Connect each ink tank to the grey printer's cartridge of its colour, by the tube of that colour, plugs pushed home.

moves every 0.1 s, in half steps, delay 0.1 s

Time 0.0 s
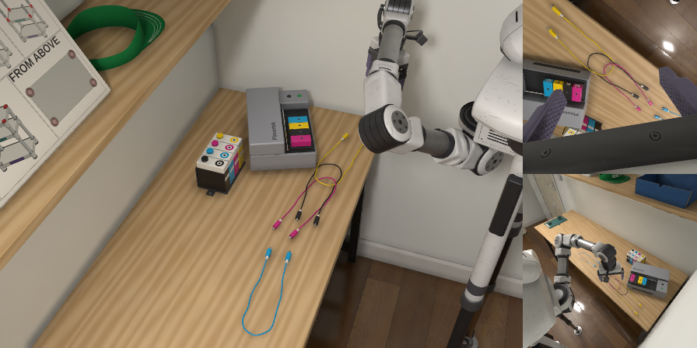C543 R571748594493600502546505412110e558714508

hold
R500496500
R500484500e500484500
R500468500e500468500
R500456500e500458500
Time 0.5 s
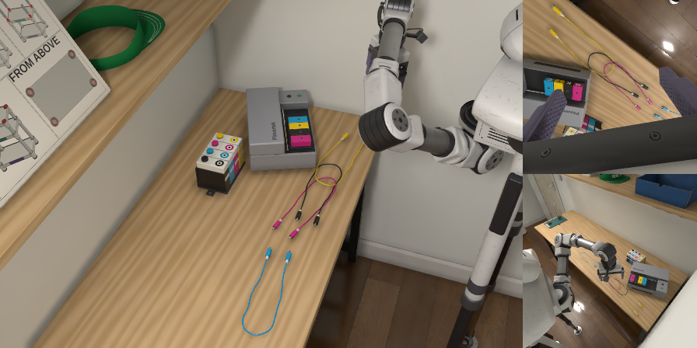C543 R571745594493600502546505412110e558713508

R500448500e502454501
R500452500e502456501
R500462500e500460500
R500462500e500460500
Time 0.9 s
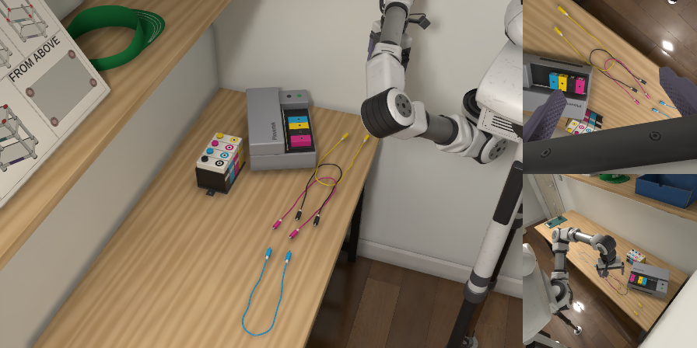C543 R571735594493600502546505412110e558704508

R500460500e500460500
R500460500e500460500
R500462500e500460500
R500460500e500460500
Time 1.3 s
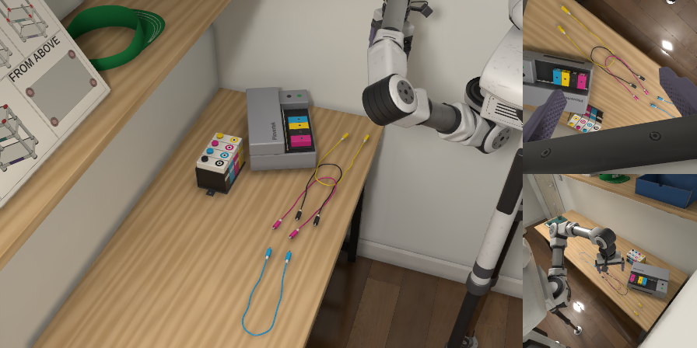C543 R571726594493600502546505412110e558695508

R500464500e498462501
R500474500e498466499
hold
R500498500
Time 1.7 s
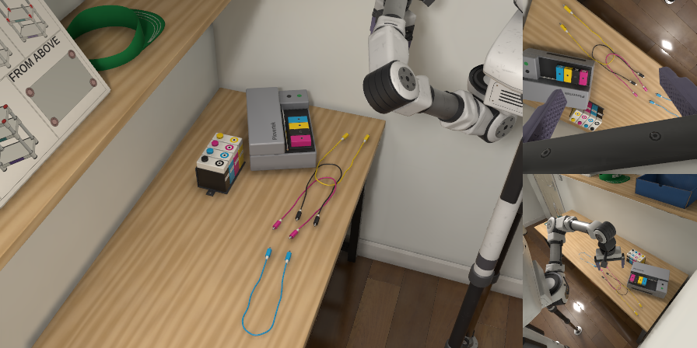C543 R571720594493600502547505412110e558687508

hold
hold
hold
hold
B495505500
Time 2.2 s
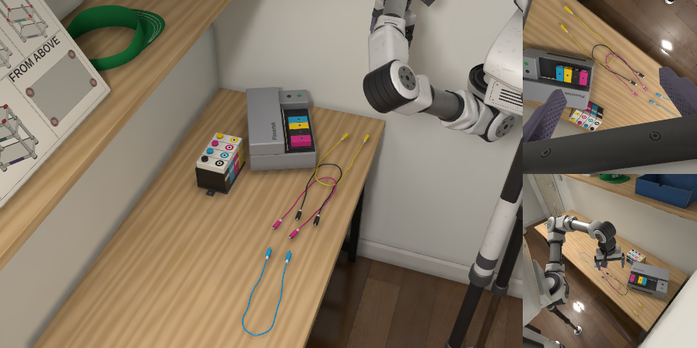C543 R571720594493600502547505412110e558686508

B487513500
B478521501
B470528501
B464534501
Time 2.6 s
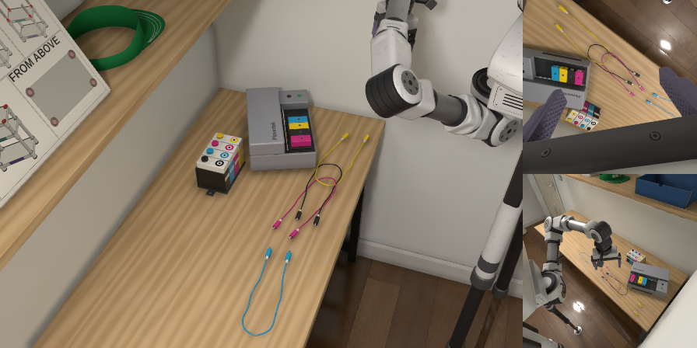C543 R573720588493600502547505412110e559686501

B461537501
B462537502
B464534501
B469529501
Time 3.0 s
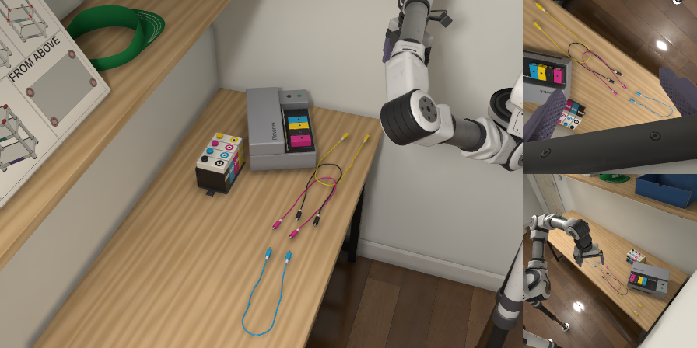C543 R577720565493600502547505412110e563686479

B475523501
B484515501
B493507500
hold
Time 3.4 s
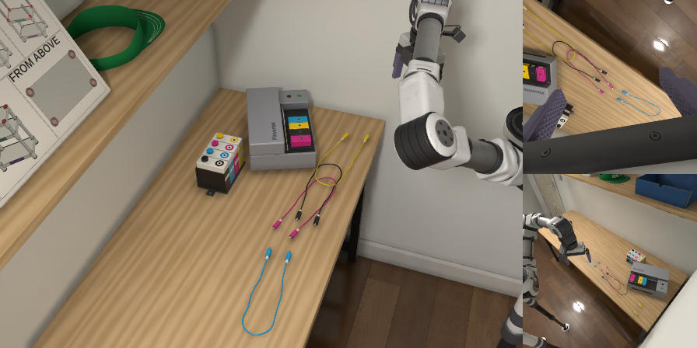C543 R580719549493600502547505412110e567686464

hold
R500500500
hold
hold
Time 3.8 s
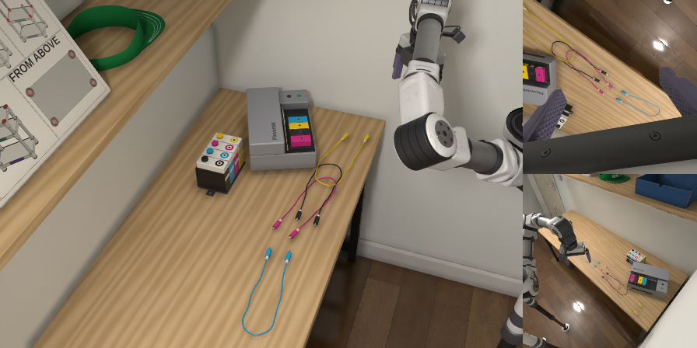C543 R580720550493600502547505412110e567686464

hold
R515500510503502489460
R536498519507504475460
R562492535513504457460
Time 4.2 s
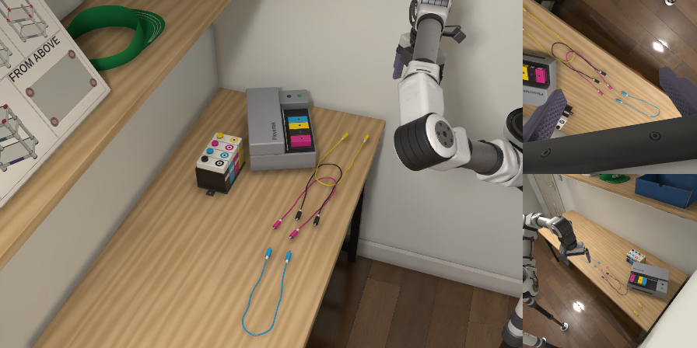C543 R581720550496600503547504412110e566687464

R584482549519506441500
R602458560522504423460e451562541
R608430567524500410460e448576550
R597402570525496404460e453580553
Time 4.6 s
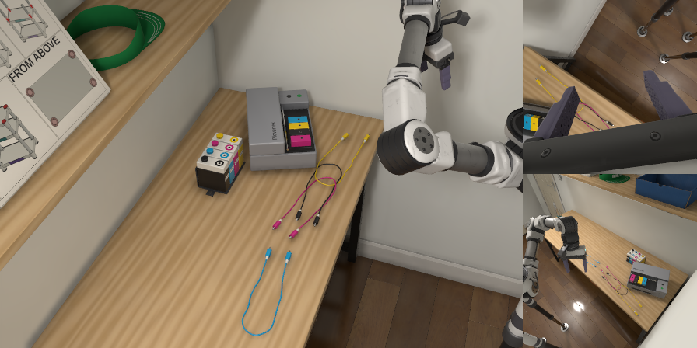C543 R598715560537592514544496410070e559695470

R574382571522492402470e459580553
R542366573516486404500e465578553
R512356578512482403500
R476356584508478402500
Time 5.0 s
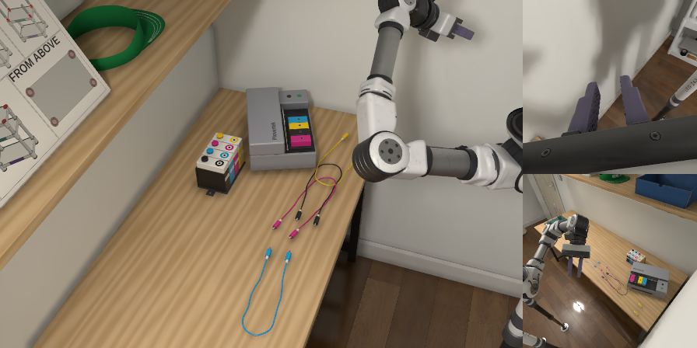C543 R614691575585544530541481411025e550711481

R444364589501474402500
R412382593494472406500
R388404598487470408500
R371434601481470412500e497540532
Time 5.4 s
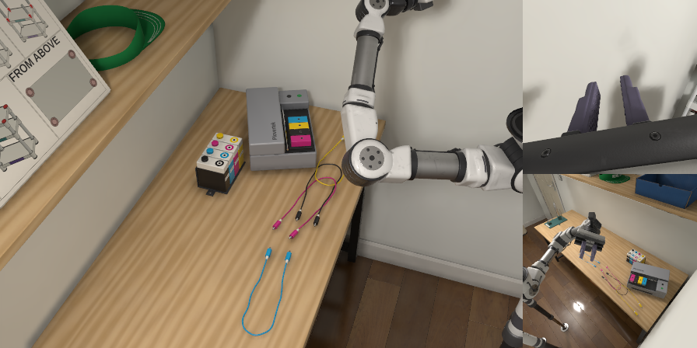C543 R604663594587481546534455418025e546725492

R361464604477472417500
R357498605472474423500e498524523
R359528604469476428500e499516519
R367554602466476433500e499510517
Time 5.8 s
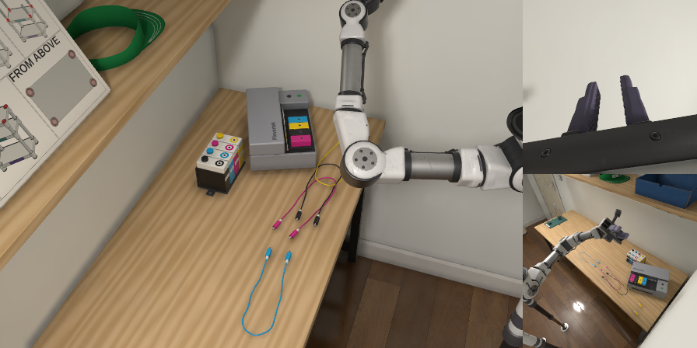C543 R576654616552447567512427433025e546732499

R376574599464478438500e500510523
R387596594461480442500e501514525
R398614587458480445500e503520524
R410630579456482448500
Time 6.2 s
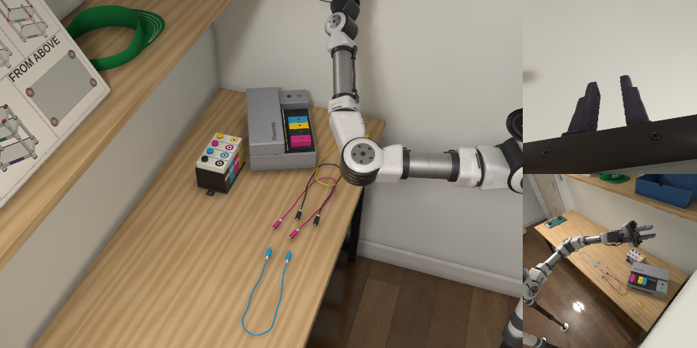C543 R546673639512454588480412457025e546735505

R423640572455482452500
R432652561454484455500e505534532
R441658550453484459500e507544531
R455666540452486462500e507530523
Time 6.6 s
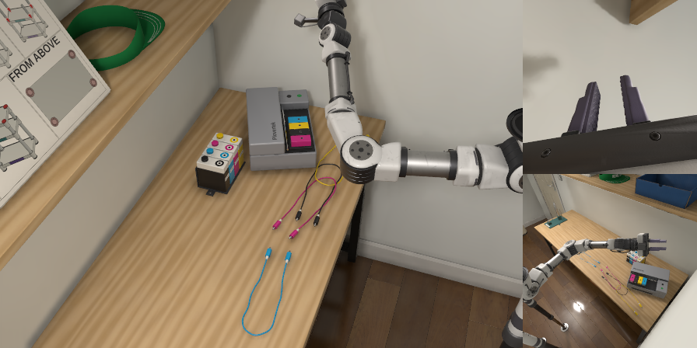C543 R532698651491480597456413478025e547738509

R461666525452486464500e504512522
R470670513451486466500e503504518
R479672500447488467500e502498516
R492672488446492470500e502496516
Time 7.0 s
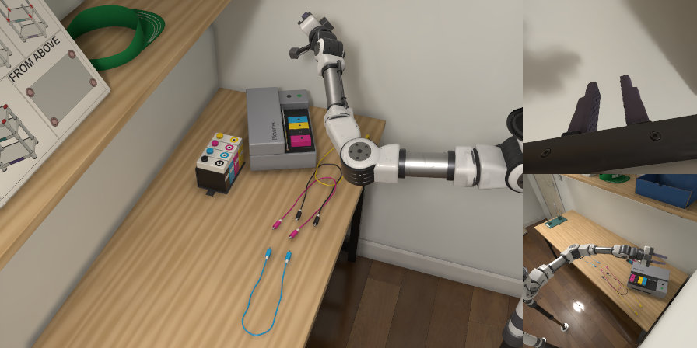C543 R523735657481518596434425501025e548743514

R510670478444496472500e504498520
R531666470444502470500e506506521
R549660461444510470500e508516527
R569652451443518468500e510522528
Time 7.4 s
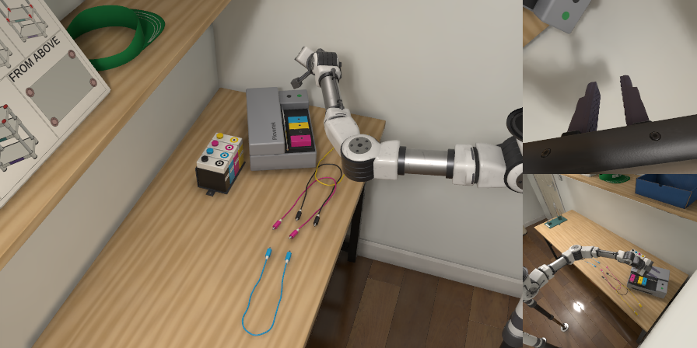C543 R525771653487559580419447525025e548743517

R582638444447522467500e511526530
R586614443453524467500e511526526
R578590447461524472500
R559560460471518479500
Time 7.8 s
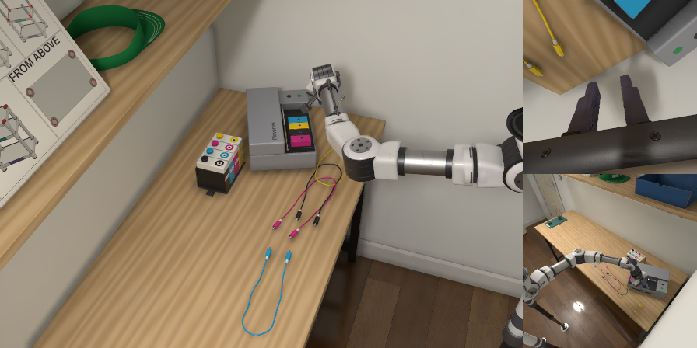C543 R542801642514584552416482552025e551749523

R540536474484512486500
R519516486492506492500
hold
hold
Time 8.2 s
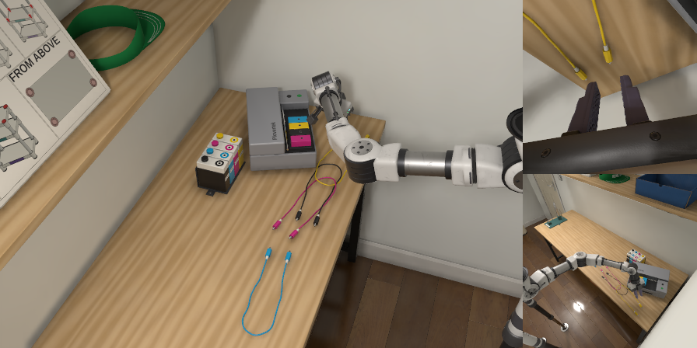C543 R551810635529588537421500561025e552753525

hold
hold
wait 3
R502510506
R507524510
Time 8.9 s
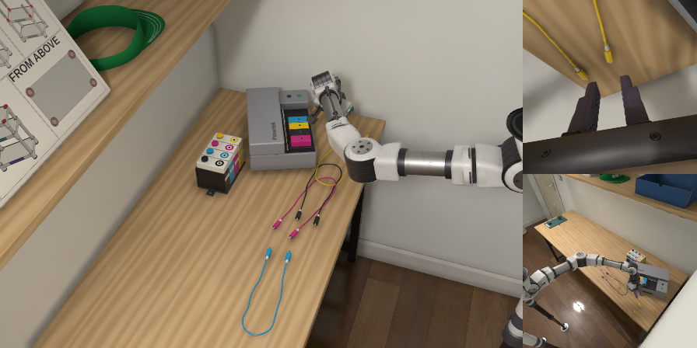C543 R551810635529588537421500561025e552753526

R513544515500502500500
R516558520e515522525
R517564522
R514560521
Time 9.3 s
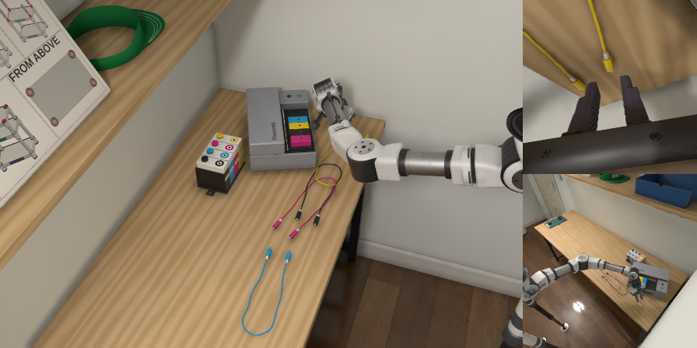C543 R554822640529588536422500562025e556758531

R513552515500502500500
R507540509
R503526503
R501516502
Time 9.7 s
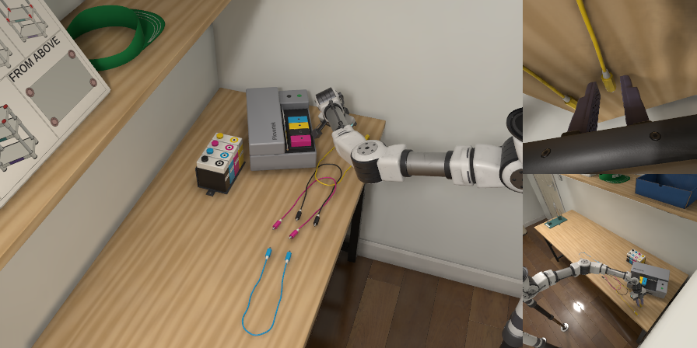C543 R556831642530588536422501563025e559763535

hold
hold
hold
R500500500500500500475
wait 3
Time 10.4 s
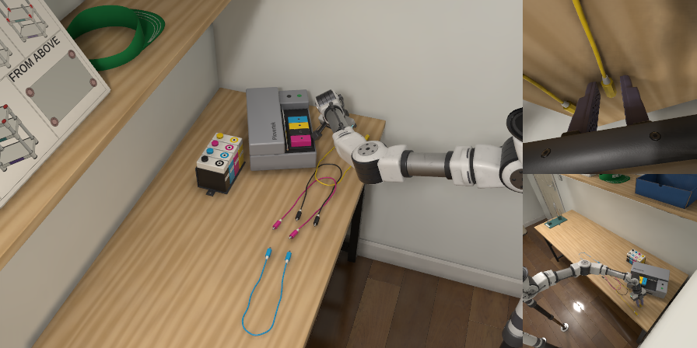C543 R556832642530588536422500563025e559763535

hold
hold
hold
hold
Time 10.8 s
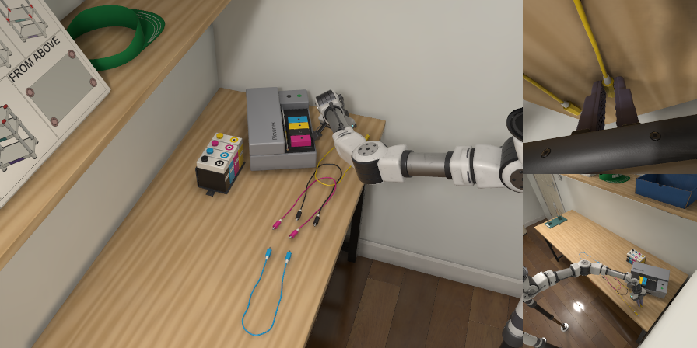C543 R556832642530588536422500563012e559763535

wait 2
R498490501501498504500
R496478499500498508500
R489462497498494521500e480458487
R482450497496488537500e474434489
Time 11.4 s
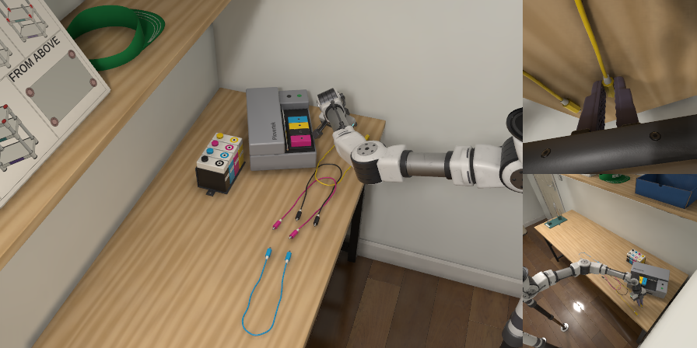C543 R556830642527589537422498562012e558762534

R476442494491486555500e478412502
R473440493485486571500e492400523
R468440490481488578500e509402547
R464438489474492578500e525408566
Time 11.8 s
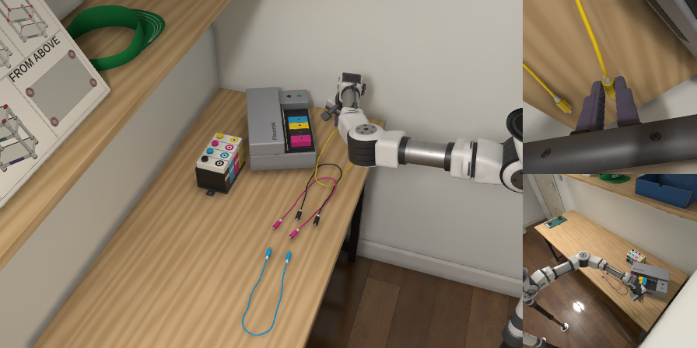C543 R551818641488594531422471556014e554745534

R456440485469500573500e534428569
R449440481462506571500e542442567
R442442479458510564500e542450559
R438448478451514555500
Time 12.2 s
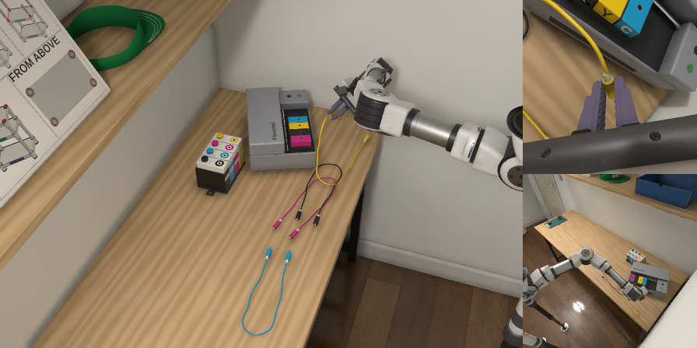C543 R541805638439578513446447565012e561728548

R434446479448520546500
R438452478444524537500e509492510
R438454478443528526500e499488498
R443460481445528518500e497476490
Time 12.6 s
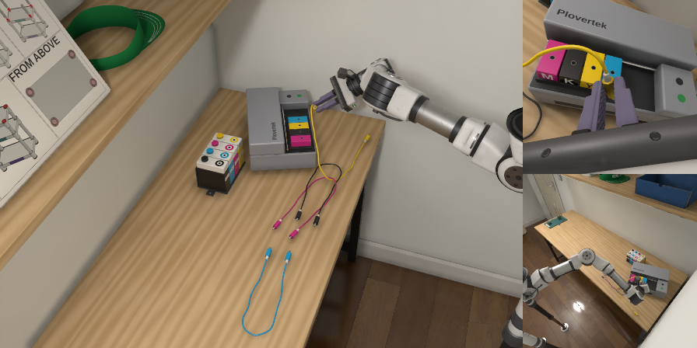C543 R528793633416554499474462589012e566723554

R449472483453526509500e497472490
R459492487461520503500e497482490
R471514492475514499500
R484528496487508499500e492522494
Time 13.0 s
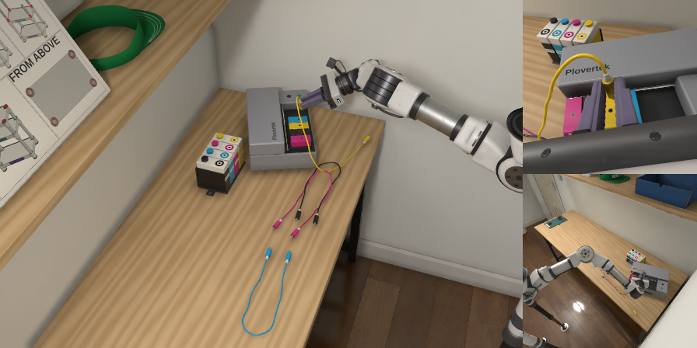C543 R517787630411546497494495600012e565718552

R493530498e490534494
R498522499e493528496
R500512500
hold
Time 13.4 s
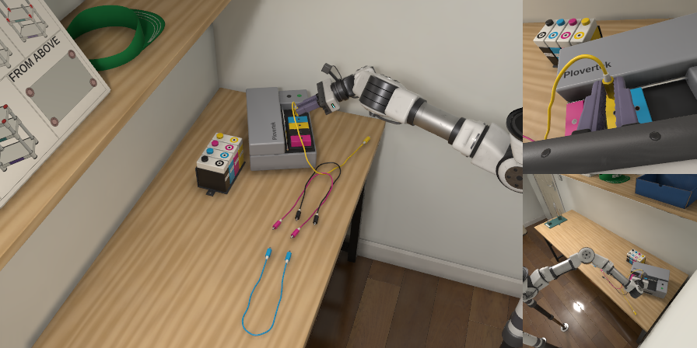C543 R515793629411546497497501600012e563723551

hold
R502502499499500498500
hold
R500500500
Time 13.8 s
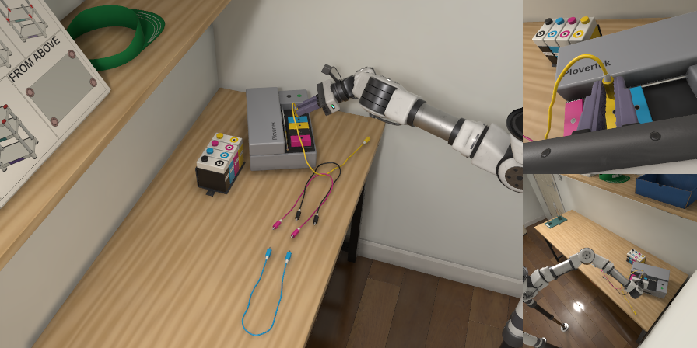C543 R515793629411546497497501600012e563724551

hold
hold
R500500500499500504500
R506508498499500519500
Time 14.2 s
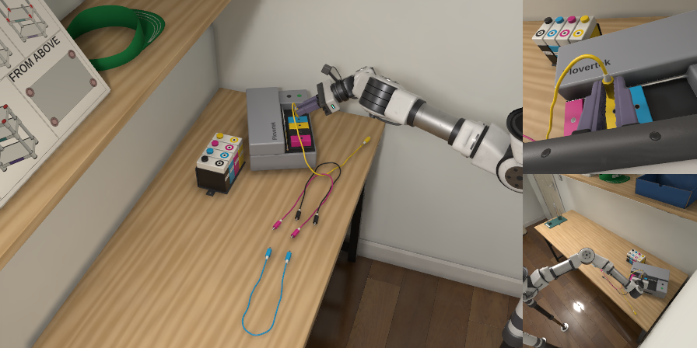C543 R515793629411546497497501600012e563724551

R513518496498500530500e509544516
R513522496498500523500e505546511
R505522495499500511500
R501518496
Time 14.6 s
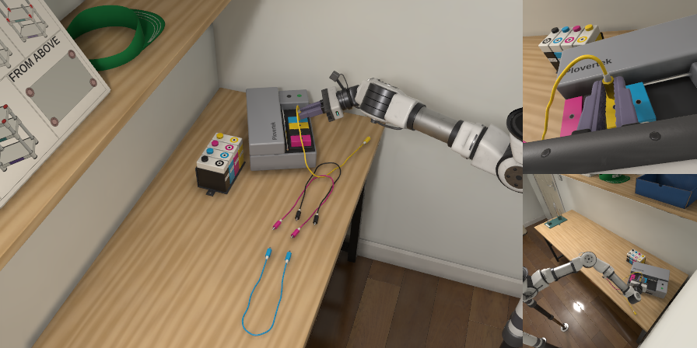C543 R517797628405533497497501600012e565730553

R500518500
R500520500
R500522500
R500528500
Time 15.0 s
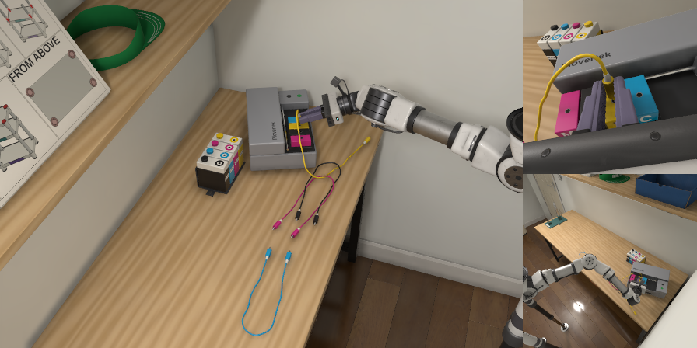C543 R517800628405531497497502600012e565734554

R500540500
R500546500
R500552500
R499546498
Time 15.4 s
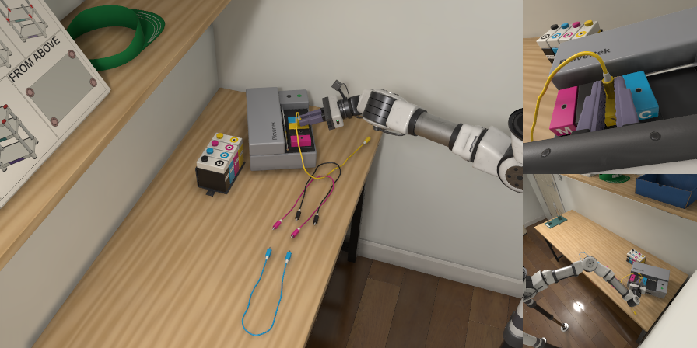C543 R517803628404527497497501600012e566737555

R499542498
R498520501e487508483
R498498501
R498494499
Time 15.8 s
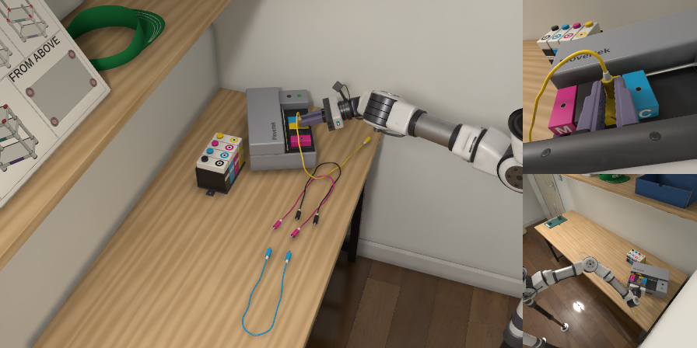C543 R517803628404527497497501600012e566739555

hold
hold
R500498500
hold
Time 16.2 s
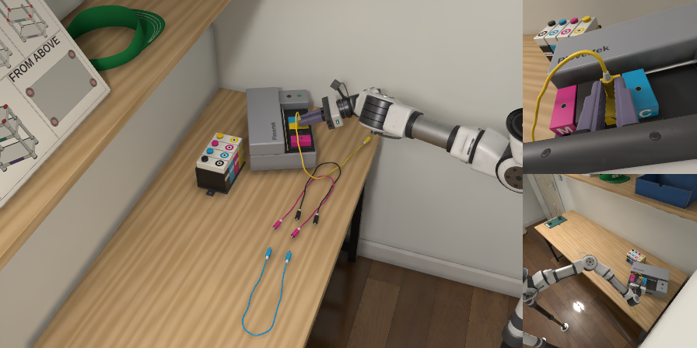C543 R517803628405531497498502600012e564738553

hold
hold
R500500500
hold
hold
hold
R500500500500500500514
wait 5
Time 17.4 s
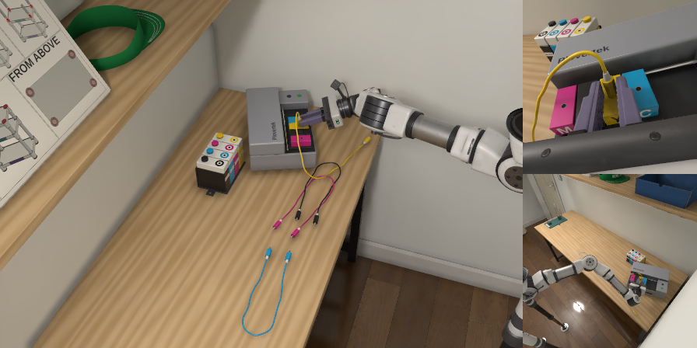C543 R517803628405531497497502600024e565738553

hold
R504496501
R511490501
R520478498498500499500
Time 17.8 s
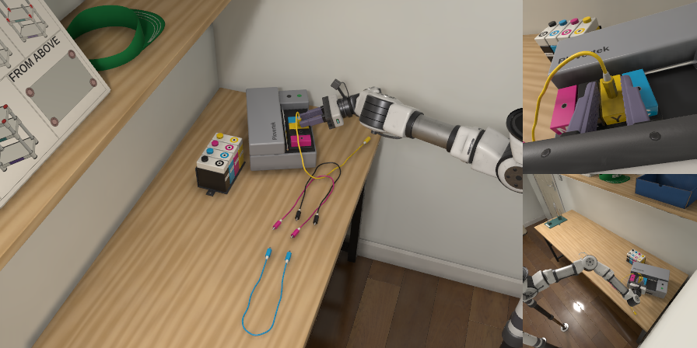C543 R518802628405531497497502600026e565738553

R528466496493500498500
R529444492484500494500
R525424487468500488500e499436496
R516414477448502479500e500424494
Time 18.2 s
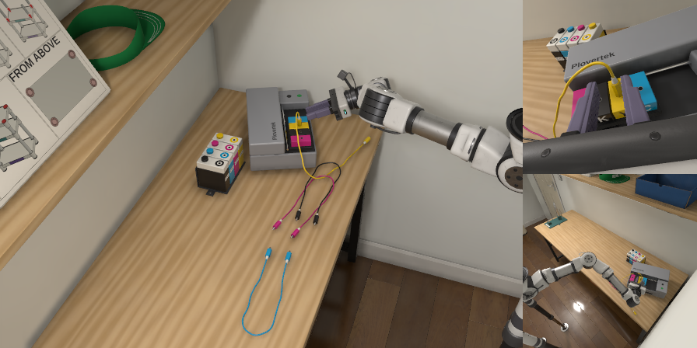C543 R523793627406534494498511599026e564732552

R510414468434504471500e504422493
R501438452426506465500
R492470436424510459500
R484506415427514454500e479476462
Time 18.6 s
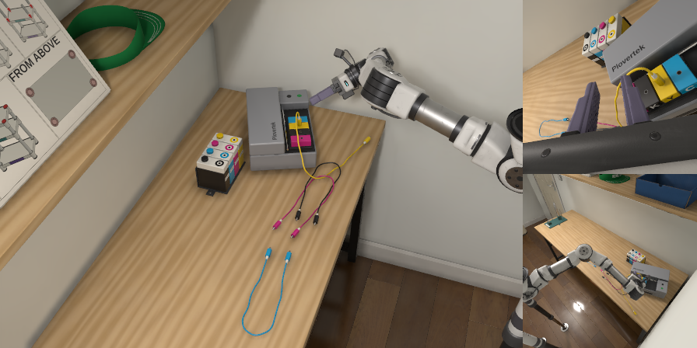C543 R524778616417549475513561578026e563715548

R480530402430516449500e475484455
R478546394433518446500e472496452
R478550394436520443500e471506450
R480550393439522440500e473508447
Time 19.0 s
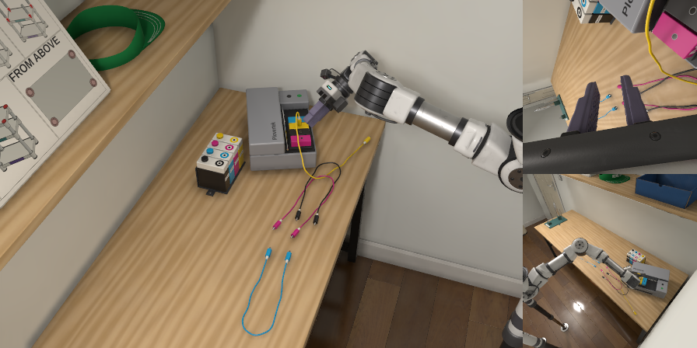C543 R521785597432561459544579543026e559713540

R480550393445524437500e474510445
R483554403450526433500e478516450
R486558415453528430500
R489566432460528430500
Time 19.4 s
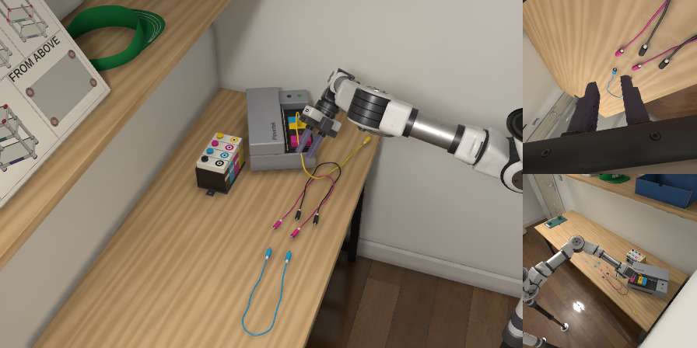C543 R517796575455569443582557502026e553716529

R495576452466528431500
R500578469475524441500e497560511
R501572481483518453500e503552518
R501556489489512470500
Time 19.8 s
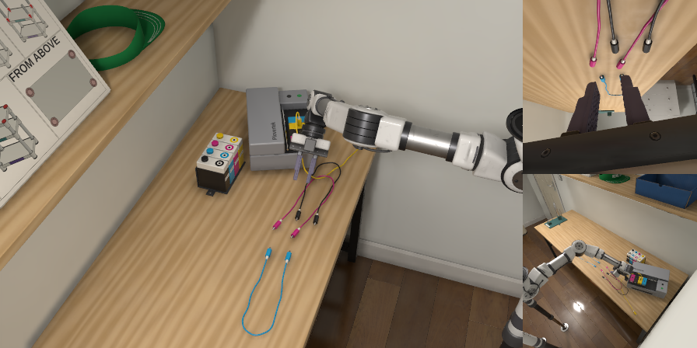C543 R516812566477571433597511478026e551727527

R500540494496506487500
R499522496499502496500
hold
hold
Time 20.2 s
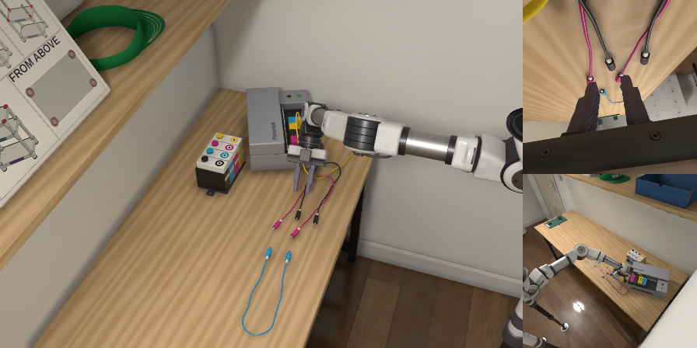C543 R516819564482570432596500474026e551734529

R499500498
R497506490
R494514479
R492526463
R488536451500498500500
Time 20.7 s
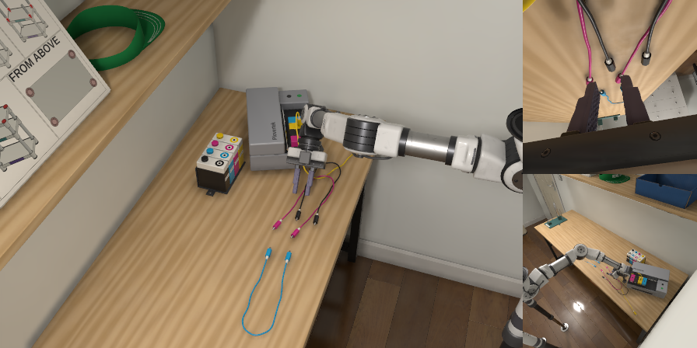C543 R515820562481571432596500474026e551735528

R490540459
R494536473
R496526487
R498518494
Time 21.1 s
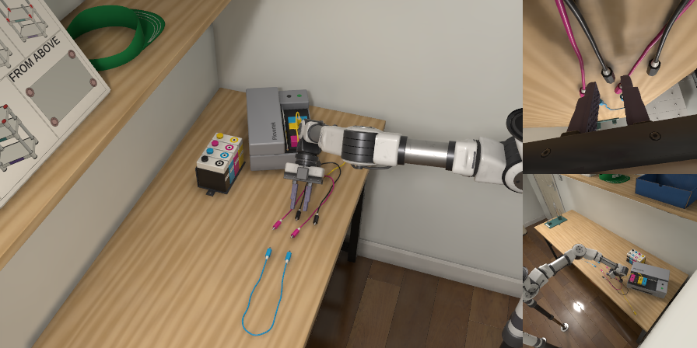C543 R514828554482571431597500474026e549739522

R499508498e501498504
hold
hold
hold
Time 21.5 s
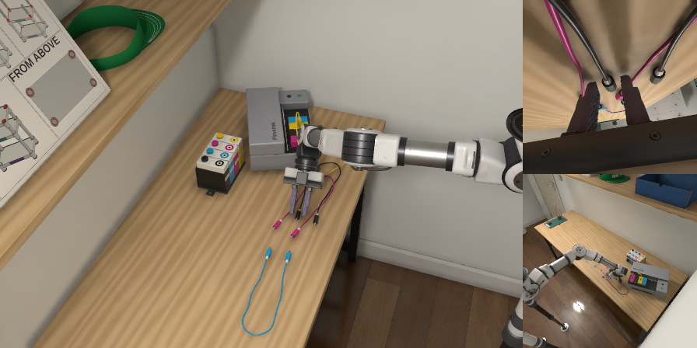C543 R513831553482571432597500474026e549739522

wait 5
R500500500500498500474
hold
R500500500500500500500
hold
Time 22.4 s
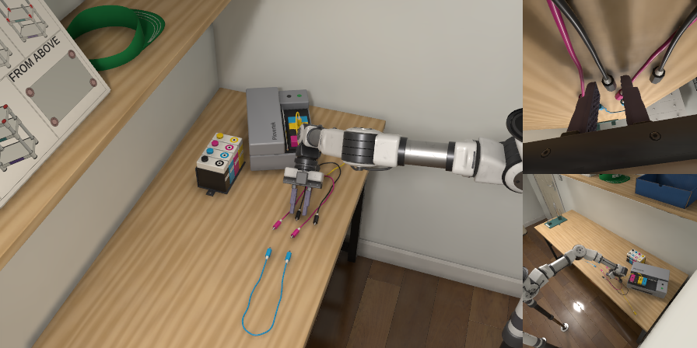C543 R513831553483571431597500475026e549740522

hold
hold
hold
hold
R501490502502500501500
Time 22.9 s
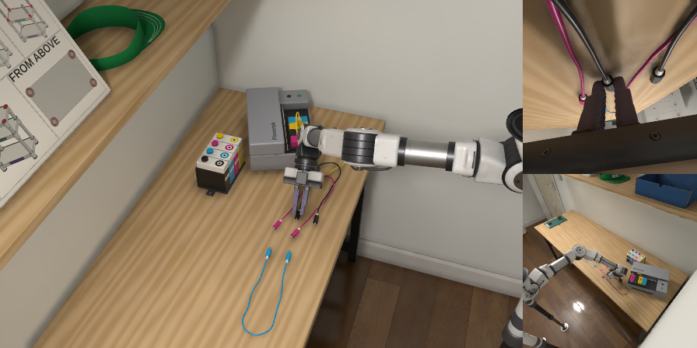C543 R513831553482571431597500475012e549739522

R499476504506502507500
R497456511518506518500
R495440518529508529500
R492424523547510541500e491408424
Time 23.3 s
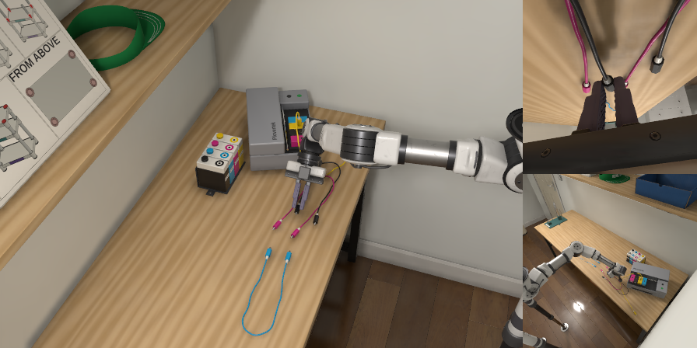C543 R513824555473574439595511472012e548734519

R491416527560508550500e499400407
R492412529569504551500
R494412531574498550500
R495412535577490545500
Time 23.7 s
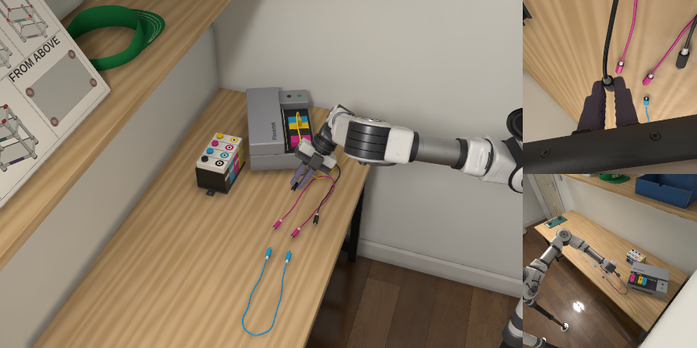C543 R511806561443578476582555484012e548715500

R497416540577484538500
R499430554575480531500e502514456
R503444568575474524500e494538485
R505458584573466517500e485560521
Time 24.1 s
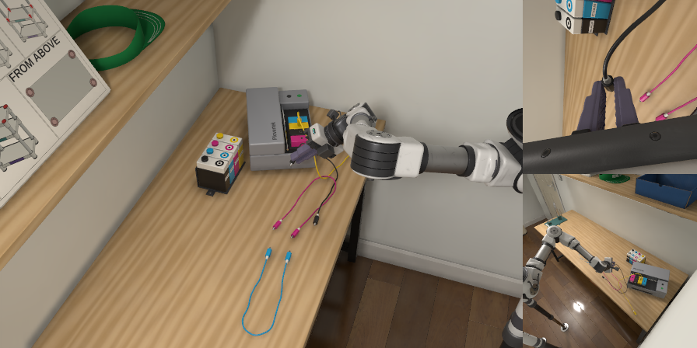C543 R511789571424564509563571530012e549712485

R511470597571462509500e482576555
R512478601565458502500e485578579
R514482600561454495500e493572591
R515484598557450488500
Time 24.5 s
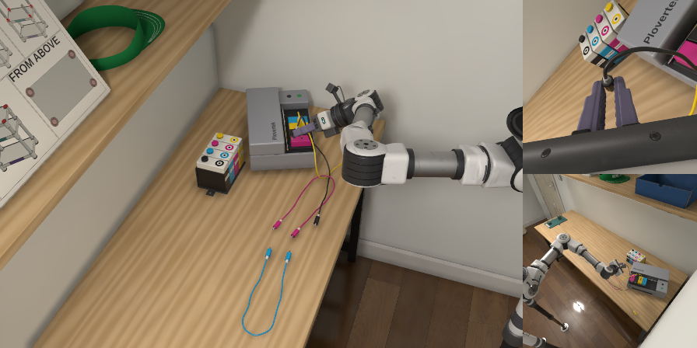C543 R513782591417553514543547577011e546727494

R516486595551450481500
R517488591543450475500e519538613
R517500582534452474500
R517518566523460477500
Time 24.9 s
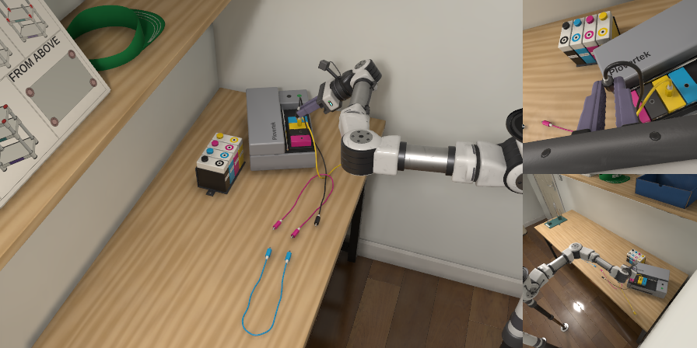C543 R516780611421562503512510599012e548739517

R513538546513472480500
R505548526507484488500
R500552508
R501542502502500499500e503518497
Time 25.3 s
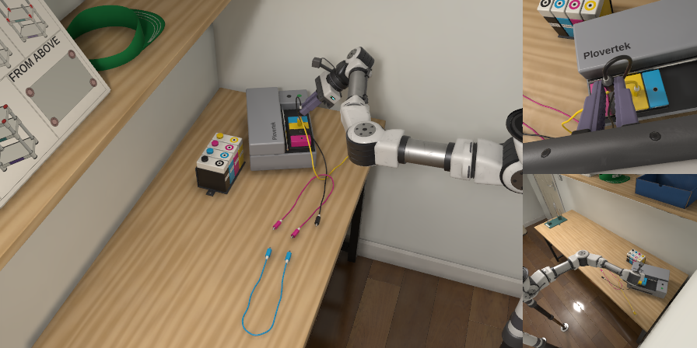C543 R518788620430571495494501600012e553745533

R500528500e501510496
R500512500e500502500
hold
R500498500
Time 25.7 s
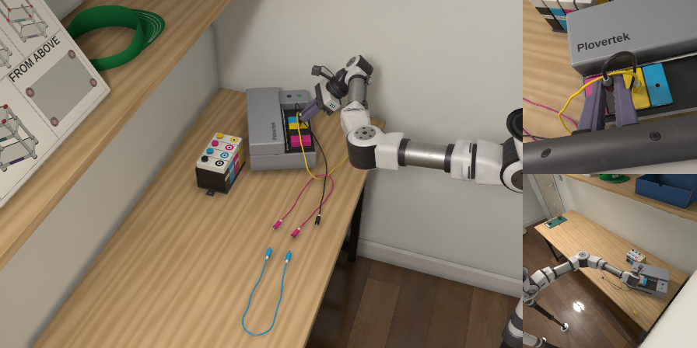C543 R518793620430571496495500600012e554748532

hold
hold
hold
hold
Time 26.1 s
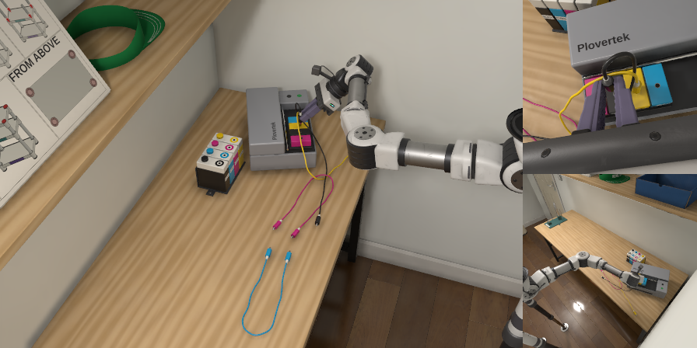C543 R518793620430571496495500600012e554748532

hold
hold
hold
hold
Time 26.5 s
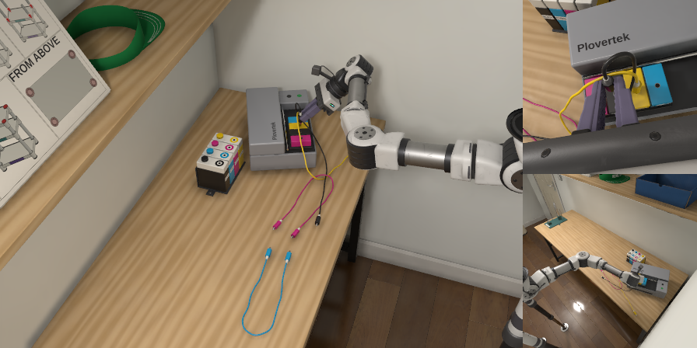C543 R518793620430571496495500600012e554748532

hold
R500512500
R500522500
R502528501
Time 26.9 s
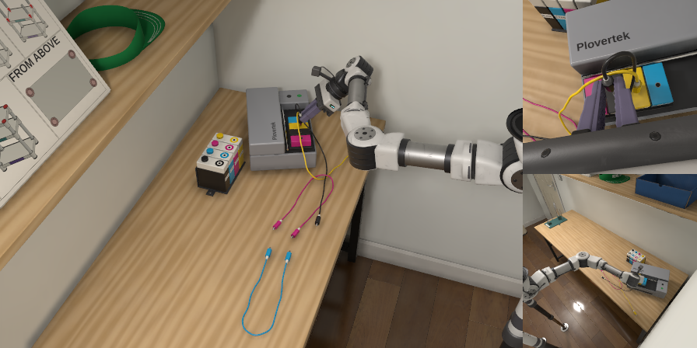C543 R518795620430571496495500600012e554749532

R502526501
R500524500
R500520500
R500518500
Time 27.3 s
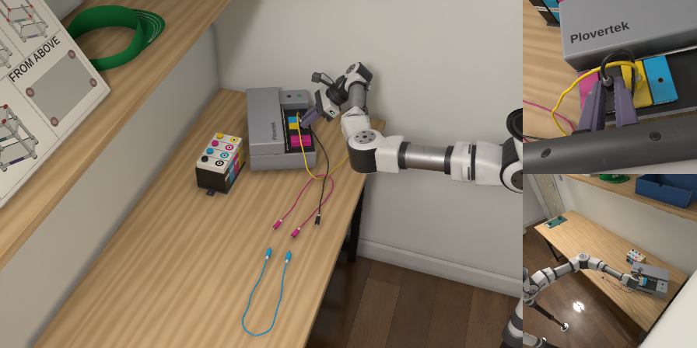C543 R518800620430571496495500600012e555752533

R500522500
R500528500
R500538500e503508503
R500546500e504514501
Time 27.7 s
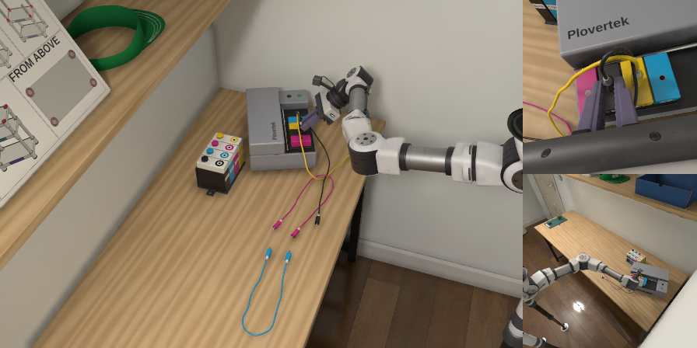C543 R519802620428570496495500600012e555754533

R500550500e504518501
hold
R500538500
R500520500
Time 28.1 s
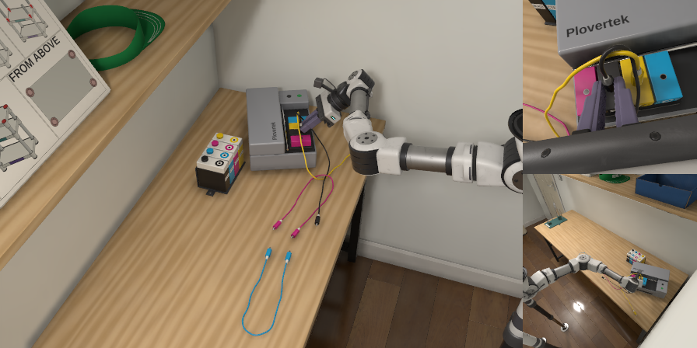C543 R519804620427568497494499600012e556754533

R500500500
R500496500
hold
R500496500
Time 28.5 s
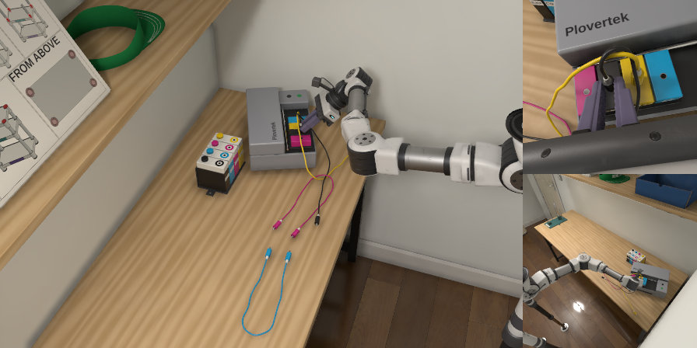C543 R519804620430571496495500600012e555754533

hold
R500500500
hold
hold
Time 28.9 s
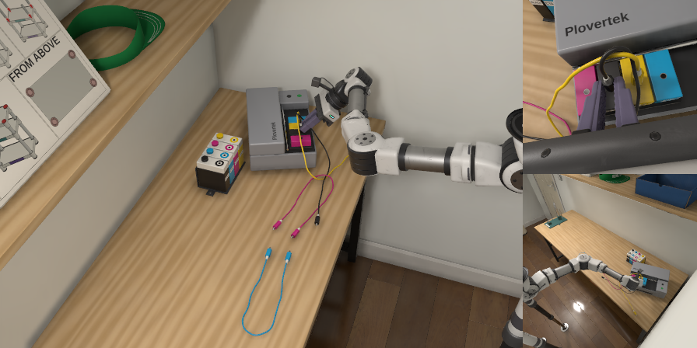C543 R519804620430571496495500600012e555754533

hold
R500500500500500500510
hold
hold
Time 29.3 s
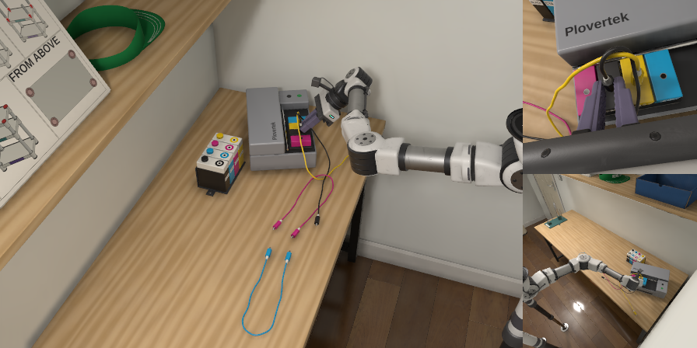C543 R519804620430571496495500600012e555754533

hold
hold
R504494499
R510486499
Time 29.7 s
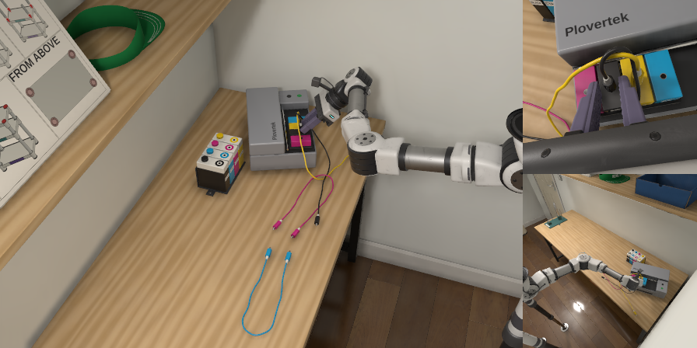C543 R519804620430571496495500600022e555754533

R516468498498500501500
R520452496494504500500
R520432490482512497500e491460498
R515418481469520494500e489440499
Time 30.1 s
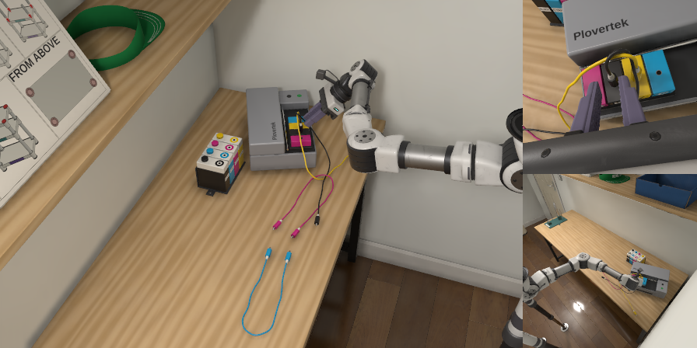C543 R522796619430571495497504600022e555751533

R504420463454530490500e487432491
R493438446440538488500e487432483
R482470428435544483500
R473498412432548480500e483432449
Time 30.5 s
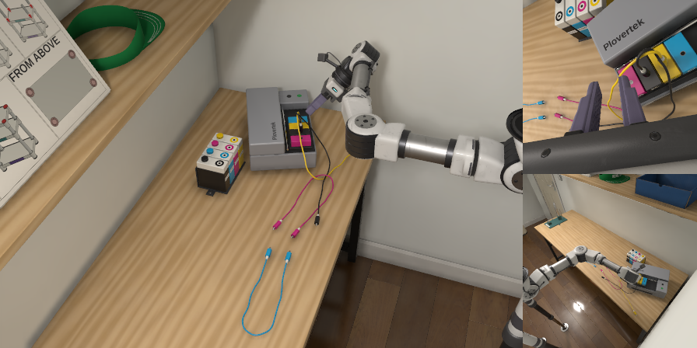C543 R523780610433573485522539590022e552738530

R467522399433548475500e483442440
R466530393434548473500e485466440
R468536393435548469500e487482439
R467538391436550466500e490482436
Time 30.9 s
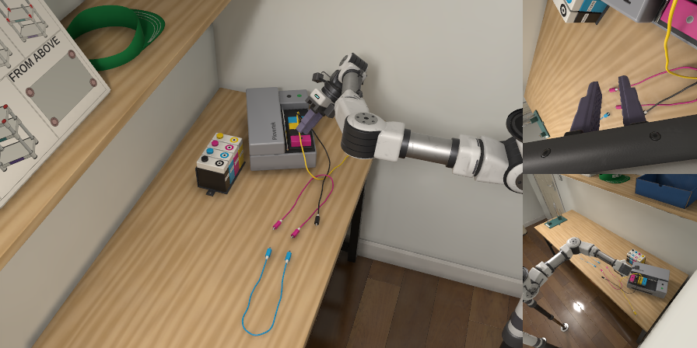C543 R516785588439574471558566548022e548727518

R465538391438550464500e493482440
R466538395440548463500e495486447
R470544409443548460500e497496466
R475554426444548456500e498504480
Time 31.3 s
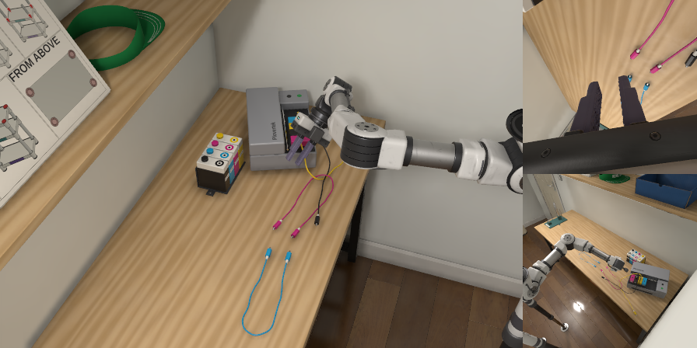C543 R509793565447574458583555493022e547723506

R482568445446546455500e499516504
R490578465450544456500e500526523
R495578481460536461500
R495570489473526470500
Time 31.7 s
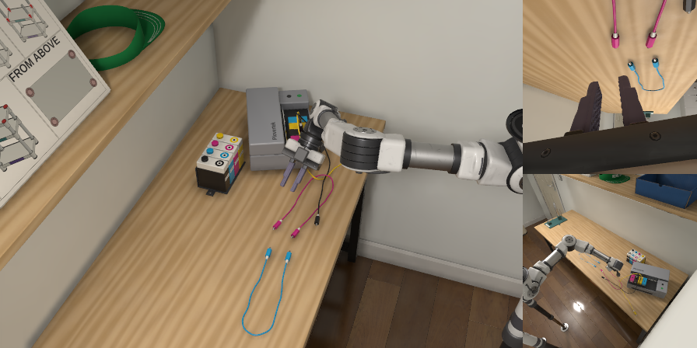C543 R505808555456571446585515450022e546726506

R496554493485516483500
R496536495494508493500
R499518498
R500506500500500500500
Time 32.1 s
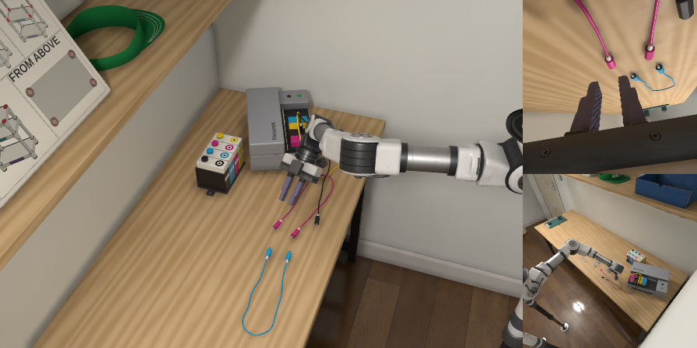C543 R504819553458571443580500441022e546734509

R500500500
hold
R499500498500500500504
R496504493
R489512484
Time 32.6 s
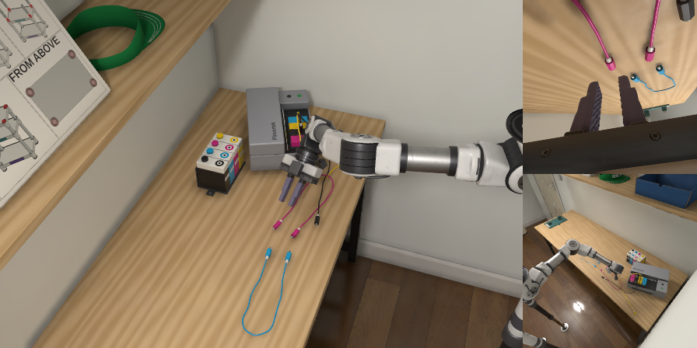C543 R504819553458571443580500441022e546734509

R479524471500498500500
R472536460500496500500e499516482
R475540463e499516490
R482538474500498500500
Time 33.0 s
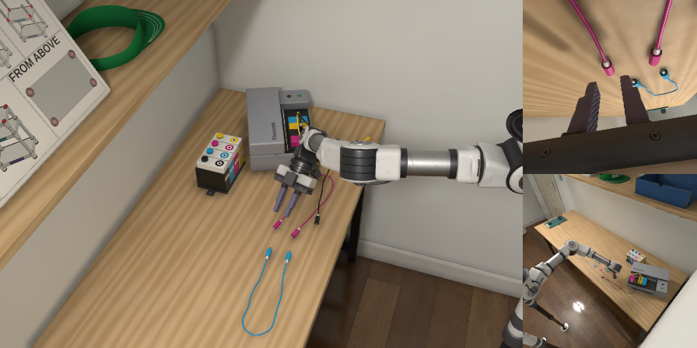C543 R500825546459570442582500442026e546737507

R490528486
R496520495
hold
R500502500
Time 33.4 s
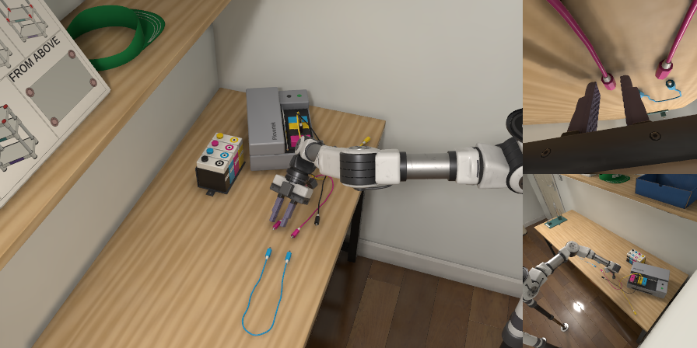C543 R498830544459570442582500443026e546740506

hold
hold
R500500500500500500474
hold
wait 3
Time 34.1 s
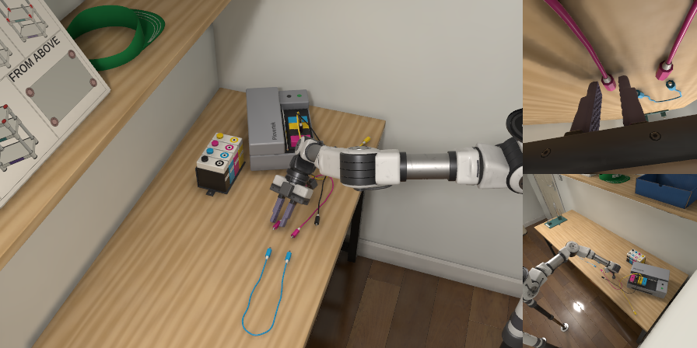C543 R498830543459570442582500443015e546740506

hold
hold
hold
R501490504502500501500
R502476508507502504500
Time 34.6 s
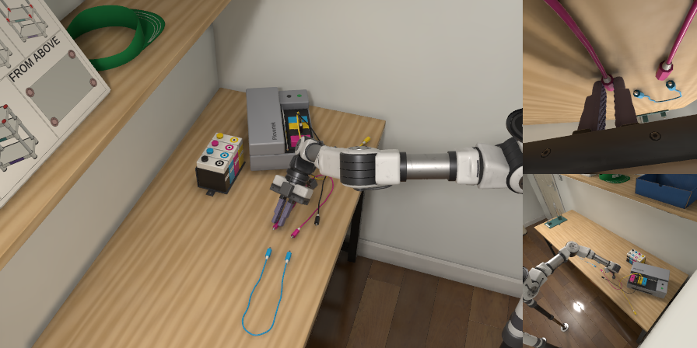C543 R498830543459570442582500443011e546740506

R500458515522504510500
R500446521538508518500
R499434527557508525500e502444406
R499428534571508530500
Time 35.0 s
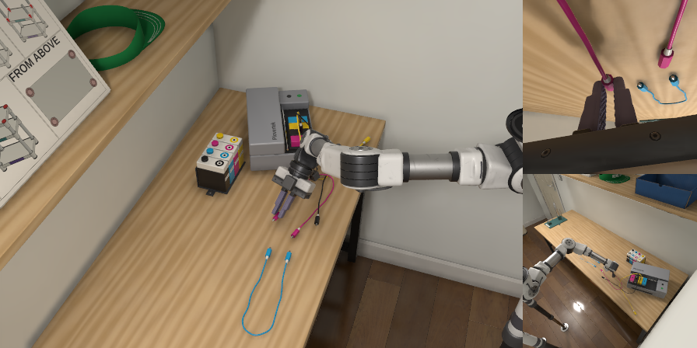C543 R498822547452575455579516441011e546734497

R500424535582504531500
R502424537585498528500
R506428544586492524500
R509436554586488517500
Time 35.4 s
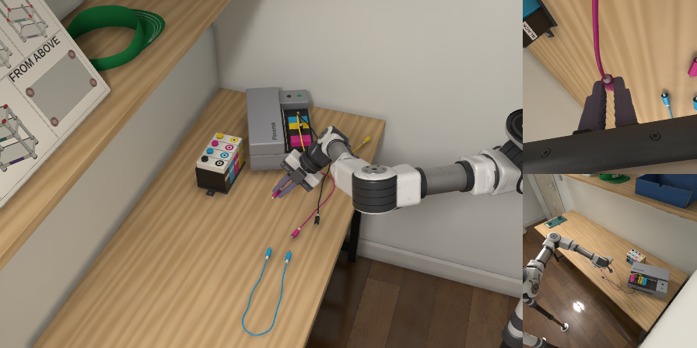C543 R498807554434575500569561462011e550728472

R514446565584482512500
R519454574581474508500e518610482
R522462579577468501500
R525468582574464496500
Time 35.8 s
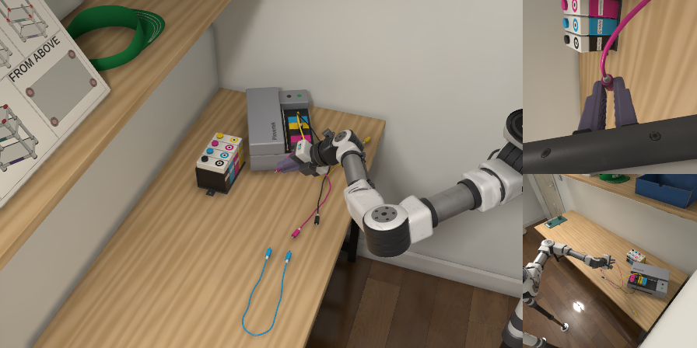C543 R501794567424557532563576515011e555746460

R527472582568460489500
R527474580564456484500e504594596
R526476578557452480500e502574616
R528476575551448475500e502556630
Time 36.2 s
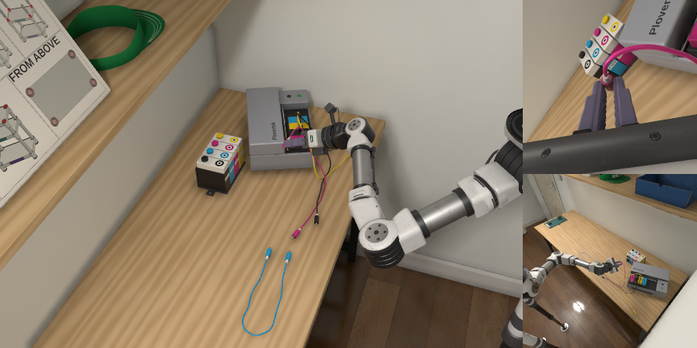C543 R507787585418545535555550567011e557769474

R531478572544446471500e503534645
R533482572536444467500e505510650
R532488568528444465500
R530494562519448465500
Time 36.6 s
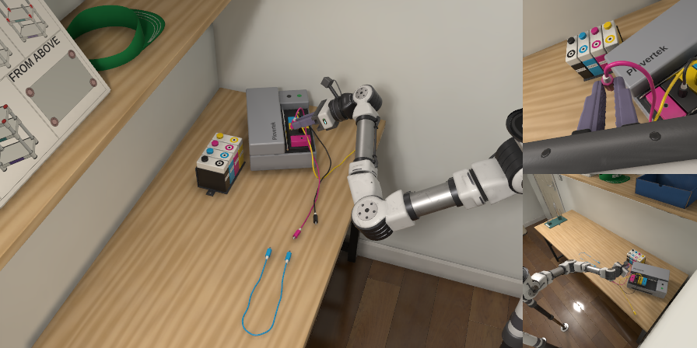C543 R513782601417553517528513595012e557777504

R524512549511458472500
R518532534505470480500
R511548518503484489500
R506552507501494496500
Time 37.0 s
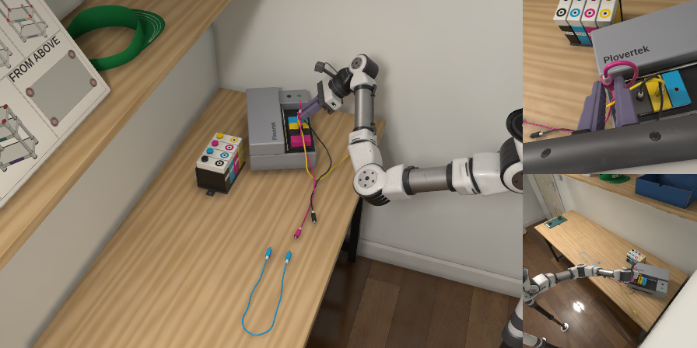C543 R518785611427569497497501600012e562775528

R500542500e507514494
R500526500500500500500e502506493
R500514500
hold
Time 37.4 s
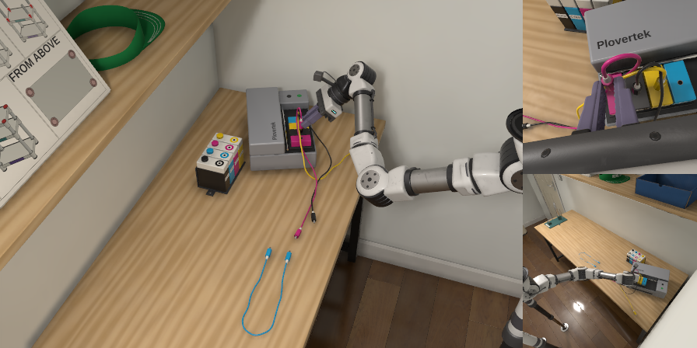C543 R519794612429570495494501600012e564778528

hold
hold
hold
hold
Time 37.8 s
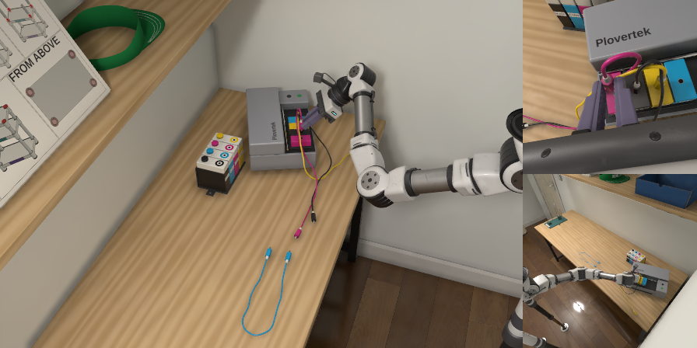C543 R519794612429570495494501600012e564778528

hold
hold
hold
hold
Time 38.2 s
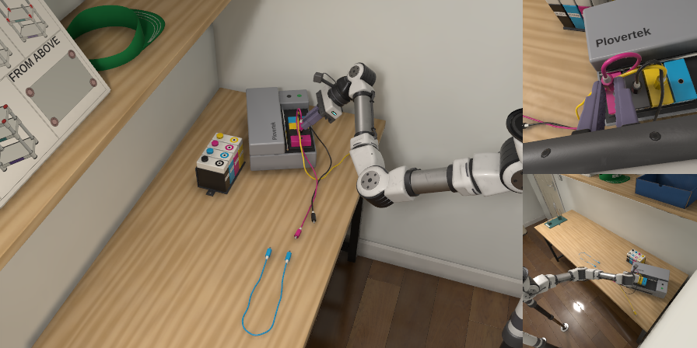C543 R519794612429570496494501600012e564778528

R500510500
R500520500
R500526500
R500526500
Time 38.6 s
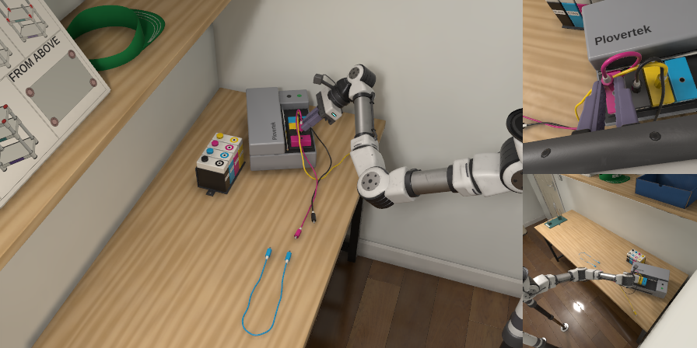C543 R519796612429570496494501600012e564779528

R500522500
R500518500
R500514500
R500512500
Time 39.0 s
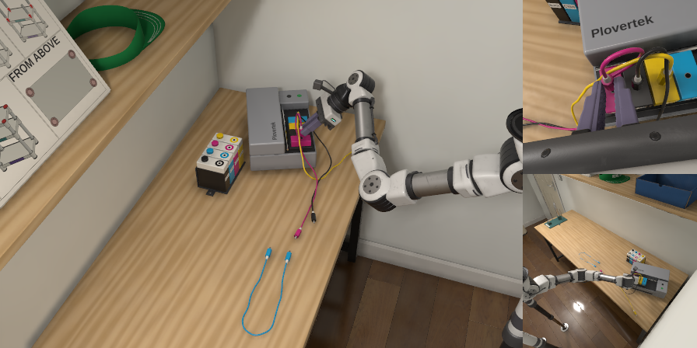C543 R519801612429570496494501600012e566781527

R500508500
hold
hold
R501500502
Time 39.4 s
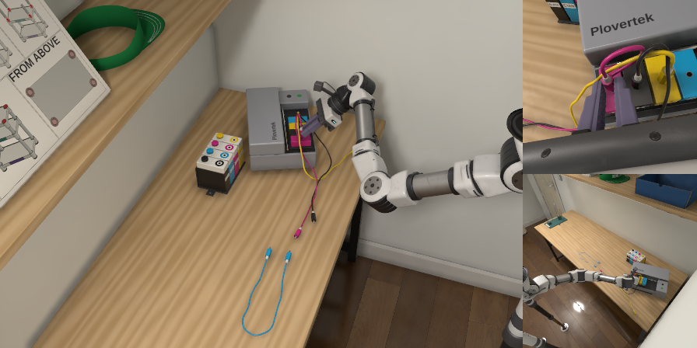C543 R519802612428569496494500600012e566782527

R501494502
R500490500
R502494499
R502500499
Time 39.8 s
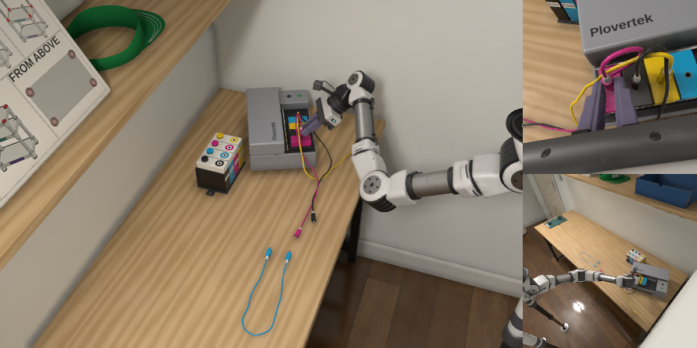C543 R519801612429570496494501600012e566782527

R500506500
R500510500
R500512500
hold
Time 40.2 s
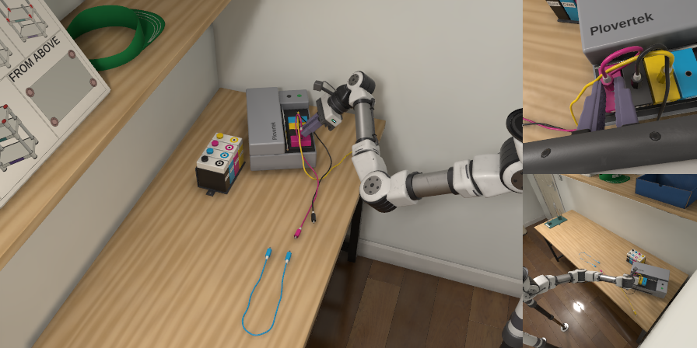C543 R519802612429570496494501600012e566782527

hold
R500510500499500496500
R502516499
R502526499e501504498
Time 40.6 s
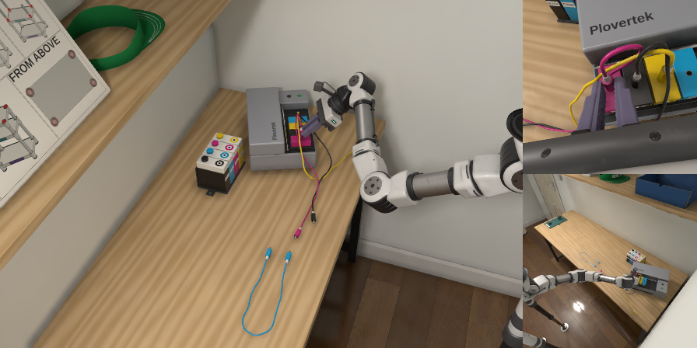C543 R519802612429570496494501600012e566782527

R502538499499500496500e503508495
R500544500
R501550502
hold
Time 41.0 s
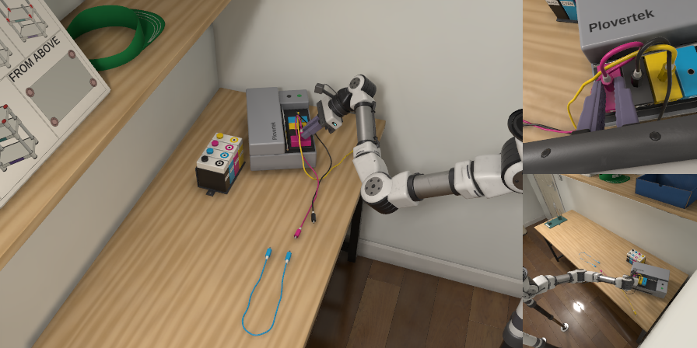C543 R519804612427569496494500600012e566783527

R500540500
R500520500
R500502500
R500496500
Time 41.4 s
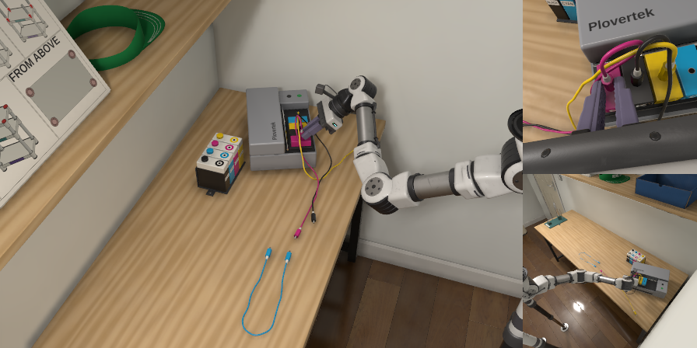C543 R519804612427568496494500600012e566783527

hold
hold
R500496500500500500514
hold
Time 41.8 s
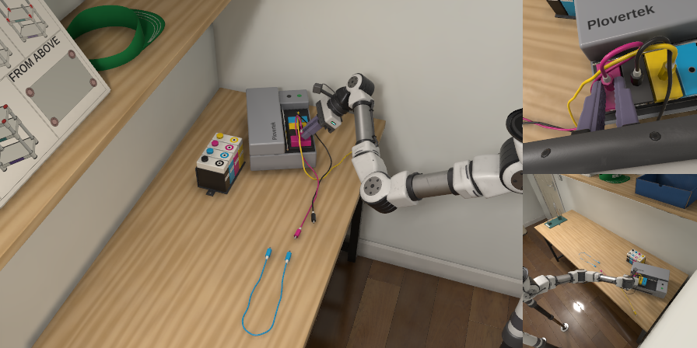C543 R519804612430571495494501600012e566783527

hold
hold
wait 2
R502498499
R508492500
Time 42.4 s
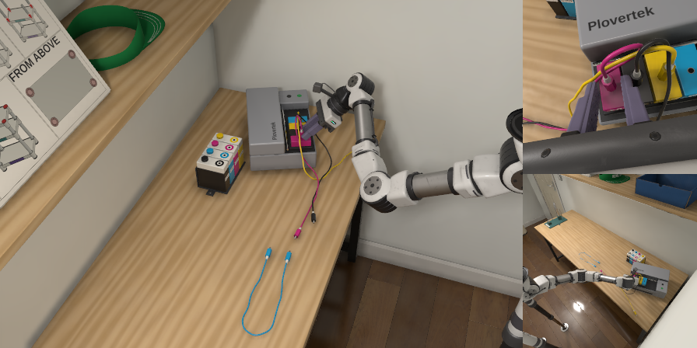C543 R519803612430571495494501600026e566782527

R515476500
R522458498495502497500
R524446495488506493500e485468513
R521440492478512490500e473446514
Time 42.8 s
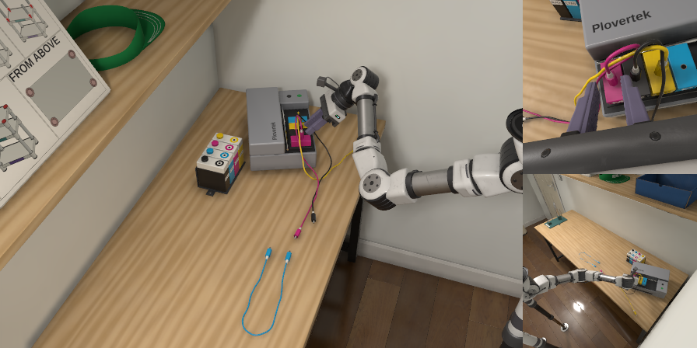C543 R523797612431572494496504600026e566781528

R516438491473514487500e450400508
R514440482462520477500e435348498
R510440462447530467500e442324492
R508448442440536457500e462344482
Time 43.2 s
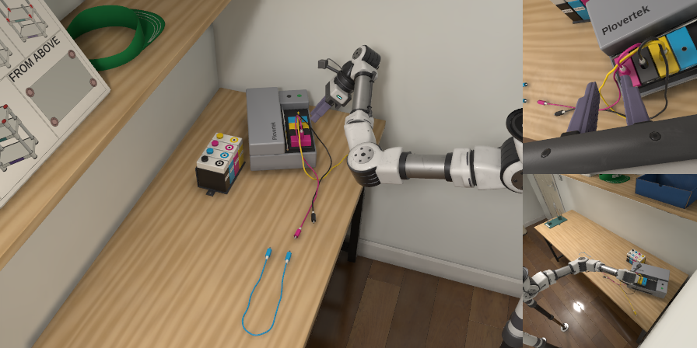C543 R527782607441579482515532593026e553751529

R505466424440540450500e475376472
R502484410442544444500
R501496400445546439500e487428454
R500500396452546434500e491422453
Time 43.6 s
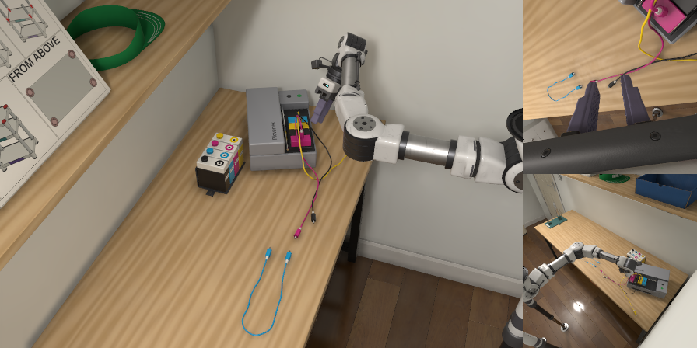C543 R528777592462585464552552567026e550734524

R500500396458546433500e497420451
R501506402464546431500e502430462
R505518413470542432500e507440479
R506530432478534438500e507458496
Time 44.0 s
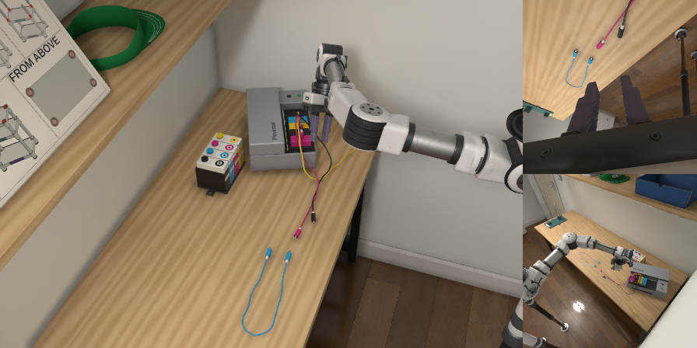C543 R528778570489584447591530529026e549717514

R503540453486526450500e506480507
R504542472491518467500e504494513
R502534485496510485500e501502510
R502522493498504494500e502498506
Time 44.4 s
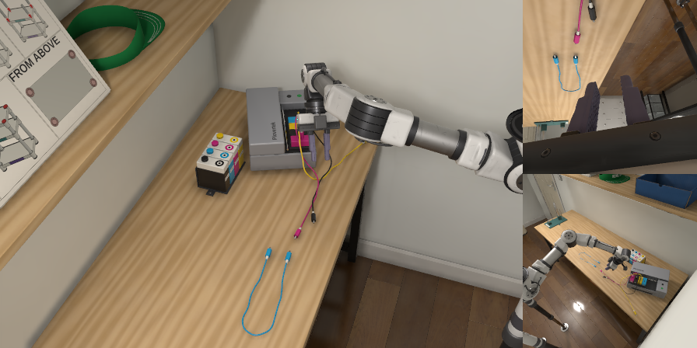C543 R529786561506579439599501511026e550712515

Re501500502
hold
hold
R497512503
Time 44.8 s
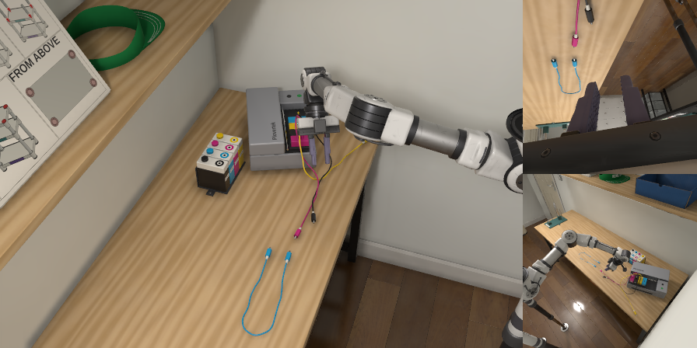C543 R529788560506579438600500510026e550712515

R496526507498504501500
R491548513494508500500
R488566516492510500500
R485584515489512499500e506554550
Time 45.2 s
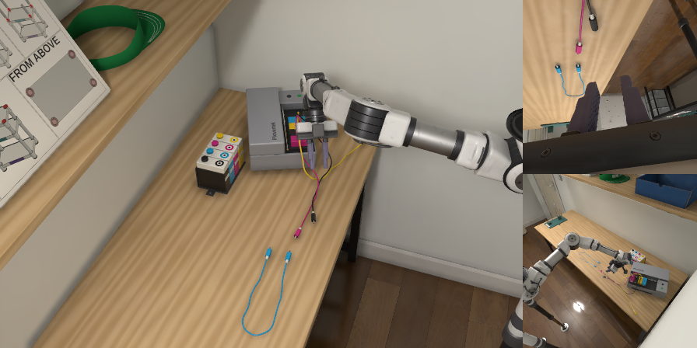C543 R527795562504577436600500506026e550716519

R486592510487514499500
R490582503490512501500
R495568495494508502500
R495546491
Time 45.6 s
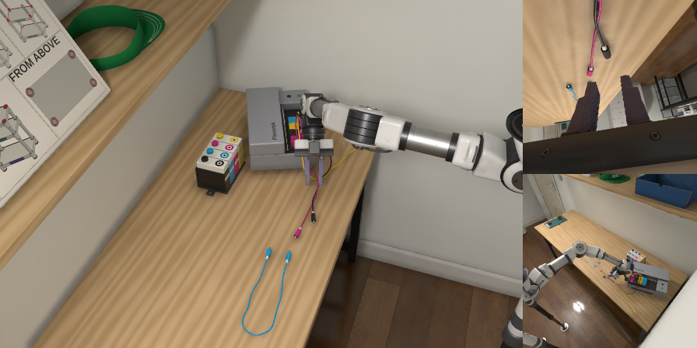C543 R525815563498571430600500497026e551731529

R498528492498502501500
R501512496
hold
hold
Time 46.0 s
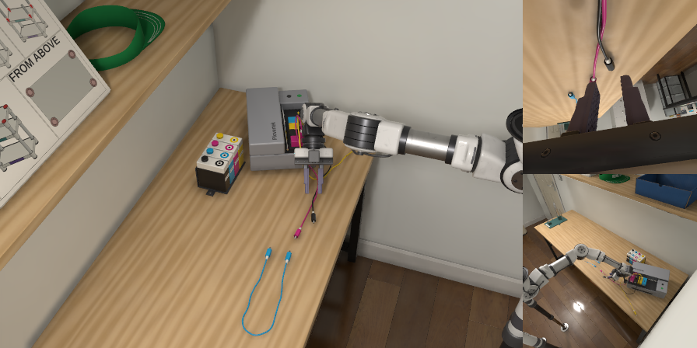C543 R525819562497570429600500496026e551734529

hold
R499506488502500499495
R497516476e493496483
R497528459500498500500
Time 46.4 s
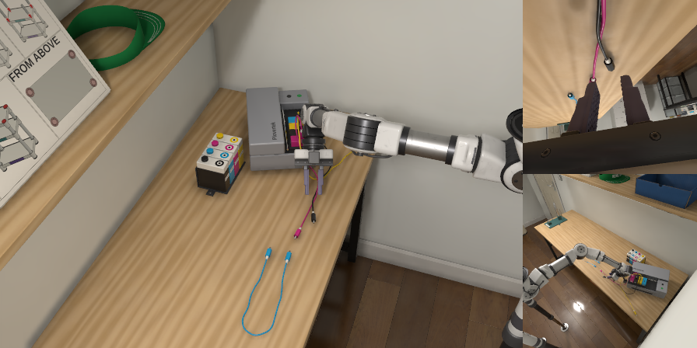C543 R525820561498571429600500496026e551734528

R498536451500496500500
R500540454
R500536469500498500500
R500528485
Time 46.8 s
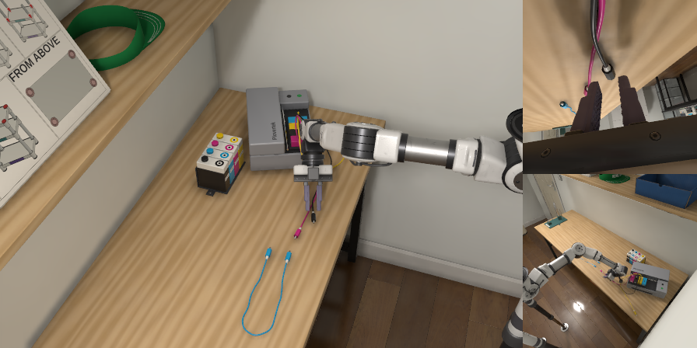C543 R524827551499571429600500498021e549735522

R498518494
R499508498
hold
hold
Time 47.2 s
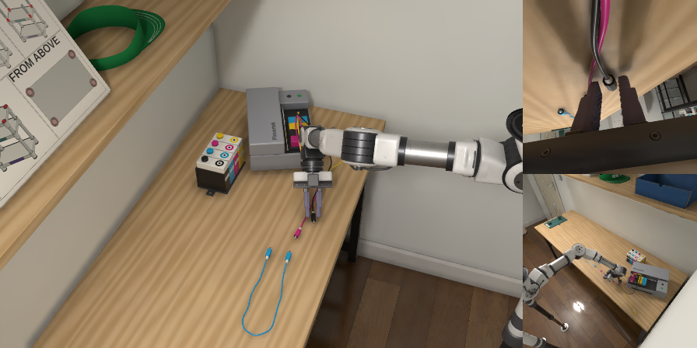C543 R524831550499571429600500499021e549738521

hold
R500500500500500500479
hold
hold
hold
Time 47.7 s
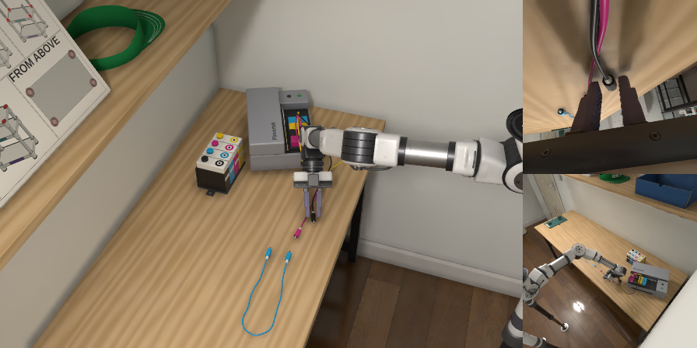C543 R524830550499571429600500499021e549738521

hold
hold
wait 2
R495490504501500502500
R487478506505498505500
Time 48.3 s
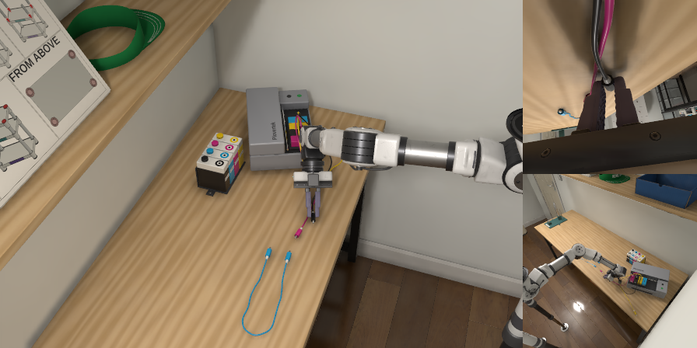C543 R524830550499571429600500499012e549738521

R477462513516498512500e493456477
R464450519529498521500e491436461
R446442528544494531500e491428438
R431438536555488539500e495430423
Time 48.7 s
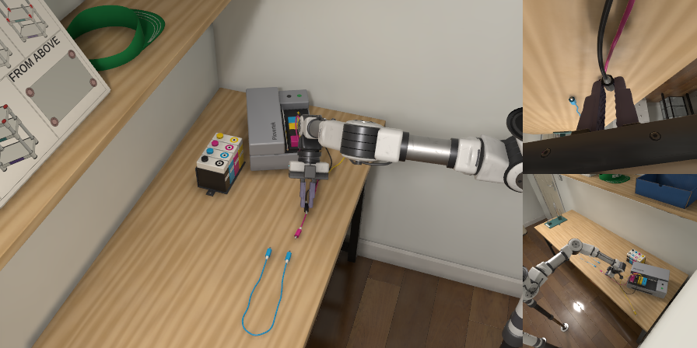C543 R516820554488583445599516503012e547726513

R417438544562482543500e499442421
R408444549564478544500e502460425
R402446551566472542500e502476435
R401446553567466537500e502490448
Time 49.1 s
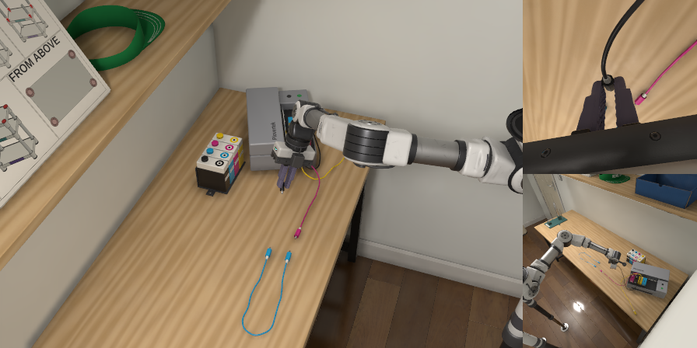C543 R500809563468592478589537526012e547718501

R400444551567462533500e501502458
R400444549566458529500e500514469
R401444547565454523500e497526482
R402446544563452517500e495532497
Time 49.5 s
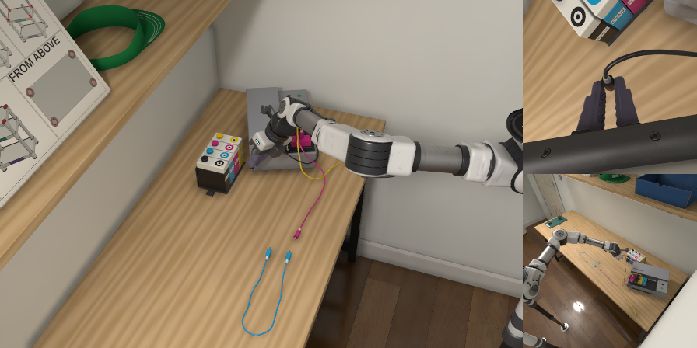C543 R478797574449585510566532567012e547717492

R410454540558456513500e494532510
R422470534550462509500e493534521
R443492526537472504500
R461510517521482500500
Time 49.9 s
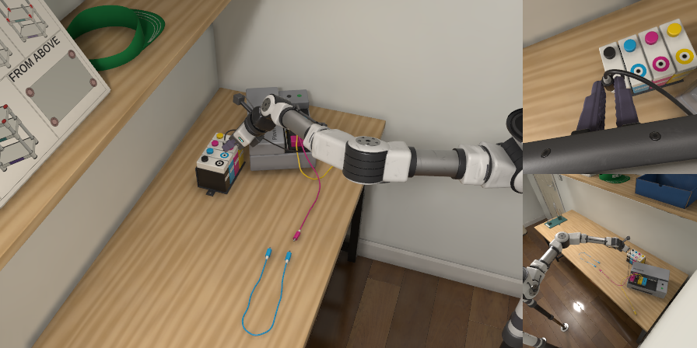C543 R461788582437573524540505591012e546724493

R479520508510492499500
R494520502
R499512498
hold
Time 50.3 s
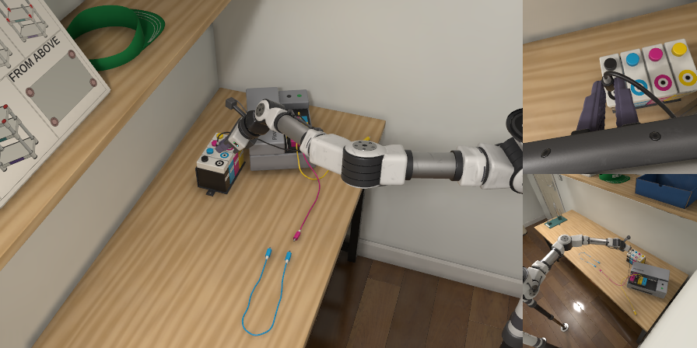C543 R457791583435572526536498593012e546729496

R500502500
hold
hold
hold
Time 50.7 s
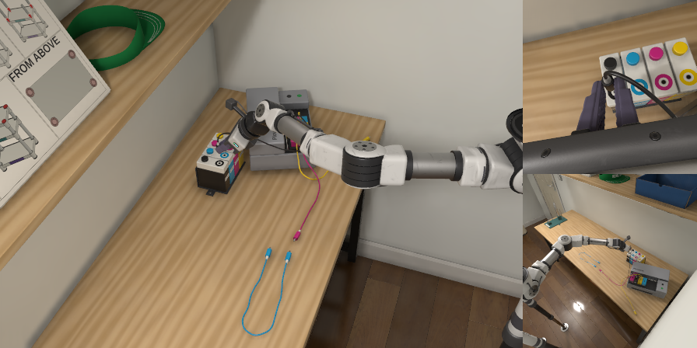C543 R457791583435572526536498593012e546729496

hold
hold
R499516502
R497530505
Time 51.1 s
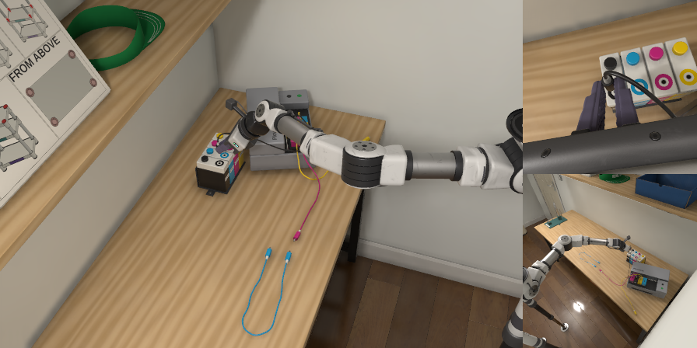C543 R457792583435572526536498593012e546729496

R497538505
R497536503e499512511
R498530501e499508511
R501520502
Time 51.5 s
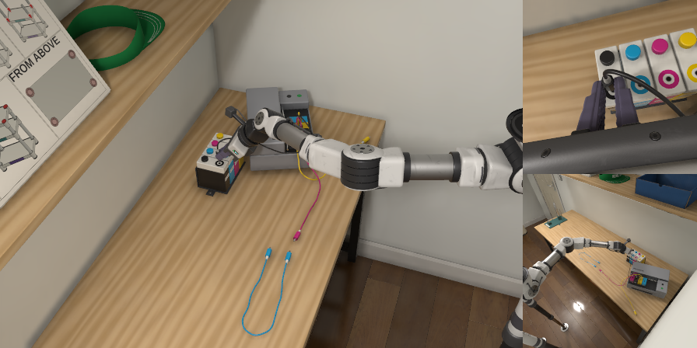C543 R456800584435572526536498593012e546734499

R500520500
R500522500
R499530498
R499542498
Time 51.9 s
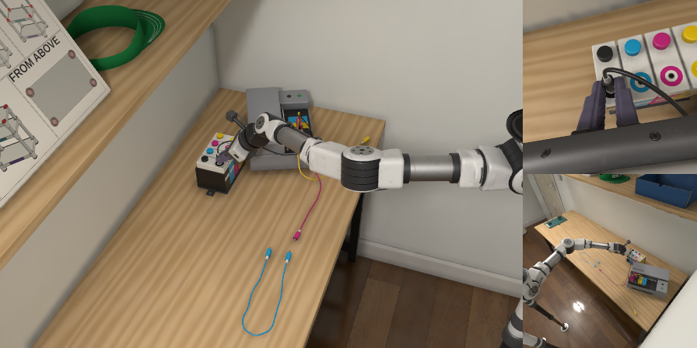C543 R456803584435571526536498593012e546735499

R500548500498500499500
R500554500
R500548500
R500544500
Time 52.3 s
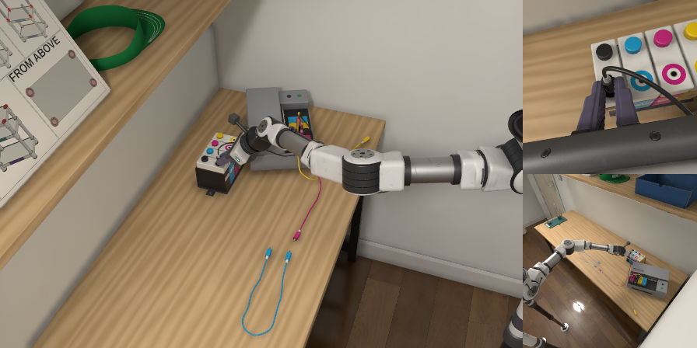C543 R456804584432569527536499593012e546738499

R500522500
R500500500
R500496500e500484506
Re500490506
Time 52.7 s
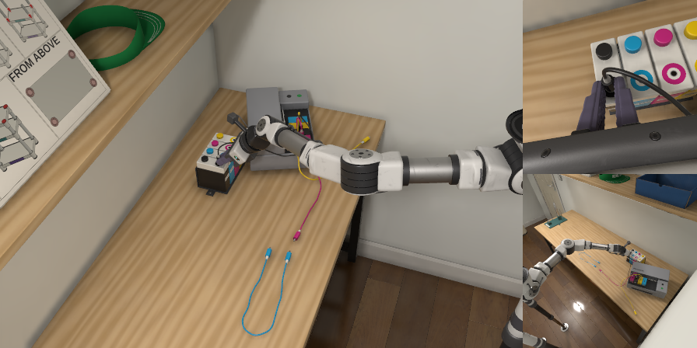C543 R456804584435571526536499593012e546737499

R500496500
hold
R500496500500500500514
hold
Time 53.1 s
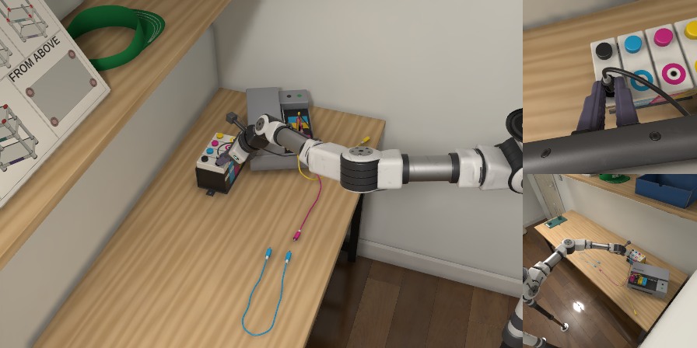C543 R456804584435572525536499593012e546736500

hold
hold
R502500499
R505496496
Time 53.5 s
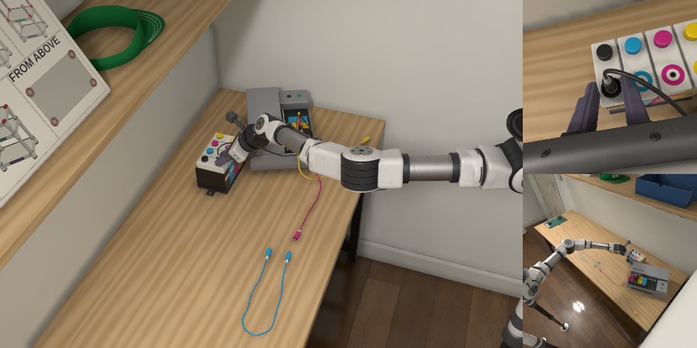C543 R456803584435572525536499593026e546736500

R511486495
R518470491498500501500
R526452489492502500500
R533432484478510502500e503436482
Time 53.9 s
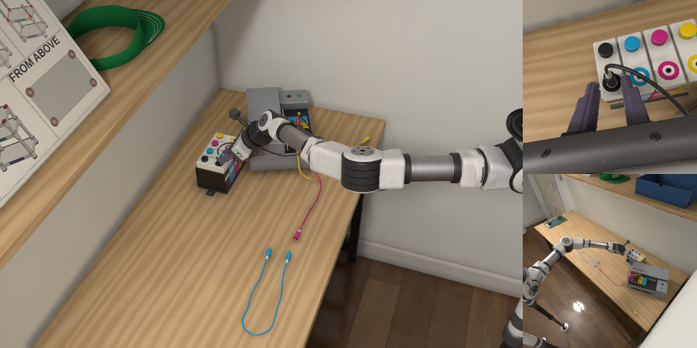C543 R459799583435572525536500593026e546733497

R536420479463516502500e507416496
R542428473446524501500
R553448468432532496500
R566486461425536492500
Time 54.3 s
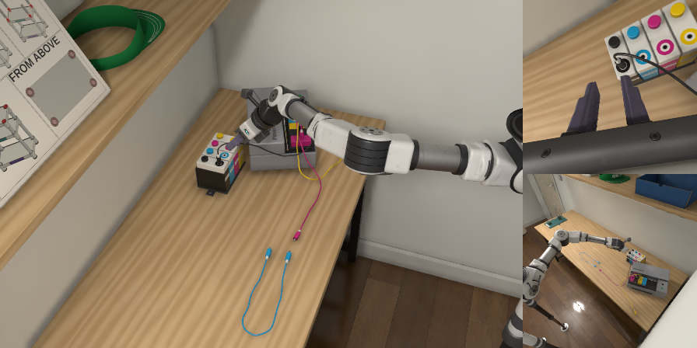C543 R468784578437577510548529583026e547718495

R576518452424538488500e510456522
R584542445424540482500e508468523
R590552443427540477500e502492516
R594560442427540471500e496518514
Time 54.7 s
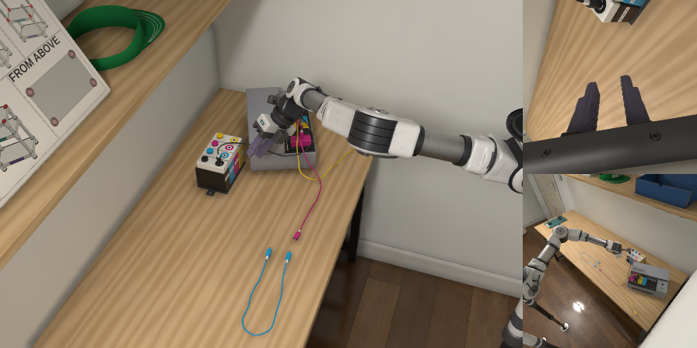C543 R484788567444581483571557541026e549708499

R594560442430538466500e495518520
R594560444433538461500e497514528
R592558445436538458500e499514532
R581562448439536455500e496530537
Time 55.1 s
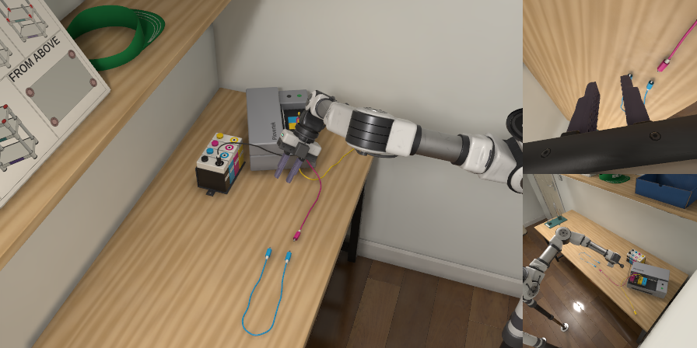C543 R504800555456579457589544491026e549710502

R566564452445532453500e495538533
R543564461458524460500e494546531
R523558471471516471500e496542522
R507544481484510482500
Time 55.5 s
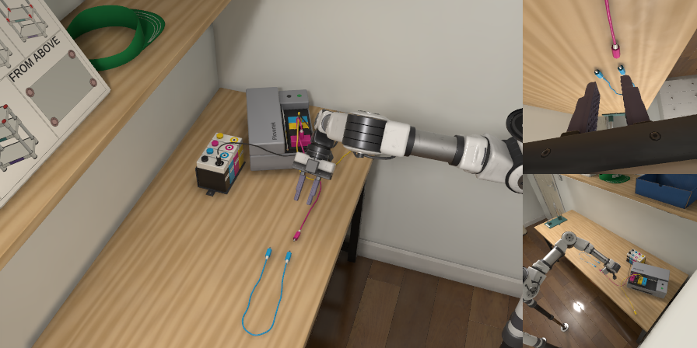C543 R516813546468572438592507461026e548718509

R501530489493504491500
R498514494
R499506498
hold
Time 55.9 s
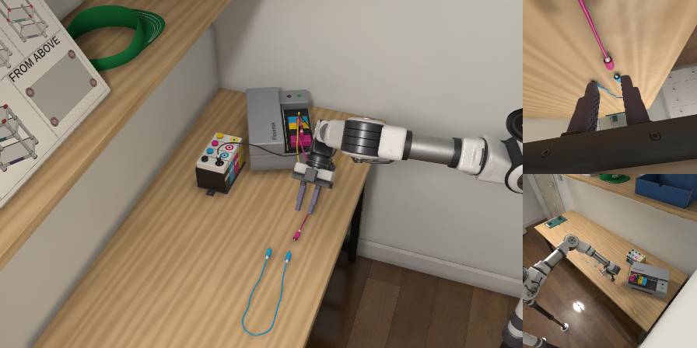C543 R517818544471570435591500459026e547723511

hold
R495506491
R490514480
R483528463
R479538456e493536460
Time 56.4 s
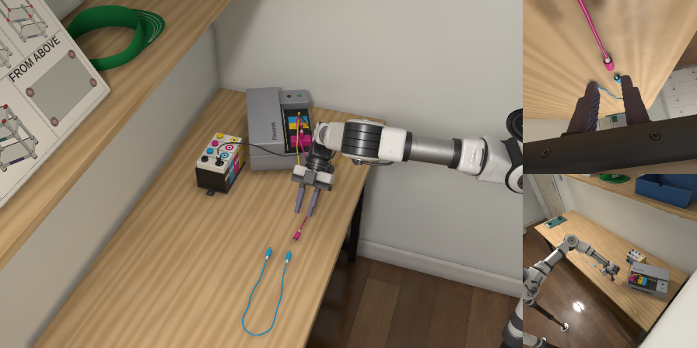C543 R516820542471570435591500459026e547724509

R481540462e494540464
R487538475
R494528487
R498518494
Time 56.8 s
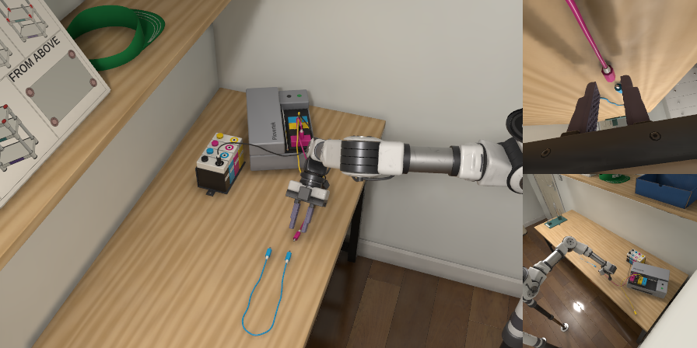C543 R512828534471571435591500459026e546730503

hold
hold
hold
R500500500500500500474
hold
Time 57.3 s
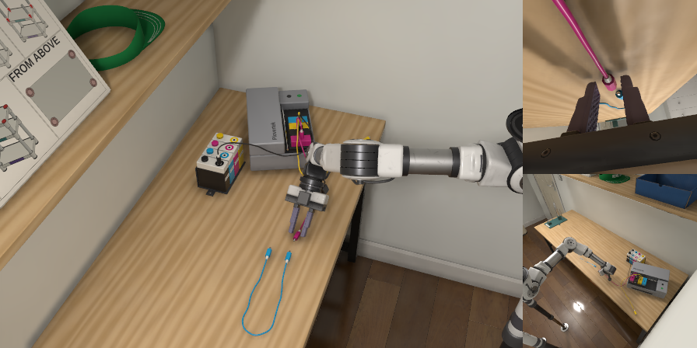C543 R512830533471570435591500459026e546732503

hold
hold
hold
hold
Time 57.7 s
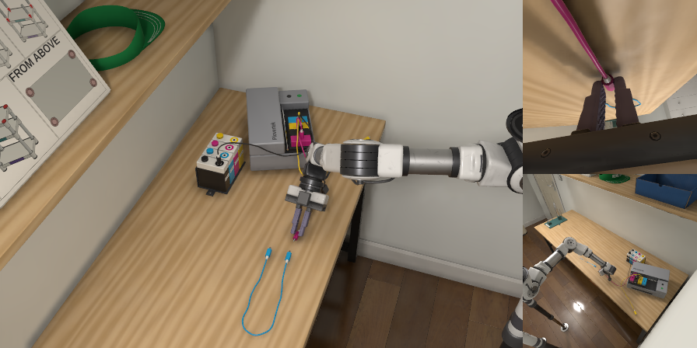C543 R512830533471570435591500459012e546732503

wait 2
R499488502502500501500
R495472505507500502500
R491450513519500507500
R489432520530498512500e505438445
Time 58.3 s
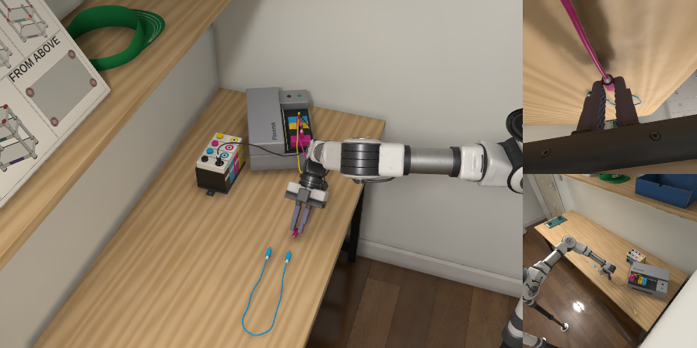C543 R511826534470573438591503459012e546730502

R484412525547494518500e513422420
R482400530560490522500e522422400
R481396535567484525500e530434392
R478398539569480524500e532454401
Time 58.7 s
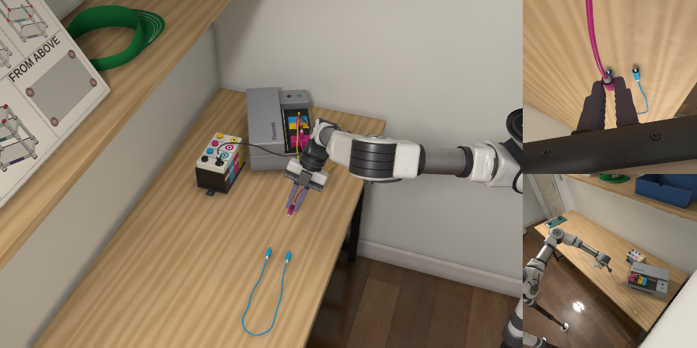C543 R507804541459586471590534474012e550712480

R467412553569476522500e525482426
R453428567566470521500e512510453
R439448586566464519500e496536485
R428464599565462515500e483550515
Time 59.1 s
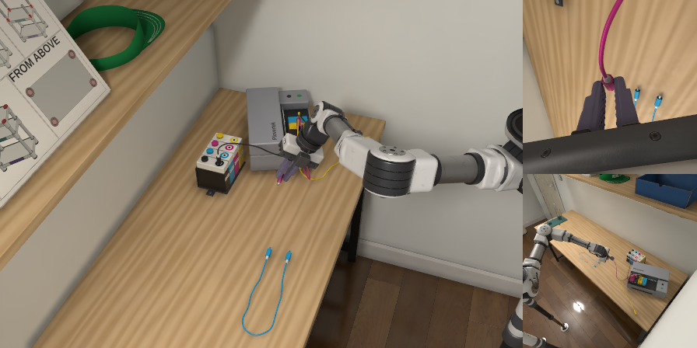C543 R499789552449586501585551509012e553710470

R422476607563458511500e476560540
R419478610562454507500e473566560
R419480612559452504500e474566578
R421482610556450501500e480558591
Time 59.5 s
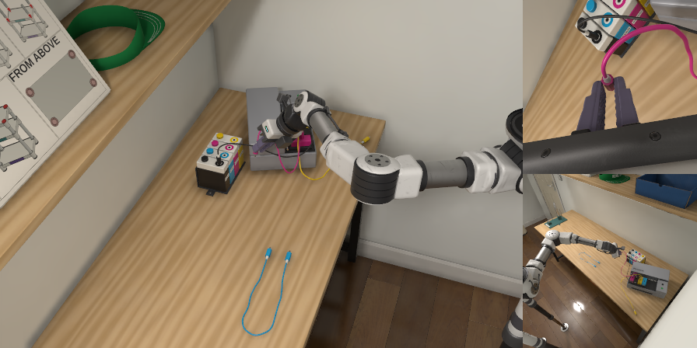C543 R483783575439576520571541558012e549722477

R426488604553448495500e486554604
R431496594547452491500
R446516573537460490500
R463538552527470492500
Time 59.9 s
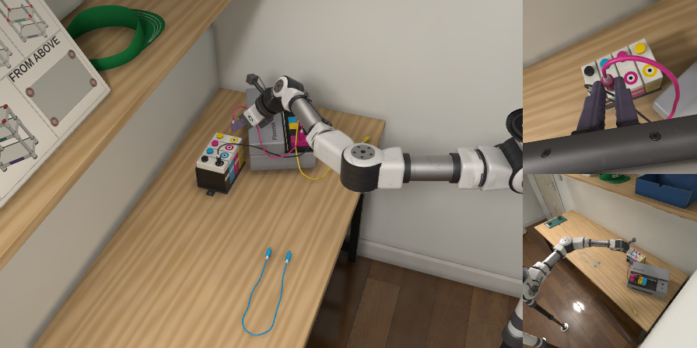C543 R466782597434571524542508591012e546736503

R480550531515482496500e505532548
R491556513e505524524
R499546502
R502532501500500500500
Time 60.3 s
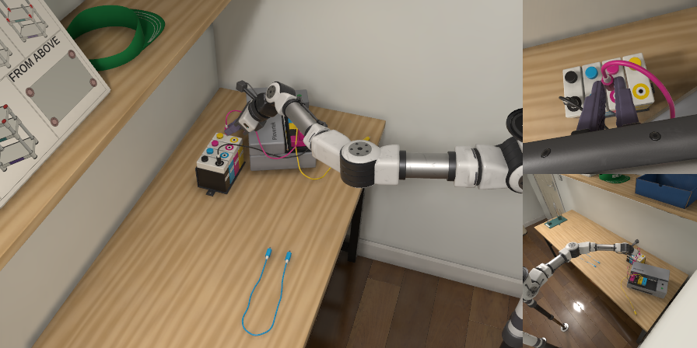C543 R463791601433570524534501594012e547741509

hold
R500506500
hold
hold
R502510501
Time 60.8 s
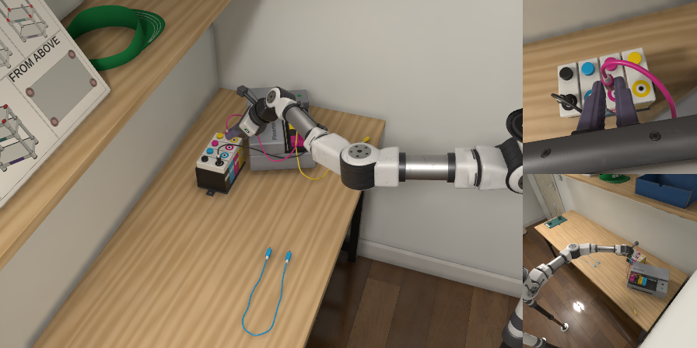C543 R463794601433570524534500594012e547743510

R502520501498500499500
R501526502
R501524502500500500500
R500522500
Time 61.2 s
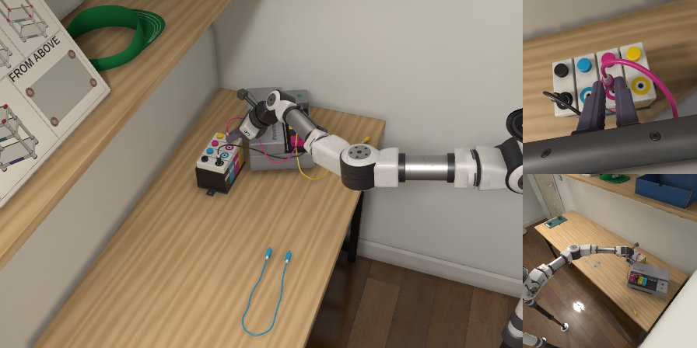C543 R463798602434571524534501594012e547745511

R500520500
R500520500
R500522500
R500530500e502508506
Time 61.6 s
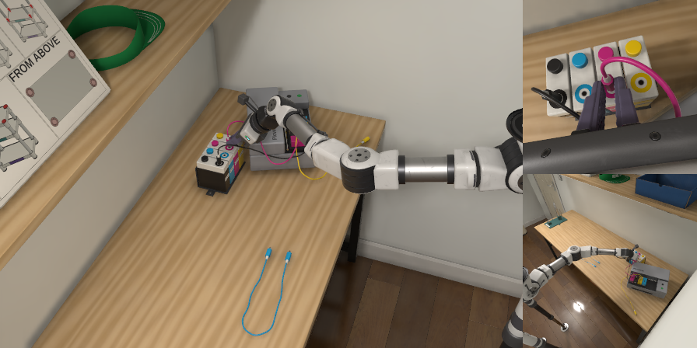C543 R463802602433570524534501594012e548747511

R500544500
R500552500
R500558500
R502558499
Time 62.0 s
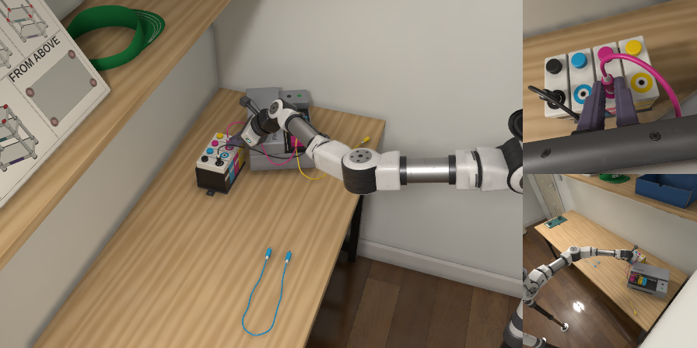C543 R463803602431567525535500594012e548748511

R504552499
R504526499
R504504499
R502498499
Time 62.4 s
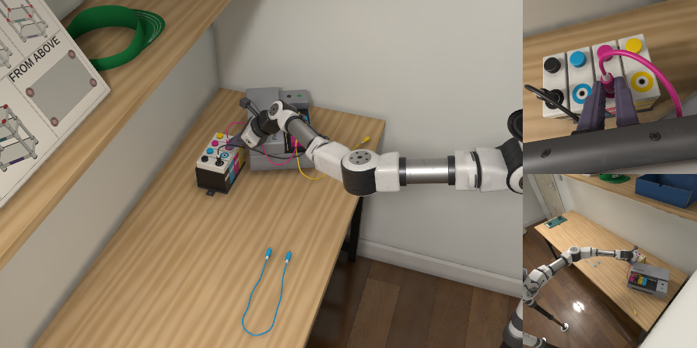C543 R463804602431568525535501594012e548749511

R502496499
hold
hold
R502498499502500506500
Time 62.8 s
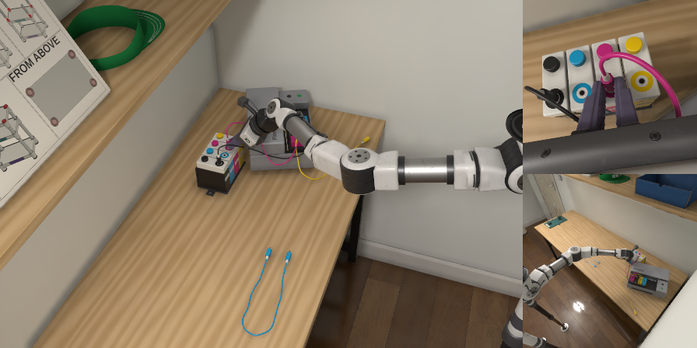C543 R463804602433571524534501594012e548749512

R504498499505500511500e498500484
hold
hold
R502498499500500500500
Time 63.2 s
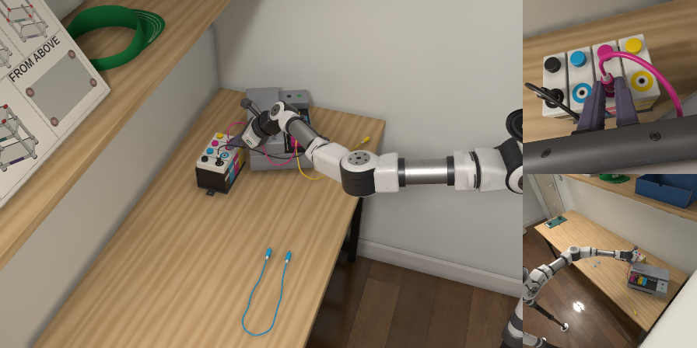C543 R463804602430566525534500594012e548749510

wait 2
R502508499
R502518499
R502536499
R502550499
R502554499
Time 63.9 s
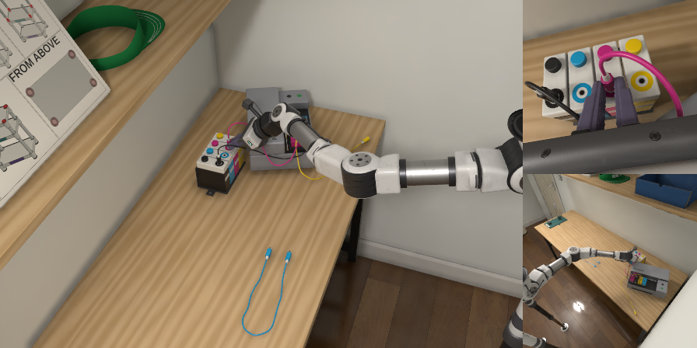C543 R463804602428564526535500594012e548750509

hold
hold
R502520499
R502498499e497484503
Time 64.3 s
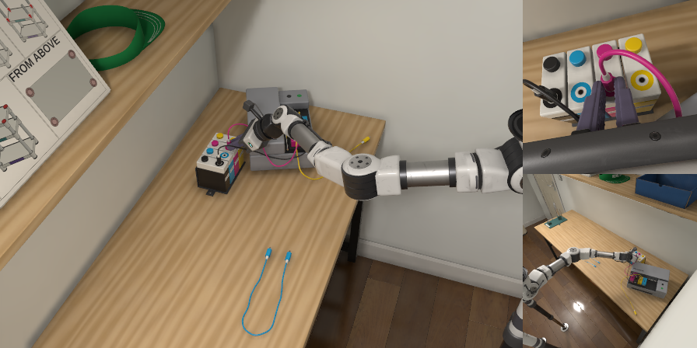C543 R463805602427563527535500594012e548751509

R502494499e497482503
hold
hold
R500498500
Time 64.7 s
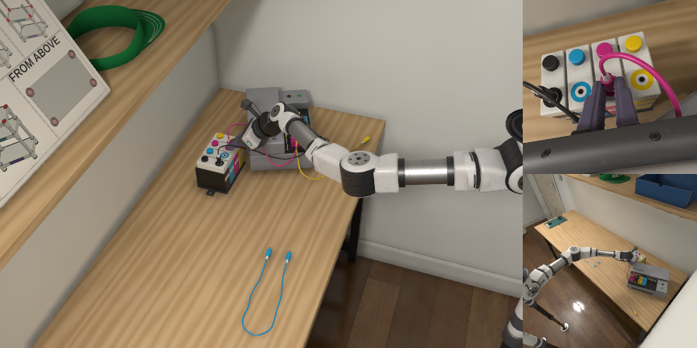C543 R463805602430567525535501594012e548749510

hold
hold
hold
R500500500
hold
hold
hold
R500500500500500500514
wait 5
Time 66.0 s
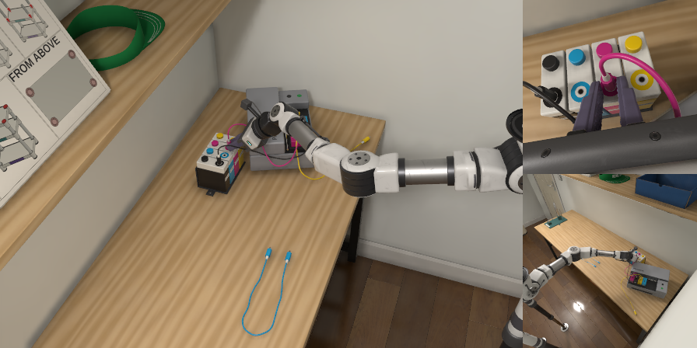C543 R463805602430567525535500594025e548749510

hold
R504494499
R509486495
R519476493
R530466489502500499500
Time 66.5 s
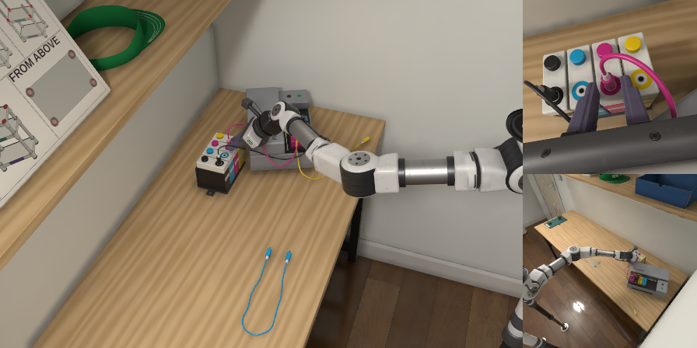C543 R464803602430567525534501594026e548748509

R542452486506498492500
R554440485512496484500e494470450
R565430486518492474500e496468449
R573426488523490464500e498474451
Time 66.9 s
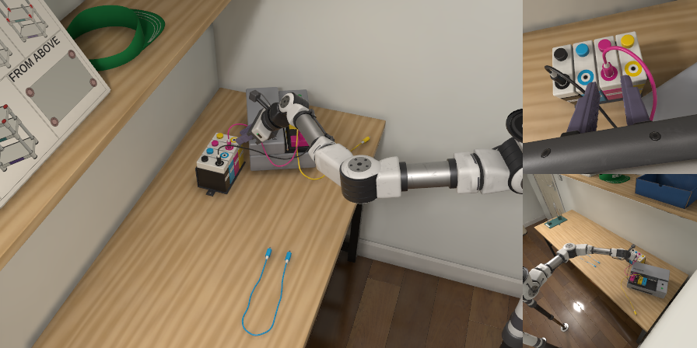C543 R473794599433569528533494594026e546744500

R589436498527486455500e500484463
R604454508526484451500
R622476520523482448500
R635496528522482446500e503528497
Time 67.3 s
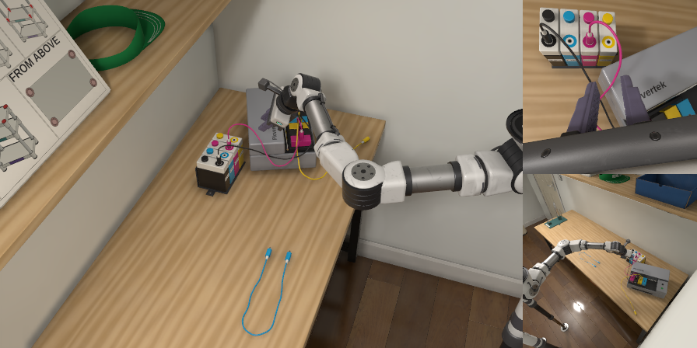C543 R492781598452580536518469593026e546741491

R643510534520480446500e504532505
R644516538516480446500e504538515
R642520545511480445500e506544527
R636526555509480443500e508548542
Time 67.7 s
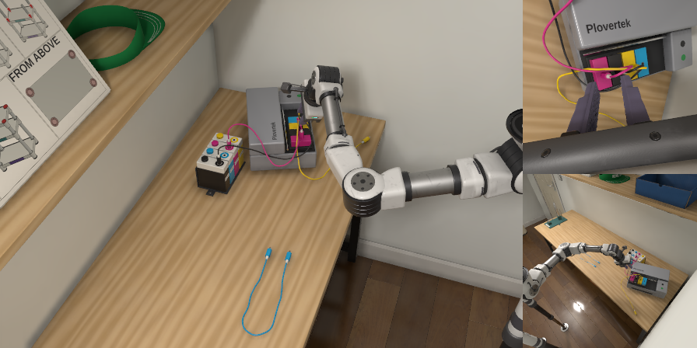C543 R521781605479588543489454588026e547748492

R630532563507480444500e511550553
R620538570503478445500e515552562
R603550569499480444500e520554563
R585562559497480445500e525560553
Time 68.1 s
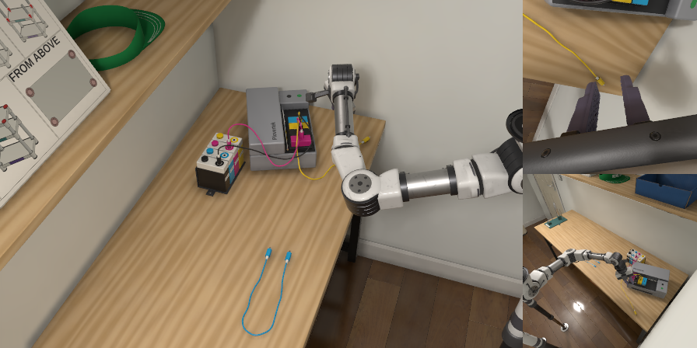C543 R548788618508588547458460581026e549758503

R562574543495482445500e529564537
R541584526494484448500e530564527
R523584514492486457500
R515578508493488467500
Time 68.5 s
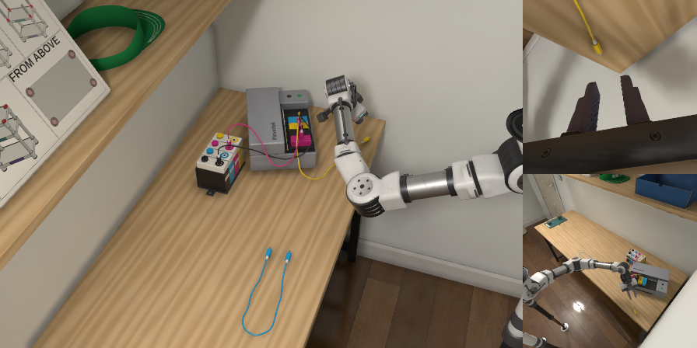C543 R563803628536581547435485575026e555771512

R510562506496494480500
R505542503497498490500
R501522502
hold
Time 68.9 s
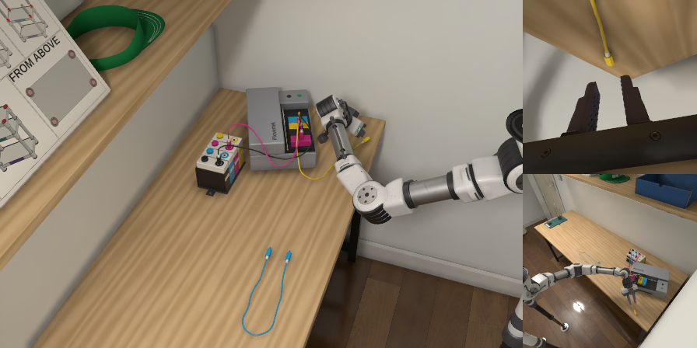C543 R565817629547575546430500572026e560779515

hold
R501500502
R506508507
R515518515
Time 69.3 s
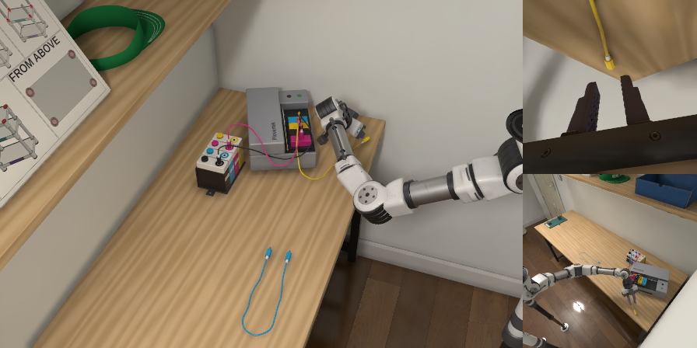C543 R565818629547576546430500571026e560779515

R528534525
R535546534e514510527
R529548529
R520542519
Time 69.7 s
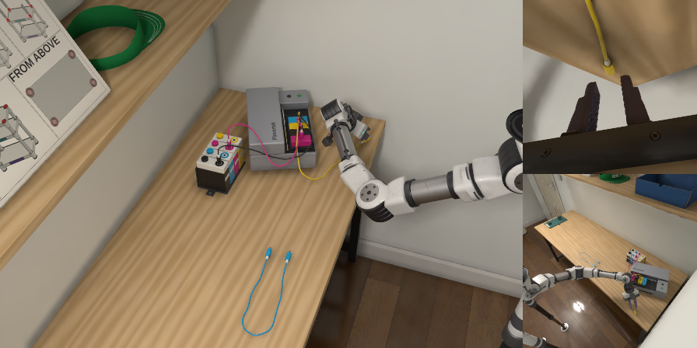C543 R571825634547576546430500572026e563781520

R511530509
R503518503
R501508502
hold
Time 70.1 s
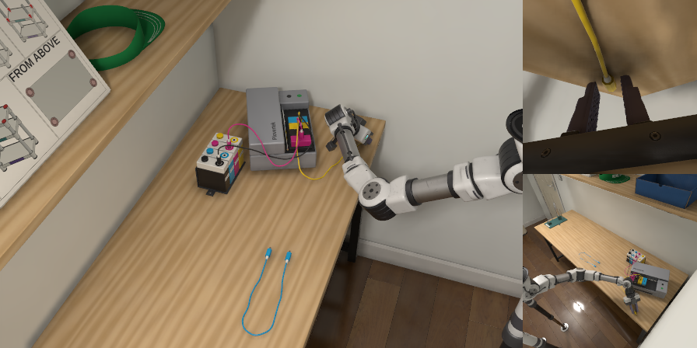C543 R573831637547576546430500572026e565784522

hold
hold
R499498498500502500474
hold
R500500500500500500500
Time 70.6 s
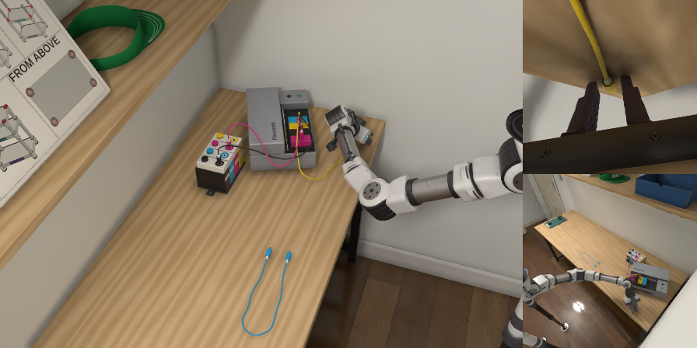C543 R573832637547576545431500572026e565784522

hold
hold
hold
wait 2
R498490499
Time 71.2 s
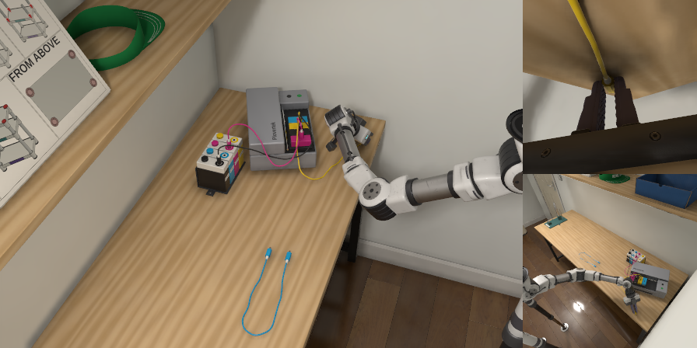C543 R573832637547576545431500572012e565784522

R497476497499500504500
R492452492499500513500
R488432487498502521500e468458484
R479418479494502531500e460440482
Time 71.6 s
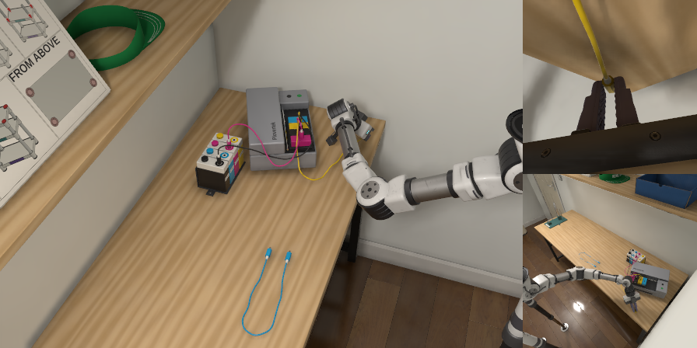C543 R572824636542579545431496572012e563782521

R471414471492504538500e460432482
R455420457494506543500e461430474
R442430442492508546500e464432462
R427442427492510546500e468438447
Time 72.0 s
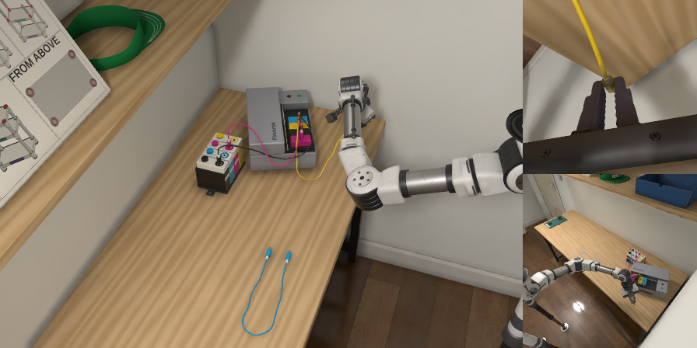C543 R564807628518590540437480575012e555768517

R419450419492510544500e472440439
R413452414490512544500e477442434
R414452416488514545500e482440435
R408454426487516543500e487444439
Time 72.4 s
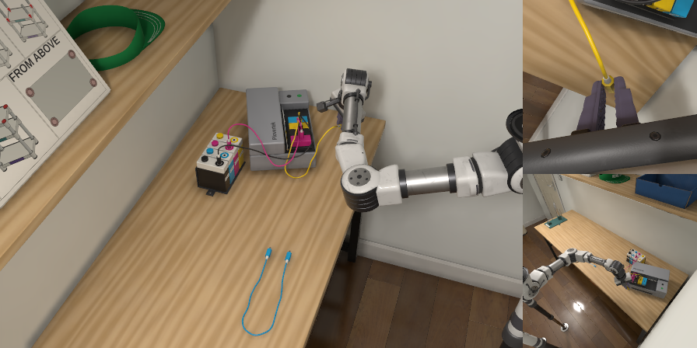C543 R547795611490594534453466581012e549755504

R404456440487518541500e491444455
R394460462487520541500e494446471
R385464483487520541500e495450491
R378468501486522539500e496458509
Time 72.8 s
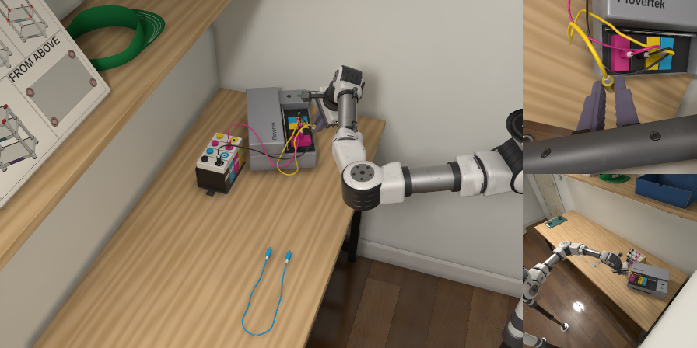C543 R525786599466590528476463590012e546743493

R375472513486522537500e497460519
R375476521484524538500e496466530
R379478526482526538500e499478540
R382484529481526536500e501480548
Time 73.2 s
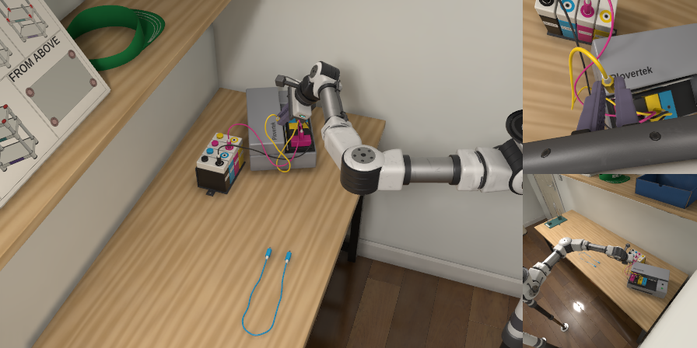C543 R498780602447581525502472596012e546734497

R385492533480526533500e504490551
R393500532480526531500e505498555
R409510530481524528500e505508555
R432530525486520523500e506516544
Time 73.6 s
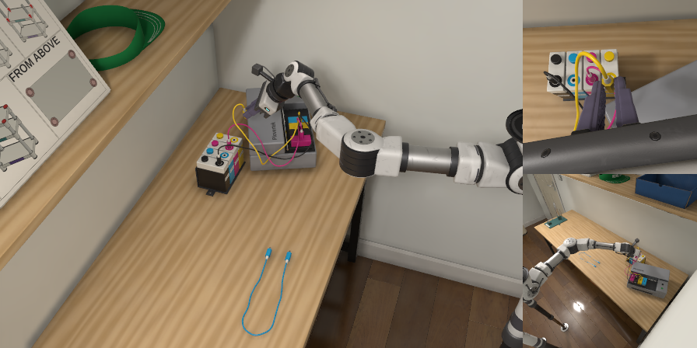C543 R474779608434571525525490596012e546732508

R457548516488514516500
R478558510494508508500
R495558505499504502500
R501546502
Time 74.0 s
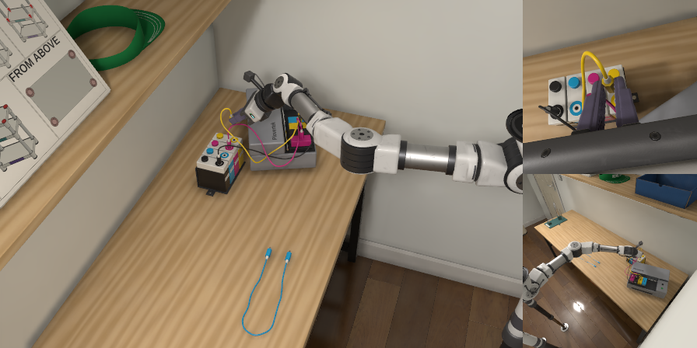C543 R466788611429566526534500594012e548736516

R502530499500500500500
R500514500
hold
hold
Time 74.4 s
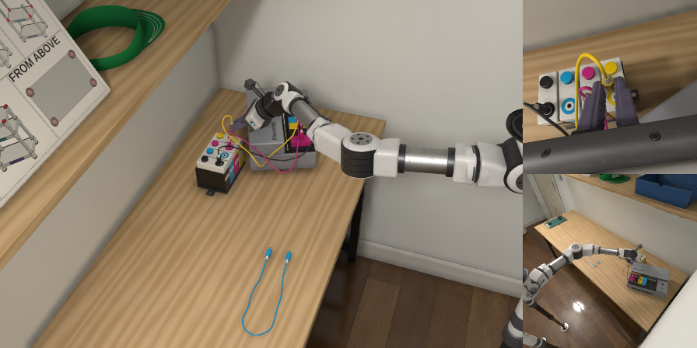C543 R466794611429566526535500594012e548740516

hold
R500512500
R500522500498500501500
R500528500
R500524500e502506506
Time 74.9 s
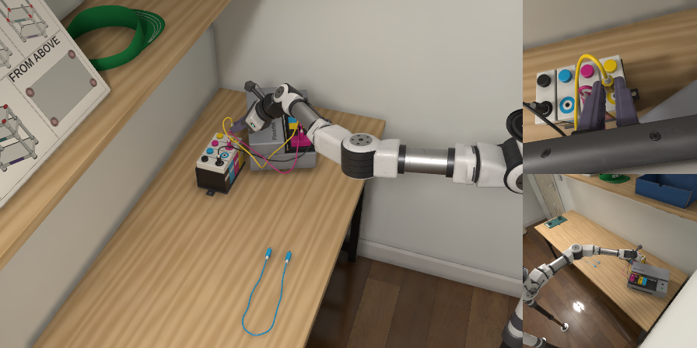C543 R466796611429566526535501594012e548742517

R502520501
R502518501
R500522500
R500524500
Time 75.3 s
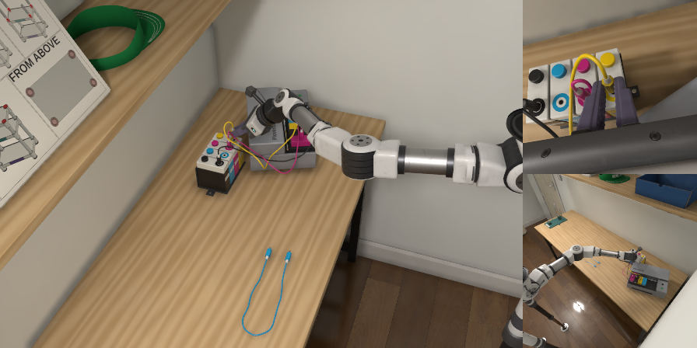C543 R466800611429566525535501594012e549743518

R499530498
R500544500
R498550501
R498552501
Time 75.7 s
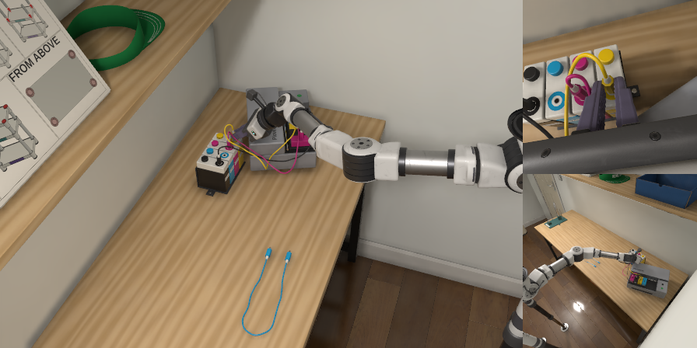C543 R466803611428564526535501594012e549746518

R498552499
R498548499
R499524498e500494506
R499502498e496482507
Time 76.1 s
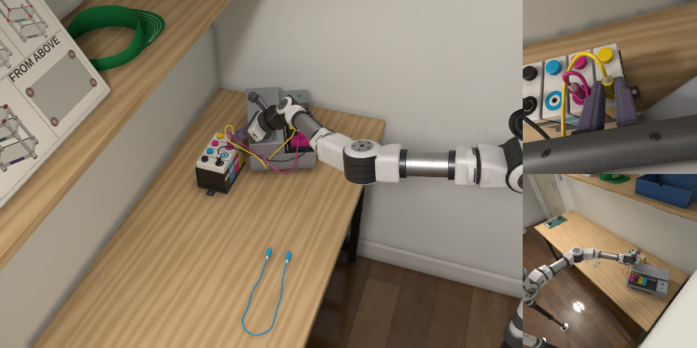C543 R466804611426562527535501594012e549747518

R498496501
hold
hold
R499496498501500502514
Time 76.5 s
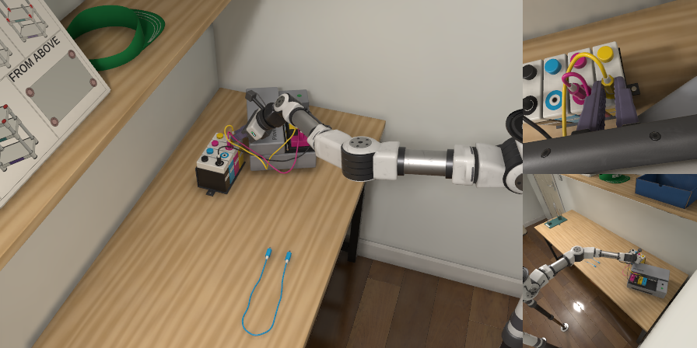C543 R466804611429566525535501594012e549745518

hold
hold
R500498500
R500500500
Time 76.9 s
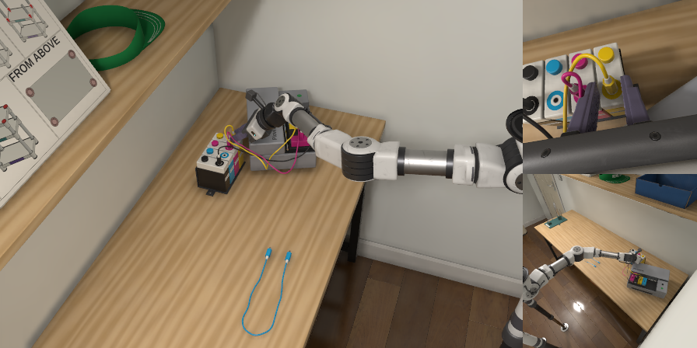C543 R466803611429565526535501594026e549745518

R504494499
R511486495
R520468488503498497500
R525450478507496494500
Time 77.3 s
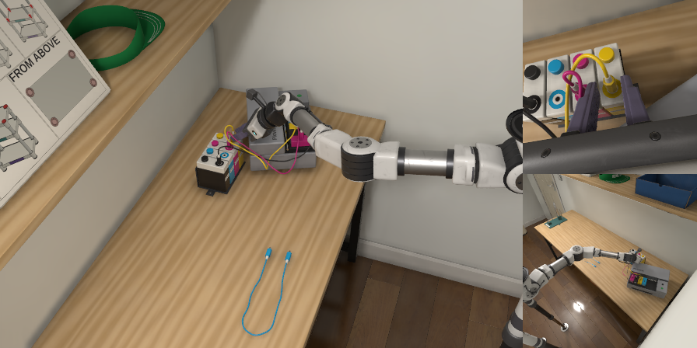C543 R467802611429565526535501594026e548744517

R526428468514494490500e488462437
R525414456522490483500e490460422
R520422438532486472500e494472406
R516442423538482464500
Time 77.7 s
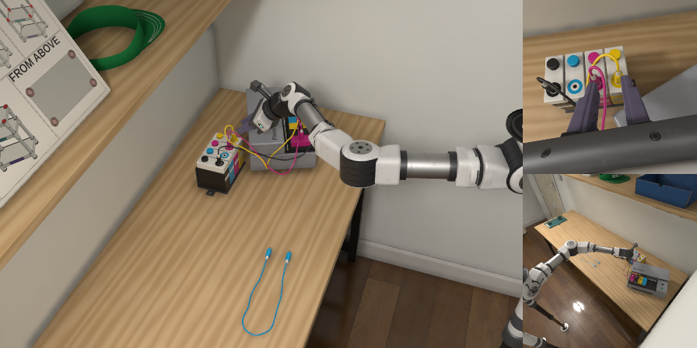C543 R473788604432568529530489595026e546737504

R514474403539478462500
R514496388541478459500
R513516378537476456500e530544379
R513522376535476455500e537542390
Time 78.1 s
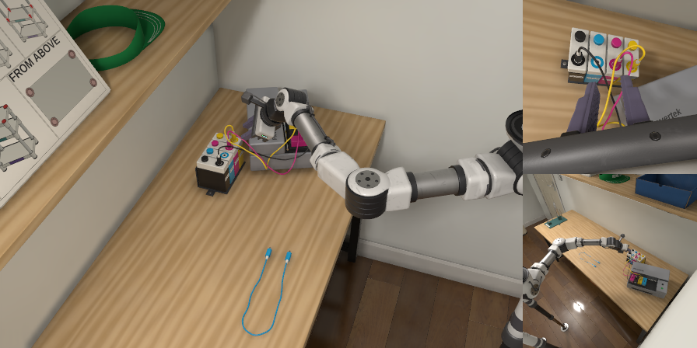C543 R476780584446574540509457590026e548740480

R513526376533476453500e545550400
R512528372532474451500e549552409
R514526371530474450500e549544422
R514524371526474451500e549540432
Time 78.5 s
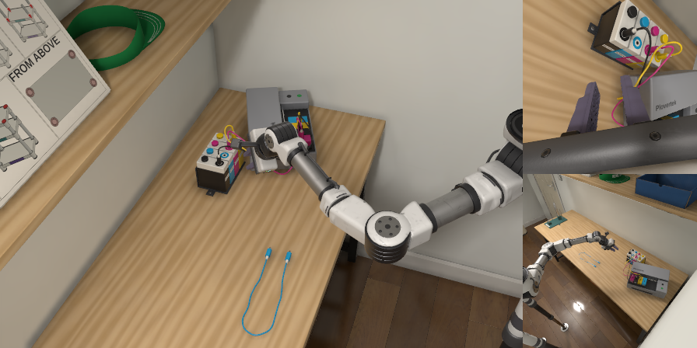C543 R479785557463578551475439575026e557750458

R514524373523474450500e545536446
R514524373521476448500e539526456
R514526373518476447500e533516464
R513526376514474446500
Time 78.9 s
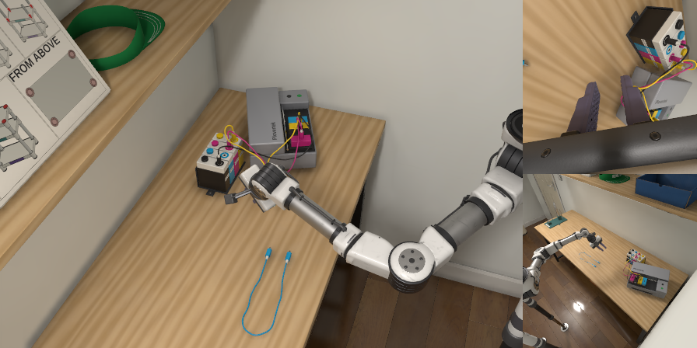C543 R482790530482578560440443556026e567757445

R513534392511476445500
R513546415509476445500
R513566449506478446500
R510578476504480449500
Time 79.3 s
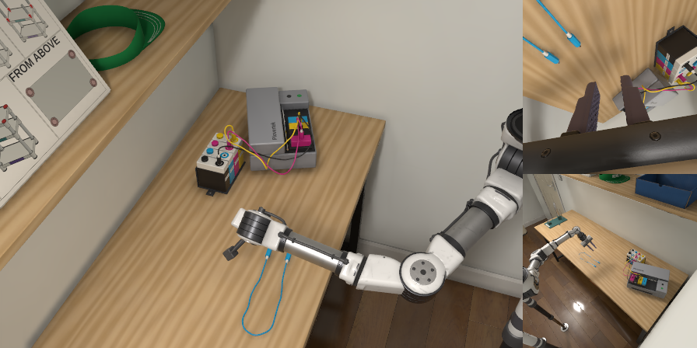C543 R485798507501575566413468537026e571760442

R508580498501484458500e477518538
R507576509500488471500e482516532
R505556509499494484500e489514526
R502534506
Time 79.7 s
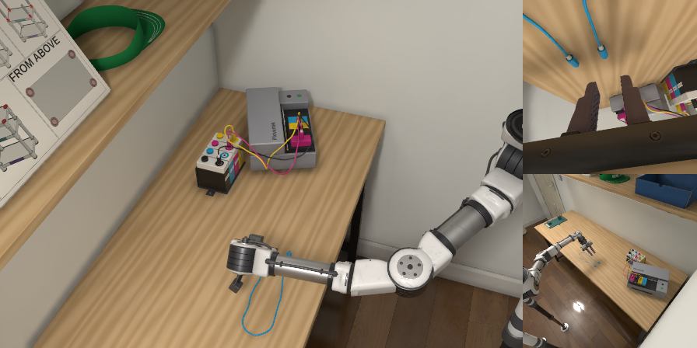C543 R488814505516571569403497525026e567764449

R501516502499498498500
hold
hold
hold
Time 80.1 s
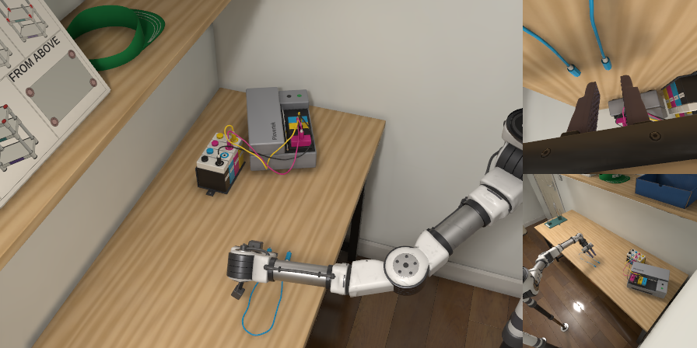C543 R488819505517571569403500524026e566766451

R503506512
R507516523
R513530540500502500500
R519538551
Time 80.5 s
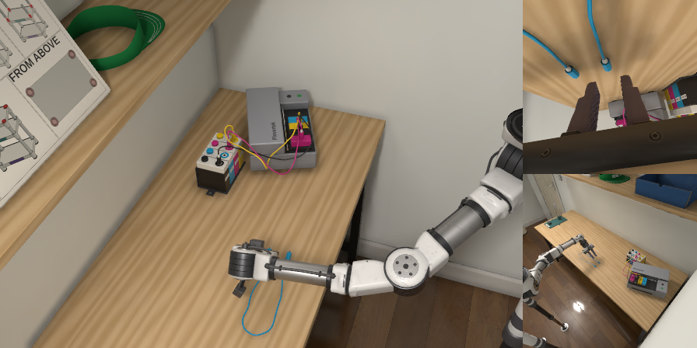C543 R489821508517571569403500524026e567767451

R517542545
R511538530
R506530515
R502520506
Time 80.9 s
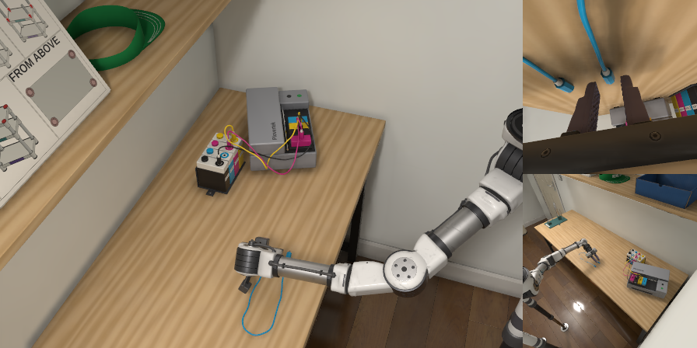C543 R492829517518571569403500525026e568772454

hold
hold
hold
R500500500500500500474
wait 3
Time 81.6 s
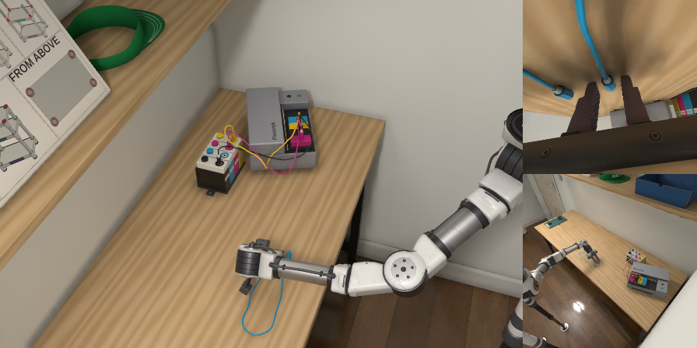C543 R492831517517571569403500525026e568774455

hold
hold
hold
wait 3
R499488502499500502500
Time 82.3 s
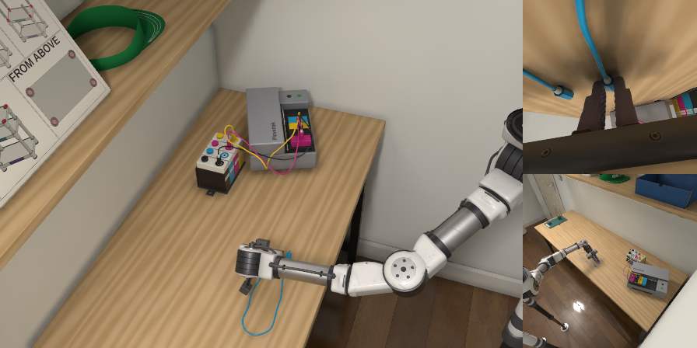C543 R492831517517571569403500525012e568774455

R496474507496500507500e503484481
R491452513491498521500e511478464
R486434516485496535500e519470451
R481414520475498553500e520456445
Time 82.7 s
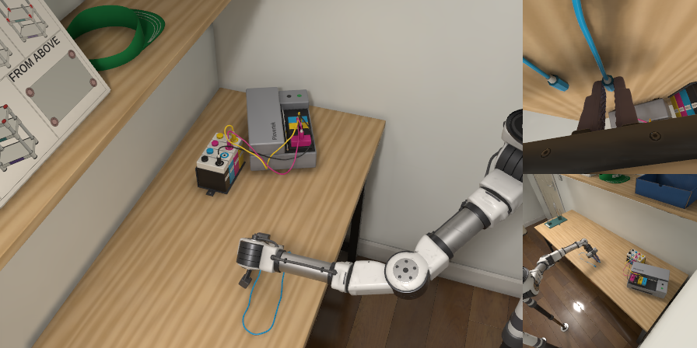C543 R491826519512574566403494524012e569771451

R478406525468500565500e516442446
R473408537464506572500e498432465
R469414550460512572500
R464430571457520568500
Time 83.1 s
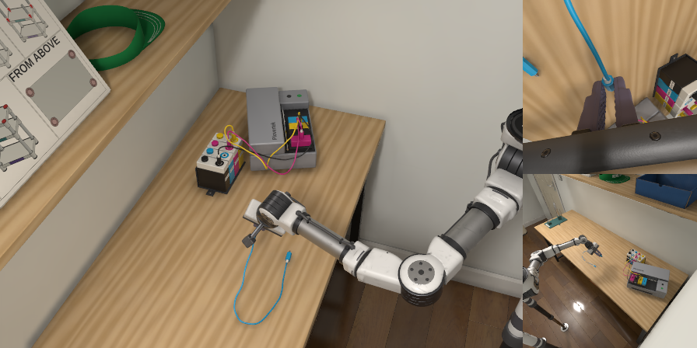C543 R485805526471584545418453533012e570755441

R459444589456524564500
R456454602454530559500e436442574
R454458611451536555500e434440591
R454460615450540550500e439446607
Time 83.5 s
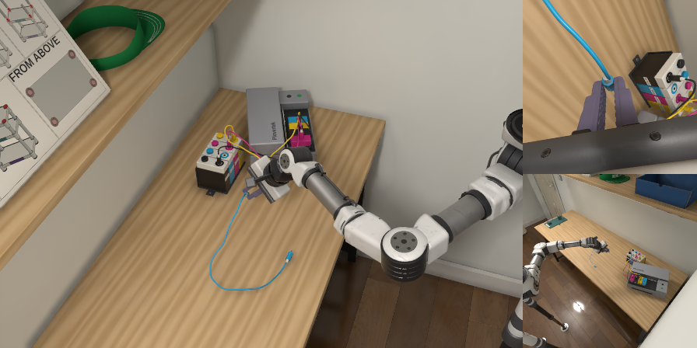C543 R477794542443577529449439561012e560746450

R456462616447544542500e447446615
R458464616447548534500e456444616
R460468615447550525500e468444621
R463474610449552517500e478452621
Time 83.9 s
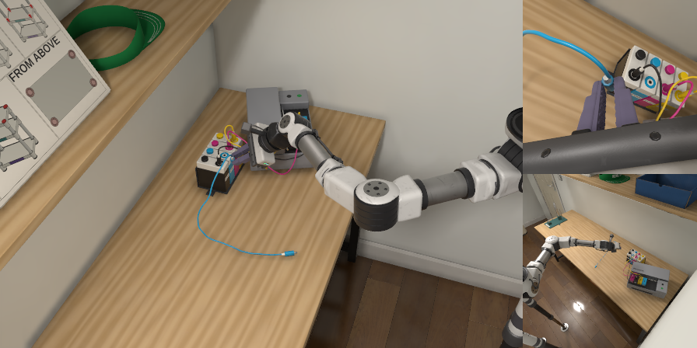C543 R468785567429566523492459591012e549734474

R469482602451550510500
R475504580461540503500
R482528555473530499500
R489548528485516498500
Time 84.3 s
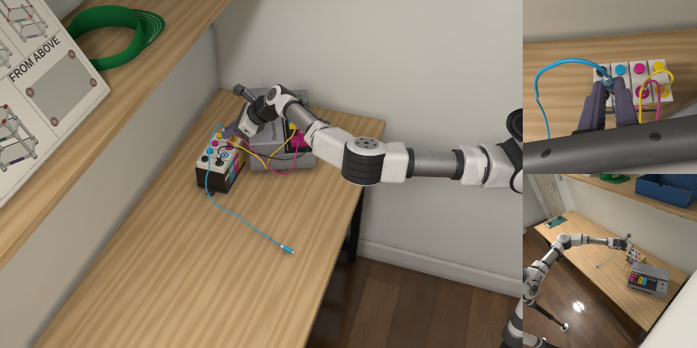C543 R460783590432569525530495595012e546728501

R496554509494506500500
R498544501498502501500e500518508
R500528500
R500512500
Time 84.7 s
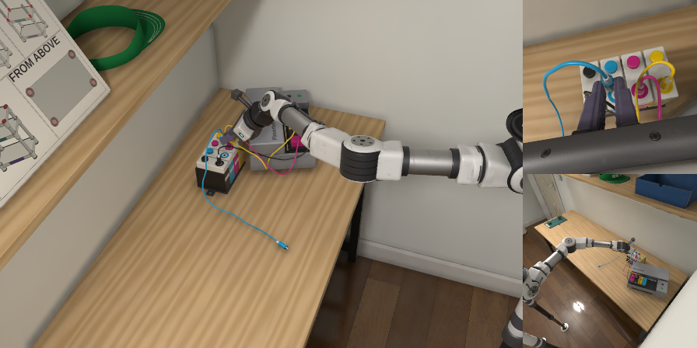C543 R459792593434571525535500594012e546732504

hold
hold
hold
hold
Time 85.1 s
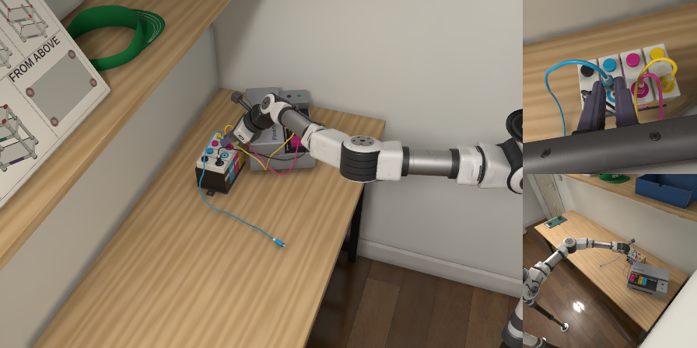C543 R460793593434571525535500594012e546732504

hold
hold
hold
hold
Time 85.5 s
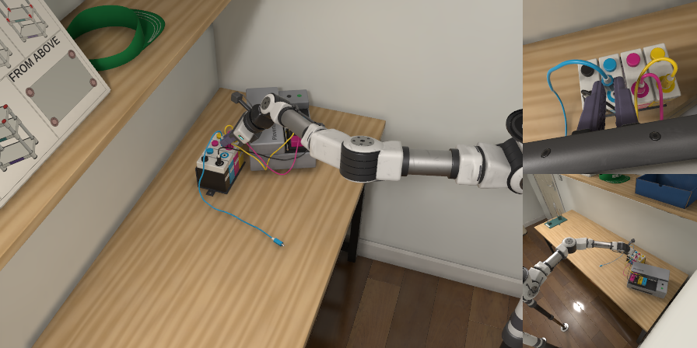C543 R460793593434571525535500594012e546732504

hold
hold
hold
hold
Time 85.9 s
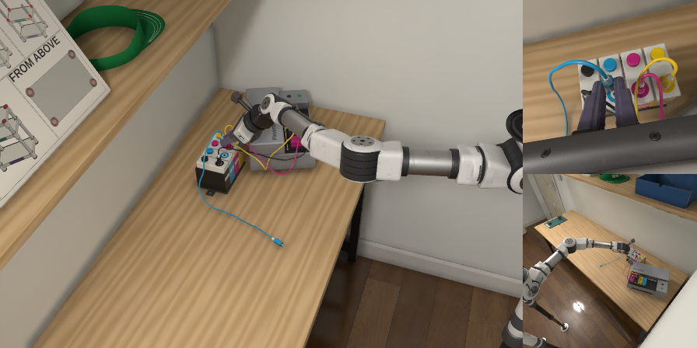C543 R460793593434571525535500594012e546732504

hold
hold
hold
R500512500498500499500
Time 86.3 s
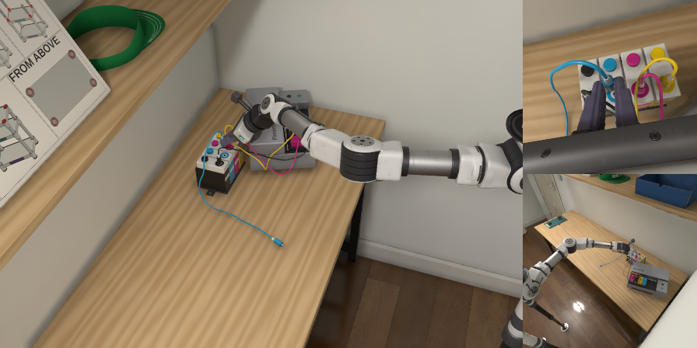C543 R459793593434571525535500594012e546732504

R502522499
R502528499498500501500
R500528500
R501522502
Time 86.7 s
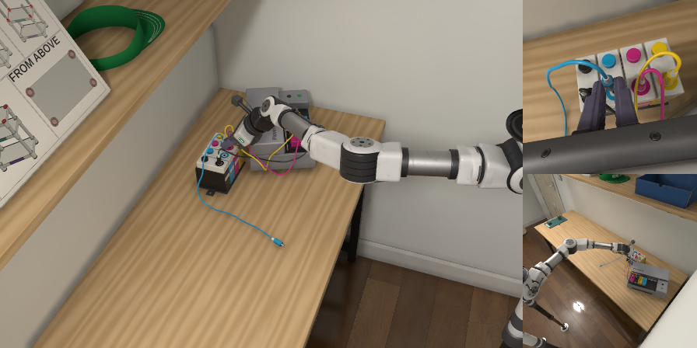C543 R460797593434571524535501594012e546734505

R501518502
R500520500
R500524500
R500530500e502510506
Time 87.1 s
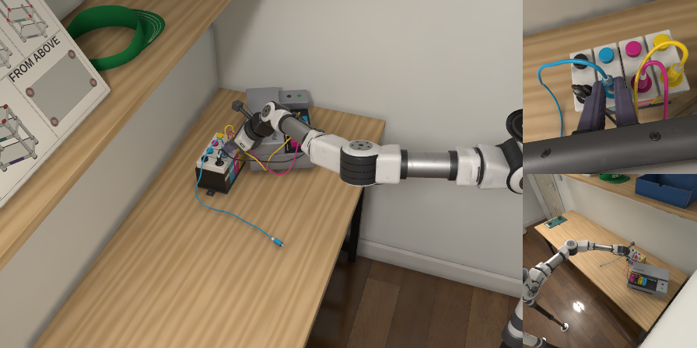C543 R460801593434571524535501594012e546737506

R500542500
R500550500
R500554500
R500550500
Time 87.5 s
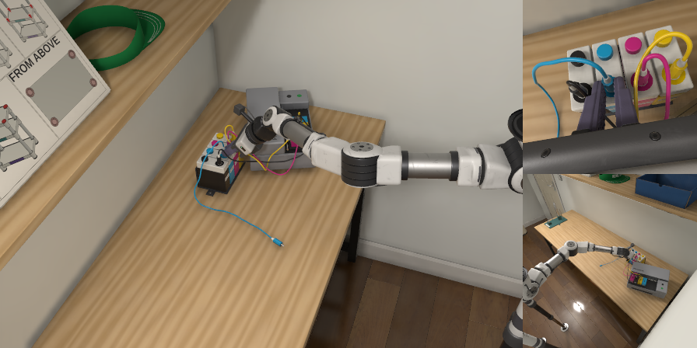C543 R460804593432569525535501594012e546739506

R500546500
R500524500
R500502500
R500496500
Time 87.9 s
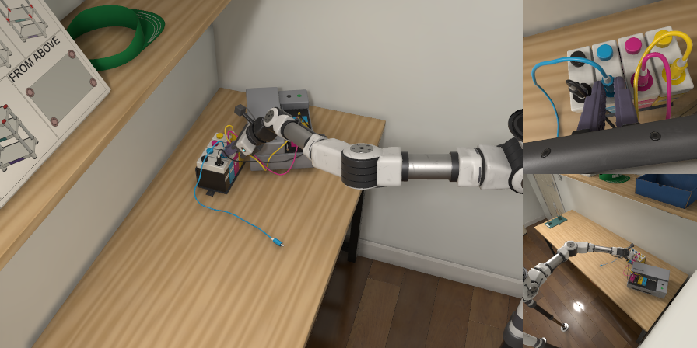C543 R460804593432569525535501594012e546739505

hold
hold
R498496501500500500515
hold
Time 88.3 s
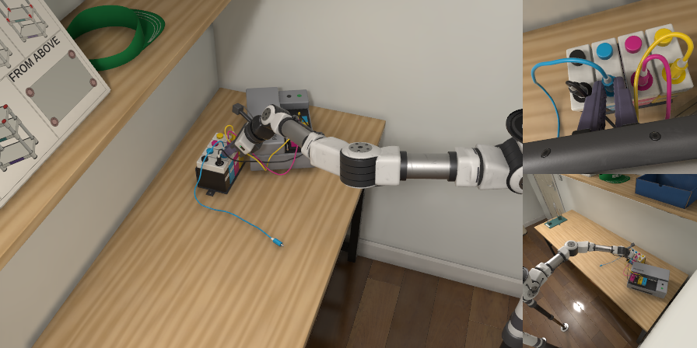C543 R460804593434571524535501594011e546739506

hold
hold
hold
hold
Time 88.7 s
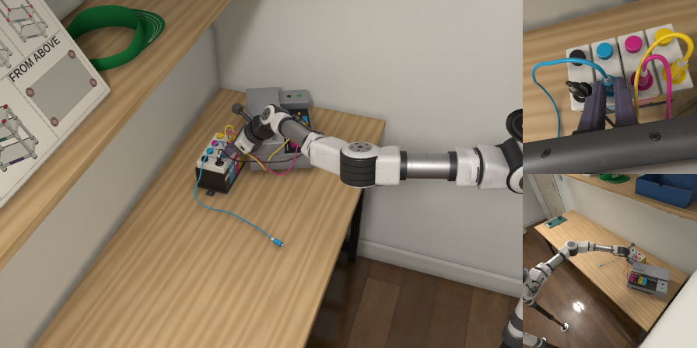C543 R460804593434572524535501594011e546739506

hold
hold
R503498497
R507492496e498484494
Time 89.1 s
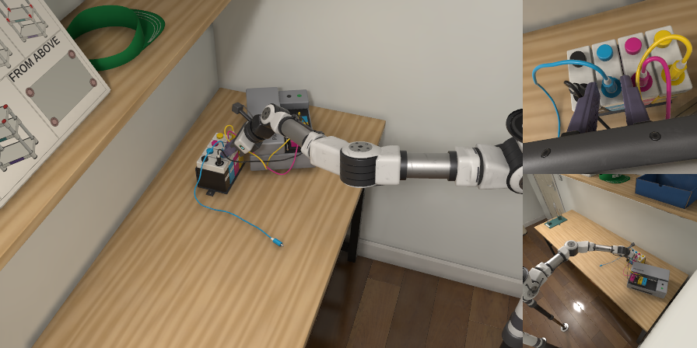C543 R460803593434571524535501594026e546738506

R515480494e499478482
R526468490e497472474
R536456481498500494500
R543438475496500487500
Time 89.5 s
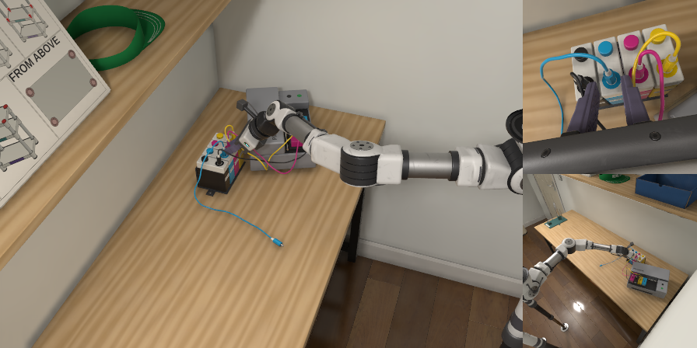C543 R464798591434572524535501594026e546734502

R548432466493498477500
R550426457491498467500
R548438443488500458500e508448469
R545458425487500454500
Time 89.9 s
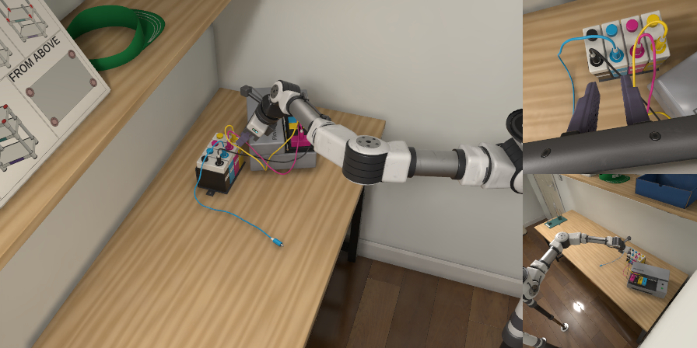C543 R474783583449584519534499594026e546724494

R537484404487498454500
R531510387486498452500
R525526376486498452500
R524532373486498452500e502518464
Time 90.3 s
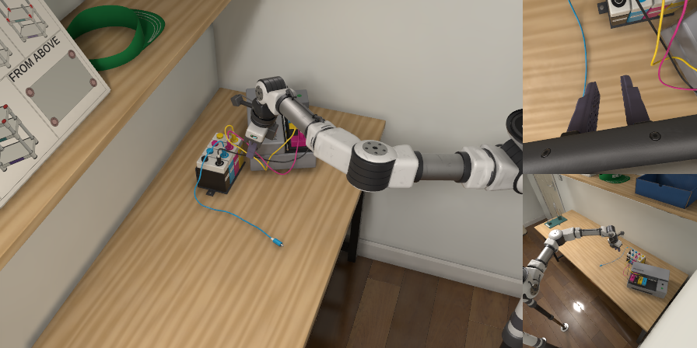C543 R482781562480597510532497595026e548720485

R524534371484498452500e506514469
R524532371484498452500
R525536375483496453500
R526538385483496455500
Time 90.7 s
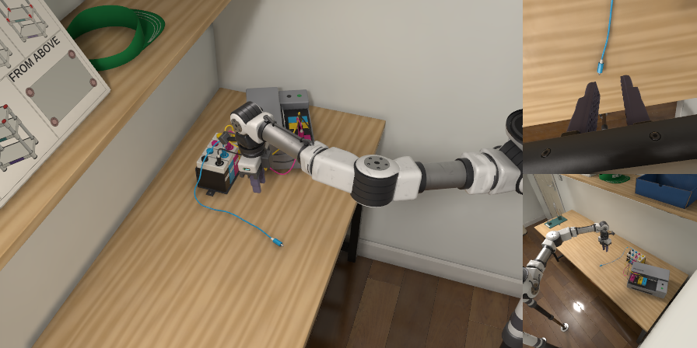C543 R487788534513599499529497596026e549724478

R524548402483498455500
R522562425484498457500
R520570455485498463500
R519574478490500472500e493550564
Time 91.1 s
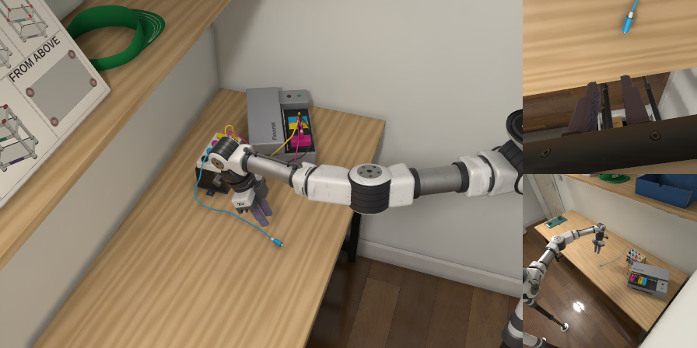C543 R492799515544589489526499597026e547733481

R514562492493500483500e494542552
R509542495495500491500e500532531
R503526497e501518516
hold
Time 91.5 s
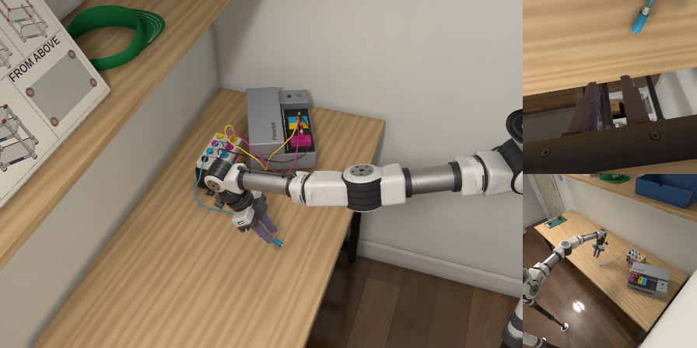C543 R495810513554583486526500597026e546743491

R501502502
hold
hold
R497498511501506502500
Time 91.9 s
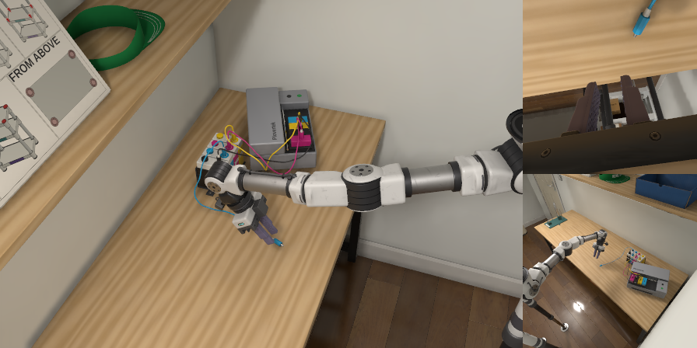C543 R495811513554583485526500597026e546743492

R493494525503512503500
R488492547504524507500
R484490563505534509500
R483496571505542509500
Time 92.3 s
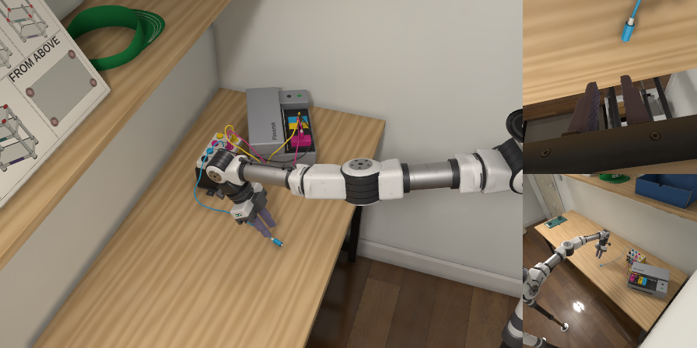C543 R493809521549585481538499592026e546742496

R485508565505544509500
R492524546502538508500
R498532523501528504500
R500530508501516502500
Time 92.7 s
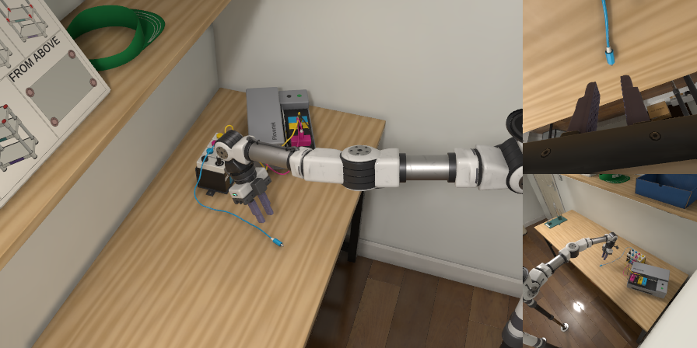C543 R491812532537588470563500577026e547742507

R502524499501508502500
R501514498
hold
hold
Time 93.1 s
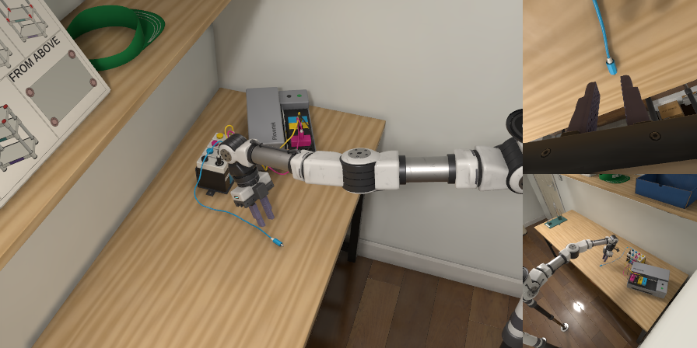C543 R491816533534588468568500574026e547744507

hold
R507510494
R515522487500498500500
R524538481e497506459
R527548478500496500500e500510456
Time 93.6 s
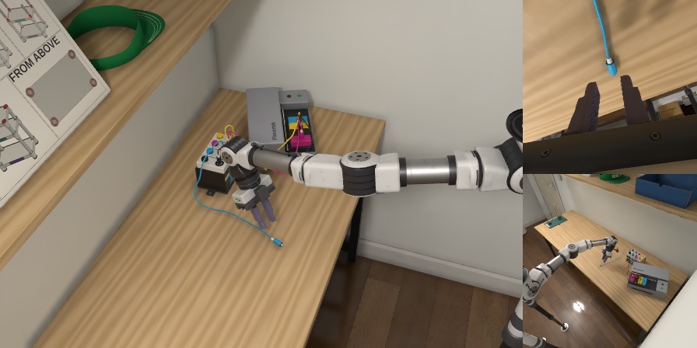C543 R493820531535588468567500574026e547745502

R524550481e501516468
R517544487
R509530493
R503518497
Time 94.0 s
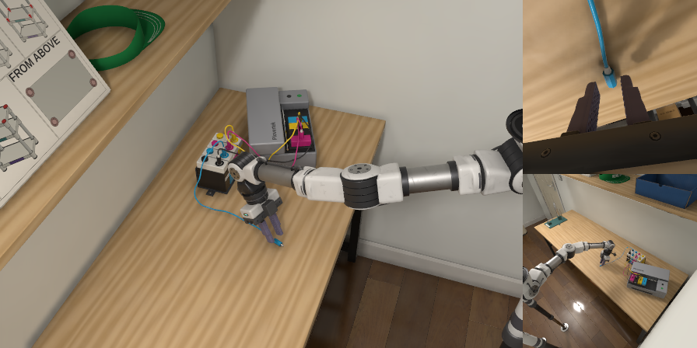C543 R497829527535588469566500575026e547748497

R500508500500498500500
hold
R500500500
R500500500
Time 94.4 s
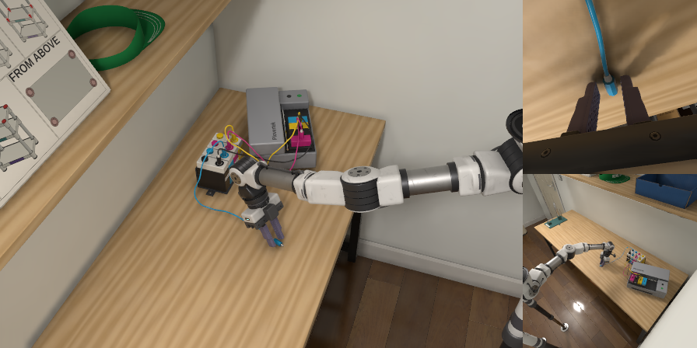C543 R498831527535588469565500576026e547749497

R500500500500500500474
hold
hold
hold
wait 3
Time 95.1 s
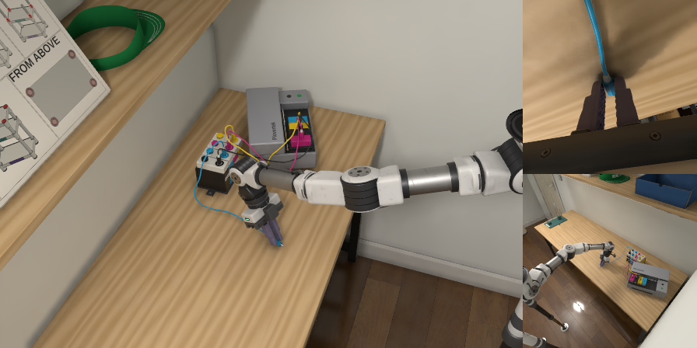C543 R498831527535588469565500576012e547749497

hold
R499488502
R496472507501500502500
R491450513503500510500
R488430516504500515500
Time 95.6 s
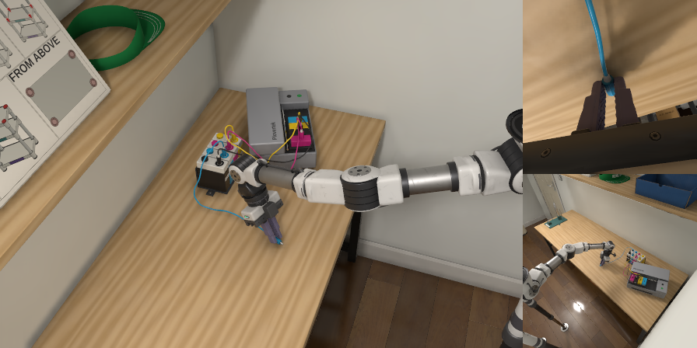C543 R497828528535589469565501576012e547748497

R483412519507500525500e498430451
R481402528509498531500e500422450
R482402540510496535500e504428462
R482410555513496538500e505436474
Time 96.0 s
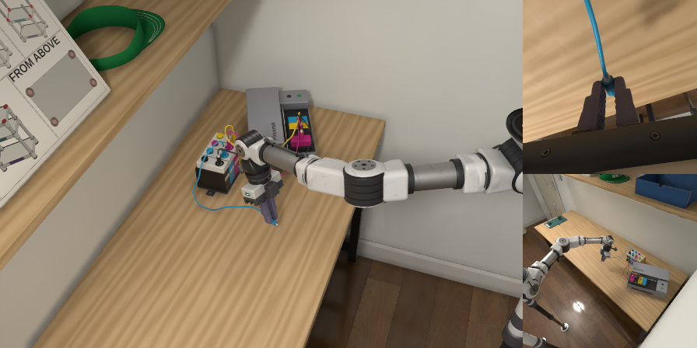C543 R494811532519595474564509576012e546734487

R486422577513494538500e505440496
R489430594513492538500e503452518
R492436610513492538500
R493440614513492538500
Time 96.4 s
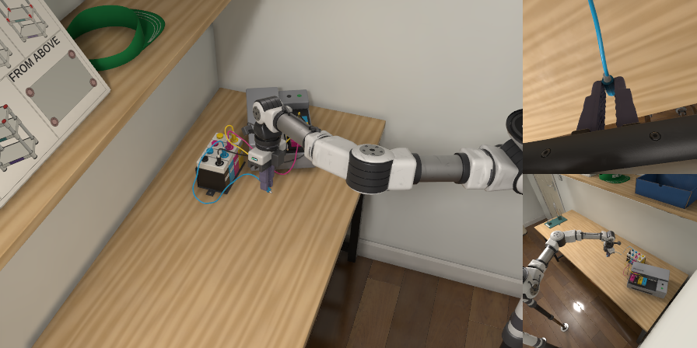C543 R491793548492598482557519580012e547722486

R496444618513490538500
R500448618515490537500e503468563
R507456621515488537500e506474571
R515466620515488537500e507482577
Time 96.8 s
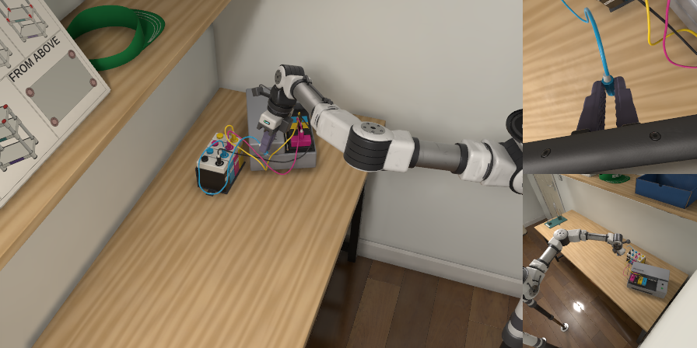C543 R490781573466593490545526586012e548715498

R524478622516486535500e511492582
R529482623518486534500e515498589
R532486622518486534500e521502596
R535486617518484534500
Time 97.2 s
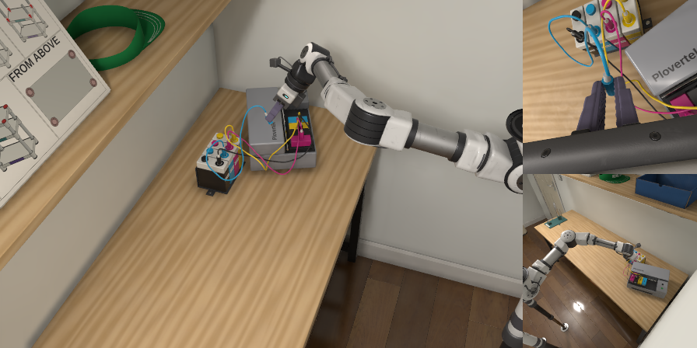C543 R494775600443582496529525592012e550713516

R543490606518484534500
R550494596519484532500e534516590
R556498582521482531500e537514581
R561502570521482529500e538522576
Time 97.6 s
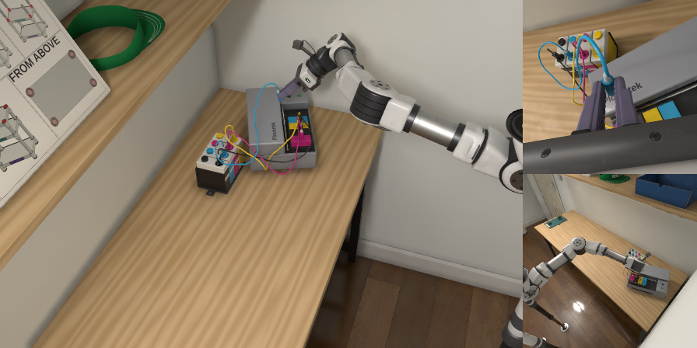C543 R503773623425566498512517598012e556716537

R556518553520484526500e534526563
R544534537517486522500
R529552521513492515500
R517566510508496508500
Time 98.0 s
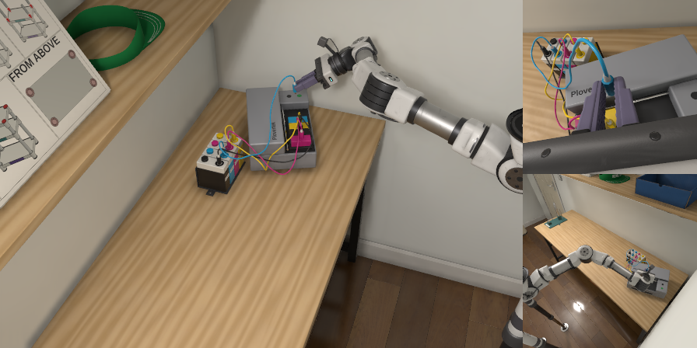C543 R516778636413549496497503600012e565724553

R508568500504498505500
R505562496e508530512
R503544497e505522509
R504526499e501516502
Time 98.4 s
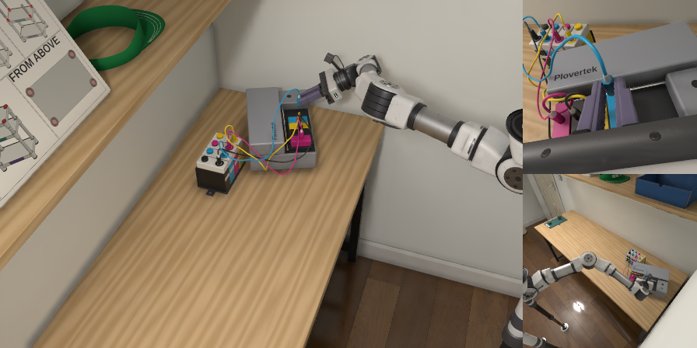C543 R517790636411546496496500600012e566730555

R501512498e501506502
hold
hold
R500498500
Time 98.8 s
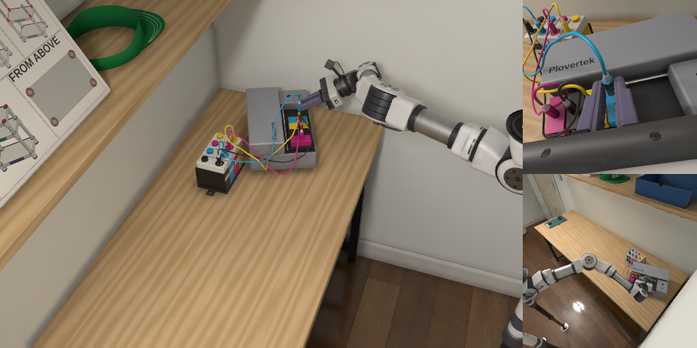C543 R518794636411546497496500600012e566732555

R500502500
R498510501499500498500
R496518499
R498522499e504508507
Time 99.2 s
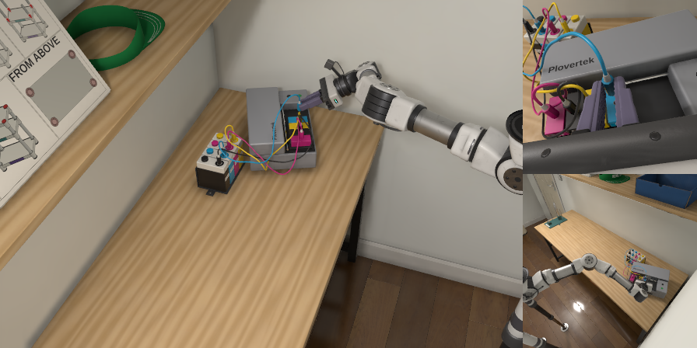C543 R517795636412547496496500600012e566733555

R498522499
R500520500
R500518500
R500516500
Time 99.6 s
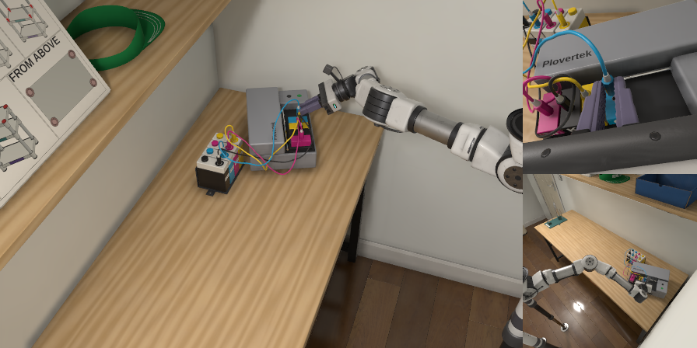C543 R517799636412547496496500600012e567735556

R500512500
R500506500
hold
hold
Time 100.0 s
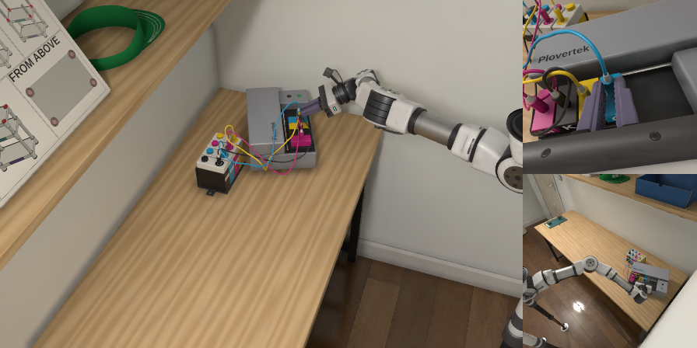C543 R517801636411546496496500600012e567736556

R500508500
R500514500499500498500
R500526500
R500540500
R500546500499500496500
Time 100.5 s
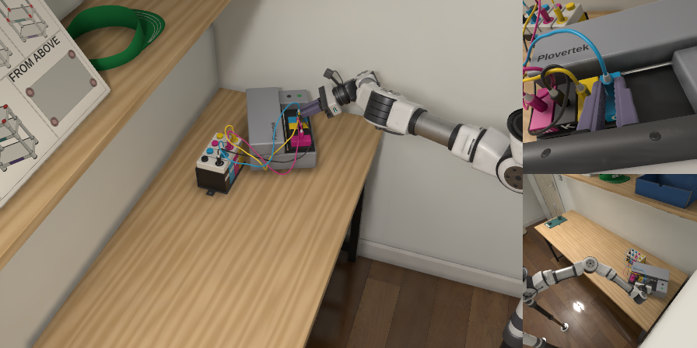C543 R517802636411545496496500600012e567737557

R498552501
R498552501
R500540500
R500518500e495494495
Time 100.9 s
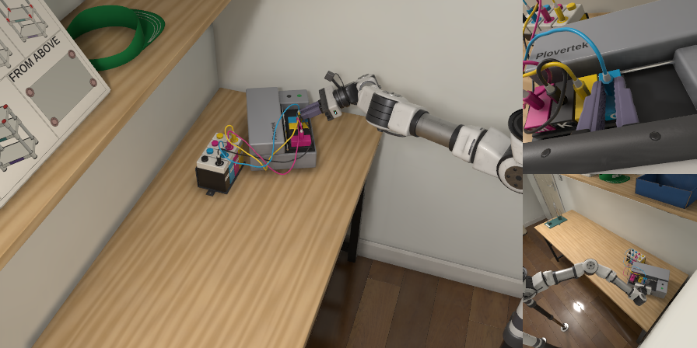C543 R517803636410543496495499600012e569740558

R500498500e492476494
R500492500e492484494
Re498492499
hold
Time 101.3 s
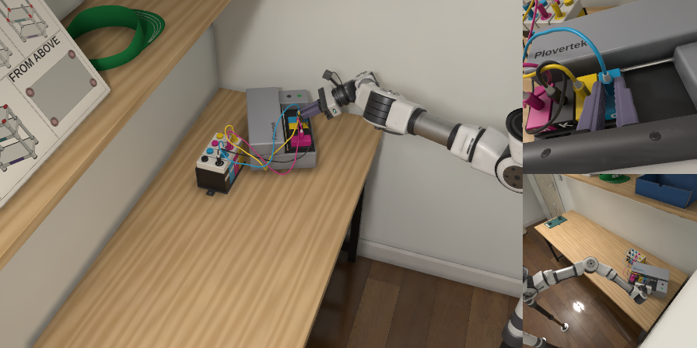C543 R517803636412547496496501600012e567737557

hold
R502498499500500500500
hold
hold
hold
R500500500
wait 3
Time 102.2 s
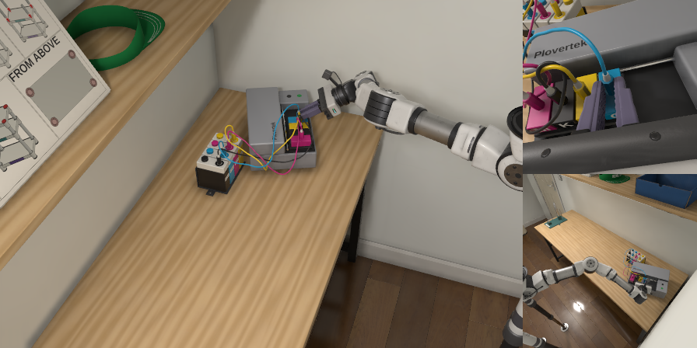C543 R517803636412548496496501600012e568737557

R500500500500500500510
hold
hold
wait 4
R504496501
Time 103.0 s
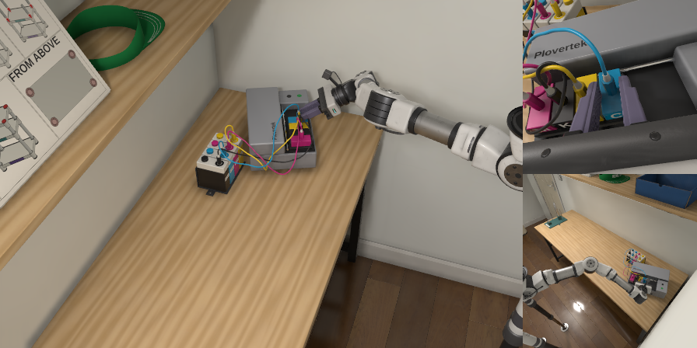C543 R517803636412548496496501600022e568737557

R511488501501500502500
R519480501
R527472501
R535458500
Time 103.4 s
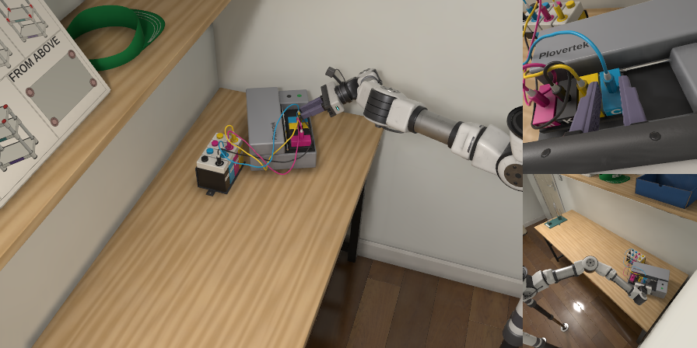C543 R520800636412547496496500600022e567736557

R540444501e501458502
R538430502
R538422502
R534424501
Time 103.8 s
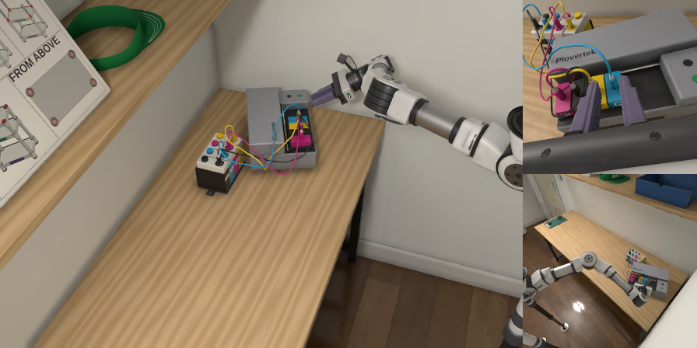C543 R528787637412547496496500600022e567728556

R527432501
R521448500498500501500e504468499
R515464502e507474504
R509482502
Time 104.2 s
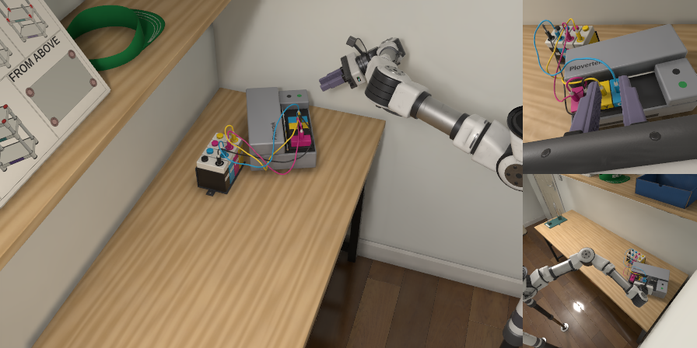C543 R534774637412547496496501600022e567720555

hold
hold
R500500500
R500500500
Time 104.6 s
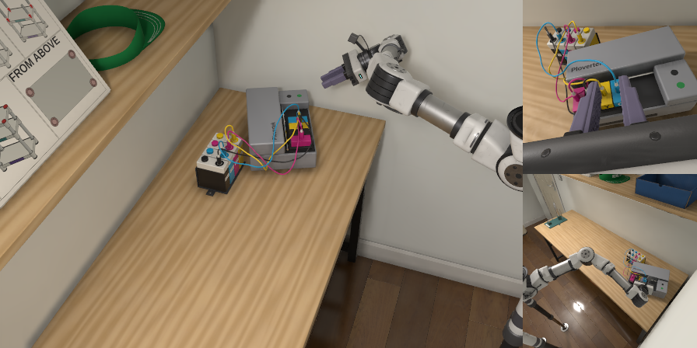C543 R534773637412547496496501600022e568718555

hold
hold
hold
hold
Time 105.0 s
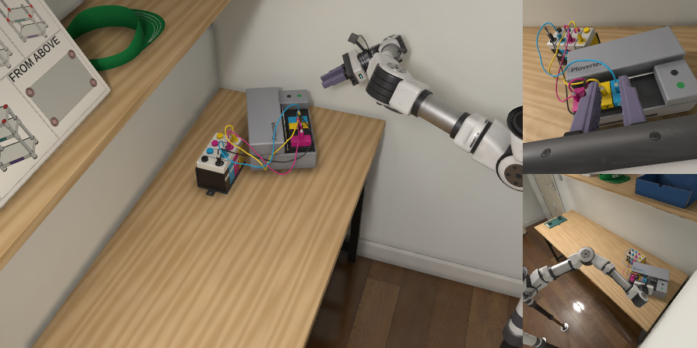C543 R534773637412547496496501600022e568718556

hold
hold
hold
hold
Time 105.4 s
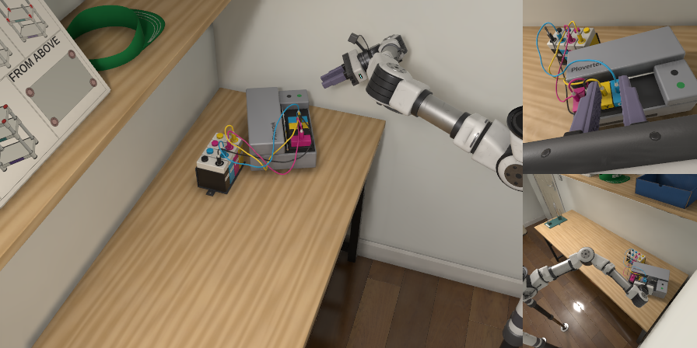C543 R534773637412547496496501600022e568718556

done
